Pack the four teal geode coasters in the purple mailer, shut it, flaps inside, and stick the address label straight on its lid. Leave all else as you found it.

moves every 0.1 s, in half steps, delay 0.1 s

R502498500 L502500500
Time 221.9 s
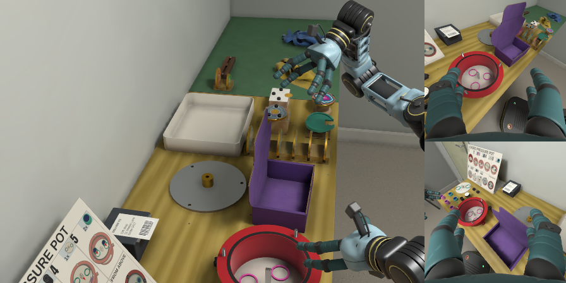C535 R548631500433559454450510586112t519434631i519566631m481566631r481434631e608660564 L554664407465555576586488549112t519566631i519434631m481434631r481566631e616688331

R502496500 L502496500
R502486500e500486500 L502486500e500486500
R504470499e500474500 L502470500e500472500
R504454499e500456500 L504454499e500456500
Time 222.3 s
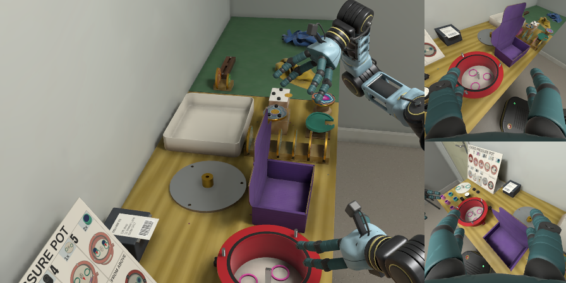C535 R548630500433559454450510586112t519434631i519566631m481566631r481434631e608660564 L554663407465555576586487549112t519566631i519434631m481434631r481566631e616687331

R504440499e504440501 L504442499e496446501
R502434500e507432503 L504436499e494442501
R502438500e504436501 L502438498e496442501
R502440498e502438502 L502440498e496444501
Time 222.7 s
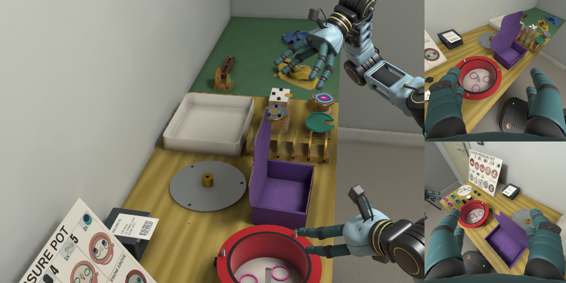C535 R549620500433559454450510586112t519434631i519566631m481566631r481434631e609651564 L554654407465555576586488549112t519566631i519434631m481434631r481566631e615679331

R502446498e500446500 L502446500e498448500
R504450497e500450500 L502450500e500452500
R504450499e500452500 L502450500e500452502
R504446499e500448500 L502446500e500448500
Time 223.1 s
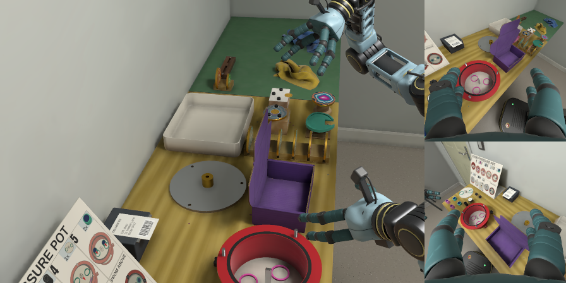C535 R548611500433559454450510586112t519434631i519566631m481566631r481434631e609641564 L554645407465555576586488549112t519566631i519434631m481434631r481566631e615670331

R502446500e500448500 L502446500e500448500
R502446500e500448500 L502448500e500448500
R502450500e498452498 L502450498e502450500
R504448499e498450500 L502448498e500448500
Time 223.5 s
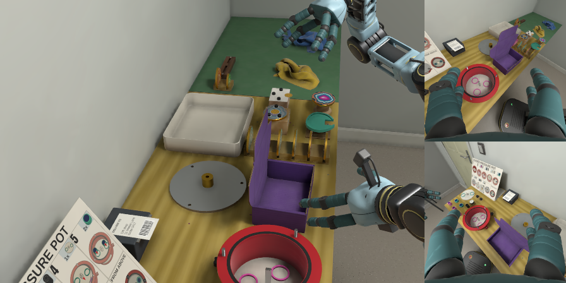C535 R548602500433559454450510586112t519434631i519566631m481566631r481434631e609632564 L554636407465555576586488549112t519566631i519434631m481434631r481566631e615661331

R504452497e498454498 L504450499e502450500
R504460499e493464497 L504460499e506454499
R502474500e493480497 L504474499e508470499
R502488500
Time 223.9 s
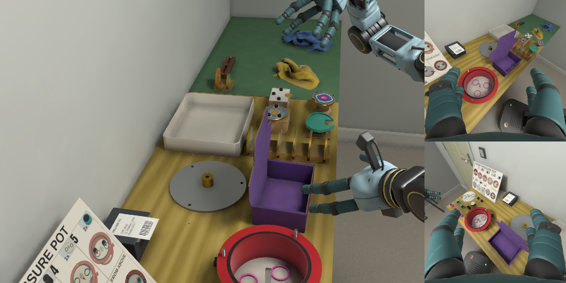C535 R549594500433559454450510586112t519434631i519566631m481566631r481434631e609624564 L554628407465555576586488549112t519566631i519434631m481434631r481566631e615653331

L502496500
hold
hold
hold
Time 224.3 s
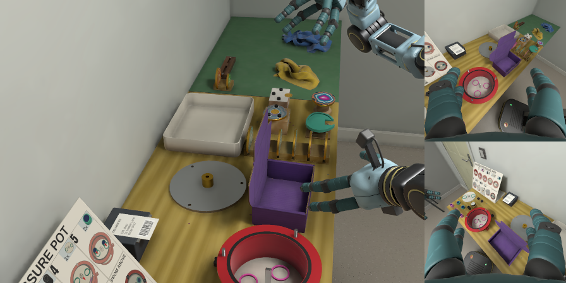C535 R548594500433559454450510586112t519434631i519566631m481566631r481434631e608623564 L554628407465555576586487549112t519566631i519434631m481434631r481566631e616651331

B500499499
B499492494
B497480487
B496466479
B494456472
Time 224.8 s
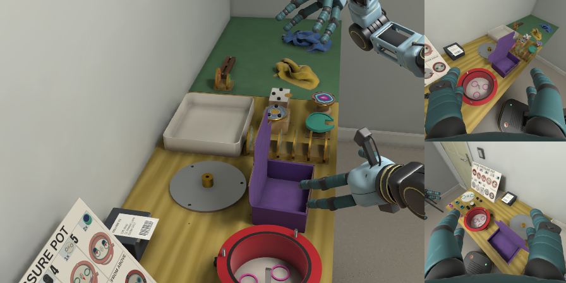C535 R549593503432559456451510587112t519434631i519566631m481566631r481434631e610623568 L553628410466554577587487547112t519566631i519434631m481434631r481566631e614651335

B493448466
B492443462
B492442462
B492444463
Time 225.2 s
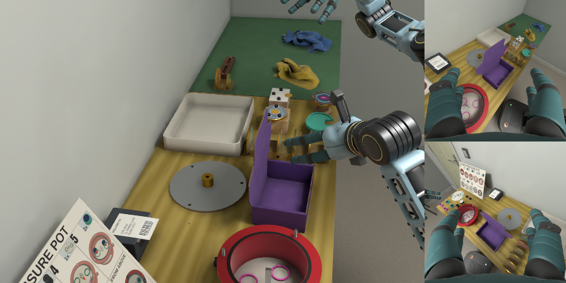C535 R556594537429559462460510591112t519434631i519566631m481566631r481434631e622623593 L551627444474555580591488539112t519566631i519434631m481434631r481566631e604651361

B492449467
B494457471
B496467478
B498479486
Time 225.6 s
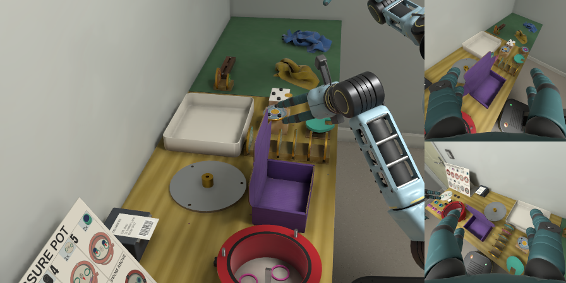C535 R567594569425558469469511594112t519434631i519566631m481566631r481434631e638623618 L552627477482555582595488530112t519566631i519434631m481434631r481566631e597651388

hold
hold
R500498488t500501500i500499500m500499500r500501500 B500500500
R503516495504494497500t500503501i500495502m500495502r500505502
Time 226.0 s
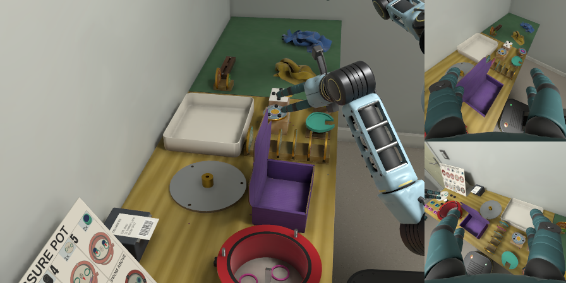C535 R569594576424558471471510595112t519434631i519566631m481566631r481434631e642623624 L553627484484555582595488527112t519566631i519434631m481434631r481566631e596651395

R505540507505486495500t500511504i500483505m500483505r500517505
R507564507511480492500t500504500i500496500m500496500r500504500
R508580499515474490500
R509590491517472489500t500498498i500504497m500504497r500496497
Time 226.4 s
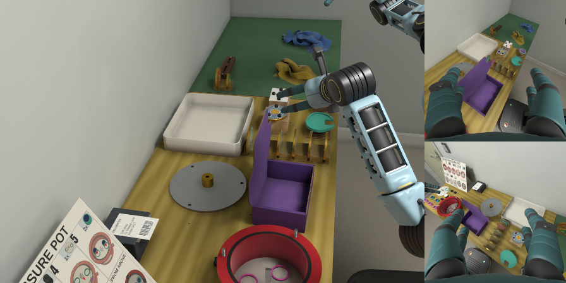C535 R570599576427561468466508594098t519441634i519556634m481556634r481444634e640629623 L553627485484555582595488527112t519566631i519434631m481434631r481566631e595651396

R508596489517472489500t500502499i500500498m500500498r500500498e499574480
R511600490516472487500i500498499m500498499r500502499e522560487
R511600494516472487500t500504499i500497499m500497499r500503499e530552487
R509602495514472488500t500504500i500496500m500496500r500504500e534548487
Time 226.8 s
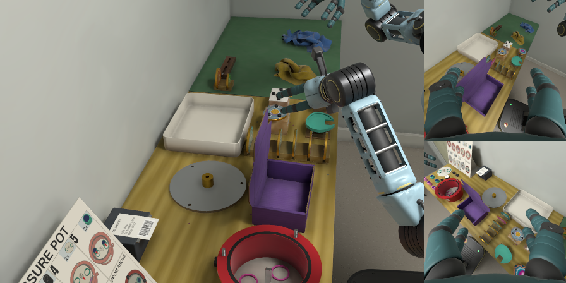C535 R571615575437568463451502587100t519442632i519558631m481558631r481442631e639642620 L553627484484555582595487527112t519566631i519434631m481434631r481566631e595651396

R507602495515472490500t500504500i500495500m500495500r500505500e539540488
R505602493515474490500t500505500i500495500m500495500r500505500e539536488
R505600495517474489500i500495500m500495500r500505500
R505600495517474489500t500504500i500495500m500495500r500505500
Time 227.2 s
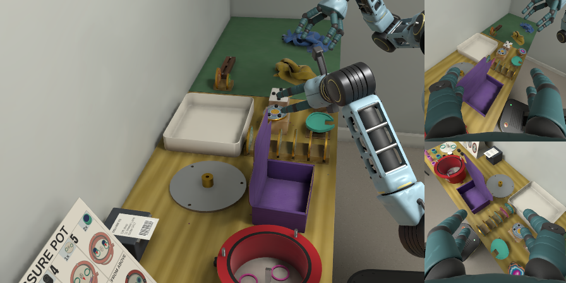C535 R572633574448575460438499578091t519447631i519554631m481554631r481446631e645650617 L553627484484555582595488527112t519566631i519434631m481434631r481566631e595651396

R505600495517472489500t500505500i500495500m500495500r500505500
R507602493517472489500t500505500i500495500m500495500r500505500
R509600493516472487500t500505500i500495500m500495500r500505500
R513600490516472487500t500505500i500495500m500495500r500505500
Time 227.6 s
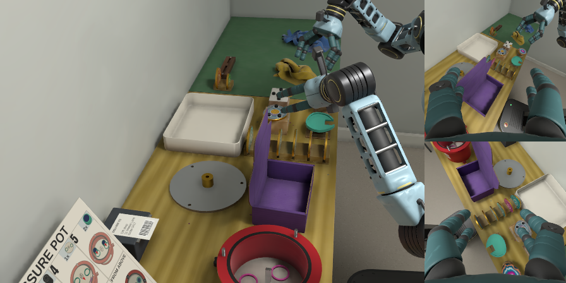C535 R573650573459582459426496567080t519452631i519548631m481548631r481452631e650655615 L553627484484555582595488527112t519566631i519434631m481434631r481566631e595651396

R518598487515472490500t500505500i500495500m500495500r500505500
R524598482515472490500t500505500i500495500m500495500r500505500
R527596480515472490500t500505500i500495500m500495500r500505500
R531594477517474489500t500505500i500495500m500495500r500505500
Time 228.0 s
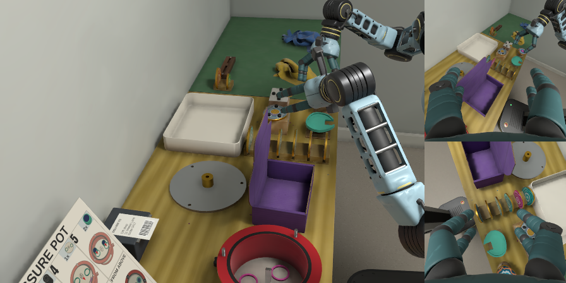C535 R575667571471587461415496553069t519458631i519543631m481543631r481457631e654658613 L553627484484555582595488527112t519566631i519434631m481434631r481566631e595651396

R533592475517474489500t500505500i500495500m500495500r500505500
R535586475515474490500t500505500i500495500m500495500r500505500e514504496
R533578475513476492500t500505500i500495500m500495500r500505500
R531570477511478492500t500505500i500495500m500495500r500505500
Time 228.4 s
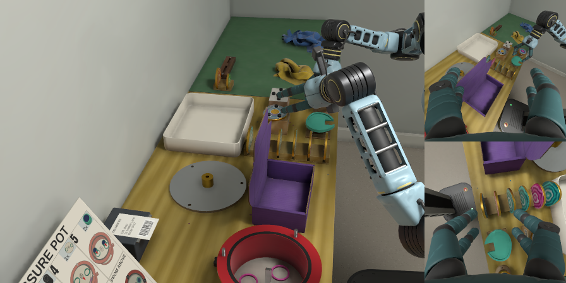C535 R580683568482592466408497539057t519464631i519538631m481538631r481462631e657658613 L553627484484555582595488527112t519566631i519434631m481434631r481566631e595651396

R527560480511482494500t500505500i500495500m500495500r500505500
R522550483509484495500t500505500i500495500m500495500r500505500
R518540485507488495500t500505500i500495500m500495500r500505500
R513530490505490495500t500504500i500495500m500495500r500505500
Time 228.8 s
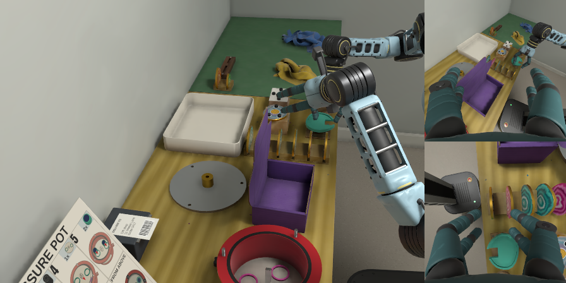C535 R585695564490595470404499528046t519470631i519532631m481532631r481468631e658658612 L553627484484555582595488527112t519566631i519434631m481434631r481566631e595651396

R509520493
R505512495t500509498i500486497m500486497r500514497
Rt500501500i500499500m500499500r500501500
Rt500499500i500499500m500499500r500501500
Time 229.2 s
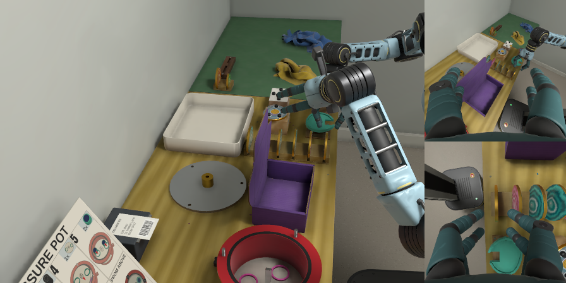C535 R586699563493596472403500524035t519475631i519526631m481526631r481474631e658658612 L553627484484555582595488527112t519566631i519434631m481434631r481566631e595651396

R502498500i500504501m500504501r500496501
hold
hold
hold
hold
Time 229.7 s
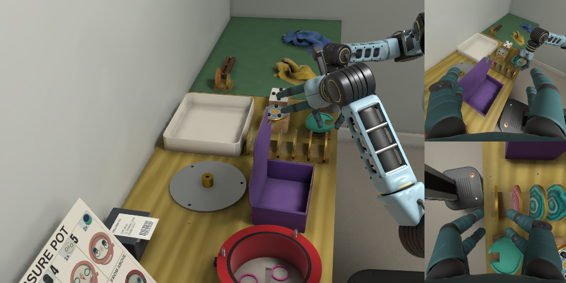C535 R586699563493596472403500524035t519474631i519526631m481526631r481474631e658659612 L553627484484555582595488527112t519566631i519434631m481434631r481566631e595651396

R504498499
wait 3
R499506494500498500500t500504500i500496500m500496500r500504500
R496514488t500504499i500494499m500494499r500506499
R493528479t500504500i500496500m500496500r500504500
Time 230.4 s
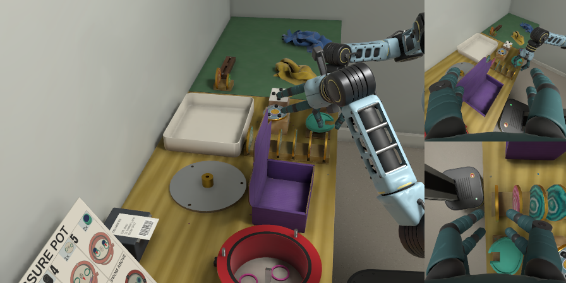C535 R586699562493596472403500523035t519475631i519525631m481525631r481475631e658658612 L553627484484555582595488527112t519566631i519434631m481434631r481566631e595651396

R492536473t500504500i500495500m500495500r500505500
R492540475e489528479
R495538479t500504500i500496500m500496500r500504500
R498530486500498502500t500504500i500496500m500496500r500504500
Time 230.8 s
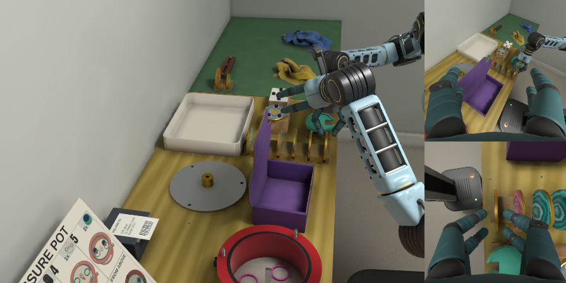C535 R585705559494596472403500523024t519480631i519520631m481520631r481480631e655662610 L553627484484555582595488527112t519566631i519434631m481434631r481566631e595651396

R499520492t500504500i500496500m500496500r500504500
R501510496t500504500i500496500m500496500r500504500
R502504498500500500500t500504500i500496500m500496500r500504500
Rt500504500i500496500m500496500r500504500
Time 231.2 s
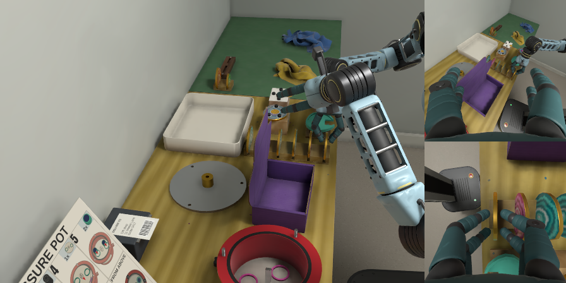C535 R584709557493596472402500522015t519485631i519516631m481516631r481484631e655664608 L553627484484555582595488527112t519566631i519434631m481434631r481566631e595651396

Rt500504500i500496500m500496500r500504500
Rt500504500i500496500m500496500r500504500
Rt500504500i500496500m500496500r500504500
R502496500t500504500i500496500m500496500r500504500
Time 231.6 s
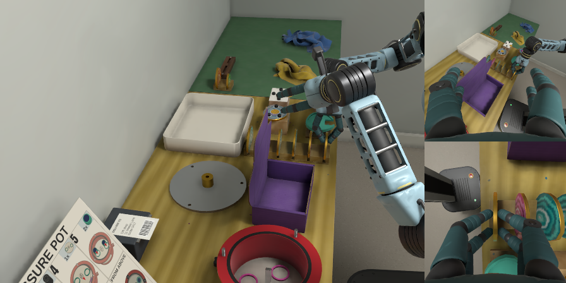C535 R584709557494596472402500522006t519489631i519511631m481511631r481489631e655664608 L553627484484555582595488527112t519566631i519434631m481434631r481566631e595651396

R502486500t500502499i500496498m500496498r500504498
R502470500498502500500t500508496i500487494m500487494r500513494
R502442500t500513493i500478488m500479488r500521488
R500420498500500502500t500515492i500477487m500478487r500522487e479490507
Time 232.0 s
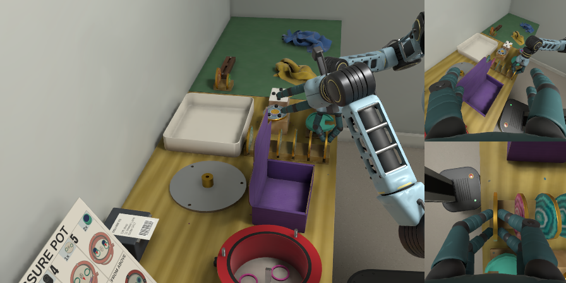C535 R584707557493596472403500522003t519491631i519510631m481510631r481491631e655664609 L553627484484555582595488527112t519566631i519434631m481434631r481566631e595651396

R487406484501490506500t500514493m500478488r500521488e452496501
R470406464503478510500i500478488e424508489
R453416440504468514500e390506482
R438430422506462515500e372492481
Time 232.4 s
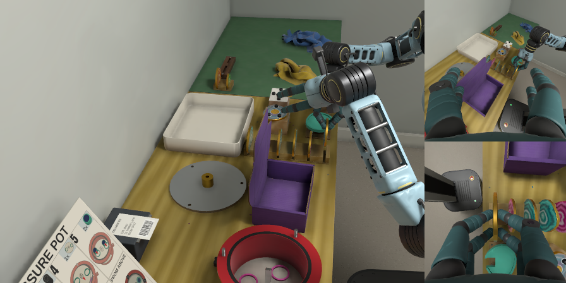C535 R582693555492596472402497518001t519492630i519509630m481509630r481492630e649663609 L553627484484555582595488527112t519566631i519434631m481434631r481566631e595651396

R430442411507460517500e366486472
R427450406505460519500e369478461
R428456400505460519500e375478448
R430458395505460519500e382470443
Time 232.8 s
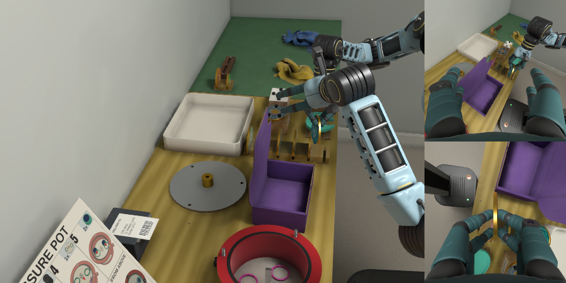C535 R571683541489596474401488496001t519492630i519509630m481509630r481492630e627661605 L553628484484555582595488527112t519566631i519434631m481434631r481566631e595651396

R431466393505460519500e391466438
R431474393505460521500
R433488393505458521500
R436502396503458522500
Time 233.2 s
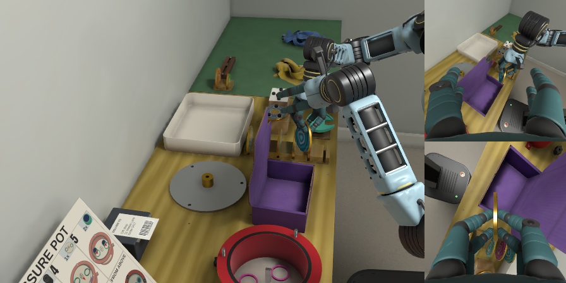C535 R560677526486596474405480476001t519492630i519509630m481509630r481492630e608656594 L553627484484555582595488527112t519566631i519434631m481434631r481566631e595651396

R441518402503458520500
R444532407503460520500
R449540417505460519500
R455544428505462519500e479504442
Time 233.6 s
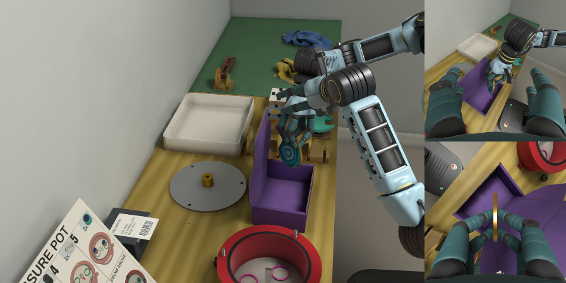C535 R548679507482595473418470450001t519492630i519509630m481509630r481492630e597653582 L553627484484555582595488527112t519566631i519434631m481434631r481566631e595651396

R465542445503464520500
R473538458503468518500
R484530474502474514500
R492520487501482510500
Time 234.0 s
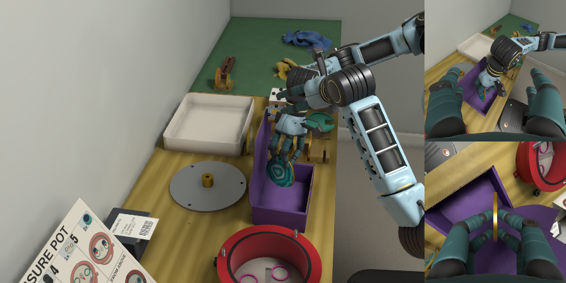C535 R541686496478593472434465433001t519492630i519509630m481509630r481492630e594654573 L553627484484555582595487527112t519566631i519434631m481434631r481566631e595651396

R499512494
hold
hold
hold
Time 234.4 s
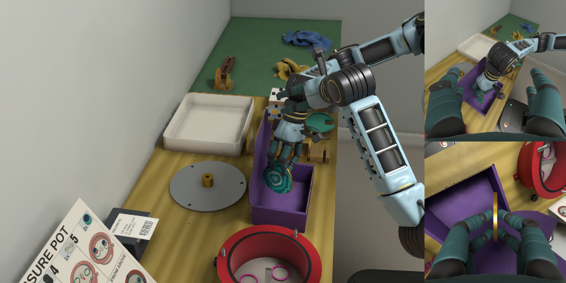C535 R540689494476593471441463428001t519492630i519509630m481509630r481492630e594654572 L553627484484555582595487527112t519566631i519434631m481434631r481566631e596651396

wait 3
R503498504
hold
R503498504
hold
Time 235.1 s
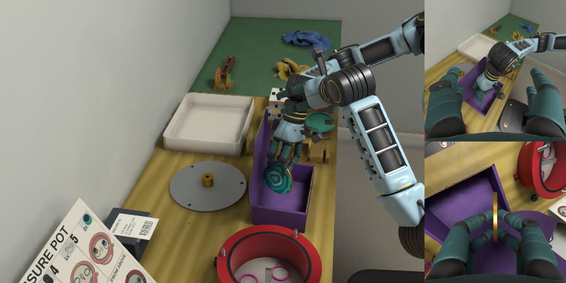C535 R540689494476593471441463428001t519492630i519509630m481509630r481492630e594654572 L553627484484555582595487527112t519566631i519434631m481434631r481566631e595651396

hold
R502510500
R502526500
R500552498e504506501
R499572496e504506501
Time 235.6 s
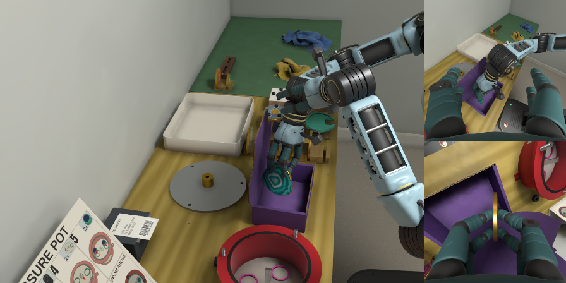C535 R539690494476593471441463428001t519492630i519509630m481509630r481492630e594654572 L553627484484555582595487527112t519566631i519434631m481434631r481566631e595651396

R497582496e504506499
R497582496e502504498
R499566496e499502496
R502548498t500510495i500483491m500484492r500516492
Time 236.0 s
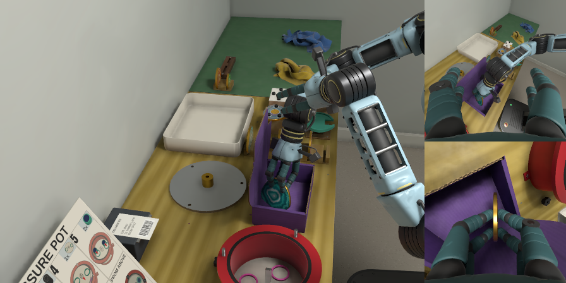C535 R539705493476593471441463428001t519492630i519509630m481509630r481492630e595655572 L553627484484555582595487527112t519566631i519434631m481434631r481566631e595651396

R505530503500498500500t500503499i500494498m500494498r500506498
R510522511t500499500i500501500m500501500r500499500
R515522516502498498500t500497500i500503500m500503500r500497500
R517524518504500497500t500500499i500500499m500500499r500500499
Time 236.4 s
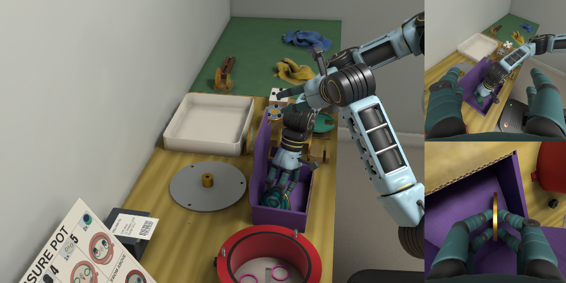C535 R539710493477593471442463428004t519490631i519511631m481510631r481490631e595656572 L553627484484555582595487527112t519566631i519434631m481434631r481566631e595651396

R513526518506500497500t500499500i500502500m500502500r500499500
R510528515506500497500t500494500i500506500m500506500r500495500
R508530511504500497500t500489500i500511500m500511500r500489500
R509530509503500495500t500491500i500508500m500508500r500492500
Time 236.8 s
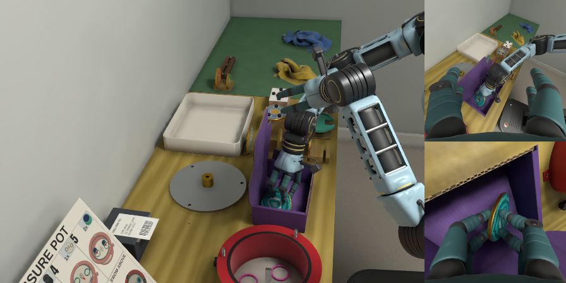C535 R541715496478594474441466427012t519486630i519514631m481514631r481486631e596657574 L553627484484555582595487527112t519566631i519434631m481434631r481566631e595651396

R509528509505500495500t500492500i500508500m500508500r500491500
R509524509507500495500t500494500i500506500m500506500r500493500
R512518512509500493500i500505500m500505500
R515512516511500492500t500496500i500504500m500505500r500496500
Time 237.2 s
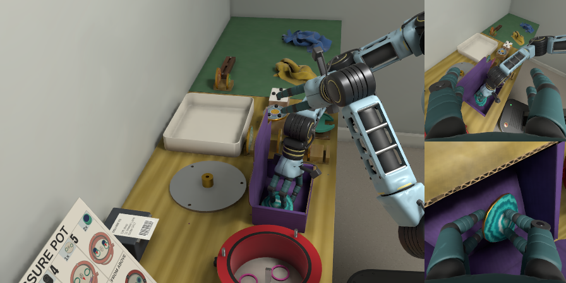C535 R542720498481595477440470426032t519476630i519524631m481523631r481476631e597658573 L553627484484555582595487527112t519566631i519434631m481434631r481566631e595651396

R515506516509500493500
R512502514507500495500
hold
R505498505504500497500
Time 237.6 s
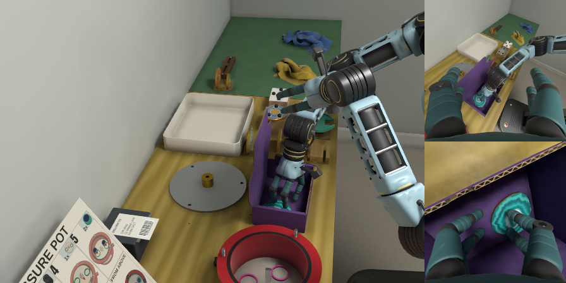C535 R544721500485597481439476424037t519473630i519527631m481527631r481473631e597658572 L553627484484555582595487527112t519566631i519434631m481434631r481566631e595651396

hold
hold
hold
R503472506498508498500
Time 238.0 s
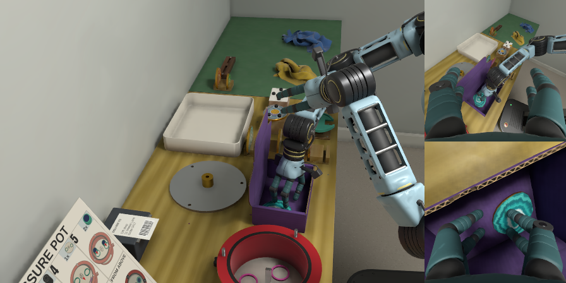C535 R545721500486597483439478424038t519473630i519527631m481527631r481473631e596658572 L553627484484555582595487527112t519566631i519434631m481434631r481566631e595651396

R506444513495514497500
R513416534493526493500e507484544
R523406555492534489500t500504500i500496500m500496500r500505500e515484560
R532410580490540487500
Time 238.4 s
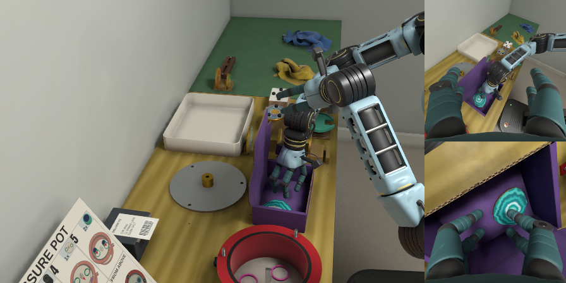C535 R545714502486597482433477429038t519473630i519527631m481527631r481473631e596656575 L553627484484554582595487527112t519566631i519434631m481434631r481566631e595651396

R539422595490542485500i500496500m500496500
R542434607490542485500t500503500i500496500m500496500r500504500
R542444615490542485500t500501500i500499500m500499500r500500501
R540450619490542485500t500503500i500494499m500494499r500506499
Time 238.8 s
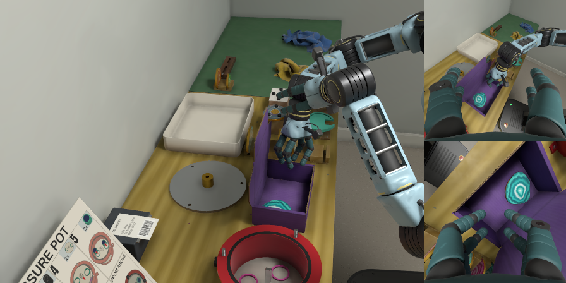C535 R552699519489597478416479451028t519477630i519522631m481523631r481479631e602653590 L553627484484554582595487527112t519566631i519434631m481434631r481566631e596651396

R539456624489542483500i500498500m500498500r500501500
R535460626491544483500t500504499i500492498m500493498r500508497
R532466629491544483500t500501501i500501501m500500501r500499501
R527476627492544485500t500504499i500493498m500493498r500508498
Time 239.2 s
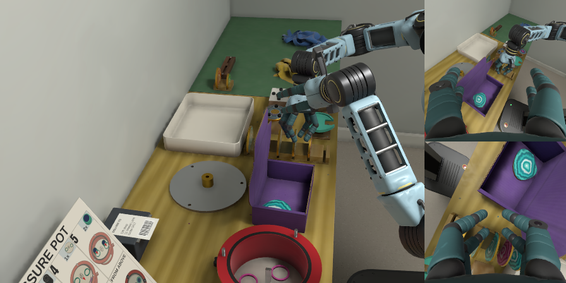C535 R558692539491596475405484474021t519481630i519517630m481518630r481483630e614648606 L553627484484554582595487527112t519566631i519434631m481434631r481566631e596651396

R522490622490542485500t500498501i500502501m500502501r500498501
R514508609490542485500t500499501i500503501m500502501r500497501
R510526594490542485500t500498501r500495501
R505538572492540487500
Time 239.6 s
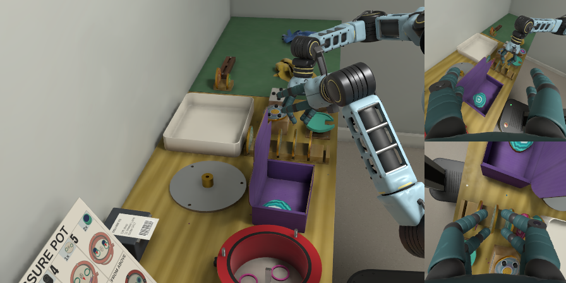C535 R561690557492595471401491496021t519480631i519517630m481518630r481483630e628641617 L553627484484555582595487527112t519566631i519434631m481434631r481566631e596651396

R504544550492536489500
R502540528495528491500
R502530512497520494500
R500516502
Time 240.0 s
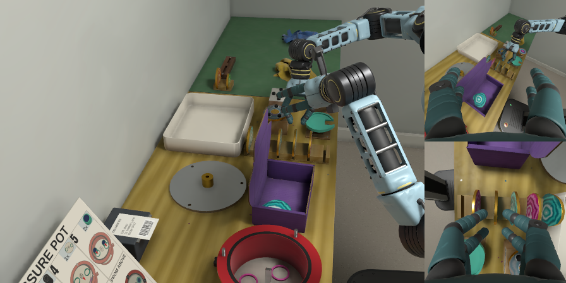C535 R561698567493594468402499519024t519480631i519520631m481520631r481480631e633640619 L553627484484555582595487527112t519566631i519434631m481434631r481566631e596651396

hold
R502502500500502500500
R502500500
hold
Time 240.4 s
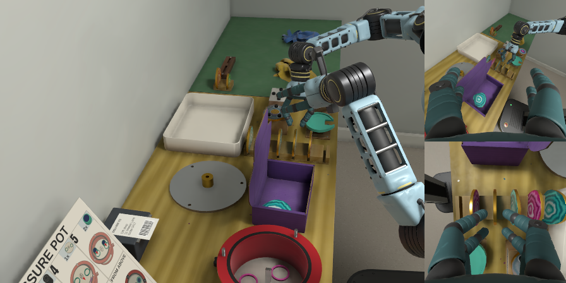C535 R561699567492594468403500523024t519480631i519520631m481520631r481480631e634640619 L553627484484555582595488527112t519566631i519434631m481434631r481566631e596651396

hold
hold
R502498498
R501498496
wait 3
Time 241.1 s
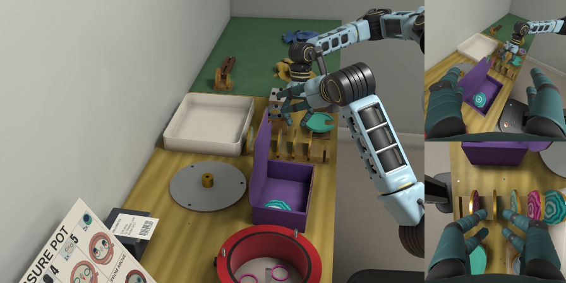C535 R561699567492594468403500523024t519480631i519520631m481520631r481480631e633640619 L553627484484555582595488527112t519566631i519434631m481434631r481566631e596651396

R501506496t500501500i500499500m500499500r500501500
R501514492t500504499i500493498m500494498r500506498
R500528488t500503500i500497500m500498500r500503500
R498538484t500505499i500493498m500493498r500507498
R497542482t500503501i500497501m500497501r500502501
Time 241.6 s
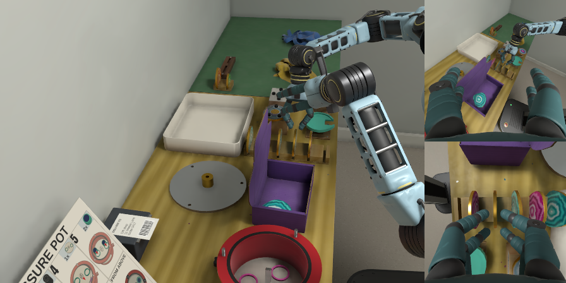C535 R561702566492594468403500523017t519483631i519516630m481516630r481483630e633642618 L553627484484555582595488527112t519566631i519434631m481434631r481566631e596651396

R500540484t500504501i500497501m500497501r500503501
R500530488t500504500i500497501m500498501r500502501
R501518492500500500500t500506500i500496501m500496501r500504501
R501510496t500506500i500495500m500495500r500505500
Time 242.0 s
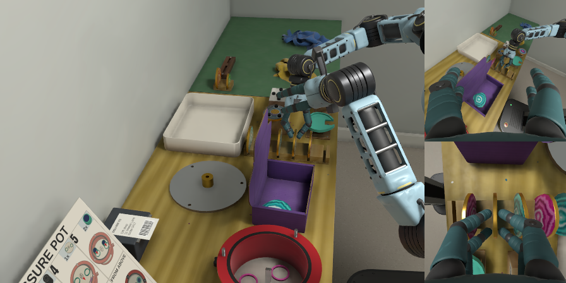C535 R560709563492594468403500523009t519488631i519512631m481513631r481487631e631645617 L553627484484555582595488527112t519566631i519434631m481434631r481566631e596651396

Rt500505500i500495500m500495500r500505500
R502500500t500500499i500499500m500494500r500505500
Rt500505497i500492496m500493497r500506497
Rt500511494i500483491m500485492r500515492
Rt500517492i500475486m500477486r500523487
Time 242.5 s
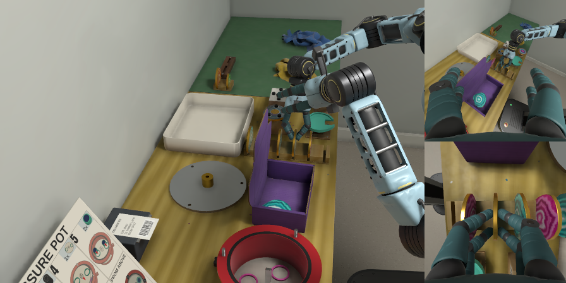C535 R560709563492594468403500523004t519490631i519510632m481510632r481490632e631646616 L553627484484555582595488527112t519566631i519434631m481434631r481566631e596651396

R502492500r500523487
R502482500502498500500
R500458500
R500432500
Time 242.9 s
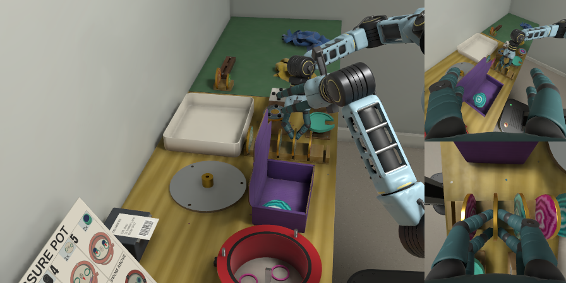C535 R560708563493594468403500523001t519492630i519509631m481508631r481491631e631645616 L553627484484555582595488527112t519566631i519434631m481434631r481566631e596651396

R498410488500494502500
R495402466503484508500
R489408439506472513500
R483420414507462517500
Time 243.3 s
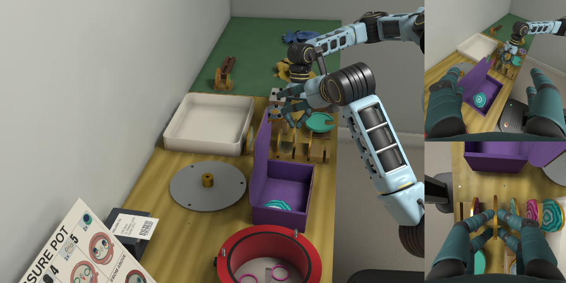C535 R559696561492595469402498519001t519492630i519509631m481508631r481491631e630642617 L553627484484555582595488527112t519566631i519434631m481434631r481566631e596651396

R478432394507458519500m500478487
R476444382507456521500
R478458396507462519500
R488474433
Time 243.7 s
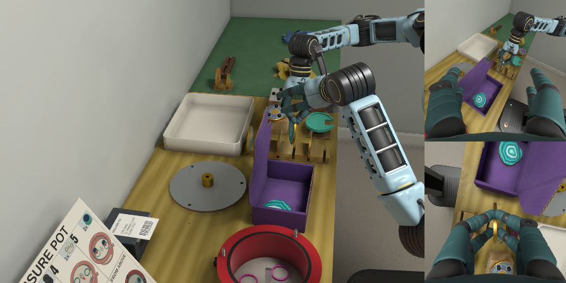C535 R556684546489595471401488496000t519495629i519505630m481508631r481491631e619644611 L553627484484555582595488527112t519566631i519434631m481434631r481566631e595651396

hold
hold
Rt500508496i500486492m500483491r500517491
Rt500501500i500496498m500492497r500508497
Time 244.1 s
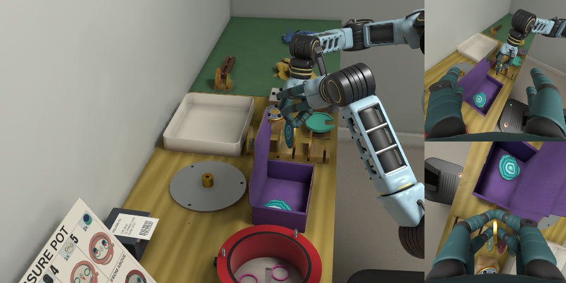C535 R554680537487595472403483486000t519495629i519505630m481508631r481491631e613645607 L553627484484555582595488527112t519566631i519434631m481434631r481566631e596651396

Rt500498500i500500499m500496498r500504498
R501498494500498502500i500500499
R497498478503488506500
R492500459503478510500t500501500i500498499m500494498r500506498
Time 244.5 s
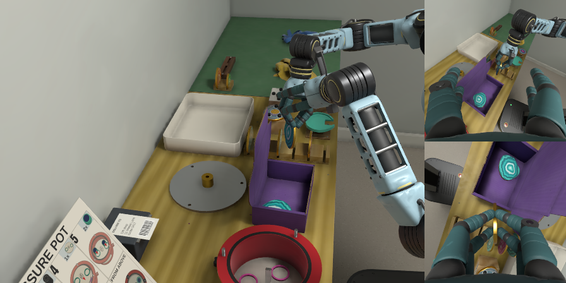C535 R554680537487595472403482486000t519493630i519507630m481509631r481490631e613645607 L553627484484555582595487527112t519566631i519434631m481434631r481566631e596651396

R487502441504470512500t500507497i500489495m500485493r500515493
R487504429504466514500t500513494i500481490m500477488r500523488
R489506425504464516500i500482490
R491508425505462517500t500505498i500492496m500487494r500513494
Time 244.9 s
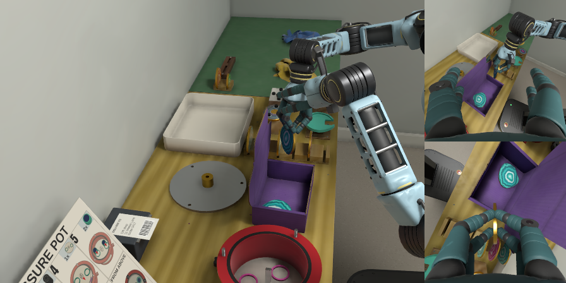C535 R552681529486595472407478471000t519494629i519505629m481509631r481491631e607646602 L553627484484555582595488527112t519566631i519434631m481434631r481566631e596651396

R493510426505462517500t500498500i500501500m500496498r500504498
R493512426505464517500i500502500
R493514426505464517500t500498500
R493514424504464516500t500501500i500499500m500494498r500506498
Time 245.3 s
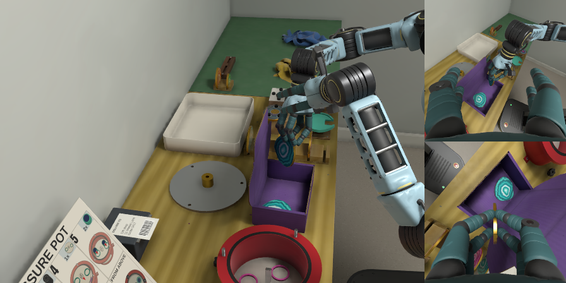C535 R550683516483594471418470451000t519493629i519507629m481509631r481490631e601647594 L553627484484555582595488527112t519566631i519434631m481434631r481566631e596651396

R493514426504464516500t500507497i500489495m500485493r500515493
R493514426504464516500t500513494i500481490m500477488r500523488
R493514430504466516500i500482490
R495514438504470514500t500505498i500492496m500487494r500513494
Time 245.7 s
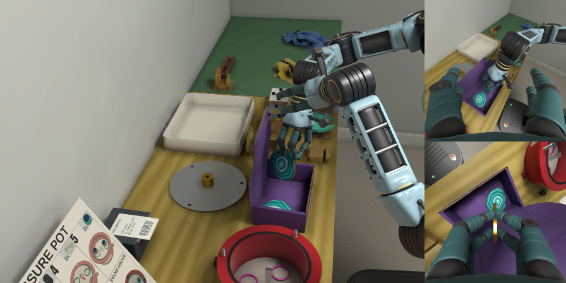C535 R548685505481594470431466436000t519494629i519506629m481509631r481491631e596648585 L553627484484555582595488527112t519566631i519434631m481434631r481566631e596651396

R495512452504476512500t500498501i500502501m500496499r500504499
R497510468501482508500
R500506484501490506500m500496498
Ri500499499m500494497r500506497
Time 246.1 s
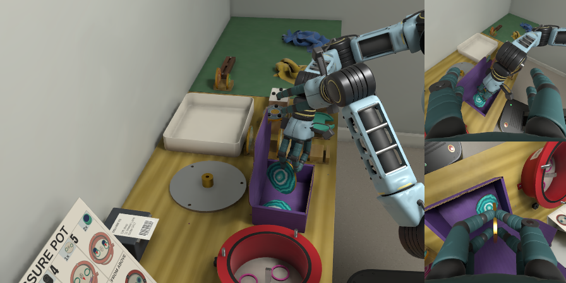C535 R547688494480593470447464424000t519493630i519507629m481510631r481490631e593647578 L553627484484555582595488527112t519566631i519434631m481434631r481566631e596651396

Rt500506497i500490495m500485493r500515493
Rt500512493i500482489m500477487r500523487
Ri500483490r500522488
Rt500504498i500493497m500487494r500513494
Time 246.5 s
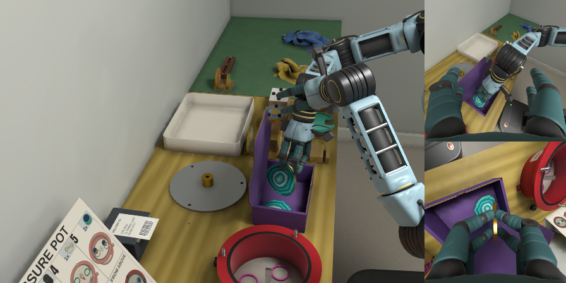C535 R546688493479593469449463423000t519493629i519506629m481509631r481491631e592648578 L553627484484555582595487527112t519566631i519434631m481434631r481566631e596651396

Rt500497501i500503501m500496498r500504498
hold
R503498504t500498501
Rt500503499i500496498m500489496r500510496
Rt500510496i500486493m500481491r500518491
Rt500513494i500481490m500476487r500523488
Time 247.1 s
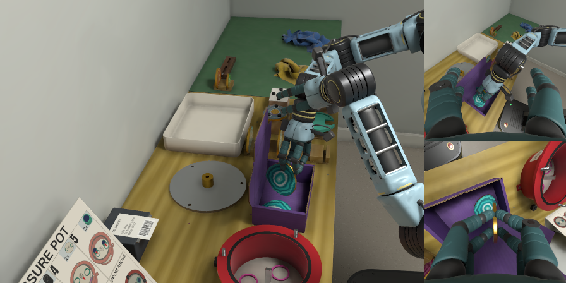C535 R546688493479593469449463423000t519491630i519507629m481510631r481490631e593648578 L553627484484555582595487527112t519566631i519434631m481434631r481566631e596651396

Rt500508496i500488494m500482491r500518491
Rt500501500i500498500m500492497r500508497
Rt500498501i500503501m500496498r500504498
R502508502t500498501m500496498r500504499
R502520500
R498540500t500504499i500495498m500490496r500510496e509522493
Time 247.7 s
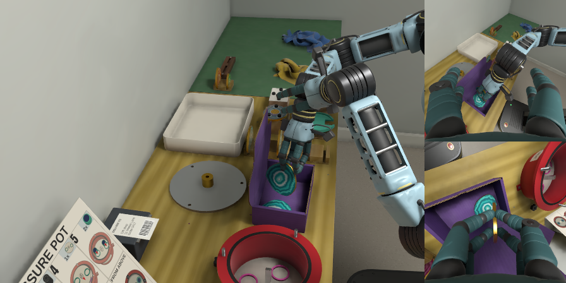C535 R546688493479593469449463423000t519492630i519507629m481509631r481490631e593648578 L553627484484555582595487527112t519566631i519434631m481434631r481566631e596651396

R495556497t500510496i500486493m500481491r500519491
R493566497t500513493i500481489m500476487r500524487
R495568497t500508496i500488494m500482491r500518491
R496556499498500500500t500501499i500498499m500492496r500508496
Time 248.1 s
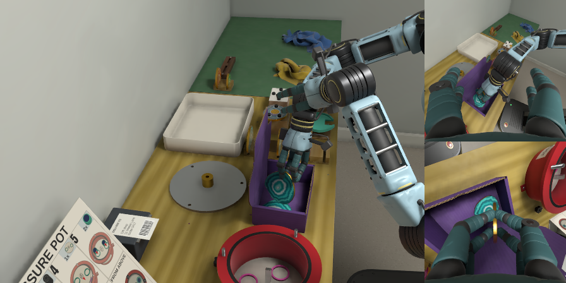C535 R546695493479593469448463423000t519494629i519506628m481508631r481491631e594651577 L553627484484555582595487527112t519566631i519434631m481434631r481566631e596650396

R498540500t500497501i500502501m500496498r500504498
R503528504500500500500t500496501i500504501m500497498r500503498
R506524511t500494501i500506501m500500499r500500499
R509526517504500499500t500491501i500511502m500505500r500495500
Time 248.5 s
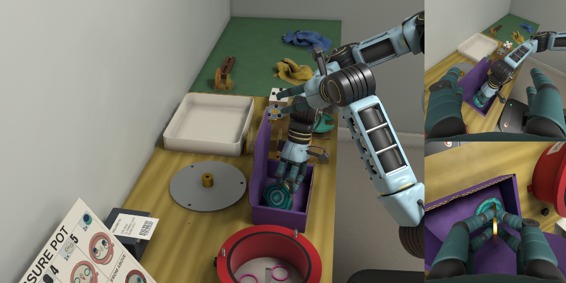C535 R545705493480593469448463423000t519492630i519507629m481509631r481490631e595654576 L553627484484555582595487527112t519566631i519434631m481434631r481566631e596650396

R509530521504500497500t500493501i500508502r500496500
R509532521504500497500t500492501i500509502m500510501r500492501
R507536521504500497500t500496500i500505500m500506500r500495500e501500508
R505536517504500497500t500495500i500506500m500507500r500494500e497494505
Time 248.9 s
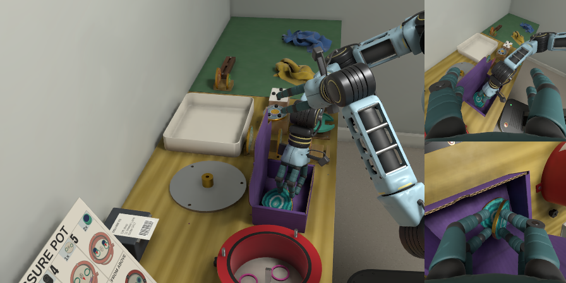C535 R546710495481594470448465422017t519483631i519516631m481514631r481485631e597655577 L553627484484555582595487527112t519566631i519434631m481434631r481566631e596650396

R502536514506500497500t500498500i500503500m500503500e494490499
R502532512506500497500t500496500i500505500m500505500r500495500e491490495
R504530512507500495500i500503500e491488493
R505524517509500495500t500495500i500505500m500505500r500495500e489486496
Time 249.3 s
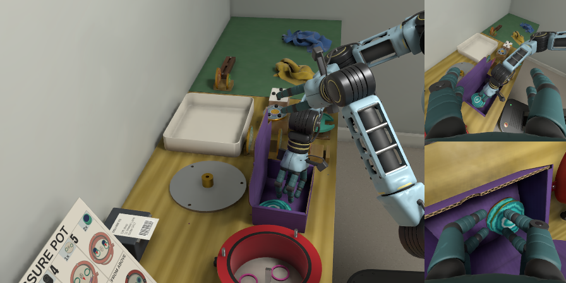C535 R546716498482595473448467421026t519479631i519521631m481520631r481480631e596654577 L553627484484555582595487527112t519566631i519434631m481434631r481566631e596651396

R505514521511500492500t500498500i500502500m500503500r500497500e489482496
R506506523511500492500t500497500i500503500m500504500r500496500e490484498
R507502519509500493500e491486497
R506500513
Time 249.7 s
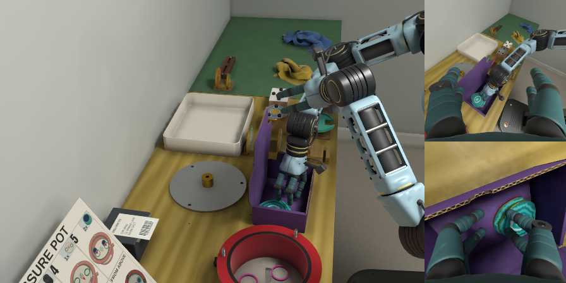C535 R547720501486597479446474420035t519475631i519525631m481525631r481475631e594652577 L553627484484555582595487527112t519566631i519434631m481434631r481566631e596651396

hold
hold
hold
R493500497506504497500
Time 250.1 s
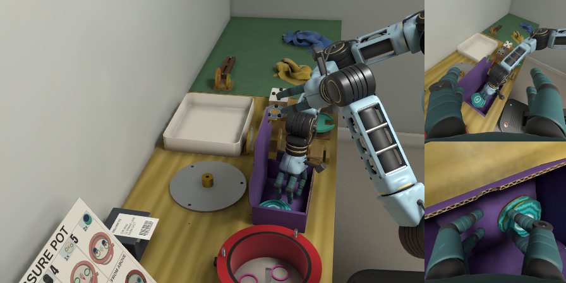C535 R547720502488597481446477419037t519473631i519527631m481527631r481473631e594651577 L553627484484555582595487527112t519566631i519434631m481434631r481566631e596651396

R486502490509508495500
R475504482515514490500
R470504474518518487500
R470502476518516487500
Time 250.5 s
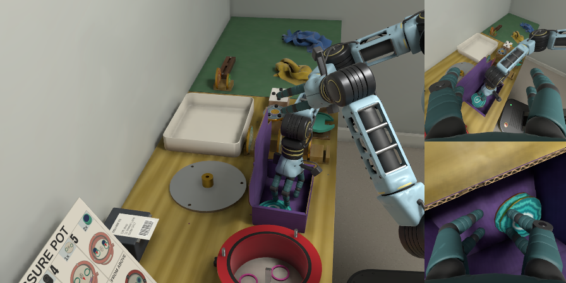C535 R544721501491599487441484421038t519473631i519527631m481527631r481473631e592650572 L553627484484555582595488527112t519566631i519434631m481434631r481566631e596651396

R479500481515512492500
R489500492510508497500
hold
hold
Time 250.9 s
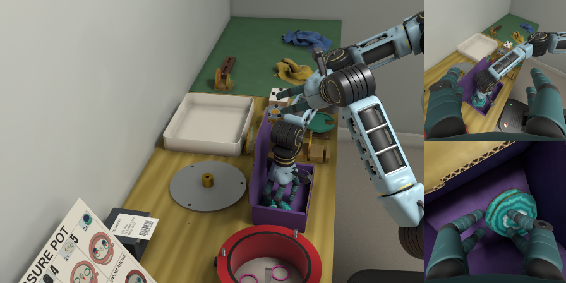C535 R541721498496600496435494424037t519473631i519527631m481527631r481473631e589649560 L553627484484555582595487527112t519566631i519434631m481434631r481566631e596651396

R502498502500500500500
hold
hold
R502500500
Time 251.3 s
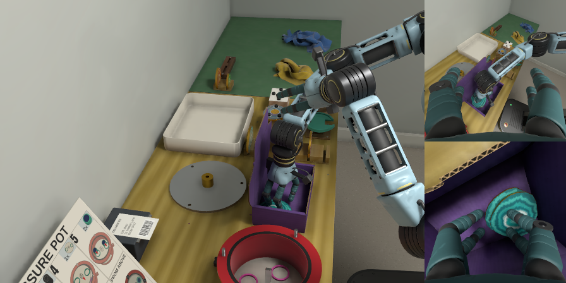C535 R541721498496600496435494424038t519473631i519527631m481527631r481473631e589648559 L553627484484555582595487527112t519566631i519434631m481434631r481566631e596651396

hold
R502502502
R502504502
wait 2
R505502505
R507502509i500501500
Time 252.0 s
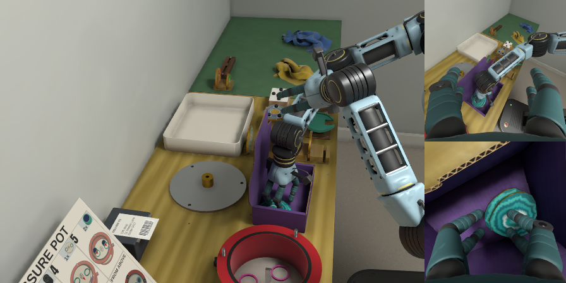C535 R541721498496600496435494424037t519473631i519526631m481527631r481473631e589649559 L553627484484555582595488527112t519566631i519434631m481434631r481566631e596651396

R510502515
R511502517i500501501
R511502519
R511502519
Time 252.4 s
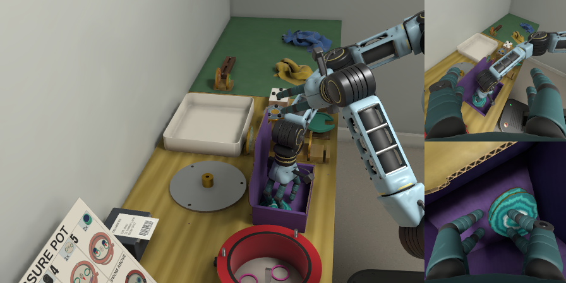C535 R542721499495600495435494425039t519473631i519528631m481528631r481473631e589649561 L553627484484554582595487527112t519566631i519434631m481434631r481566631e596651396

R511502519i500499500
R511502519i500498500
R510502515
R508502511i500497500
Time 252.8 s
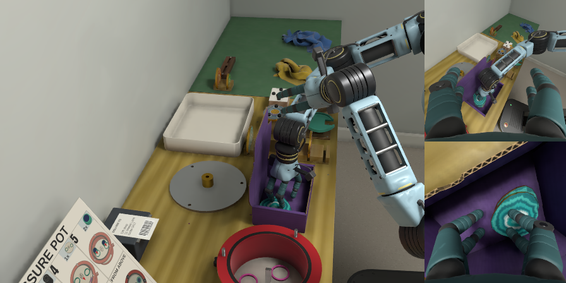C535 R543721502496600495435493424040t519473631i519529631m481527631r481473631e590649564 L553627484484554582595487527112t519566631i519434631m481434631r481566631e596651396

hold
hold
Ri500497500
hold
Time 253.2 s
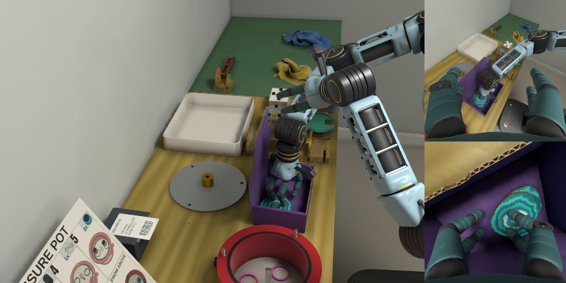C535 R544721502496600495435494425038t519473631i519527631m481527631r481473631e590649566 L553627484484555582595487527112t519566631i519434631m481434631r481566631e596651396

Ri500498500
R505492507500504498500
R512468514497514496500
R525440529493524497500
R538418551489534496500i500501500
R549412571487538494500t500505500i500495500m500495500r500505500
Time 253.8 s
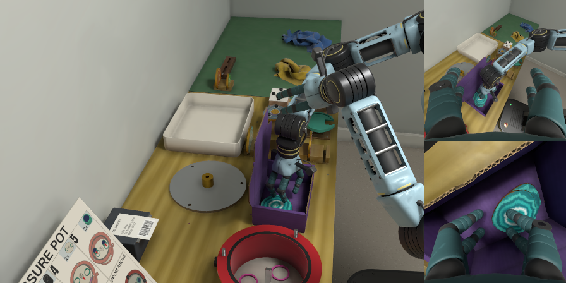C535 R545717504497600494430493429036t519473631i519525631m481527631r481473631e590648569 L553628484484554582595487527112t519566631i519434631m481434631r481566631e596651396

R553412585487542492500
R553418595487542492500i500495500m500495500r500505500
R546424604489542492500t500501500m500498500r500502500
R537430614489540492500t500506498i500491497m500491497r500509497
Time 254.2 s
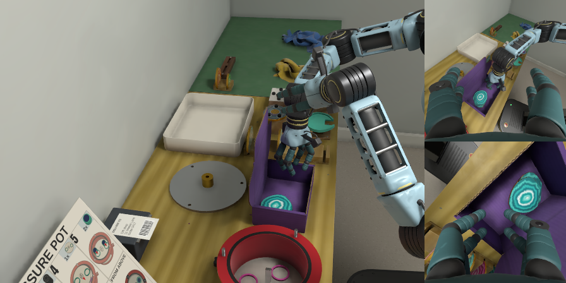C535 R552704515497599488417491445029t519477631i519522631m481524631r481477631e596644588 L553627484484554582595487527112t519566631i519434631m481434631r481566631e596651396

R526438621489540492500t500502500i500496499m500496499r500504499
R515448627487540492500t500508498i500488496m500488496r500512496
R504460631487542492500t500500501i500499500m500499500r500501500
R491474631487542492500t500498501i500505502m500503502r500496502
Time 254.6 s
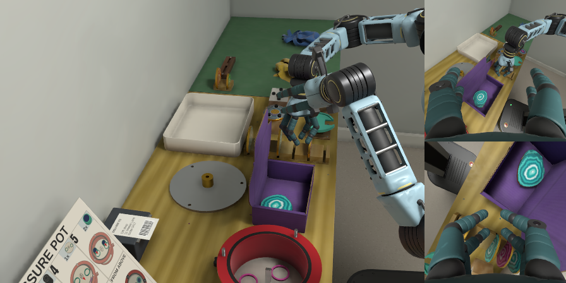C535 R558693533497598481406491466019t519481630i519516630m481518630r481483630e608639606 L553627484484554582595487527112t519566631i519434631m481434631r481566631e596651396

R481490630487542492500
R474510621489542492500
R467528606489542492500
R468542586489540494500i500501500
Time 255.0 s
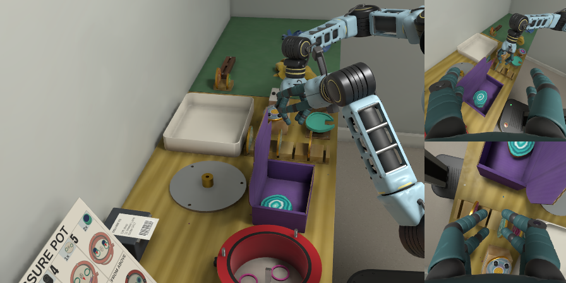C535 R555689557496596473400494494023t519480631i519519631m481519631r481481631e621635615 L553627484484555582595488527112t519566631i519434631m481434631r481566631e596651396

R471548561489536494500
R477546538491530495500
R487536518493524497500
R495526507498516498500
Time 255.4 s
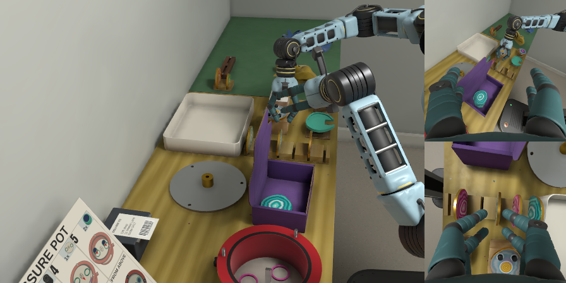C535 R550697569494594467401499516024t519480631i519520631m481519631r481480631e624636616 L553627484484555582595488527112t519566631i519434631m481434631r481566631e596651396

hold
hold
hold
hold
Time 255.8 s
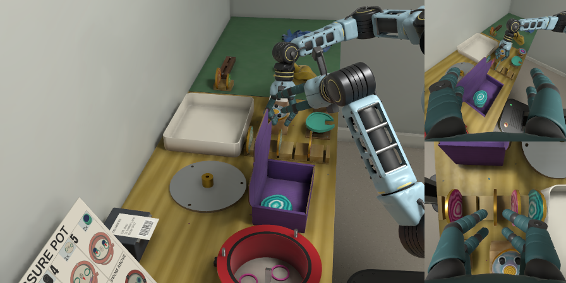C535 R549700570493594467403500523024t519480631i519520631m481519631r481480631e624637616 L553627484484555582595488527112t519566631i519434631m481434631r481566631e596651396

hold
hold
R499498496
hold
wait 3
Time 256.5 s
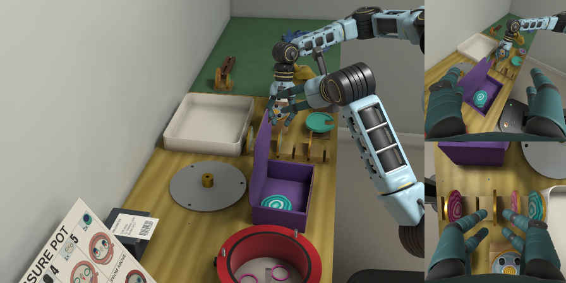C535 R548700570493594467403500522024t519480631i519520631m481519631r481480631e623637616 L553627484484555582595488527112t519566631i519434631m481434631r481566631e596651396

R501506496t500502499i500497499m500496499r500504499
R501516492498500500500t500506498i500491497m500491497r500509497
R500530486t500503500i500496499m500495499r500505499
R499540482498500502500t500506499i500490497m500490497r500510497
R499542482t500502501i500499501m500498501r500502501
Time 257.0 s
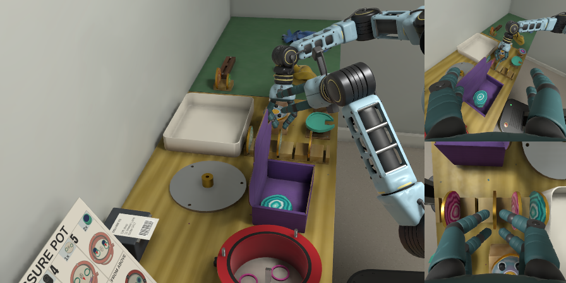C535 R548703569493594466403500522014t519484630i519514630m481514630r481486630e623638615 L553627484484555582595488527112t519566631i519434631m481434631r481566631e596651396

R500538484t500503501i500499502
R500530488t500502501i500500502m500502502r500501502
R501520492t500504500i500498501m500503501r500497501
Rt500505500i500496500
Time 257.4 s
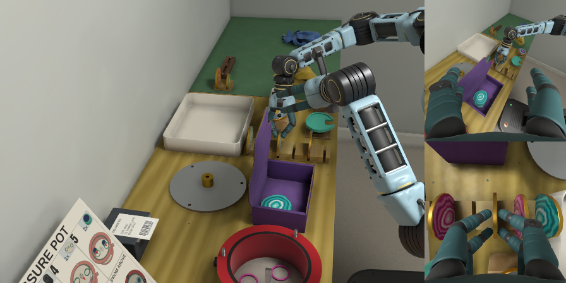C535 R548709566492594466403500522010t519487631i519513631m481512630r481488631e622641614 L553627484484555582595488527112t519566631i519434631m481434631r481566631e596651396

Rt500505500i500495500
Rt500501500i500499500m500499500r500501500
Rt500505497i500491495m500490496r500511496
Rt500510494i500482490m500481491r500520491
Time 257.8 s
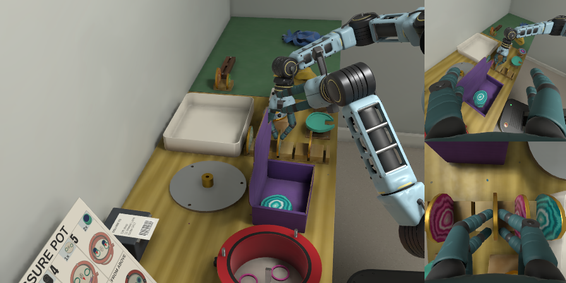C535 R548710566492594466403500522004t519490631i519511632m481514631r481486631e621642614 L553627484484555582595488527112t519566631i519434631m481434631r481566631e596651396

Rt500515492i500477487m500477488r500523488
R502492498t500514493m500481490r500519490
R502480498500502500500
R502458500m500482491
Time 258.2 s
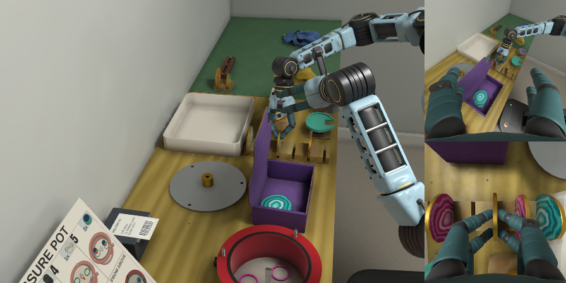C535 R548710566492594466403500523001t519491630i519509630m481509629r481491629e621642614 L553627484484555582595487527112t519566631i519434631m481434631r481566631e596651396

R502430500
R502410488502494502500
R505400465503482508500
R509406438506470513500
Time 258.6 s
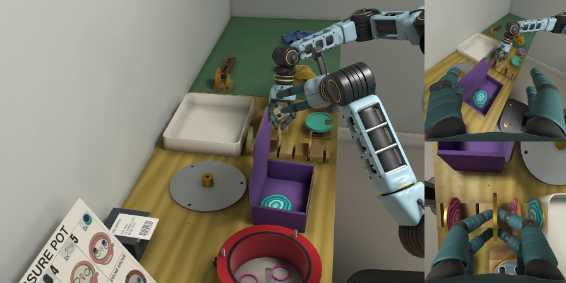C535 R548699565491594466402499522001t519491630i519509630m481509629r481491629e622639615 L553627484484555582595488527112t519566631i519434631m481434631r481566631e596651396

R513416409509462517500
R514430389509458519500
R514440377509456521500
R513450373509456521500
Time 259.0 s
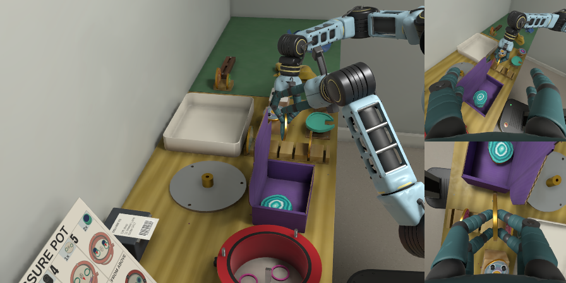C535 R549685550489594469401488500001t519491630i519509630m481509629r481491629e618636614 L553627484484555582595488527112t519566631i519434631m481434631r481566631e596651396

R511458371509456521500
R505468370509456521500
R492480368507456521500
R478492366507456521500
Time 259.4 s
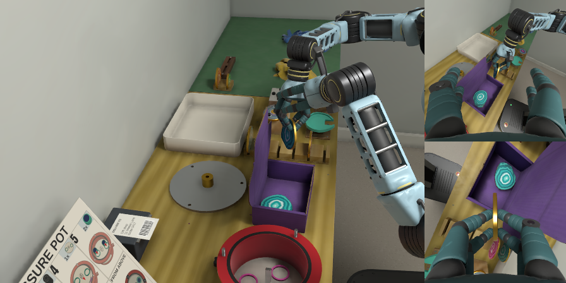C535 R550678528485595471406477474001t519491630i519509630m481509629r481491629e607637605 L553627484484555582595488527112t519566631i519434631m481434631r481566631e595651396

R466506370507456521500
R462520382509456521500
R463532400508456523500
R471538426508458523500
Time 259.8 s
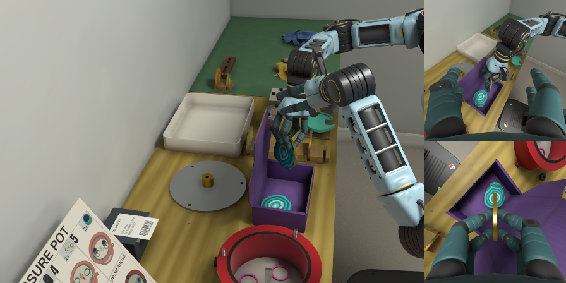C535 R544680507482594472419470450001t519491630i519509630m481509629r481491629e594637590 L553627484484555582595488527112t519566631i519434631m481434631r481566631e595651396

R480544450507460521500
R490540473507466517500
R496534488504474514500
R499524496501484510500
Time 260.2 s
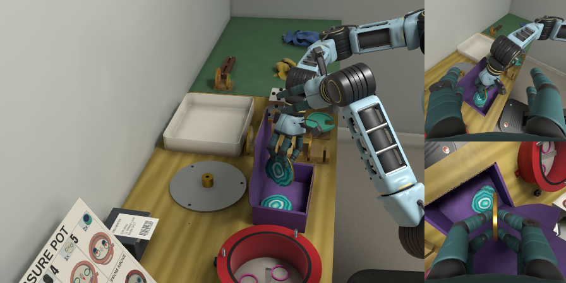C535 R541687498478593472436464432001t519491630i519509630m481509629r481491629e590639581 L553627484484555582595488527112t519566631i519434631m481434631r481566631e596651396

R500512500501492506500
hold
hold
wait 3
R503500504
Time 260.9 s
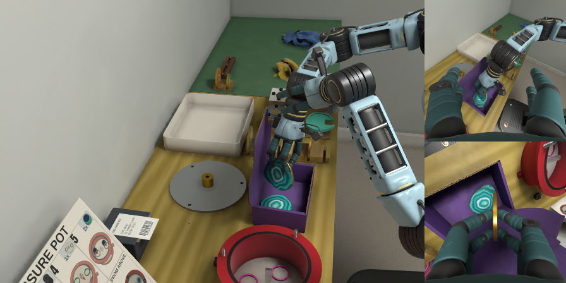C535 R540689498476593471441463428001t519491630i519509630m481509629r481491629e591640581 L553627484484555582595487527112t519566631i519434631m481434631r481566631e596651396

hold
hold
hold
R502516500
R502536498
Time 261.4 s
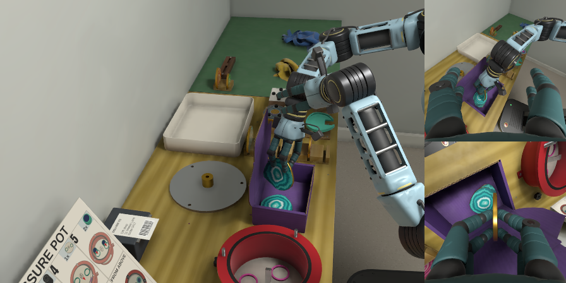C535 R540689498476593471441463428001t519491630i519509630m481509629r481491629e591640581 L553627484484555582595487527112t519566631i519434631m481434631r481566631e596651396

R499564496
R499580494500498500500
R497576494
R500562498t500510495i500483491m500486493r500514493
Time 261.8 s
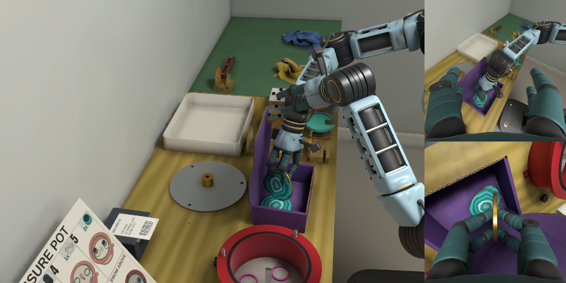C535 R540700497477593471441463428001t519491630i519509630m481509629r481491629e591643579 L553627484484555582595487527112t519566631i519434631m481434631r481566631e596651396

R505540503t500503499i500494498m500495498r500505498
R512528510502500500500t500499500i500501500m500501500r500499500
R515520516t500497500i500503500m500503500r500497500
R517520518504500497500t500500499i500500499m500501500r500500499
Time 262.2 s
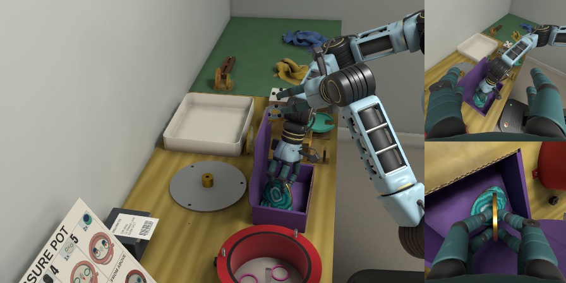C535 R540707498477593472441463428004t519490630i519510631m481510630r481490630e592647578 L553627484484555582595487527112t519566631i519434631m481434631r481566631e596651396

R515524518503500495500t500498500i500502500m500502500r500498500
R513528516503500495500t500494500i500507500m500506500r500494500
R510530513504500497500t500490501i500511501m500510501r500490501
R509532509506500497500i500509501
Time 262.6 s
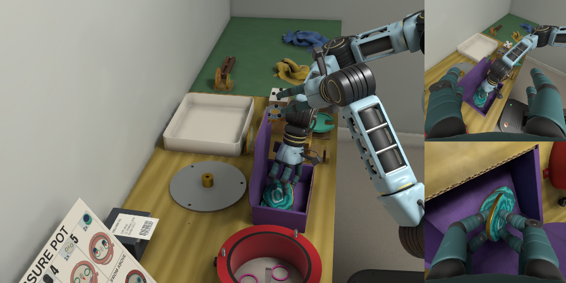C535 R542712500479594473441466427013t519485630i519514630m481514630r481486630e593648580 L553627484484555582595487527112t519566631i519434631m481434631r481566631e596651396

R509528507506500497500t500493501i500508501m500507501r500492501
R509526509507500495500t500494500i500506500m500507501r500493501
R512518512509500493500t500495500i500505500
R515512516511500490500t500496500i500504500m500505500r500496500
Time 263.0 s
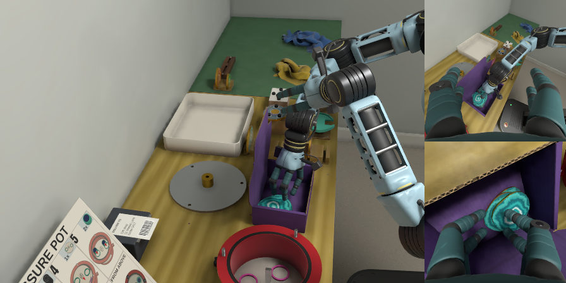C535 R544717502481595477440470426031t519476631i519524631m481523631r481477631e594649579 L553627484484555582595487527112t519566631i519434631m481434631r481566631e596651396

R515504516509500493500i500503500m500503500r500497500
R512500512507500495500
hold
hold
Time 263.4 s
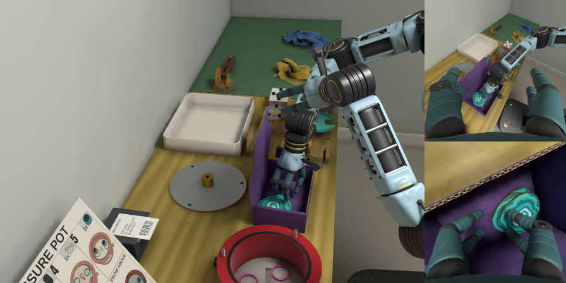C535 R546718504485597482439476424037t519473631i519527631m481526631r481473631e593649578 L553627484484555582595487527112t519566631i519434631m481434631r481566631e596651396

R502500502
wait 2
R493502493507502493500
R483504484512504488500
R476506475518506485500
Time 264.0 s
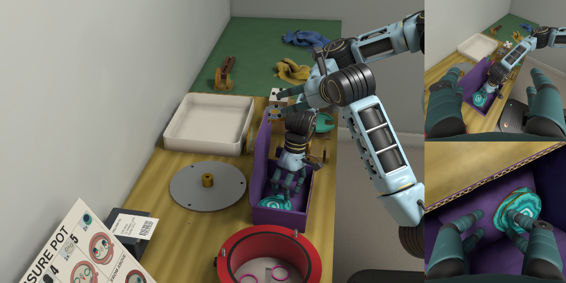C535 R546718504486598483438478424038t519473631i519527631m481527631r481473631e593649577 L553627484484555582595488527112t519566631i519434631m481434631r481566631e596651396

R476506475518504485500
R485502482513504490500
R495500493
hold
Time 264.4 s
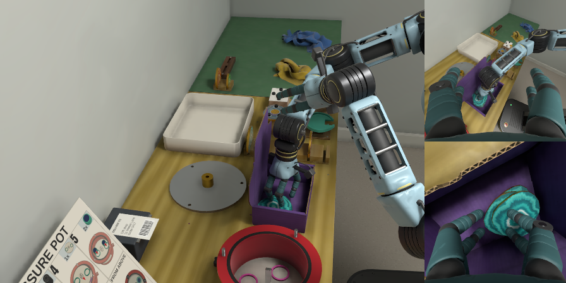C535 R542720500495600493435491424038t519473631i519527631m481526631r481473631e589648565 L553628484484555582595487527112t519566631i519434631m481434631r481566631e595651396

hold
Rm500501500
hold
hold
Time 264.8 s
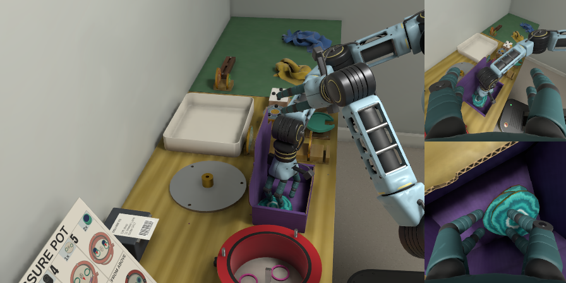C535 R541719500495600494435492425038t519473631i519527631m481527631r481473631e589648564 L553627484484555582595488527112t519566631i519434631m481434631r481566631e596651396

R502500502
R502502502
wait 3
R505504503
R507502507
R510502513
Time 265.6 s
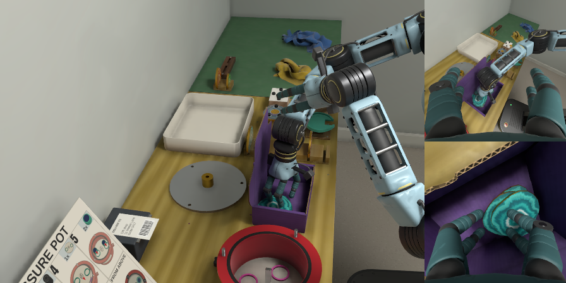C535 R542720500495600493435491425038t519473631i519527631m481527631r481473631e589648564 L553627484484555582595487527112t519566631i519434631m481434631r481566631e596651396

R510502515
R511502517m500499501
R510502515
R510502513
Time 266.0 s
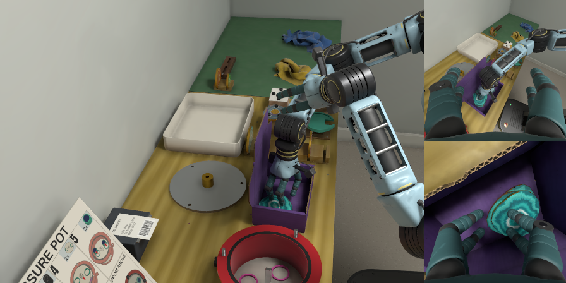C535 R543720502494600493435491425038t519473631i519528631m481528631r481473631e589648566 L553627484484555582595487527112t519566631i519434631m481434631r481566631e596651396

hold
Rm500498500
hold
Rm500498500
hold
R505498505m500498500
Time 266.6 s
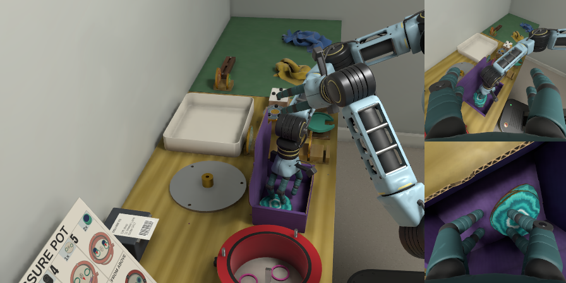C535 R543720503494600493435491425038t519473631i519527631m481528631r481473631e590648568 L553627484484555582595487527112t519566631i519434631m481434631r481566631e596651396

R510478513497506496500
R516450526495516495500m500498499
R527424546491526493500
R541412569489534494500t500505500i500495500m500494500r500505500
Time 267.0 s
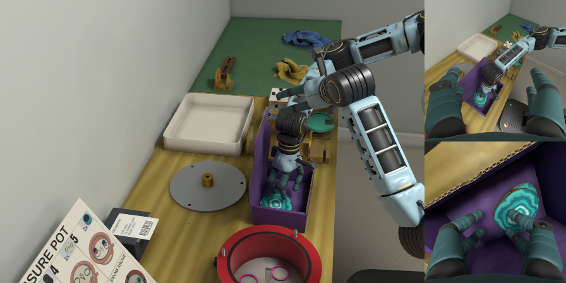C535 R545715505496600492431491428038t519473631i519527631m481526631r481473631e590647571 L553627484484554582595487527112t519566631i519434631m481434631r481566631e596651396

R550412588487538492500m500495500
R551414597485540492500t500505500i500495500
R548418604486540490500t500501500i500499500m500499500r500501500
R541422609486540490500t500505499i500492498m500493498r500507498
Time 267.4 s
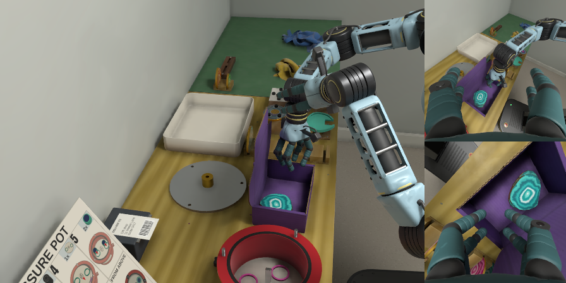C535 R552700519496599485417489446028t519478631i519523631m481521631r481477631e595642589 L553627484484554582595487527112t519566631i519434631m481434631r481566631e596651396

R528428615486538490500t500501500i500498500m500499500r500502500
R510436620486538490500t500506499i500491498m500491498r500509498
R486454623486538490500t500499501i500501501m500501501r500499501
R462474623486540490500m500502501r500499501
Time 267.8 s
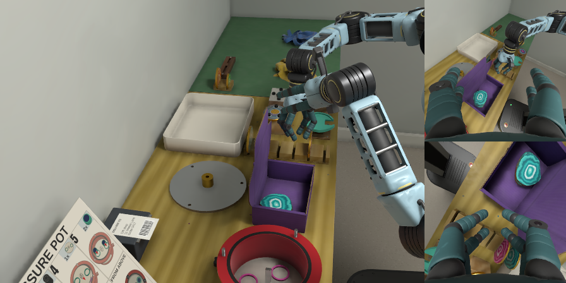C535 R556689538497597477406489467019t519482630i519517630m481517630r481483630e608637606 L553627484484554582595487527112t519566631i519434631m481434631r481566631e596651396

R441498618486540490500
R426516610486540490500t500499500
R416530602487540492500
R413540594489540492500
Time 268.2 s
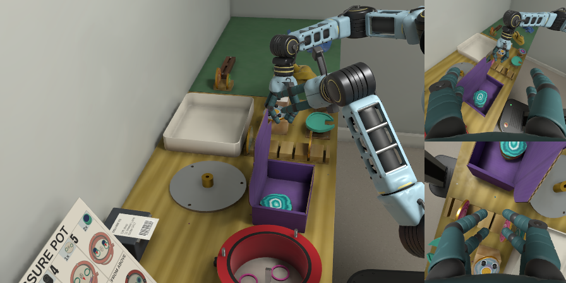C535 R546688557497595470401494490024t519480631i519520631m481520631r481481631e614635612 L553627484484555582595488527112t519566631i519434631m481434631r481566631e596651396

R416544586489538494500
R422544574491534495500
R434540559491530497500
R446536545493524497500
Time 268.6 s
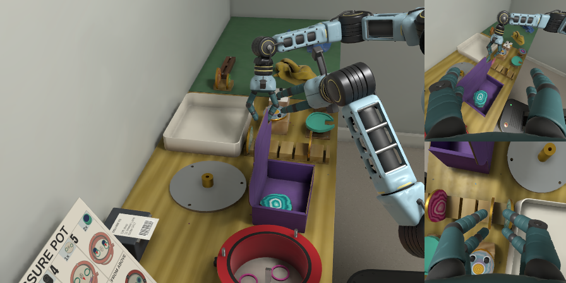C535 R531695572495593464401499511024t519480631i519520631m481520631r481481631e610637608 L553627484484555582595488527112t519566631i519434631m481434631r481566631e596651396

R462530530496518499500
R474522516498512498500
R487514506
hold
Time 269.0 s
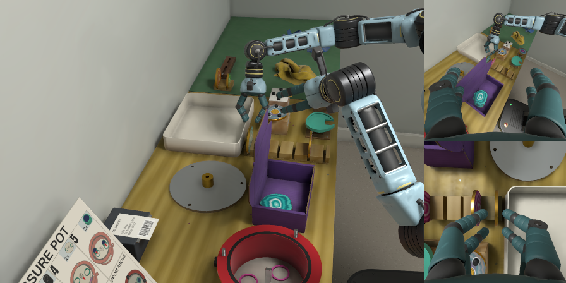C535 R525700577493592461402501521024t519480631i519520631m481520631r481481631e605639603 L553627484484555582595488527112t519566631i519434631m481434631r481566631e596651396

hold
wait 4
R502496498
hold
hold
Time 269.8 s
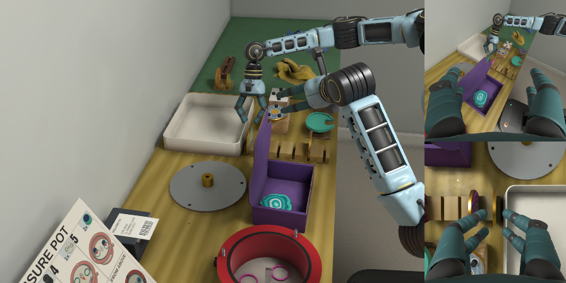C535 R524701577492592462402501522024t519480631i519520631m481520631r481481631e605640602 L553627484484555582595488527112t519566631i519434631m481434631r481566631e596651396

hold
R501504494504502499500t500501500i500498500m500498500r500502500
R500512486508502501500t500505499i500493498m500493498r500507498
R499524478516502500500t500503500i500497500m500497500r500502500
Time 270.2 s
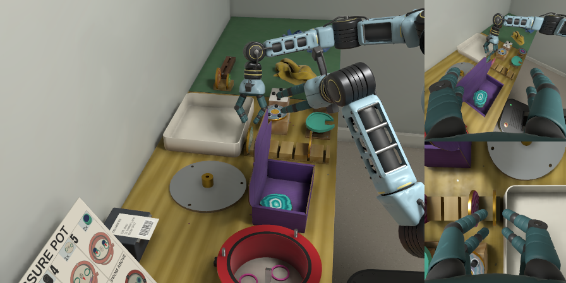C535 R524701576492592462403501523023t519480631i519519631m481519631r481481631e605640602 L553627484484555582595488527112t519566631i519434631m481434631r481566631e596651396

R498532472520500497500t500505499i500493498m500493498r500507498
R498536472518500497500t500503501i500497501m500497501r500503501
R499534478t500504501i500496501m500497501r500503501
R500526486t500504500i500497501m500497501r500502501
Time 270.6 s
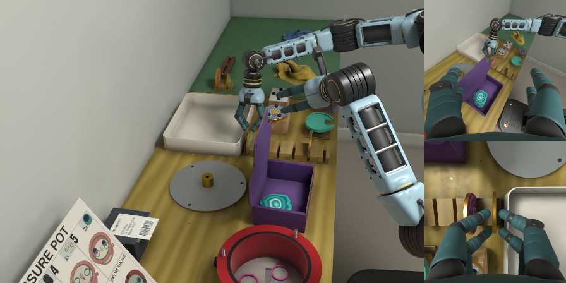C535 R523707572493596472403500523012t519486631i519513630m481513630r481487630e602641599 L553627484484555582595488527112t519566631i519434631m481434631r481566631e596651396

R501518494502500500500t500506499i500496500m500496500r500504500
Rt500506500i500495500m500495500r500505500
Ri500495500m500495500r500505500
Rt500502499i500496498m500496498r500503498
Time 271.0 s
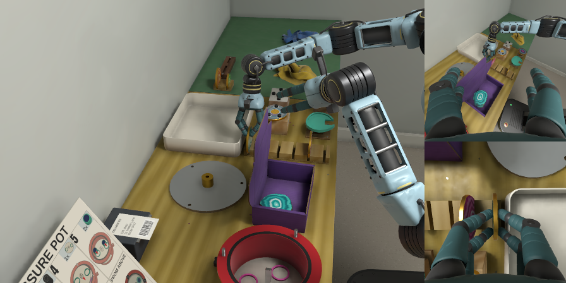C535 R523710571493596473403500523004t519490631i519511632m481510631r481490631e601642597 L553627484484555582595488527112t519566631i519434631m481434631r481566631e596651396

Rt500507495i500487493m500487493r500512494
Rt500513492i500479488m500479488r500520489
Rt500515492i500477487m500478487r500523487
R504492497m500479488r500522488 Lt500488500i500512500m500512500r500488500
R504480499
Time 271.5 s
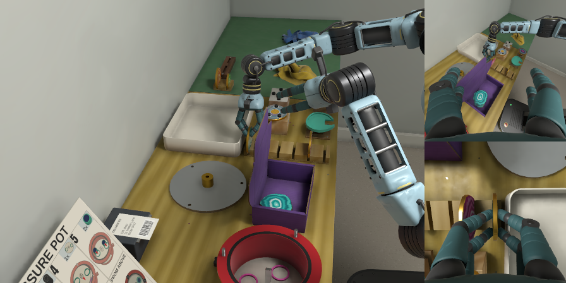C535 R523710571494596473403500523001t519491630i519509630m481508630r481491630e601642597 L553627484484555582595487527112t519566631i519434631m481434631r481566631e596651396

R504458499 Lt500489500i500511500m500511500r500489500
R502430500 Lt500489499i500510499m500510499r500490499
R512408496503494504500 Lt500490500i500511500m500511500r500489500
R529396490503484508500 Lt500491501i500514501m500514501r500486501
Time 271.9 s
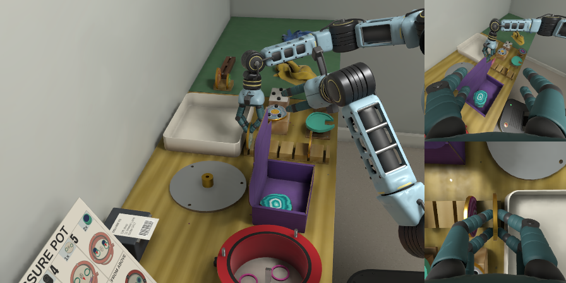C535 R523704571493596473403500523001t519491630i519509630m481508630r481491630e602640599 L553627484484555582595487527089t519552631i519447631m481447631r481553631e596651396

R553400478504472512500 Lt500496500i500503500m500503500r500497500
R575412462504464516500 Lt500490500i500514500m500514500r500486500
R591428446505460517500 Lt500478497i500531495m500531495r500469495
R596440429505458517500 Lt500502499i500499499m500499499r500501499
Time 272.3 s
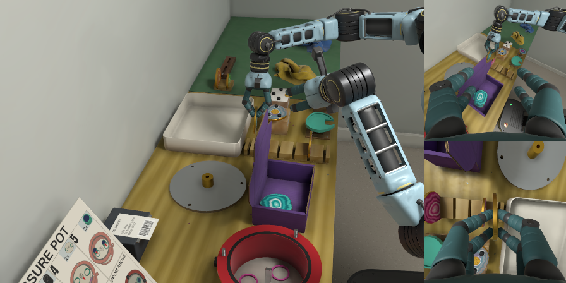C535 R530688568491596475401493510001t519491630i519509630m481508630r481491630e608634607 L553627484484555582595487527069t519542631i519457632m481457632r481543632e596651396

R592450411505456517500 Lt500509500
R580458397504458516500
R563466383504458516500
R545474372504460516500 Li500496500m500496500r500504500
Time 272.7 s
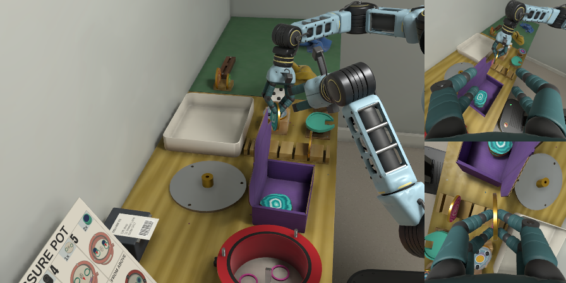C535 R544679555486596475403482486001t519491630i519509630m481508630r481491630e615632613 L553627484484555582595488527067t519543631i519460631m481460631r481540631e596651396

R528486366505458517500
R512500365505458517500
R498514367505458517500e429510430
R487526371505458517500
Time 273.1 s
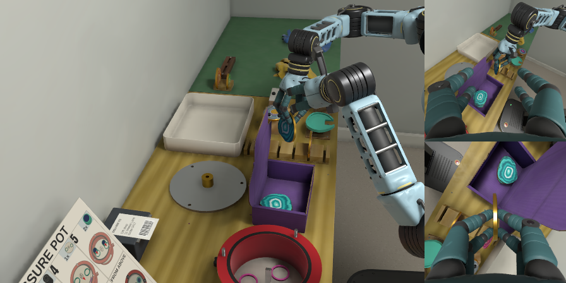C535 R550676533483595475411474463001t519491630i519509630m481508630r481491630e607633607 L553627484484555582595488527072t519544631i519456631m481456631r481544631e595651396

R478536382505458519500
R476542392505460519500
R474544411505464517500
R477542429502468516500
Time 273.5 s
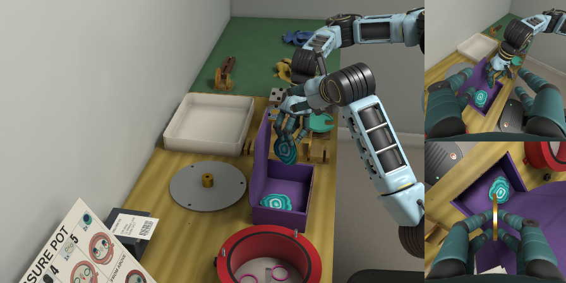C535 R547682513479594474425467442001t519491630i519509630m481508630r481491630e596635594 L553627484484555582595488527072t519544631i519456631m481456631r481544631e596651396

R482536450502474514500
R489528467501480510500
R493518483501488508500
R497510494
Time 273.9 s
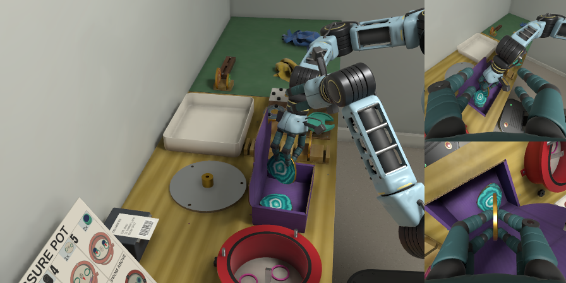C535 R543688502477593472439464430001t519491630i519509630m481508630r481491630e592638585 L553627484484555582595488527072t519544631i519456631m481456631r481544631e596651396

hold
hold
hold
hold
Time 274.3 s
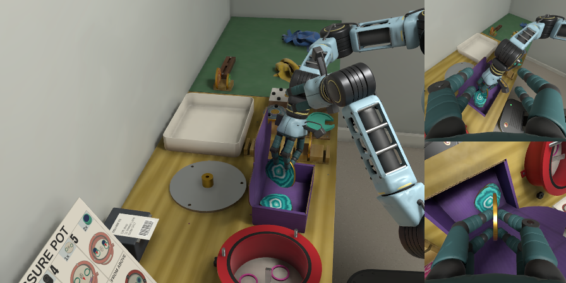C535 R542689501476593472441463428001t519491630i519509630m481508630r481491630e592638584 L553627484484555582595487527072t519544631i519456631m481456631r481544631e596651396

hold
L505498503
hold
hold
L504498501
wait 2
R502514500
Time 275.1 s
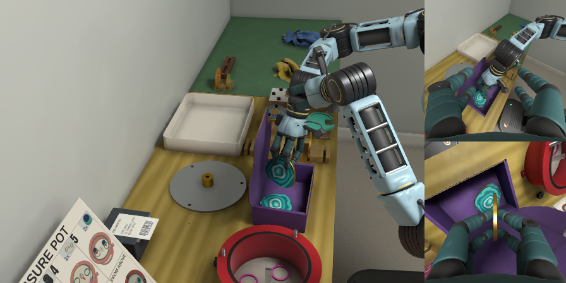C535 R542689501476593472441463428001t519491630i519509630m481508630r481491630e592638585 L553627484484555582595488527072t519544631i519456631m481456631r481544631e595651396

R502532498500498500500
R499556496
R499570494498498500500
R497566496
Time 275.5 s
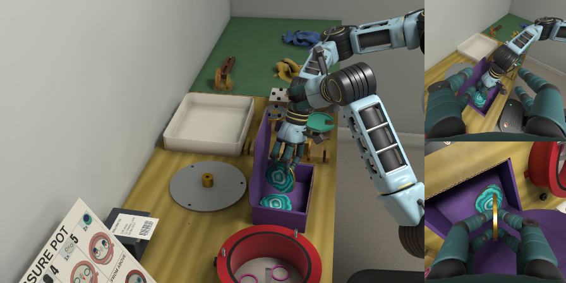C535 R542696501476593471442463428001t519491630i519509630m481508630r481491630e592640584 L553627484484555582595488527072t519544631i519456631m481456631r481544631e595651396

R502554498t500510495i500483491m500484492r500517491
R505536503500500500500t500504499i500494498m500494498r500506498
R509526509502500498500t500499500i500501500m500501500r500499500
R514522514504500497500t500497500i500503500m500503500r500497500
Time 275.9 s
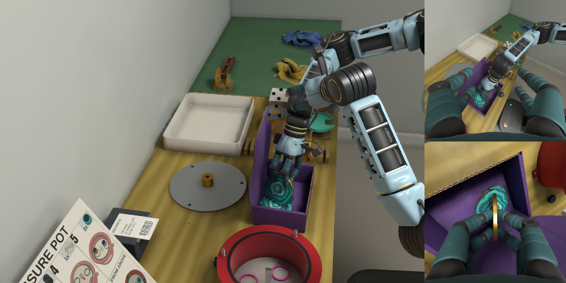C535 R542704500476593471442462428002t519491630i519509630m481509630r481491630e593644582 L553627484484555582595487527072t519544631i519456631m481456631r481544631e595650396

R517522518504500497500t500500499i500500499m500500499r500500499
R517526518504500497500t500499500i500501500m500501500r500499500
R513528516503500495500t500494500i500506500m500506500r500495500
R510530513505500495500t500489500i500511500m500511500r500490500
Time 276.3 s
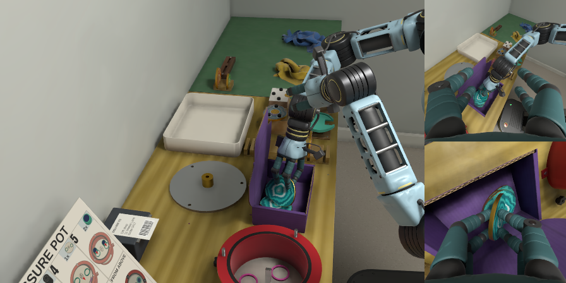C535 R544709503478594473441465427007t519488630i519512631m481511630r481488631e594645583 L553627484484555582595487527072t519544631i519456631m481456631r481544631e596651396

R507532509t500492500i500509500m500509500r500492500
R507530507507500495500t500493500i500508500m500509500r500492500
R507526507509500493500t500494500i500507500m500507500r500493500
R507520507516500487500t500495500
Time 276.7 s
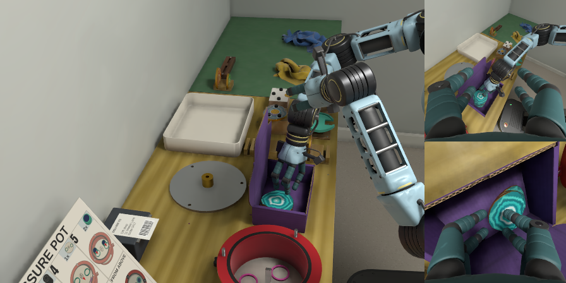C535 R545714504481595476440469426027t519478630i519522631m481522631r481478631e594647583 L553627484484555582595487527072t519544631i519456631m481456631r481544631e595651396

R509514507520500485500i500504500m500504500r500496500
R507508507520500485500
R507502505516500487500
R505500503
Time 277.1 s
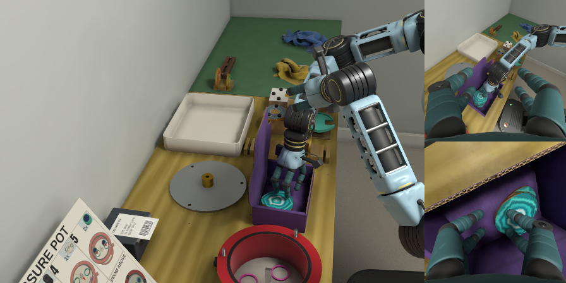C535 R546717506489598486438482423036t519474630i519526631m481526631r481474631e592647578 L553627484484555582595487527072t519544631i519456631m481456631r481544631e595650396

hold
hold
hold
R505474509496510499500 L495514491498502502500t500497500i500505500m500505500r500495500
R511448519491520497500 L487530478497502505500t500490499i500516499m500516499r500484499
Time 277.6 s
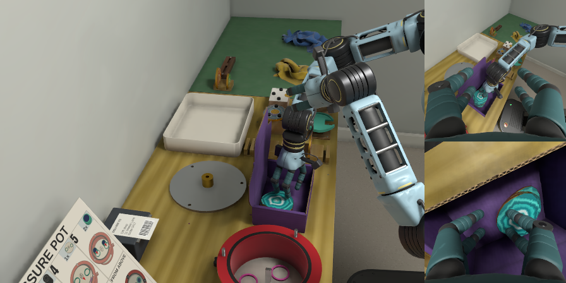C535 R547717506491599489438486423036t519474630i519526631m481526631r481474631e591646576 L553627484484555582595488527072t519544631i519456631m481456631r481544631e596650396

R518418538488532498500 L478550463495504507500t500495500i500505500m500505500r500495500
R525404557487536496500t500504500i500496500m500496500r500505500 L471562454493504509500t500493499i500510499m500510499r500490499
R529398572485538496500 L466572447492504511500t500498500i500499500m500499500r500501500
R530398580485538494500i500496500m500496500 L463578445492506511500t500496500i500502500m500502500r500498500
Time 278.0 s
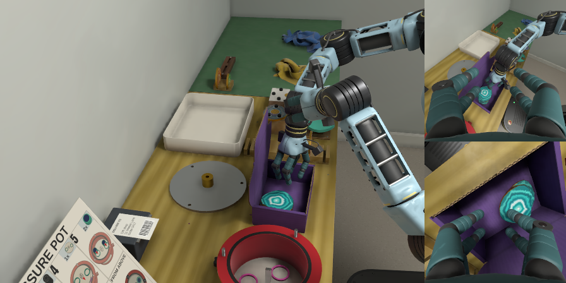C535 R549706511490598484427482434035t519475630i519526631m481526631r481474631e593643585 L550634479484556581596491525056t519538631i519465631m481465631r481535631e600653393

R525400587485540494500t500503500i500496500m500496500r500504500 L463578443492506511500t500495500i500508500m500508500r500492500
R516402591485540494500t500499500i500499500m500500501r500501500 L463578443492506511500i500503500m500503500r500497500
R498406593485540494500t500503499i500493498m500494498r500507498 L463578441492504511500t500493500i500511499m500511499r500489499
R478412592485540494500t500502500i500498500m500498500r500502500 L463580441492504511500t500484497i500523494m500523494r500477494
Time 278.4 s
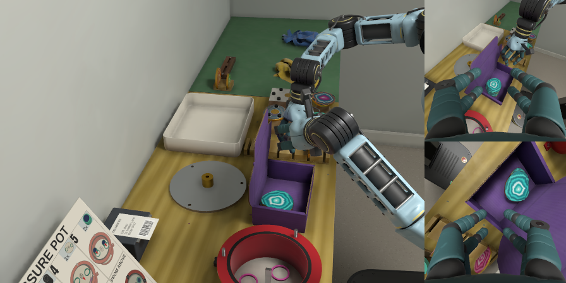C535 R553689525488597478414479454027t519479630i519521631m481522631r481479631e602636600 L543647469483558580598498522046t519532631i519470631m481470631r481530631e607655389

R452422586485540494500t500504499i500493498m500492498r500507498 L463578441492504511500t500497500i500506500m500506500r500494500
R433432577485540496500t500509497i500486495m500485495r500514495 L463578443491504509500t500489498i500515496m500515496r500484496
R419444567485540496500t500501501i500498500m500498500r500502500 L465576443491504509500t500503502i500491503m500491503r500509503
R417456555485540496500t500505499i500492497m500492497r500508497 L466574447493504507500t500499501i500495502m500495502r500505502
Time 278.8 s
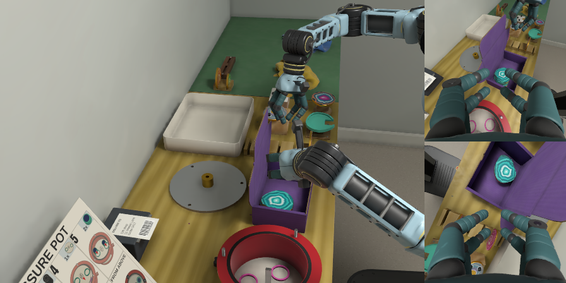C535 R546675539485595472405479477016t519483629i519515629m481515629r481486629e608631608 L536661459481560578598506519024t519523630i519483629m481483629r481517629e612657388

R426466544485536496500t500496502i500508503m500508503r500491503 L470566450493504507500
R436474534488532498500m500507503 L475558457493504507500t500497500i500500501m500500501r500500501
R453480525492524499500t500496502i500508503m500508503 L480546465t500494499i500510498m500510498r500490498
R468486517494518501500 L484538472495502505500t500498500i500502500m500502500r500498500
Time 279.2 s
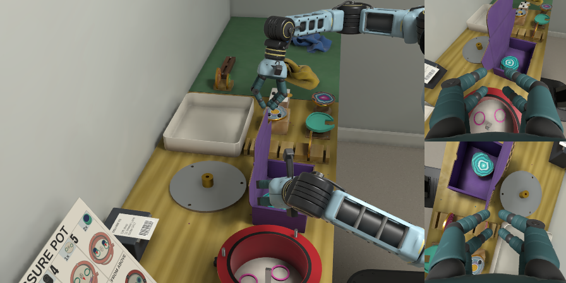C535 R533669547482593468402481500015t519483630i519515629m481515630r481485629e606630607 L531673451481562576598510516027t519522631i519479631m481479631r481521631e613658388

R483492511r500498501 L487528478t500492498i500513496m500513496r500487496
R493496505 L492520485t500501501i500497501m500497501r500503501
L497510492498500502500r500504501
L499504496
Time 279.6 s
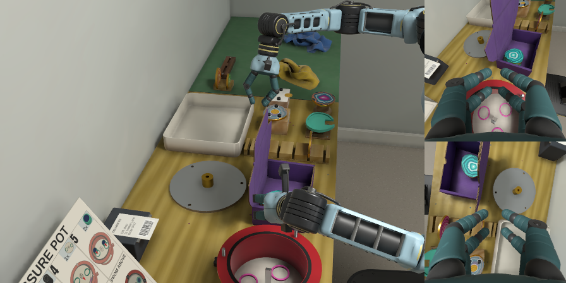C535 R528667549479592467402481508021t519481631i519518631m481519631r481481631e605629606 L528678446481563575598513515012t519515630i519488629m481488629r481512629e612659389

Le497506507
hold
hold
hold
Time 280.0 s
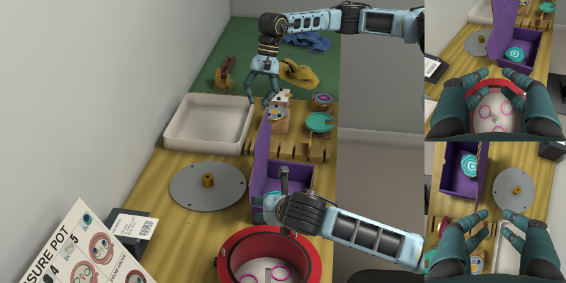C535 R528667549479592467402480508021t519481631i519519631m481519631r481481631e605629606 L527679446480563575598513515021t519519631i519482631m481482631r481519631e612660390

B500504495
B500514482
B501529464
B502542448
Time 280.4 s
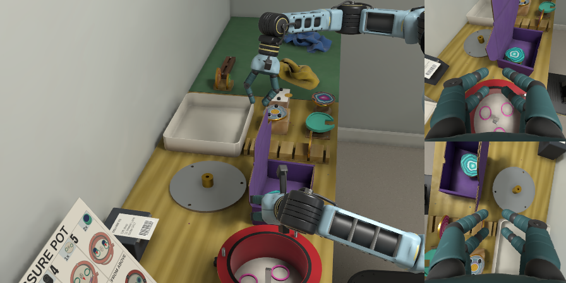C535 R529668551478592467402480510021t519481631i519519631m481519631r481481631e607629605 L526679447482563575598513513021t519519631i519481631m481481631r481519631e610660389

B502549439
B502550438
B502544445
B501533459
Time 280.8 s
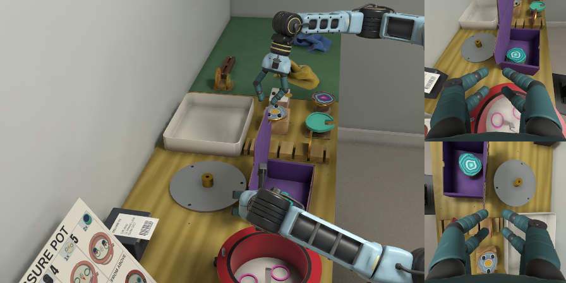C535 R537667552473592471405480525021t519481631i519519631m481519631r481481631e623629594 L517679450494563578599513497021t519519631i519481631m481481631r481519631e590660380

B501518478
hold
hold
hold
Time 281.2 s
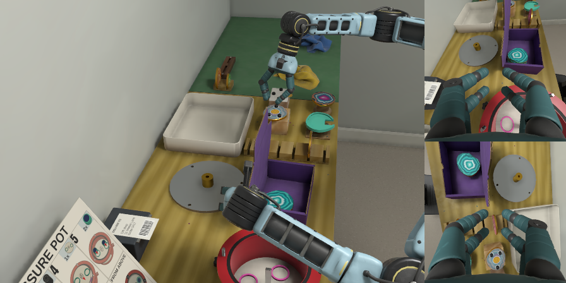C535 R540667553471592474408480533021t519481631i519519631m481519631r481481631e629629588 L512679453501563578598513489021t519519631i519481631m481481631r481519631e579660377

hold
hold
hold
hold
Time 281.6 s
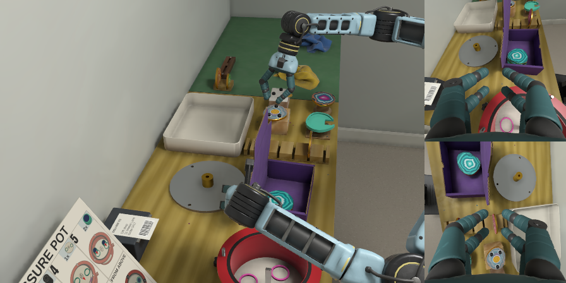C535 R540667553471592473408480533021t519481631i519519631m481519631r481481631e629629588 L512679454500563578598513489021t519519631i519481631m481481631r481519631e580660377

hold
R504500497 L505498505
R500502476 L512504525
R495508452500502500500 L519512546
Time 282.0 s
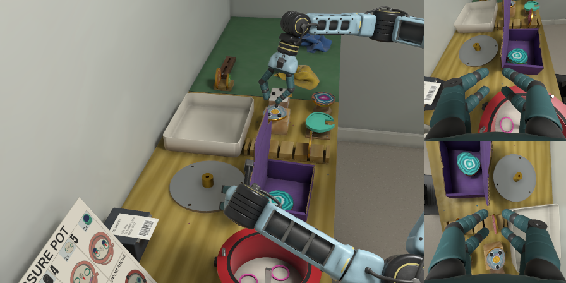C535 R540667553471592473408480533021t519481631i519519631m481519631r481481631e629629588 L512679453500563578598513489021t519519631i519481631m481481631r481519631e580660377

R491516441500504500500 L521518560500502500500
R489522443 L519522560
R492524459500504500500 L513520547
R494522475 L509516533
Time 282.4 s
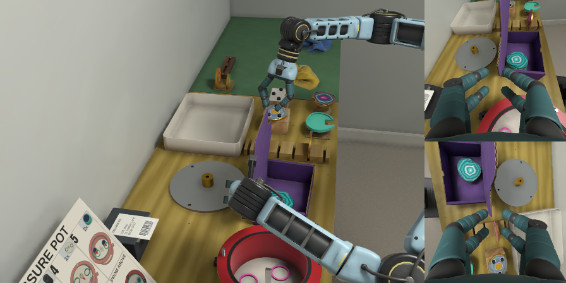C535 R538670545471592474408481534021t519481631i519519631m481519631r481481631e626630586 L515682462501563577598513488021t519519631i519481631m481481631r481519631e579662380

L505510517
hold
hold
hold
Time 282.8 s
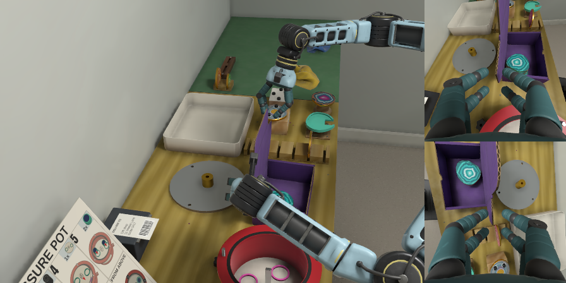C535 R537673542471592474408481535021t519481631i519519631m481519631r481481631e624632584 L516684466501563578598513488021t519519631i519481631m481481631r481519631e579663382

R499512494 L505508509500498500500
R496526488498500500500t500501500m500499500r500501500 L509518519
R496536484t500504498i500495498m500494498r500506498 L510526529t500496499i500505499m500505499r500495499
R496540484t500504500i500496500m500496500r500505500 L511528533t500496500i500504500m500504500r500496500
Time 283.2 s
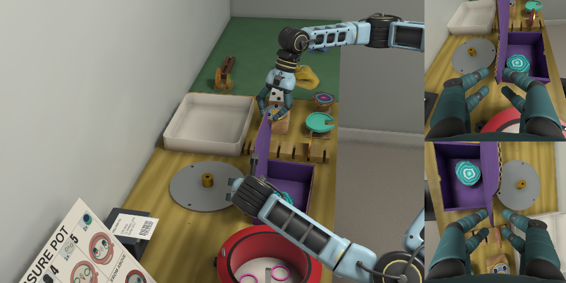C535 R537675540471592474408481535021t519482631i519519631m481518631r481481631e624632584 L516686468500563578599513489021t519519631i519481631m481481631r481519631e579664383

R498538486t500503499i500496499m500496499r500504499 L511526531t500499500i500501500m500501500r500500501
R500532488t500505499i500493498m500493498r500508498 L510520525t500497499i500505499m500505499r500496499e503516520
Rt500501500i500499500m500499500r500502500 L508512515t500499500i500501500m500501500r500499500e510526529
R501508496t500503499i500495498m500494498r500506498 Lt500497499i500504499m500504499r500495498e516538542
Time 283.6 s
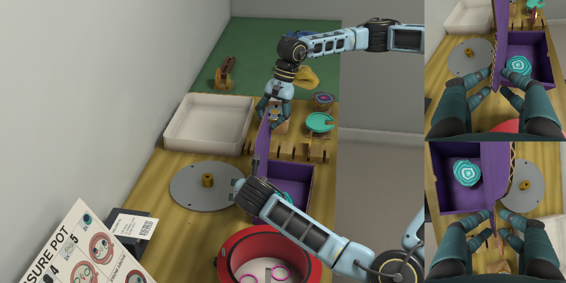C535 R536681538471592473408481535010t519487630i519513629m481512630r481488630e623635583 L517690473501563578599513489014t519515630i519486630m481486630r481515631e579666386

Rt500499501i500501501m500501501r500500501 Lt500494498i500508497m500508497r500491497e520544552
R502500500t500500501i500502501r500499501 L502500502t500497501i500503501m500503501r500497501e520540552
R502502500t500502501i500500502m500499502r500501502 L502502502t500498501e512526537
Rt500504500r500502501 L503502504500498500500t500499502i500500502m500500502r500500502
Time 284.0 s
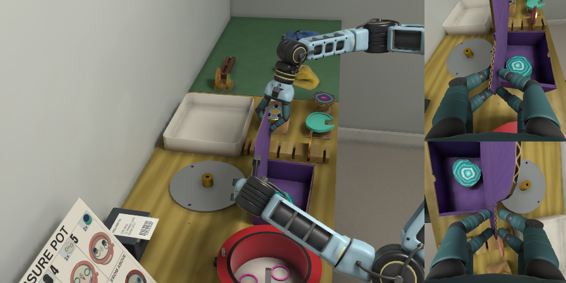C535 R536682538471592473408481535009t519487630i519512630m481511630r481489630e623636582 L518691473500563578599513489004t519511629i519491629m481491629r481510629e582673393

R504502499500502498500t500504500i500497501m500497501r500504500 L504502501500496498500t500496501i500503501m500503501r500497501
R504500497499506496500t500504500i500496500m500496500r500505500 L506498499500494498500t500495500i500504500m500504500r500496500
R506498497497514492500t500504500i500495500m500495500r500505500 L508498499499490494500t500494500i500505500m500505500r500495500
R508498497496524488500t500499500i500495500m500499500r500502500 L512498498499484492500t500498499i500502499m500502499r500498499
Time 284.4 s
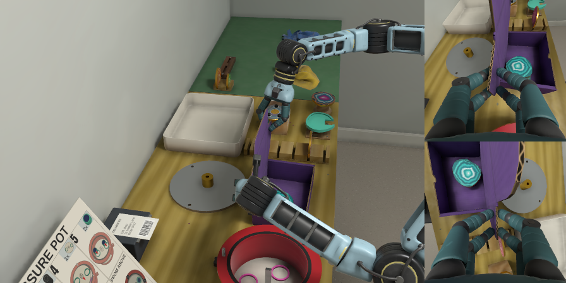C535 R536683538472592474409482537003t519491631i519510631m481510631r481492631e623636582 L518691474499563578599512491001t519508632i519491631m481491632r481509631e584675395

R509498495494532485500t500499500i500495500m500500499r500499500 L516498498498476488500t500495497i500508496m500508496r500493497
R511500494491536481500t500504499i500496498m500493497r500505498 L518498499498472486500t500491495i500513493m500514493r500489494
R513500492489540479500t500509497i500493496m500487494r500511495 L520498499500470484500t500489495i500515493m500516492r500487494
R513500492487540480500t500512495i500489494m500482492r500516493 L520498501502470484500i500513493r500488494
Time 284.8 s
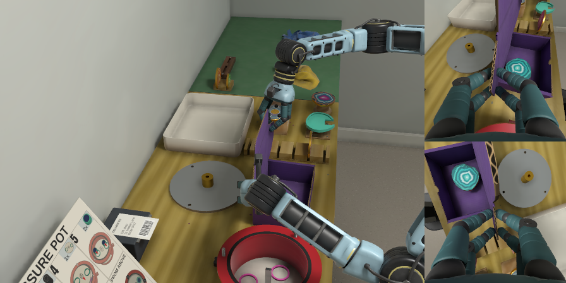C535 R537682537475594475416492554000t519491631i519507631m481510632r481494631e621635582 L520691473493564576600505504000t519508631i519493630m481492631r481506630e587676393

R513498492485540482500r500513493 L521498503504470483500i500513494r500489495
R511498492483540482500i500489494r500512494 L519498505504470483500e531514503
R511498490481540485500 L519498505504470483500e531516507
R508500489480542487500 L519500507506470485500
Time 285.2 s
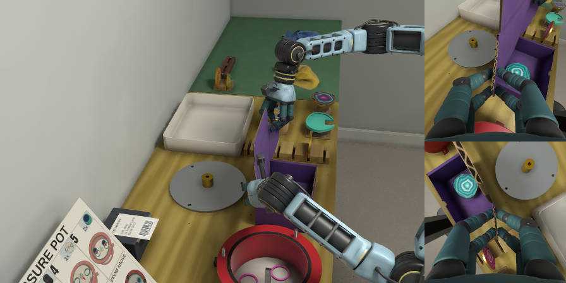C535 R539682536480594472431506572000t518492631i519507630m481510632r481496630e621636581 L523691473486564575598496522000t518508631i519494630m481492631r481506630e591678392

R510500488480542487500 L520500509508470485500
R510500488478542489500 L522500509510468486500
R512500486479540493500 L522500511510468488500
R514502486478540499500 L524502511513468494500
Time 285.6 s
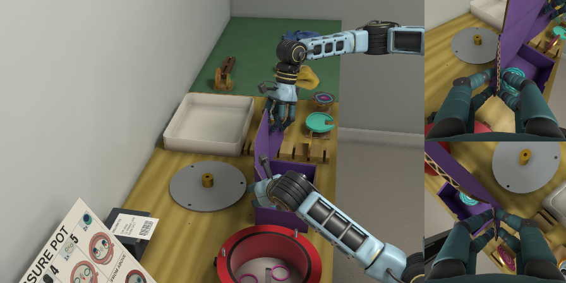C535 R541682534479592467451520585000t518493631i519507630m481509631r481495630e622637582 L526691474478563574591487538000t518508631i519494630m481492631r481506630e597680393

R518504483477542506500 L524504513516470498500
R520506483477540511500 L526506512518470501500
R523508480478540515500 L528508512521472505500
R525510480477536520500 L530512512522472511500
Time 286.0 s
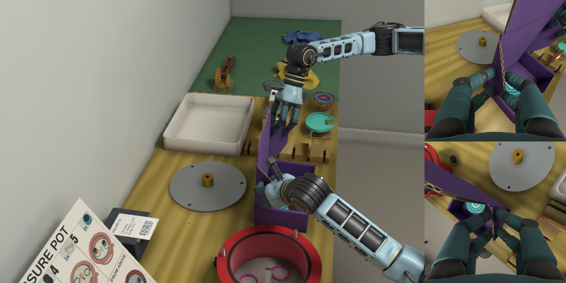C535 R543683532470588462469528591000t519493631i519507630m481509631r481494631e628639585 L528692476467558574584482551000t518508631i519494630m481492631r481507631e607683393

R527512480477534524500 L530514512524474515500e599512524
R527514480478532528500 L528516512525476516500
R527516480478530532500i500489495m500485493r500515492 L528516510527478518500i500511495m500513494
R527518480479528536500 L526518510527480520500
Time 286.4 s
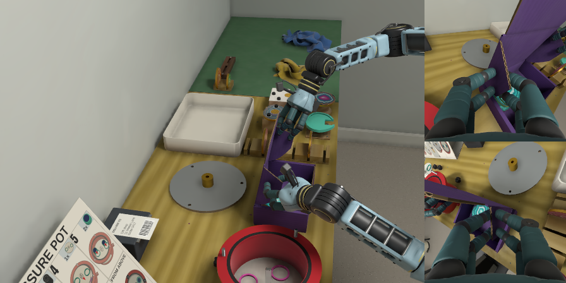C535 R547685529450577461486537592000t519492631i519507630m481508631r481493632e639642589 L533694477450544575576480562000t518508632i519494630m481493630r481508631e622685396

R529520479481524537500 L526520510528480524500r500486493
R529522479483520537500i500490496m500487494 L524522509524478525500
R526520482489512534500 L521520507516472526500
R522518485496506529500 L519518505508468523500
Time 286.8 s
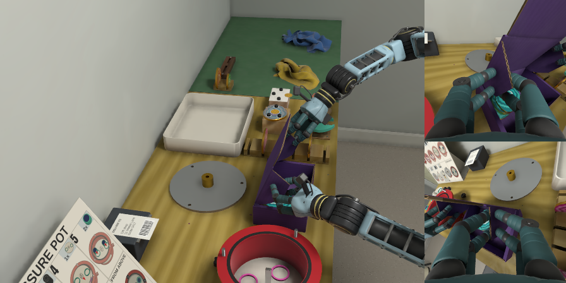C535 R550687527432563463491543590000t519492631i519507629m481507630r481492632e651646590 L536696478438528573571480568000t518509632i519494630m481492630r481507631e635683398

R520516487502500524500 L517516506501464522500
R519516489503498522500 L517514504499464520500e573482580
R519516489505494521500 L514516502497466521500e557482570
R517516491507492521500i500491497m500487495r500517491 L514516500495470521500
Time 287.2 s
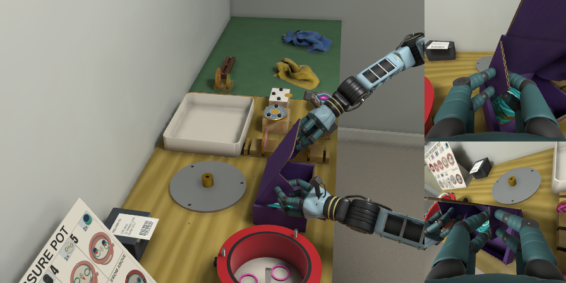C535 R554690526422551465487542590000t519491631i519506629m481508630r481492632e658650589 L539699479420516558556488582000t518508632i519494630m481493630r481507631e647681408

R517516491509490519500e531520489 L512516498495472521500
R515516492509488519500e532526485 L510516499495474521500
R513516492511488517500e535532480 L510514499497476519500e497502509
R511514494508490515500e533530479 L508514499496480517500e490504501
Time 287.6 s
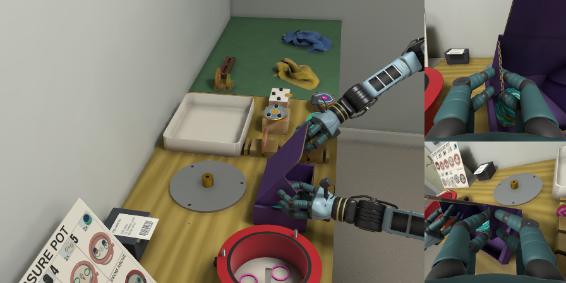C535 R556693525418545463478535591000t519491631i519507630m481508630r481492632e663653587 L540701478410507543543496590000t518507631i519493630m481492630r481507631e653679415

R508510497506494511500e522520485 Le490504498
hold
hold
R501500496
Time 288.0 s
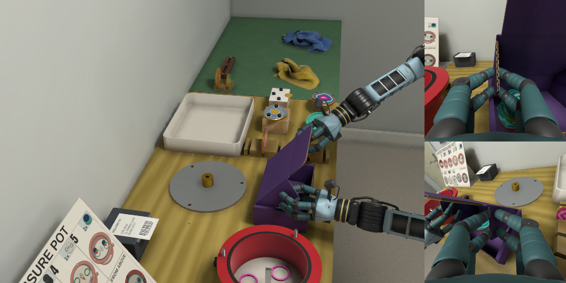C535 R557694525417542463474530592000t519491631i519507630m481508630r481492632e667657584 L541702478407502537537500593000t518507631i519493631m481492630r481506630e652680415

Rt500512494i500492497m500488495r500518490
Rt500510495i500493498m500489496r500516492
Rt500504498i500497499m500496498r500507497
R503500495t500499500i500501500m500501500r500499500
R503498495t500497500i500503500m500503500r500497500e506504497
R505498495t500500499i500501500m500501500r500499500e507506495
R505496495t500499500i500502500m500501500r500498500e509508495
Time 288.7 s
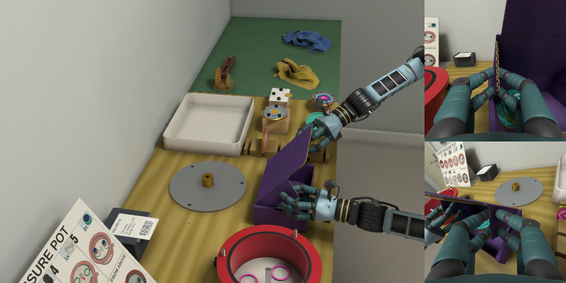C535 R557694525417541463474531592003t519489632i519508630m481510630r481490632e667658584 L541702478407502537537500593000t519507631i519493631m481492630r481506630e652680414

R509494495t500497500i500503500m500503500r500497500e511506494
R515488494t500487500i500513500m500512500r500488499e517504493
R525484490t500496500i500508501m500506500r500496499e527502492
R537476488t500491499i500513500m500514499r500489499e537500492
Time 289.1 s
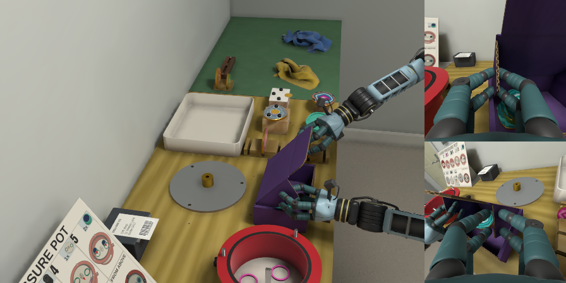C535 R559693524417541462473531591018t519482632i519516630m481517631r481484632e669659583 L541702478407502537537500593000t519507631i519493631m481492630r481506630e652680415

R546470485t500498500i500504501m500504500r500496500e545494493
R541474490505492495500t500494500i500506500m500505500r500492500e528480508
R528480496513484490500t500496500e500462524 L502502500500500500500
R514486502518474483500t500496500i500503500m500502500r500495500e471446539
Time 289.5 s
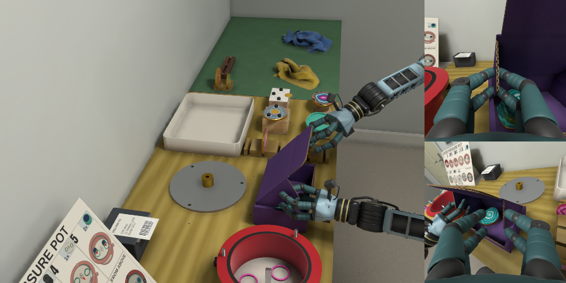C535 R566688522418543461472530591030t519477631i519523631m481524631r481477631e676658583 L541702478407502537537500593000t519507631i519493631m481492631r481506630e652680415

R509486505521468481500t500497500i500503501m500503501 L500502500
R509484509523466478500i500502500m500502500r500498500
R514480510525464478500t500497500i500503500m500503500r500497500
R516470512525464478500t500498500r500498500
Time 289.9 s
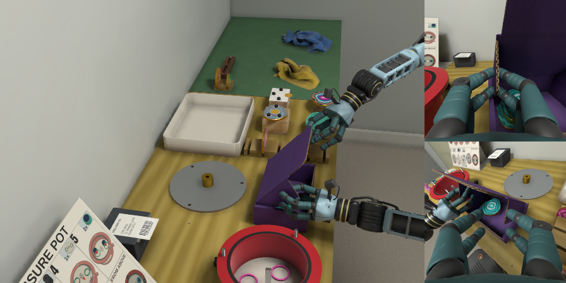C535 R568686523431556454459522589037t519473631i519526631m481527631r481474631e671648589 L541702478407501537537500593000t519507631i519493631m481492631r481506630e651680415

R518460511525464478500t500497500i500503500m500503500r500497500
R514434510525464478500
R509408505525464478500t500498500i500502500m500502500r500498500
R494396489525464478500
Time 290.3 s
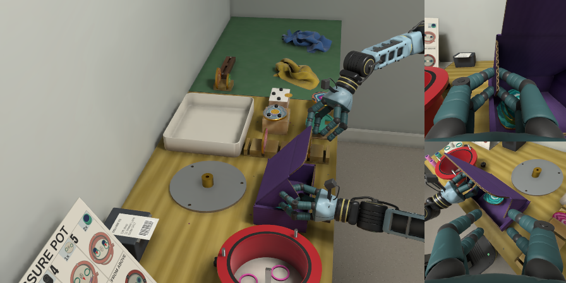C535 R571679526449571451444516581042t519471631i519529631m481529631r481471631e665642592 L541702478407501537537500593000t519507631i519493631m481492631r481506630e651680415

R477398471525464478500t500498500i500502500m500502500r500498500
R461412453525464476500i500502500
R449424443525464478500t500498500i500503500m500503500r500497500
R441440428525466478500m500502500
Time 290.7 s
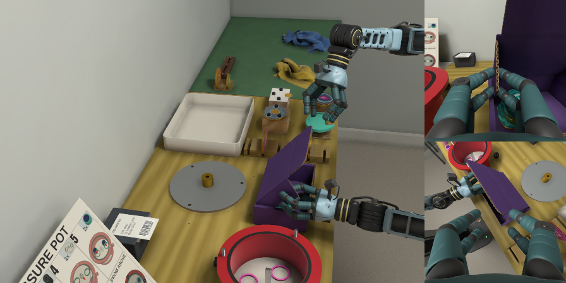C535 R568663521469583454430513570046t519469631i519531631m481531631r481469631e646643590 L541702478407502537537500593000t519507631i519493631m481492631r481506630e652680415

R435452419525466478500t500498500i500503500m500503500r500497500
R429472408527466478500t500498500i500502500m500502500
R427492404527466480500t500497500i500502500m500503500r500498500
R436512411525466480500t500498500i500502500m500502500r500498500
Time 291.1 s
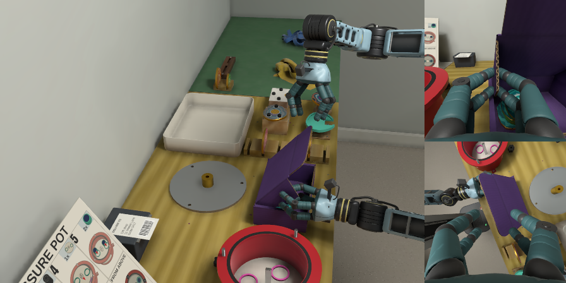C535 R559657510487591461420514558050t519467631i519533631m481533631r481467631e617639577 L541702478407502537537500593000t519507631i519493631m481492631r481506630e652680415

R448524425525466480500t500498500i500502500m500502500r500498500
R464532447523466480500i500502500r500498500e435460407
R474536463524466482500t500498500i500503500m500502500r500497500e450448421
R482536476522468483500i500502500m500502500e464450433
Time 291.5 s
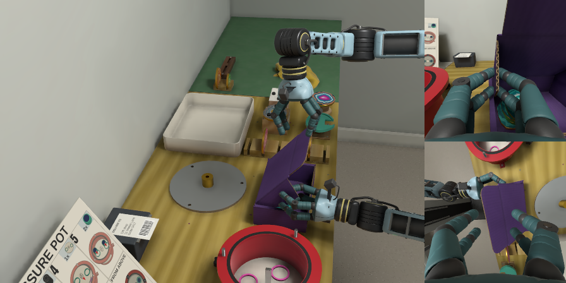C535 R549660497509597476411518541054t519465631i519535631m481535631r481465631e600631558 L541702478407501537537500593000t519507631i519493631m481492631r481506630e652680415

R488534486522470485500t500497500i500503500m500503500r500497500e473452439
R493526493518476487500t500498500i500502500e480466448
R497518496515482490500e488474461
R500510498e492484477 Lt500489494r500489494
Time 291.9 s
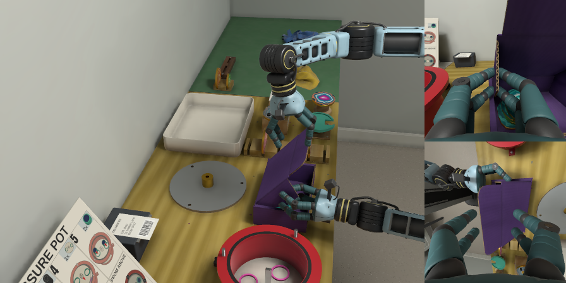C535 R547665494520597489407523529059t519462631i519537631m481537631r481462631e595623547 L541702478407502537537500593000t519507631i519493631m481492631r481506630e652680415

R500504500504494497500
R502502500
hold
hold
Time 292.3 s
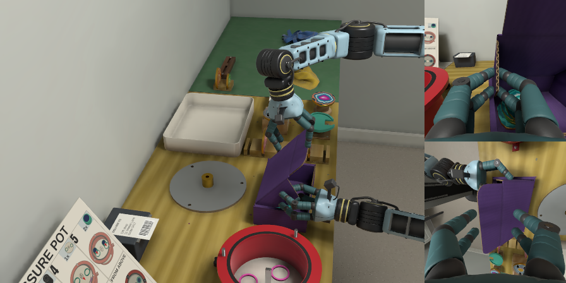C535 R547667494524597494406524525060t519462631i519538631m481538631r481462631e594621544 L541702478407502537537500593000t519507631i519493631m481492631r481506630e652680415

hold
hold
hold
R500500498
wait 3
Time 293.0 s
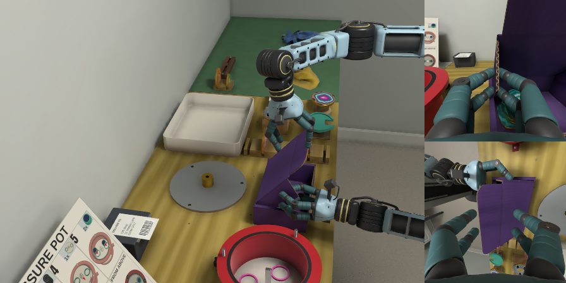C535 R547667494524597494406524525060t519462631i519538631m481538631r481462631e594621544 L541702478407502537537500593000t519507631i519493631m481492631r481506630e652680415

R501514504500502500500
R501528506
R501536506
R503534504500502502500
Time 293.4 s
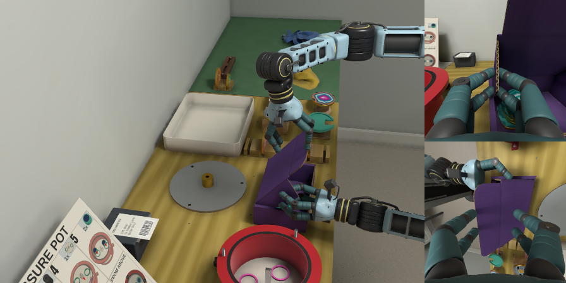C535 R546670495524597493406524526060t519462631i519538631m481538631r481462631e594622544 L541702478407502537537500593000t519507631i519493631m481492631r481506630e652680415

R508532499504502512500
R514532498507502521500
R517536495508500529500t500505500i500495500m500495500r500506500
R521540495509500533500t500509499i500490499m500490499r500512499
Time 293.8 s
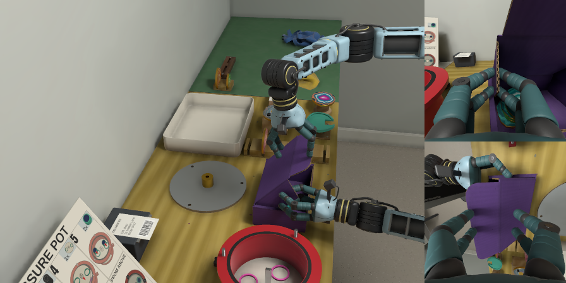C535 R548675495517598495405518527065t519457631i519538631m481538631r481457631e595625547 L541702478407502537537500593000t518507631i519493631m481492631r481506630e651680415

R523546494509500533500t500511499r500513499
R523550492509500535500i500492499m500492499r500514499
R513548494509502535500t500510500i500494499m500494499r500513499
R504540497507500533500t500509500i500494499m500494499r500512499 Lt500490496i500514494m500515493r500489495
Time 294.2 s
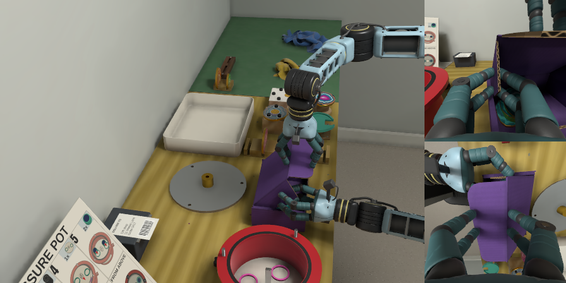C535 R551682494499600501404499526050t518462630i519528630m481529630r481464630e597627554 L540702478407502537537500593000t518507630i519493631m481492631r481506630e651680415

R496532499t500509500i500494499m500493499r500513499
R492526501502502512500t500508500i500498500m500495500r500510499
R492522501t500506500i500501501m500499501r500507500
Rt500505500i500503501m500500501r500506500
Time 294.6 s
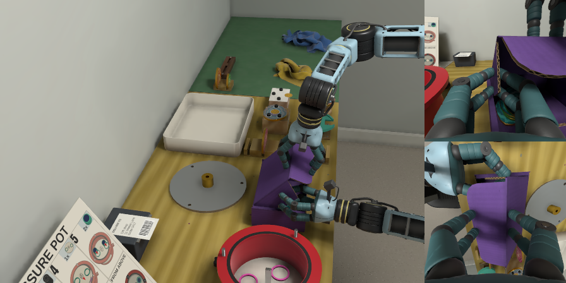C535 R551686494487599504404486526053t518460631i519529630m481531630r481462631e599628556 L541703478407502537537500593000t518506631i519492631m481492631r481506630e651680415

Rt501504500i500502501m500501501r500504500
Rt501503500i500502500r500503500
Rt501502500i500502500m500501500r500502500
Rt500502500r500501500
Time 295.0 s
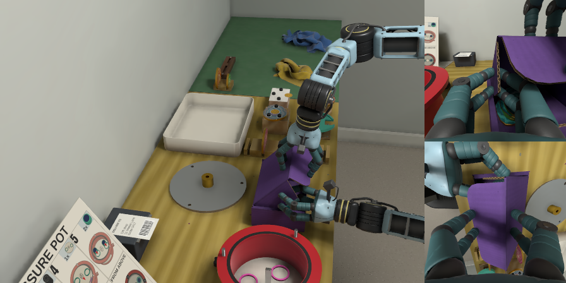C535 R550687494486599504405486527057t518460631i519533631m481535631r481462631e599628556 L540703478407502537537500593000t518507631i519492631m481492631r481506630e651680415

hold
Rt500501500
Ri500501500r500499500
Rm500499500 Le495502491
Rm500500501 Li500514493r500490495e482508472
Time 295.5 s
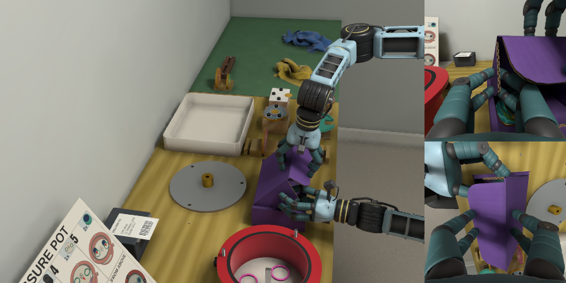C535 R550687494487599504405486527058t518461631i519535631m481536631r481462631e599628556 L541702478407502537537500593000t518507631i519493631m481492631r481506630e651680415

L502496500e465512453
Ri500501500 Le450516437
Rm500499499 Le434516427
Rm500499499 L502498500e417514421
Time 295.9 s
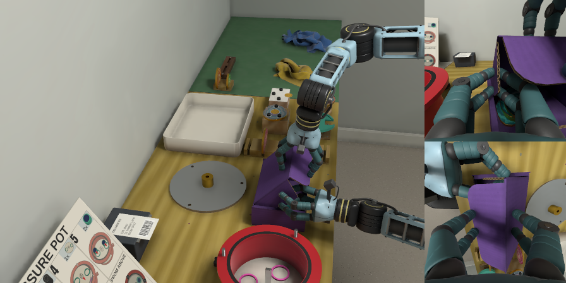C535 R550687494487599504405486527059t518461631i519536631m481537632r481461631e599628556 L541702478407502537537500593000t518507631i519493631m481492631r481506630e647682408

Le399508420
Rr500501500 Le385502422
L502500500e374494430
Le368486443
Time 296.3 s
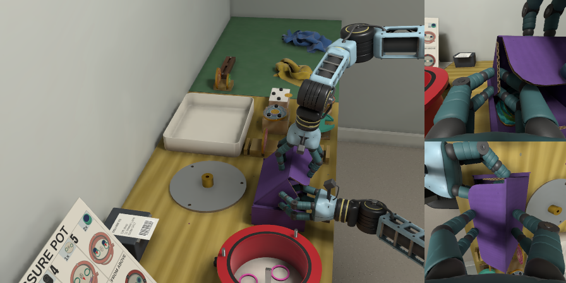C535 R550687494487599504405486527059t518461631i519536631m481537631r481461631e599628556 L541702478407501537537500593000t518507631i519493631m481492631r481506630e631683395

Le366478456
Le368472469
Rr500500501 Le372466483
Le378462494
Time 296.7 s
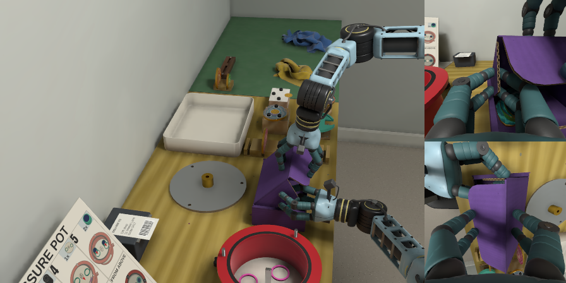C535 R550687494487599504405486527059t518461631i519536631m481537631r481462631e599628556 L541702478407502537537500593000t518507631i519493631m481492631r481506630e609680387

Le384458505
Rt500502500i500499500m500498500r500501499 Le389456517
Ri500498500m500497500r500503499 Le395452526
Lt501493497i499511495m499512495r499493497e404452533
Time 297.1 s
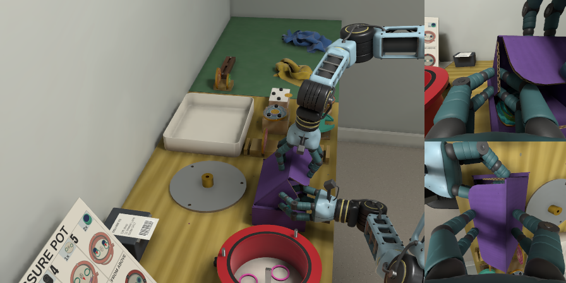C535 R550687494487599504405486527059t518461631i519536631m481537631r481462631e599628556 L541702478407502537537500593000t518507631i519493631m481492631r481506630e590674387

Rt500502500r500502500 L502498500t500497499i500504498m500504498r500498499
L504498499t500501500i500499500m500499500r500501500e466480515
Rr500501500 L506498499t500503500i500497500m500496500r500503500e487494506
Ri500499500m500498500 L510498499t500505500i500495500m500495500r500505500
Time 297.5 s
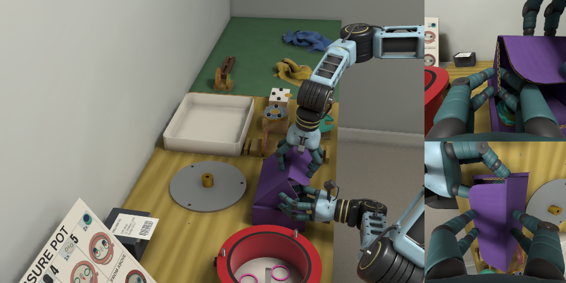C535 R550687494487599504405486527058t518461631i519536631m481537631r481462631e599628556 L541702478407502537537500593001t518509632i519492631m481491631r481508631e578668390

Rt500501500 L518500497t500508499i500491500m500492500r500509500
L528500496i500494500m500495500r500507500
L545500491500500498500t500504500i500496500r500504500
L556498483499500494500t500501500
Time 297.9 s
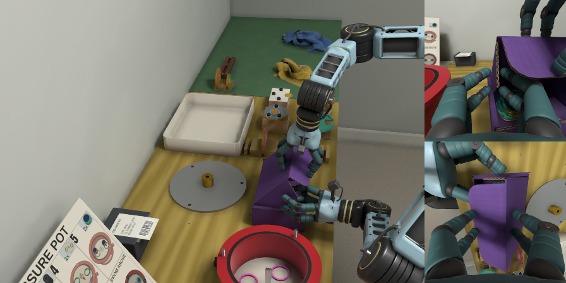C535 R550688494487599504405486527058t518461631i519536631m481537631r481462631e599629556 L544702477407502537537500593015t518516631i519485631m481484631r481515631e577668390

L552498468496500486500
L535496452494500477500
L511494436493500469500
Rr500500501 L495490430493502465500
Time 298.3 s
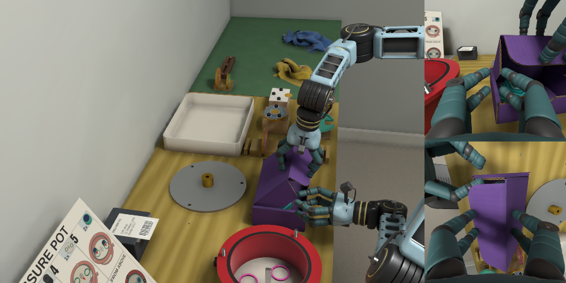C535 R550687494487599504405486527058t518461631i519536631m481537631r481462631e599629556 L551702471408511537537498593016t518516631i519484631m481484631r481516631e580667386

L491476443495506468500
L494462462500514474500i500499500r500501500
L497454482507524477500
L497454492510530474500m500499500
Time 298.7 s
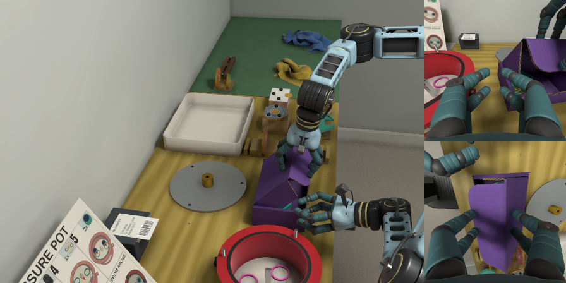C535 R550687494487599504405486527058t518461631i519535631m481537631r481462632e599629556 L550699462413529541541493591017t518516631i519484631m481484631r481516631e580655373

L495458497512534472500
L494462499514536470500t500501500r500501500
L492466501515536467500
L490468503515534465500i500499500
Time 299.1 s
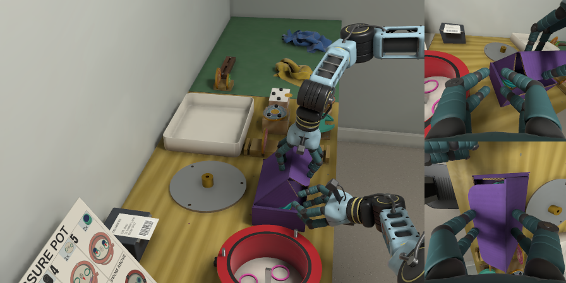C535 R550687494487599504405486527058t518461631i519535631m481537631r481462632e599629556 L549692462429538559555479581018t518517631i519483631m481483631r481517631e582640362

L487470506515532463500
L483472507515528465500
L487480506513520476500
hold
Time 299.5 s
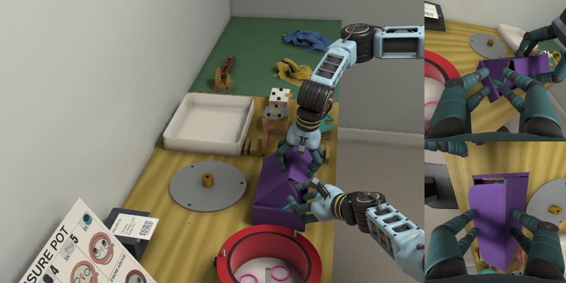C535 R550687494487599504405486527058t518461631i519535631m481537631r481462632e599629556 L547688463449545573562461568019t518517631i519482631m481483631r481517631e587628356

L498494502503504495500
Le496496501
hold
hold
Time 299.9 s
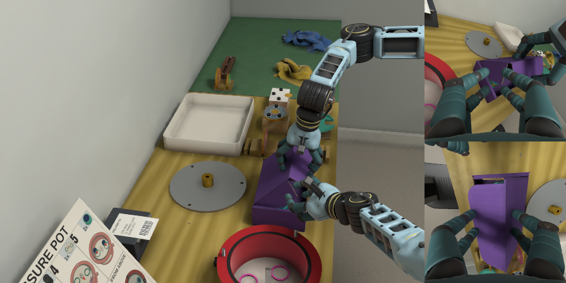C535 R550687494487599504405486527058t518461631i519535631m481536631r481462632e599628556 L546687463453545576563457565019t518517631i519482631m481483631r481517631e588626356

Le498500500
L496498503501504494500m500499500r500501500e498498500
L483494507505510481500e496496501
L466492513507514467500e479496509
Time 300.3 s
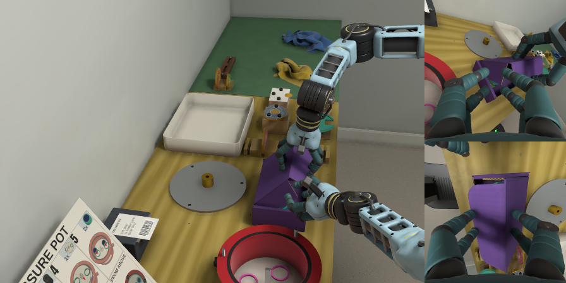C535 R550687494487599504405486527058t518461631i519535631m481536631r481462632e599628556 L546687463454546576563456564019t518517631i519482631m481483631r481517631e588626356

Re498500500 L449492524510516458500e438460534
L435492528508512460500t500501500i500499500
L433500524503508465500
L429508515494504471500e416430561
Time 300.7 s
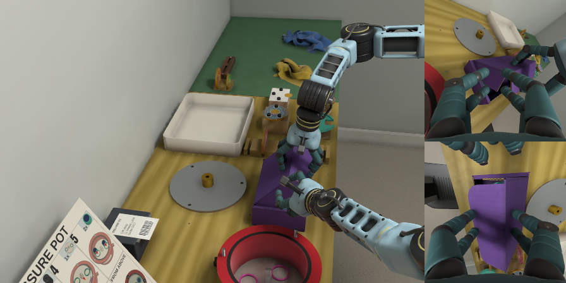C535 R550687494487599504405486527058t518461631i519535631m481536631r481462632e599628556 L540686468471548583557439555020t518518631i519482631m481482631r481518631e582624359

L434510508490500477500e436448558
L451512513491500481500e449468552
L452514519493500483500m500499500r500501500e450476556
L434528532489498477500e432474587
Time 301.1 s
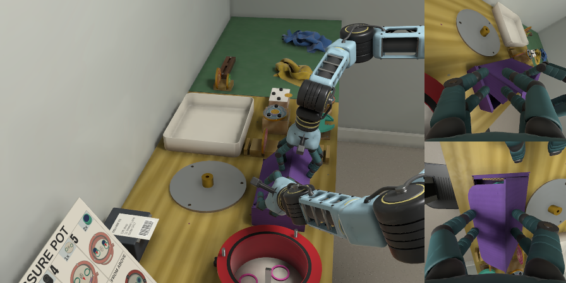C535 R550687494487599504405486527058t518461631i519535631m481536631r481462632e599628556 L529688470480555581548434557021t518518631i519481631m481482631r481518631e570614368

L414546547481496470500t500501500
L406562563475496465500
L416572573471496466500i500499500m500499500e425504671
L443576579465496469500e444524666
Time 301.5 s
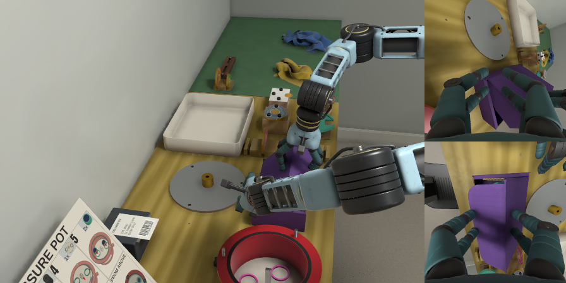C535 R550687494487599504405486527058t518461631i519535631m481536631r481462632e599628556 L517695476488564576538432563021t518519631i519481631m481481631r481519631e558610386

L472578579463496471500r500501500e465536655
L497568571464496475500e480536636
L509556561466498479500e494532618
L513540545473500484500e500528593
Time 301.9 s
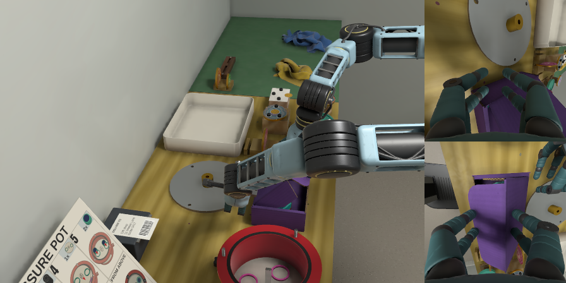C535 R550687494487599504405486527058t518461631i519535631m481536631r481462632e599628556 L510710489502580560524442578023t518519631i519481631m481480631r481520631e550614412

L511526531478500489500e504522566
L509512517487500494500e502516540
L505504507
hold
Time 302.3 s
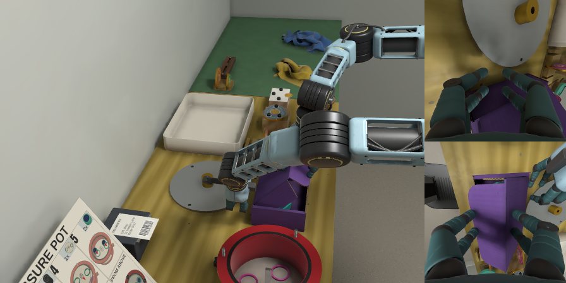C535 R550688494487599504405486527058t518461631i519535631m481536631r481462632e599628556 L512714494508586550520450584023t518519631i519481631m481480631r481520631e550618425

hold
hold
R498506502504494512500 L516500496
R493514505505488517500 L527500494e497498480
R483526507501488504500 L527500494
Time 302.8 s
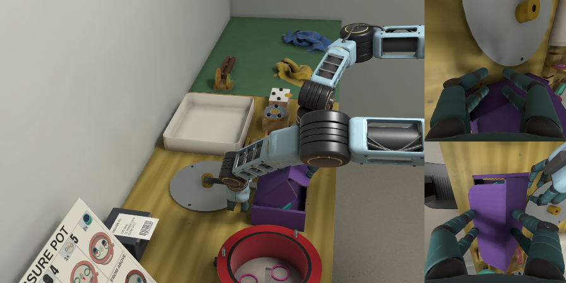C535 R549688494484599504405483525057t518462631i519535631m481536631r481462632e599628556 L513715494508587550520450584023t518519631i519481631m481480631r481520631e550618425

R473534508495494483500i500502500m500501500r500502499
R465538509490498463500
R465536509490500459500i500499500m500499500 Le499510494
R481534505494500475500t500503500m500497500
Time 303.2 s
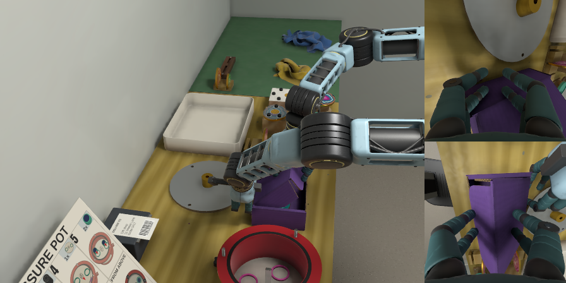C535 R545693496494600502403494522060t518460631i519537631m481537631r481461631e598630554 L515715493507587550520450584023t518519631i519481631m481480631r481520631e550617422

R500532500499500496500t500505500i500494500m500493500r500505500
R516532498504500516500t500507500i500491500m500490500r500508500 Le499510494
R522534497506500525500
R522534497506500529500t500505500i500495500m500494500r500506500 Lr500500501
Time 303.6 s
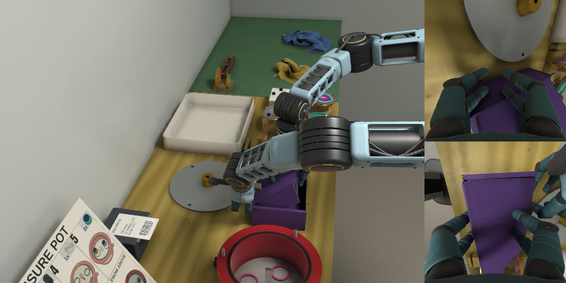C535 R544698496497600501402497522056t518462631i519534631m481535631r481463631e597633550 L515715493508587550520450584023t518519631i519481631m481480631r481520631e550618421

R522534497504500530500t500503500i500497500m500496500r500503500 L502498500e499512492
R520528497502500516500t500502500i500499500m500498500r500501500 Lm500500499e499512492
R516522498498500502500t500501500m500499500
R516516496496500484500t500501500i500499500m500499500r500501500
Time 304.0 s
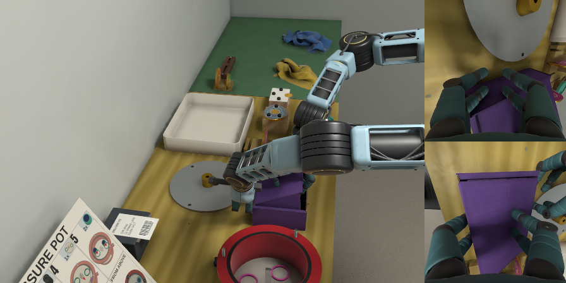C535 R546703495482598504404482521055t518463631i519534631m481535631r481464631e599634555 L515715493508586550520450584023t518519631i519481631m481480631r481519632e550619420

R516516498494500473500t500499500i500501500m500501500r500499500e500508490 Le499512494
R516516498493500467500t500497500i500502500m500502500r500497500e494514477 L498496500
R514516498493500465500t500499500i500499500m500499500r500499500 L491492497500502500500r500501500
R512516498493500467500t500499500i500500501m500500501r500499500e497514478 L484484490495508507500m500500501e499502494
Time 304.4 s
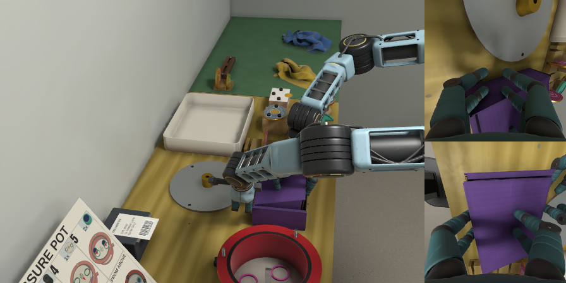C535 R549705495495600501403495522066t518458631i519540630m481540631r481459632e599635553 L515714493508587550520450584023t518519631i519481631m481480630r481519632e550620419

R510516499491500469500t500494500i500508501m500507501r500494500e493518469 L479476481490516516500e500492490
R510514499494500475500t500492500i500510501m500509501r500492500 L473466472485524522500e500486484
R510508497495500481500t500495500i500510500m500509500r500494500 L466458465482530527500r500500499e501482482
R508508499498500486500i500509500m500508500 L455454458480532529500e501488480
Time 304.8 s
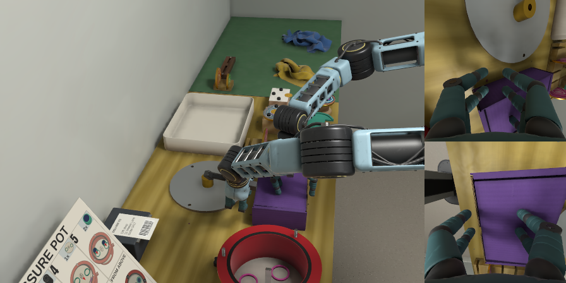C535 R550706494511599498403511522077t518452631i519545631m481545631r481453632e598638549 L511710490505590544533457584023t518519631i519481631m481480631r481520632e550619417

R504508499i500508500 L445454456480532529500e501490482
R502498500i500507500m500505500 L439456455480530529500e500488488
R500482500 L437458455480530529500e499488494
R496452503500500498500i500505499 L439460459480532529500e501490494
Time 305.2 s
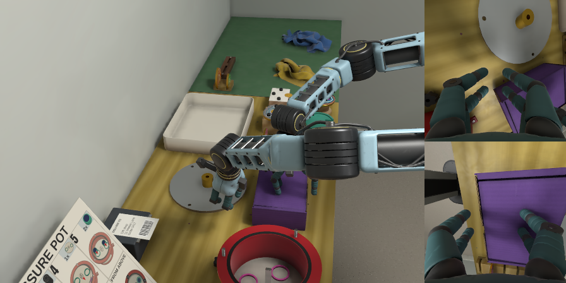C535 R551706494514599497403515522082t518452631i519550631m481550631r481452632e598638547 L502703482496594534554474580023t518519631i519481631m481480631r481520631e550617413

R487422506500500502500t500496500i500505499m500503500r500496500 L441462460480532531500e499494496
R466408517502500512500i500500499m500501500 L444464462480532531500
R441414525505500519500t500493500i500502500m500503500r500493499 L442470462480530531500
R418422535506500525500 L433476460478530530500
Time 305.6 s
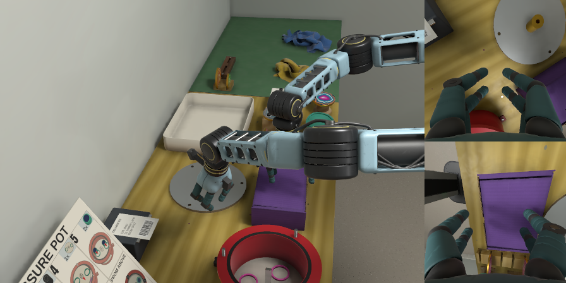C535 R547694496512599497403512522090t518448631i519554631m481553631r481449632e597633549 L491697475485596525571493570023t518519631i519481631m481480631r481520631e550615412

R405430539506500529500t500494500i500505501m500505500r500493500 L423482459478530530500
R399432540507500531500t500495500m500505500r500494500 L417488458480532531500
R399432540507500533500t500495500i500505500m500506500r500494500 L417496460480532531500
R401432539507500533500t500495500i500505500m500506500r500494500 L426502463480532531500
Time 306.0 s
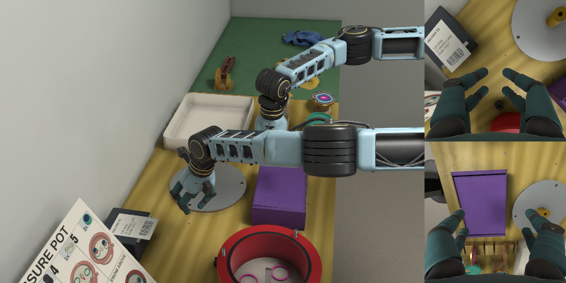C535 R532684501498600500402498522100t518442631i519558631m481557631r481443631e595626547 L479694469474595518581511558023t518519631i519481631m481480631r481520631e550615414

R405434539507500533500t500495500i500506500m500506500r500494500 L437508469480530531500
R415442537506500529500t500496500i500505500r500495500 L448512479480532531500
R430450531506500525500t500497500i500504500m500503500 L459516486480532531500
R449462522505500519500i500502500r500498500 L468518489480532531500
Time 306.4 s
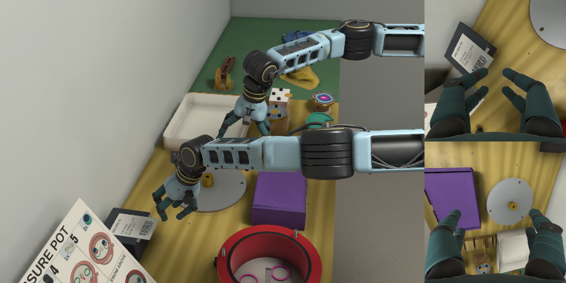C535 R514672508479598504405478522112t518435631i519565631m481565631r481435631e593620543 L466696463459590513587534537023t518519631i519481631m481480631r481520631e550619417

R468476515504500514500 L474518492480532531500e500526500
R483486509 L481518493480530531500e501526494
L485520494480530531500e501524494
L488518498480530531500e501524494
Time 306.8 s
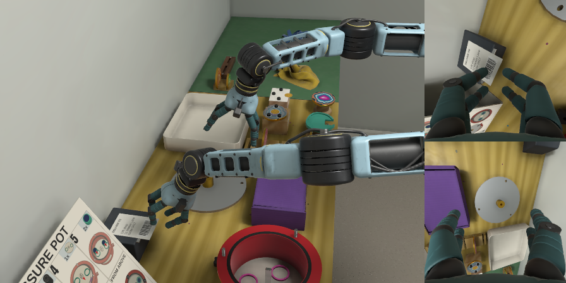C535 R507668510472596506407471521112t518434631i519566631m481566631r481434631e593618539 L460699461446583512584552516023t518519631i519481631m481480631r481520631e550622416

L490520500480532529500e503526493
L494518501482530527500e503528491
L496518501484528525500
L498514500487522522500
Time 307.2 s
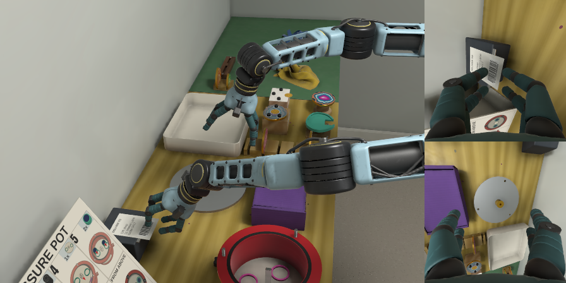C535 R507668510472596507407471521112t518434631i519566631m481566631r481434631e593618539 L458702461435575514575566495023t518519631i519481631m481480631r481520631e550626415

L500510500490516516500
L504504499496510511500
L504500501
hold
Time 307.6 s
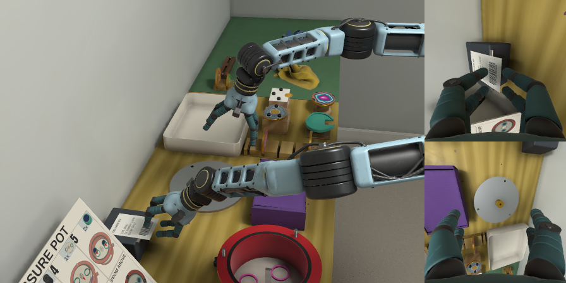C535 R507668510472596507407471521112t518434631i519566631m481566631r481434631e593617539 L457704461430570516568572485023t518519631i519481631m481480631r481520631e550628414

hold
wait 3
R507498503 L506496499
R509498503
hold
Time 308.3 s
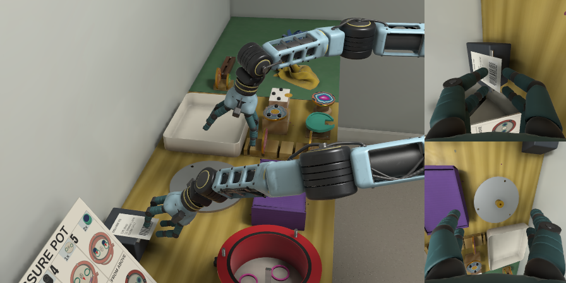C535 R507668510472596507407471521112t518434631i519566631m481566631r481434631e593617539 L457704461430569517568572485023t518519631i519481631m481480631r481520631e551628413

hold
R504498501
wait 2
L502508502498500500500
L496520503t500499500i500501500m500502500
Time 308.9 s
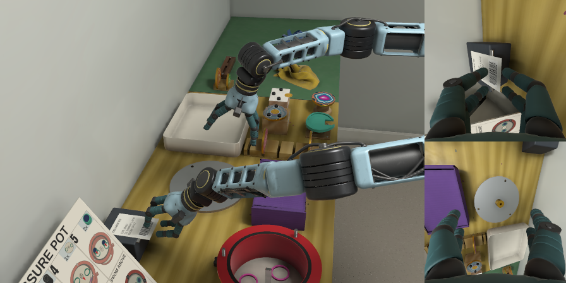C535 R507668511472596507407471521112t518434631i519566631m481566631r481434631e593617540 L457704461430569517568572485023t518519631i519481631m481480631r481520631e550628413

L491526505498500498500t500496499i500506498m500507498r500495499
L487522506t500497500i500503500m500504500r500496500
L487512506t500497499i500505498m500505498r500496499
L488506504t500497501i500503501m500503501r500498501
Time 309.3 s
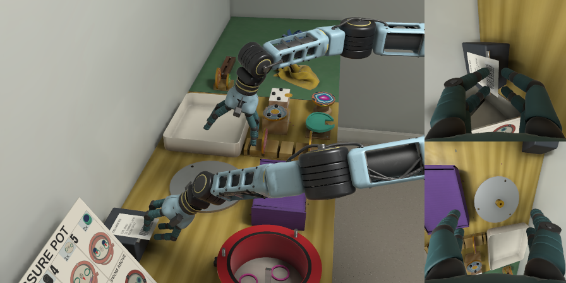C535 R507668511472596507407471521112t518434631i519566631m481566631r481434631e593617540 L455708461430570516568571484017t518517631i519484630m481484631r481517630e551632418

L492500503t500496501i500503501m500504501r500497501
L496496501i500503501m500503501r500497501
Lt500495500i500504500m500505500r500496500
Lt500494500i500505500m500506500r500495500
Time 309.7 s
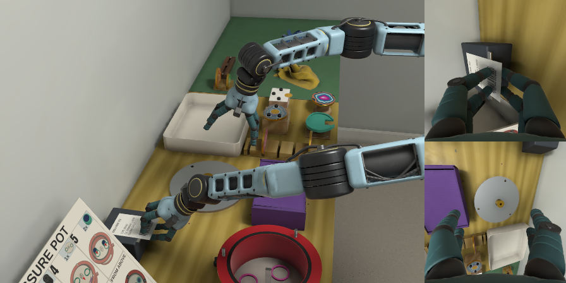C535 R507668511472596507407471521112t518434631i519566631m481566631r481434631e593617540 L452709462430570516568571484010t518513632i519487631m481488631r481515631e552635422

Lt500494500i500505500r500495500
Lt500493499i500499500m500500499r500495500
Lt500498499i500499500m500500499r500495500
Lr500494500
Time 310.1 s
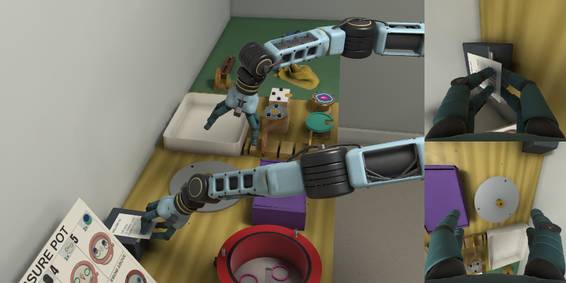C535 R508667511471596507407471521112t518434631i519566631m481566631r481434631e593617540 L452708462430570516568572484004t518510632i519490632m481490632r481511631e552635422

Lt500496499i500507498m500507498r500496499
Lt500492497i500513495m500513495r500491495
L506492501500500502500t500488495i500518492m500518492r500486492
L506488501i500518492m500518492r500486492
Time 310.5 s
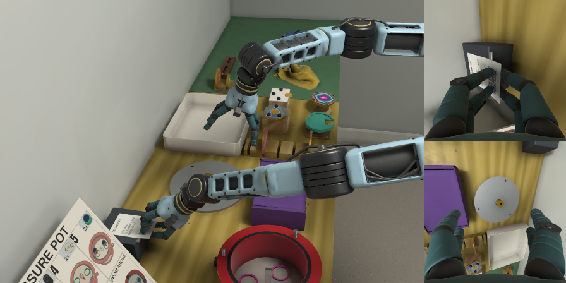C535 R508668511472596507407471521112t518434631i519566631m481566631r481434631e593617540 L452708462430570516568572484001t518507631i519490631m481490631r481506631e552635422

L508476499500498502500
L512460498r500488493
L520438497i500515492
L528414496i500514493
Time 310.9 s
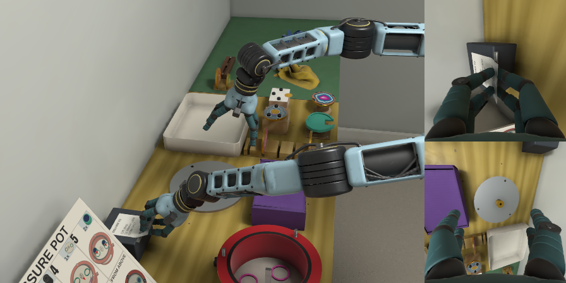C535 R507668511472596507407471521112t518434631i519566631m481566631r481434631e593617540 L452706462429569516567572484000t518504630i519493630m481493630r481505630e551632420

L548410499m500514493
L576418505r500487493e503436425
L605436514e509446424
L625452524e514458431
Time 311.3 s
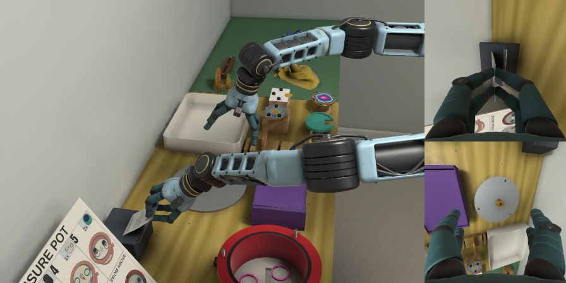C535 R508668511472596507407471521112t518434631i519566631m481566631r481434631e593617540 L458692462429569516567573485000t518504630i519493630m481494630r481505630e550620409

L638466532500498500500e514468447
L643474537e512476462
L644480541e507482481
L642482541
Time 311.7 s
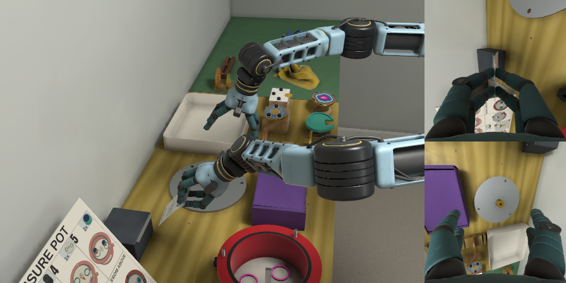C535 R508668511472596507407471521112t518434631i519566631m481566631r481434631e593617540 L480686466429569515567573485000t518504630i519493630m481494630r481505630e553613398

L640486542
L640486544500498498500
L641486549
L640486554
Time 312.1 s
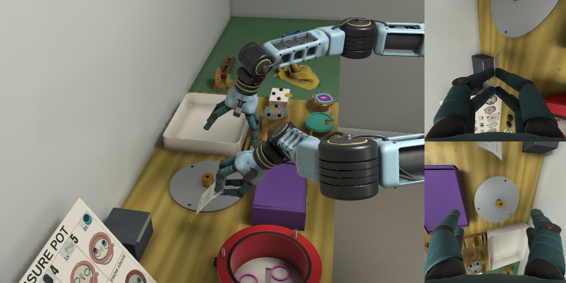C535 R507668511472596507407471521112t518434631i519566631m481566631r481434631e593617540 L503683473429569515567573486000t518504630i519493630m481494630r481505630e553611397

L637490560
L630496569500498500500
L619502579
L602510588
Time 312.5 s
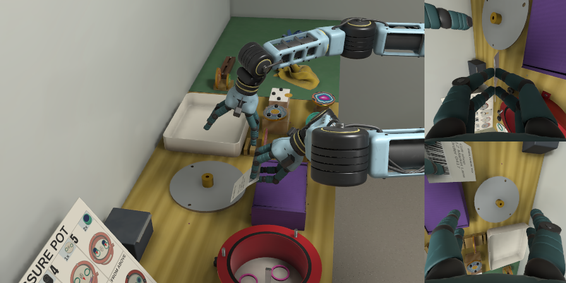C535 R508668511472596507407471521112t518434631i519566631m481566631r481434631e593617540 L525681482429569514568572486000t518504630i519493630m481494630r481505630e551611406

L578514589
L555516583500498500500
L536514567
L524508551
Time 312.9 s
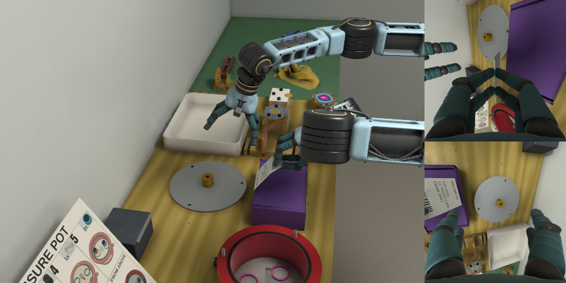C535 R508668511472596507407471521112t518434631i519566631m481566631r481434631e593617540 L539683497429569513568572487000t518504630i519493630m481494630r481505630e551615425

L513504532
hold
hold
hold
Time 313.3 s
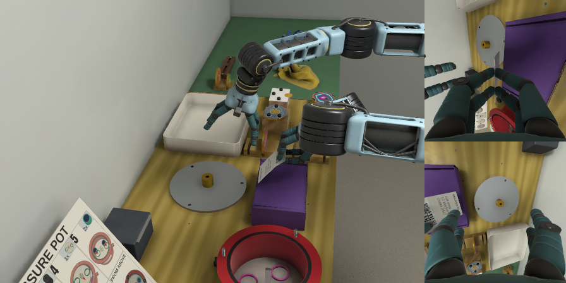C535 R508668511472596506407471521112t518434631i519566631m481566631r481434631e593617540 L542685504429569513568572487000t518504630i519493630m481494630r481505630e552617433

hold
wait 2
L500500498
hold
hold
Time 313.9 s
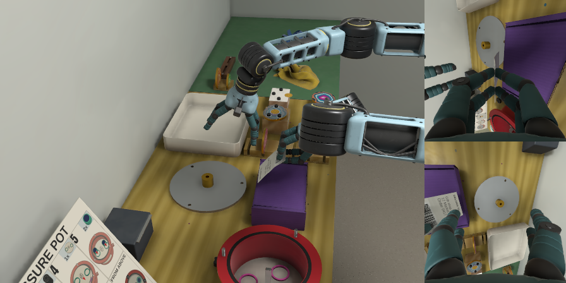C535 R508668511472596506407471521112t518434631i519566631m481566631r481434631e593617540 L542685504429569513568572487000t518504630i519493630m481494630r481505630e552617433

hold
hold
L502510500
R504500499 L502518500500500498500
R506508499 L502526500
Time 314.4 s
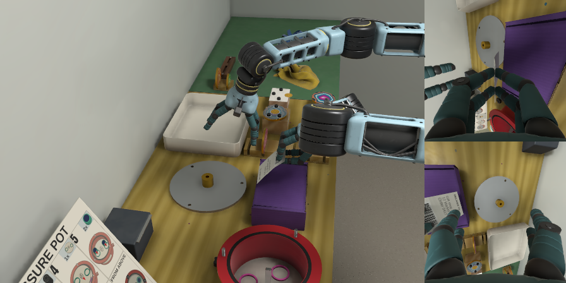C535 R508668511472596506407471521112t518434631i519566631m481566631r481434631e593617540 L542686504429569513568572487000t518504630i519493630m481494630r481505630e552617432

R512522498 L504526499
R519546495500498500500 L504524499i500515492
R527568494 L506522499
R535588491500496500500 L510520499
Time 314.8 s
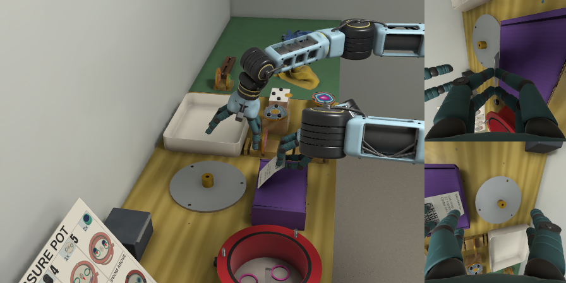C535 R509672510471596506407471520112t518434631i519566631m481566631r481434631e593619541 L542690503429570513568572487000t518504630i519493630m481494630r481505630e552620433

R537596490 L517518495
R537596490500496500500 L525522494
R535590491 L533530493
R529574492498498500500 L535540493
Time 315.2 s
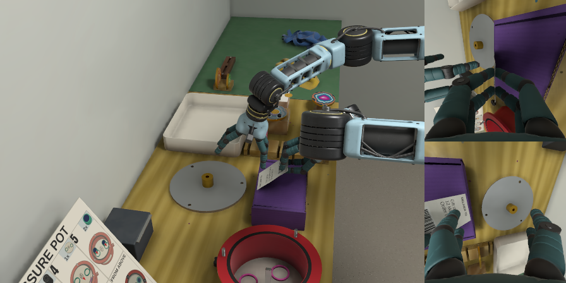C535 R515688509471596506406470519112t518434631i519566631m481566631r481434631e595626546 L544694503429570513568572487000t518504630i519493630m481494630r481505630e552622434

R523560494 L533546493
R516540498 L526542496
R510528499 L520534497
R506524499 L512520498
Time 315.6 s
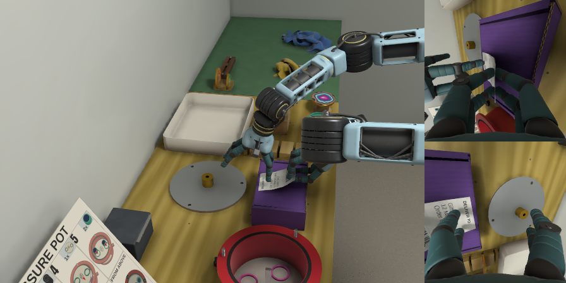C535 R518698508471596505406470518112t518434631i519566631m481566631r481434631e596631548 L549701502429570513568572487000t518504630i519493630m481494630r481505630e553626437

R504524499
R500526500
R498524500 L500500500
R494522501
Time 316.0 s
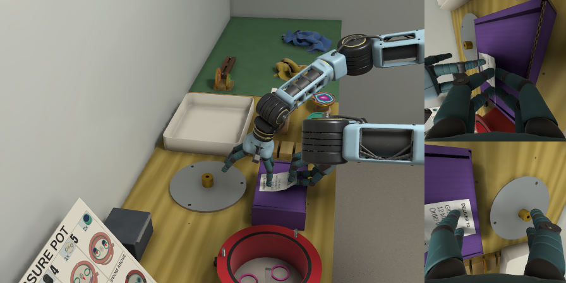C535 R518702508471596505406471518112t518434631i519566631m481566631r481434631e596633547 L550703502429570513568572487000t518504630i519493630m481494630r481505630e554628438

R494520501
R494520501
R496520501r500502501
R498518500503500506500r500503501
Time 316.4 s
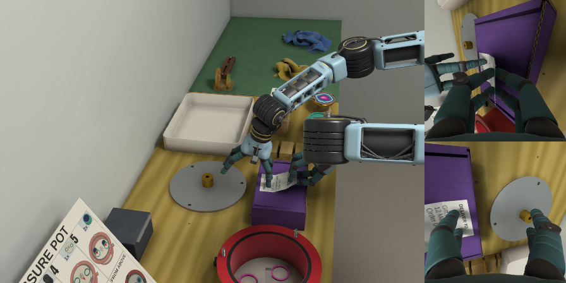C535 R517703508473596504405473518112t518433631i519566631m481566631r481432630e596634545 L550703502429569513568572487000t518504630i519493630m481494630r481505630e554628438

hold
Rt501502501r500504502
Rt501502501r500504502
Rt501503501r500505502
hold
Rr500505502
Rr500506502 L498500498
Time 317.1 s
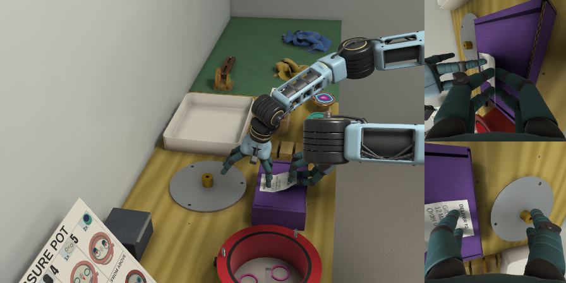C535 R517704508475597504405474518112t518433631i519566631m481566631r481432630e595634544 L550703502429570513568572487000t518504630i519493630m481494630r481505630e554628438

hold
hold
Rr500506503 L494496501
L490492501t500494497i500512494m500510495r500491495
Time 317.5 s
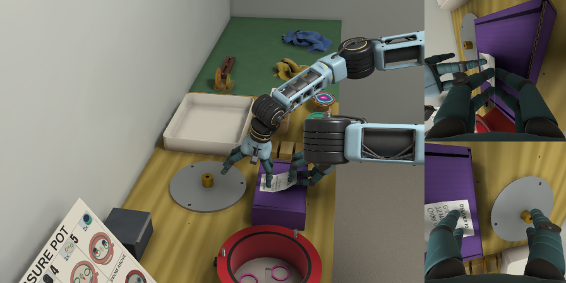C535 R518704508475597504405474518112t518434631i519566631m481566631r481433630e595634544 L550703502429570513568572487000t518504630i519493630m481494630r481505630e554628438

L486488502t500498499i500504498m500503498r500497498
Rr500507503 L484488502t500501500i500499500m500499500r500501500
Rt501502501 L486490502t500503500i500497500m500497500r500503500
L488490502t500501500i500499500m500499500r500501500
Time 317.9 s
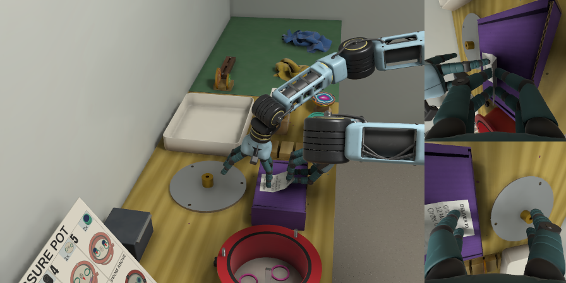C535 R518704508475597505405474518112t518434631i519566631m481566631r481433631e595634543 L549701502429570513568572487000t518505630i519492631m481493630r481506629e553627437

L492490501t500503500i500498500m500498500r500503500
L496490501t500508500i500494500m500494500r500507501
L498492500500500498500t500513500i500490500m500490500r500513501
Rr500508502 L500492500499500496500i500495500m500494500
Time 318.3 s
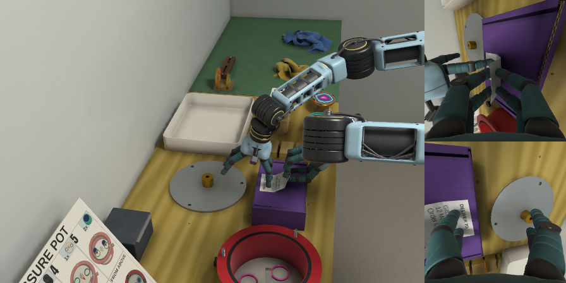C535 R518704508475597505405474518112t518434631i519566631m481566631r481433631e595634543 L547700502429570513568572487004t518509630i519489631m481490631r481509630e553625436

L500490500499500494500t500513500i500494500m500493500r500515500
L502490500499502494500t500511500i500494500m500494500r500514500
Rr500508503 L502490500499502494500t500509500r500513500
L504490499499500494500t500507499i500494500m500494500r500510500
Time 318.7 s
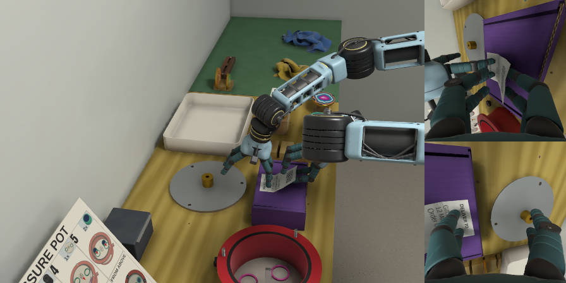C535 R518704508475597504405474518112t518434631i519566631m481566631r481433630e595634544 L547698502431571513570570487028t518525631i519481631m481481631r481524630e553624435

Rt501503502 L504488499499500494500
Rr500509504 L506488499499500494500t500501500i500502500m500501500r500502500
Rr500510504 L508488499499500492500t500496500i500506499m500505499r500494500
Rt501505502 L508488499498500488500t500491499i500512497m500512497r500487498
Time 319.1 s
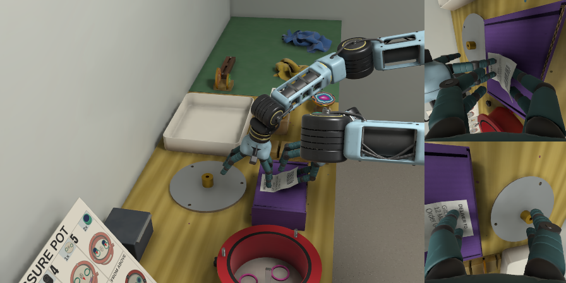C535 R517704508475597504405475518112t519432631i519566631m481566631r481432630e595634544 L546697503433573513572568486039t518532630i519476631m481476631r481532631e552623434

Rr500511504 L510486499498500486500t500490498i500513496m500514496r500485497
Rt501506502 L512486498498500486500t500496499i500506498m500506498r500493498
Rt501507502r500512504 L518484497496502484500t500503500i500497501m500497501r500502500
Rt500509503 L522482497496502484500t500507501i500491503m500490503r500508501
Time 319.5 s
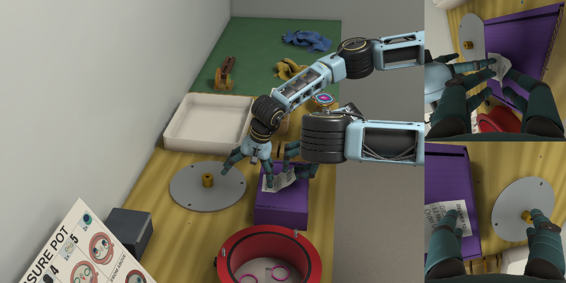C535 R518704508476597504405475518112t519431630i519566631m481566631r481431630e595634544 L547696502438577512576563486019t518523630i519488628m481488628r481522630e552622433

Rr500514505 L520482499t500508500i500489502m500489502r500509500
Rt500510504r500515505 L514488500499500492500t500505500r500507500
Rt500510503r500515505 Lt500501500i500491501m500491501r500503500
Li500492501m500492501r500499500
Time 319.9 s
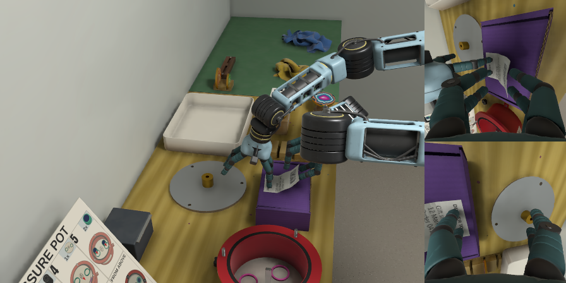C535 R518704508475597504405475518112t519433631i519566631m481566631r481433631e595634544 L550694502443581511580558484035t518531631i519480630m481479630r481530631e551621432

Rt499507502 Lt501499500i500493501m500493501
hold
Rt499505502
hold
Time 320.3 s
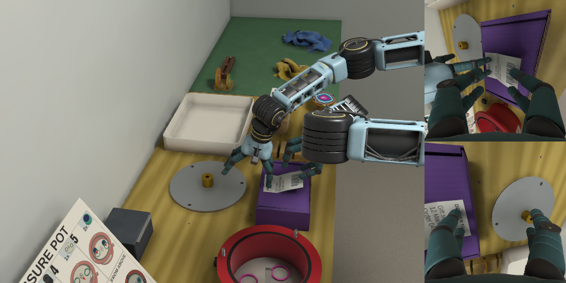C535 R518704507475597505405475518112t519436631i519566631m481566631r481435631e595634543 L550693502444582511580557484043t518531631i519472631m481471631r481531631e551621431

L498502500i500499500
Rt499504502
hold
L498502498
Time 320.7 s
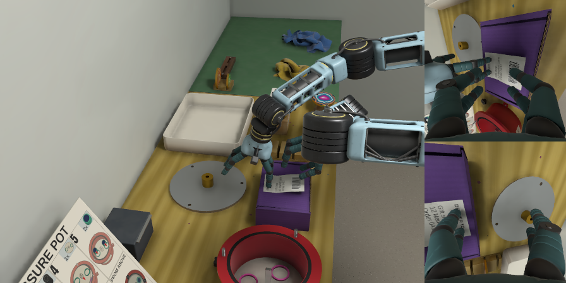C535 R518704507475597504405475518112t519435631i519566631m481566631r481434631e595634543 L550694502444582511580557484045t519531631i519470631m481470631r481530631e551621431

Rt499504502r500511503
hold
Rt499504501
R497512505t499504501 L506500497500500498500
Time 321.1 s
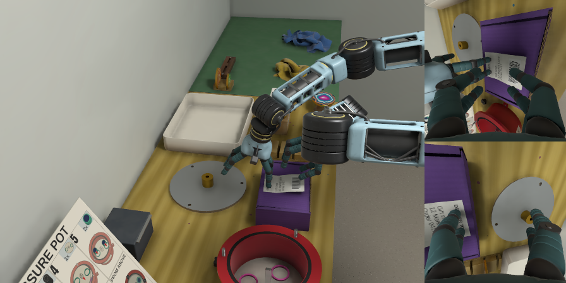C535 R518704507475597504405475518112t519435632i519566631m481566631r481435631e595634544 L550694502444582511580557484045t519531631i519470631m481470631r481530631e551621431

R501504504 L515498492499500494500
R503494504 L532494483498500486500
R504484501t499503501r500509503 L548490472497500478500
R511484504t499502501r500506503 L561488460494500473500
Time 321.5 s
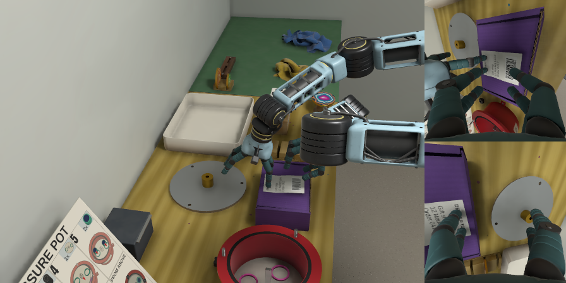C535 R518703508474596505405473518112t518437632i519566631m481566631r481439633e596634545 L553693500448585510583553484045t519531631i519470631m481470631r481530631e551621430

R524490509501498506500t500498499r500499500 L563484450494500471500
R526506510t501497499r500492498 L558482441494500471500
R516522510t501496499r500491497 L544480433494500471500
R507518507 L532480428494498473500
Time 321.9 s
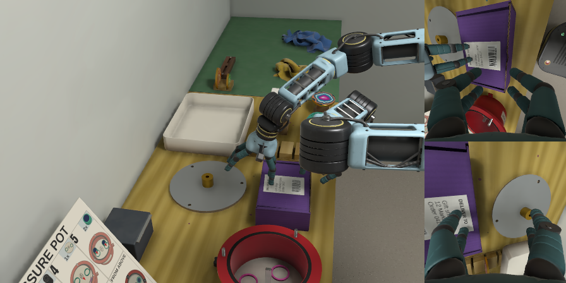C535 R521702509471595505406470517112t518436632i519566631m481566631r481439633e597633550 L563691492462592508591538482045t519531631i519470631m481470631r481530631e550620424

R512496500 L524480430494498475500
R532490495r500495498 L518484443497500478500
R553494492r500494498 L514488459498500484500
R555506492r500498499 L511492476
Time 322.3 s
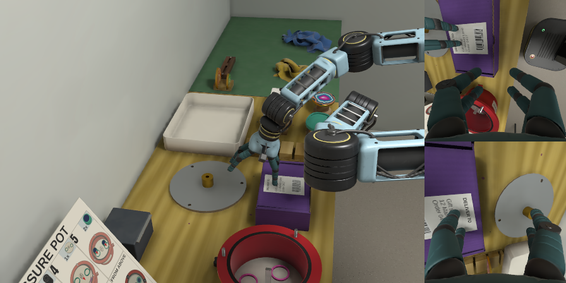C535 R523702509471596505406471517112t518434631i519566631m481566631r481435632e598633552 L567688481476597506595525482045t519531631i519470631m481470631r481530631e550618411

R536522495 L508496487
R514516496 L503498495498500498500
R507496495
R506490483t500499499
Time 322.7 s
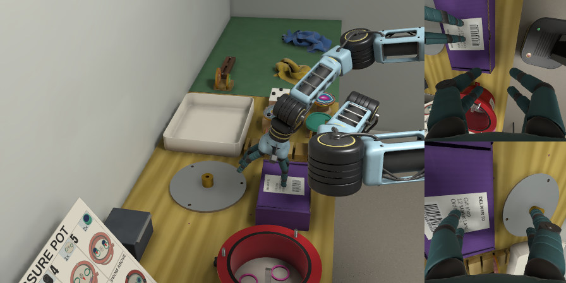C535 R529703508471596505406470517112t518435632i519566631m481566631r481434631e599633556 L568687478478597505596523482045t519531631i519470631m481470631r481530631e551618407

R501492465
R496504462
R492518475
R496514488
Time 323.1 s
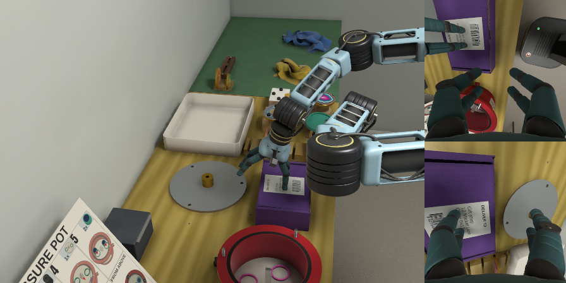C535 R529703503471596505406471517112t518434631i519566631m481566631r481434631e598633553 L568687478479598505596522482045t519531631i519470631m481470631r481530631e551618407

R509494495 L502500500
R531488493r500501501
R557492489e515502534
R561506491
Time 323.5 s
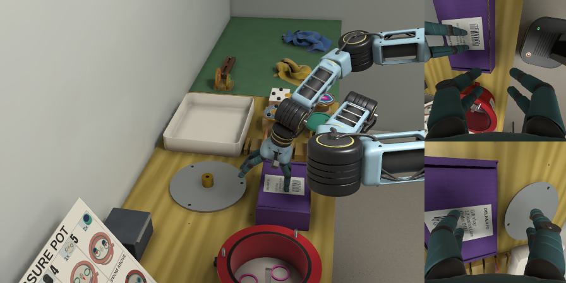C535 R531703502471596505406471517112t518434631i519566631m481566631r481433631e598633552 L567687478479598505596522481045t519531631i519470631m481470631r481530631e551618407

R540522494
R518516501
R511496504
R511490517r500498499
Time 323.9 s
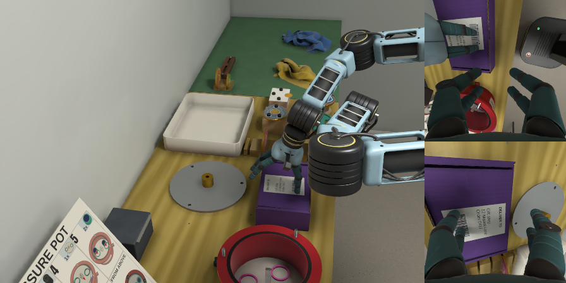C535 R537703501471596505406471517112t518434631i519566631m481566631r481437632e600634556 L568687478478598505596522482045t519531631i519470631m481470631r481530631e551618407

R511492535r500497498
R510504537
R502520528
R500516514
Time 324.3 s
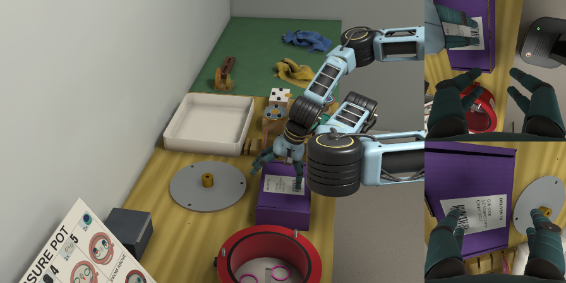C535 R538703506471596505406470517112t518434631i519566631m481566631r481434631e602633560 L568687478479598505596522481045t519531631i519470631m481470631r481530631e551618407

R503494504r500501501
R504476501
R500462502
R495442507
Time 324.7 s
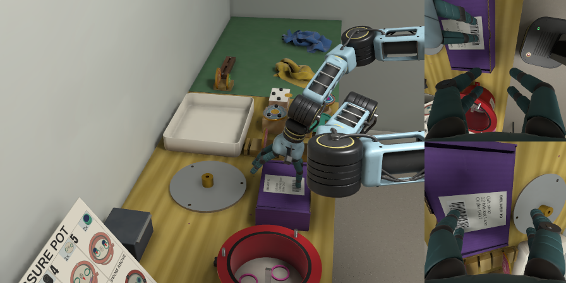C535 R538703506472596505406471518112t518434631i519566631m481566631r481434631e602633561 L568687478479598505596522481045t519531631i519470631m481470631r481530631e551618407

R490422512
R487406522
R489400532
R491412534
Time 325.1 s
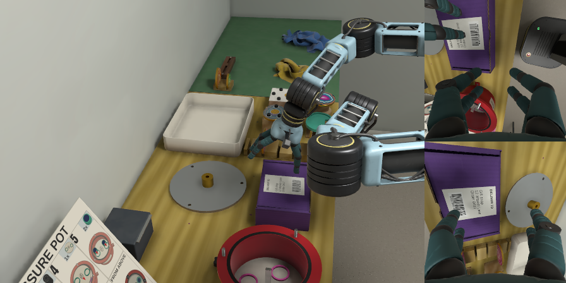C535 R537689509471595505406470517112t518434631i519566631m481566631r481434631e602627563 L568687478478598505596522481045t519531631i519470631m481470631r481530631e551618407

R494434529
R497458519
hold
hold
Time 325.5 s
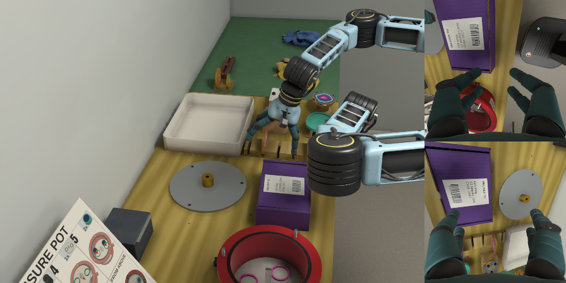C535 R535678513471595505406470517112t518434631i519566631m481566631r481434631e604622566 L568687478478598505596522481045t519531631i519470631m481470631r481530631e551618407

R502498500
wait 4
R500500498 L506498499
hold
hold
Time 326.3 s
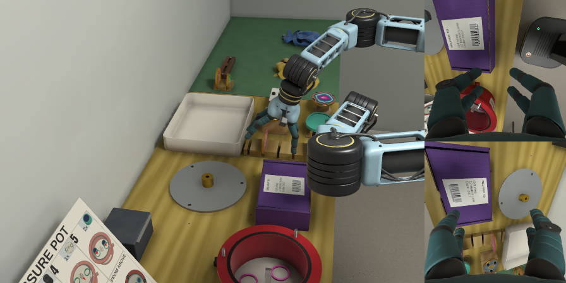C535 R535678513471596505406470517112t518434631i519566631m481566631r481434631e604621566 L568687478478598505596522482045t519531631i519470631m481470631r481530631e551618407

hold
hold
hold
hold
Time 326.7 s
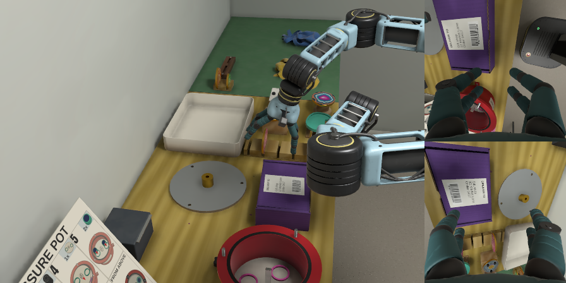C535 R535678513471596505406470517112t518434631i519566631m481566631r481434631e604621566 L568687478478598505596522482045t519531631i519470631m481470631r481530631e551618407

hold
hold
hold
hold
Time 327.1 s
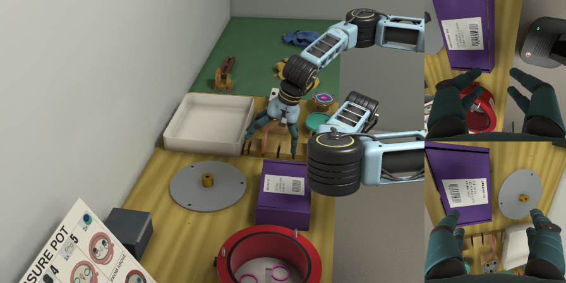C535 R535678513471596505406470517112t518434631i519566631m481566631r481434631e604621566 L568687478478598505596522481045t519531631i519470631m481470631r481530631e551618407

done
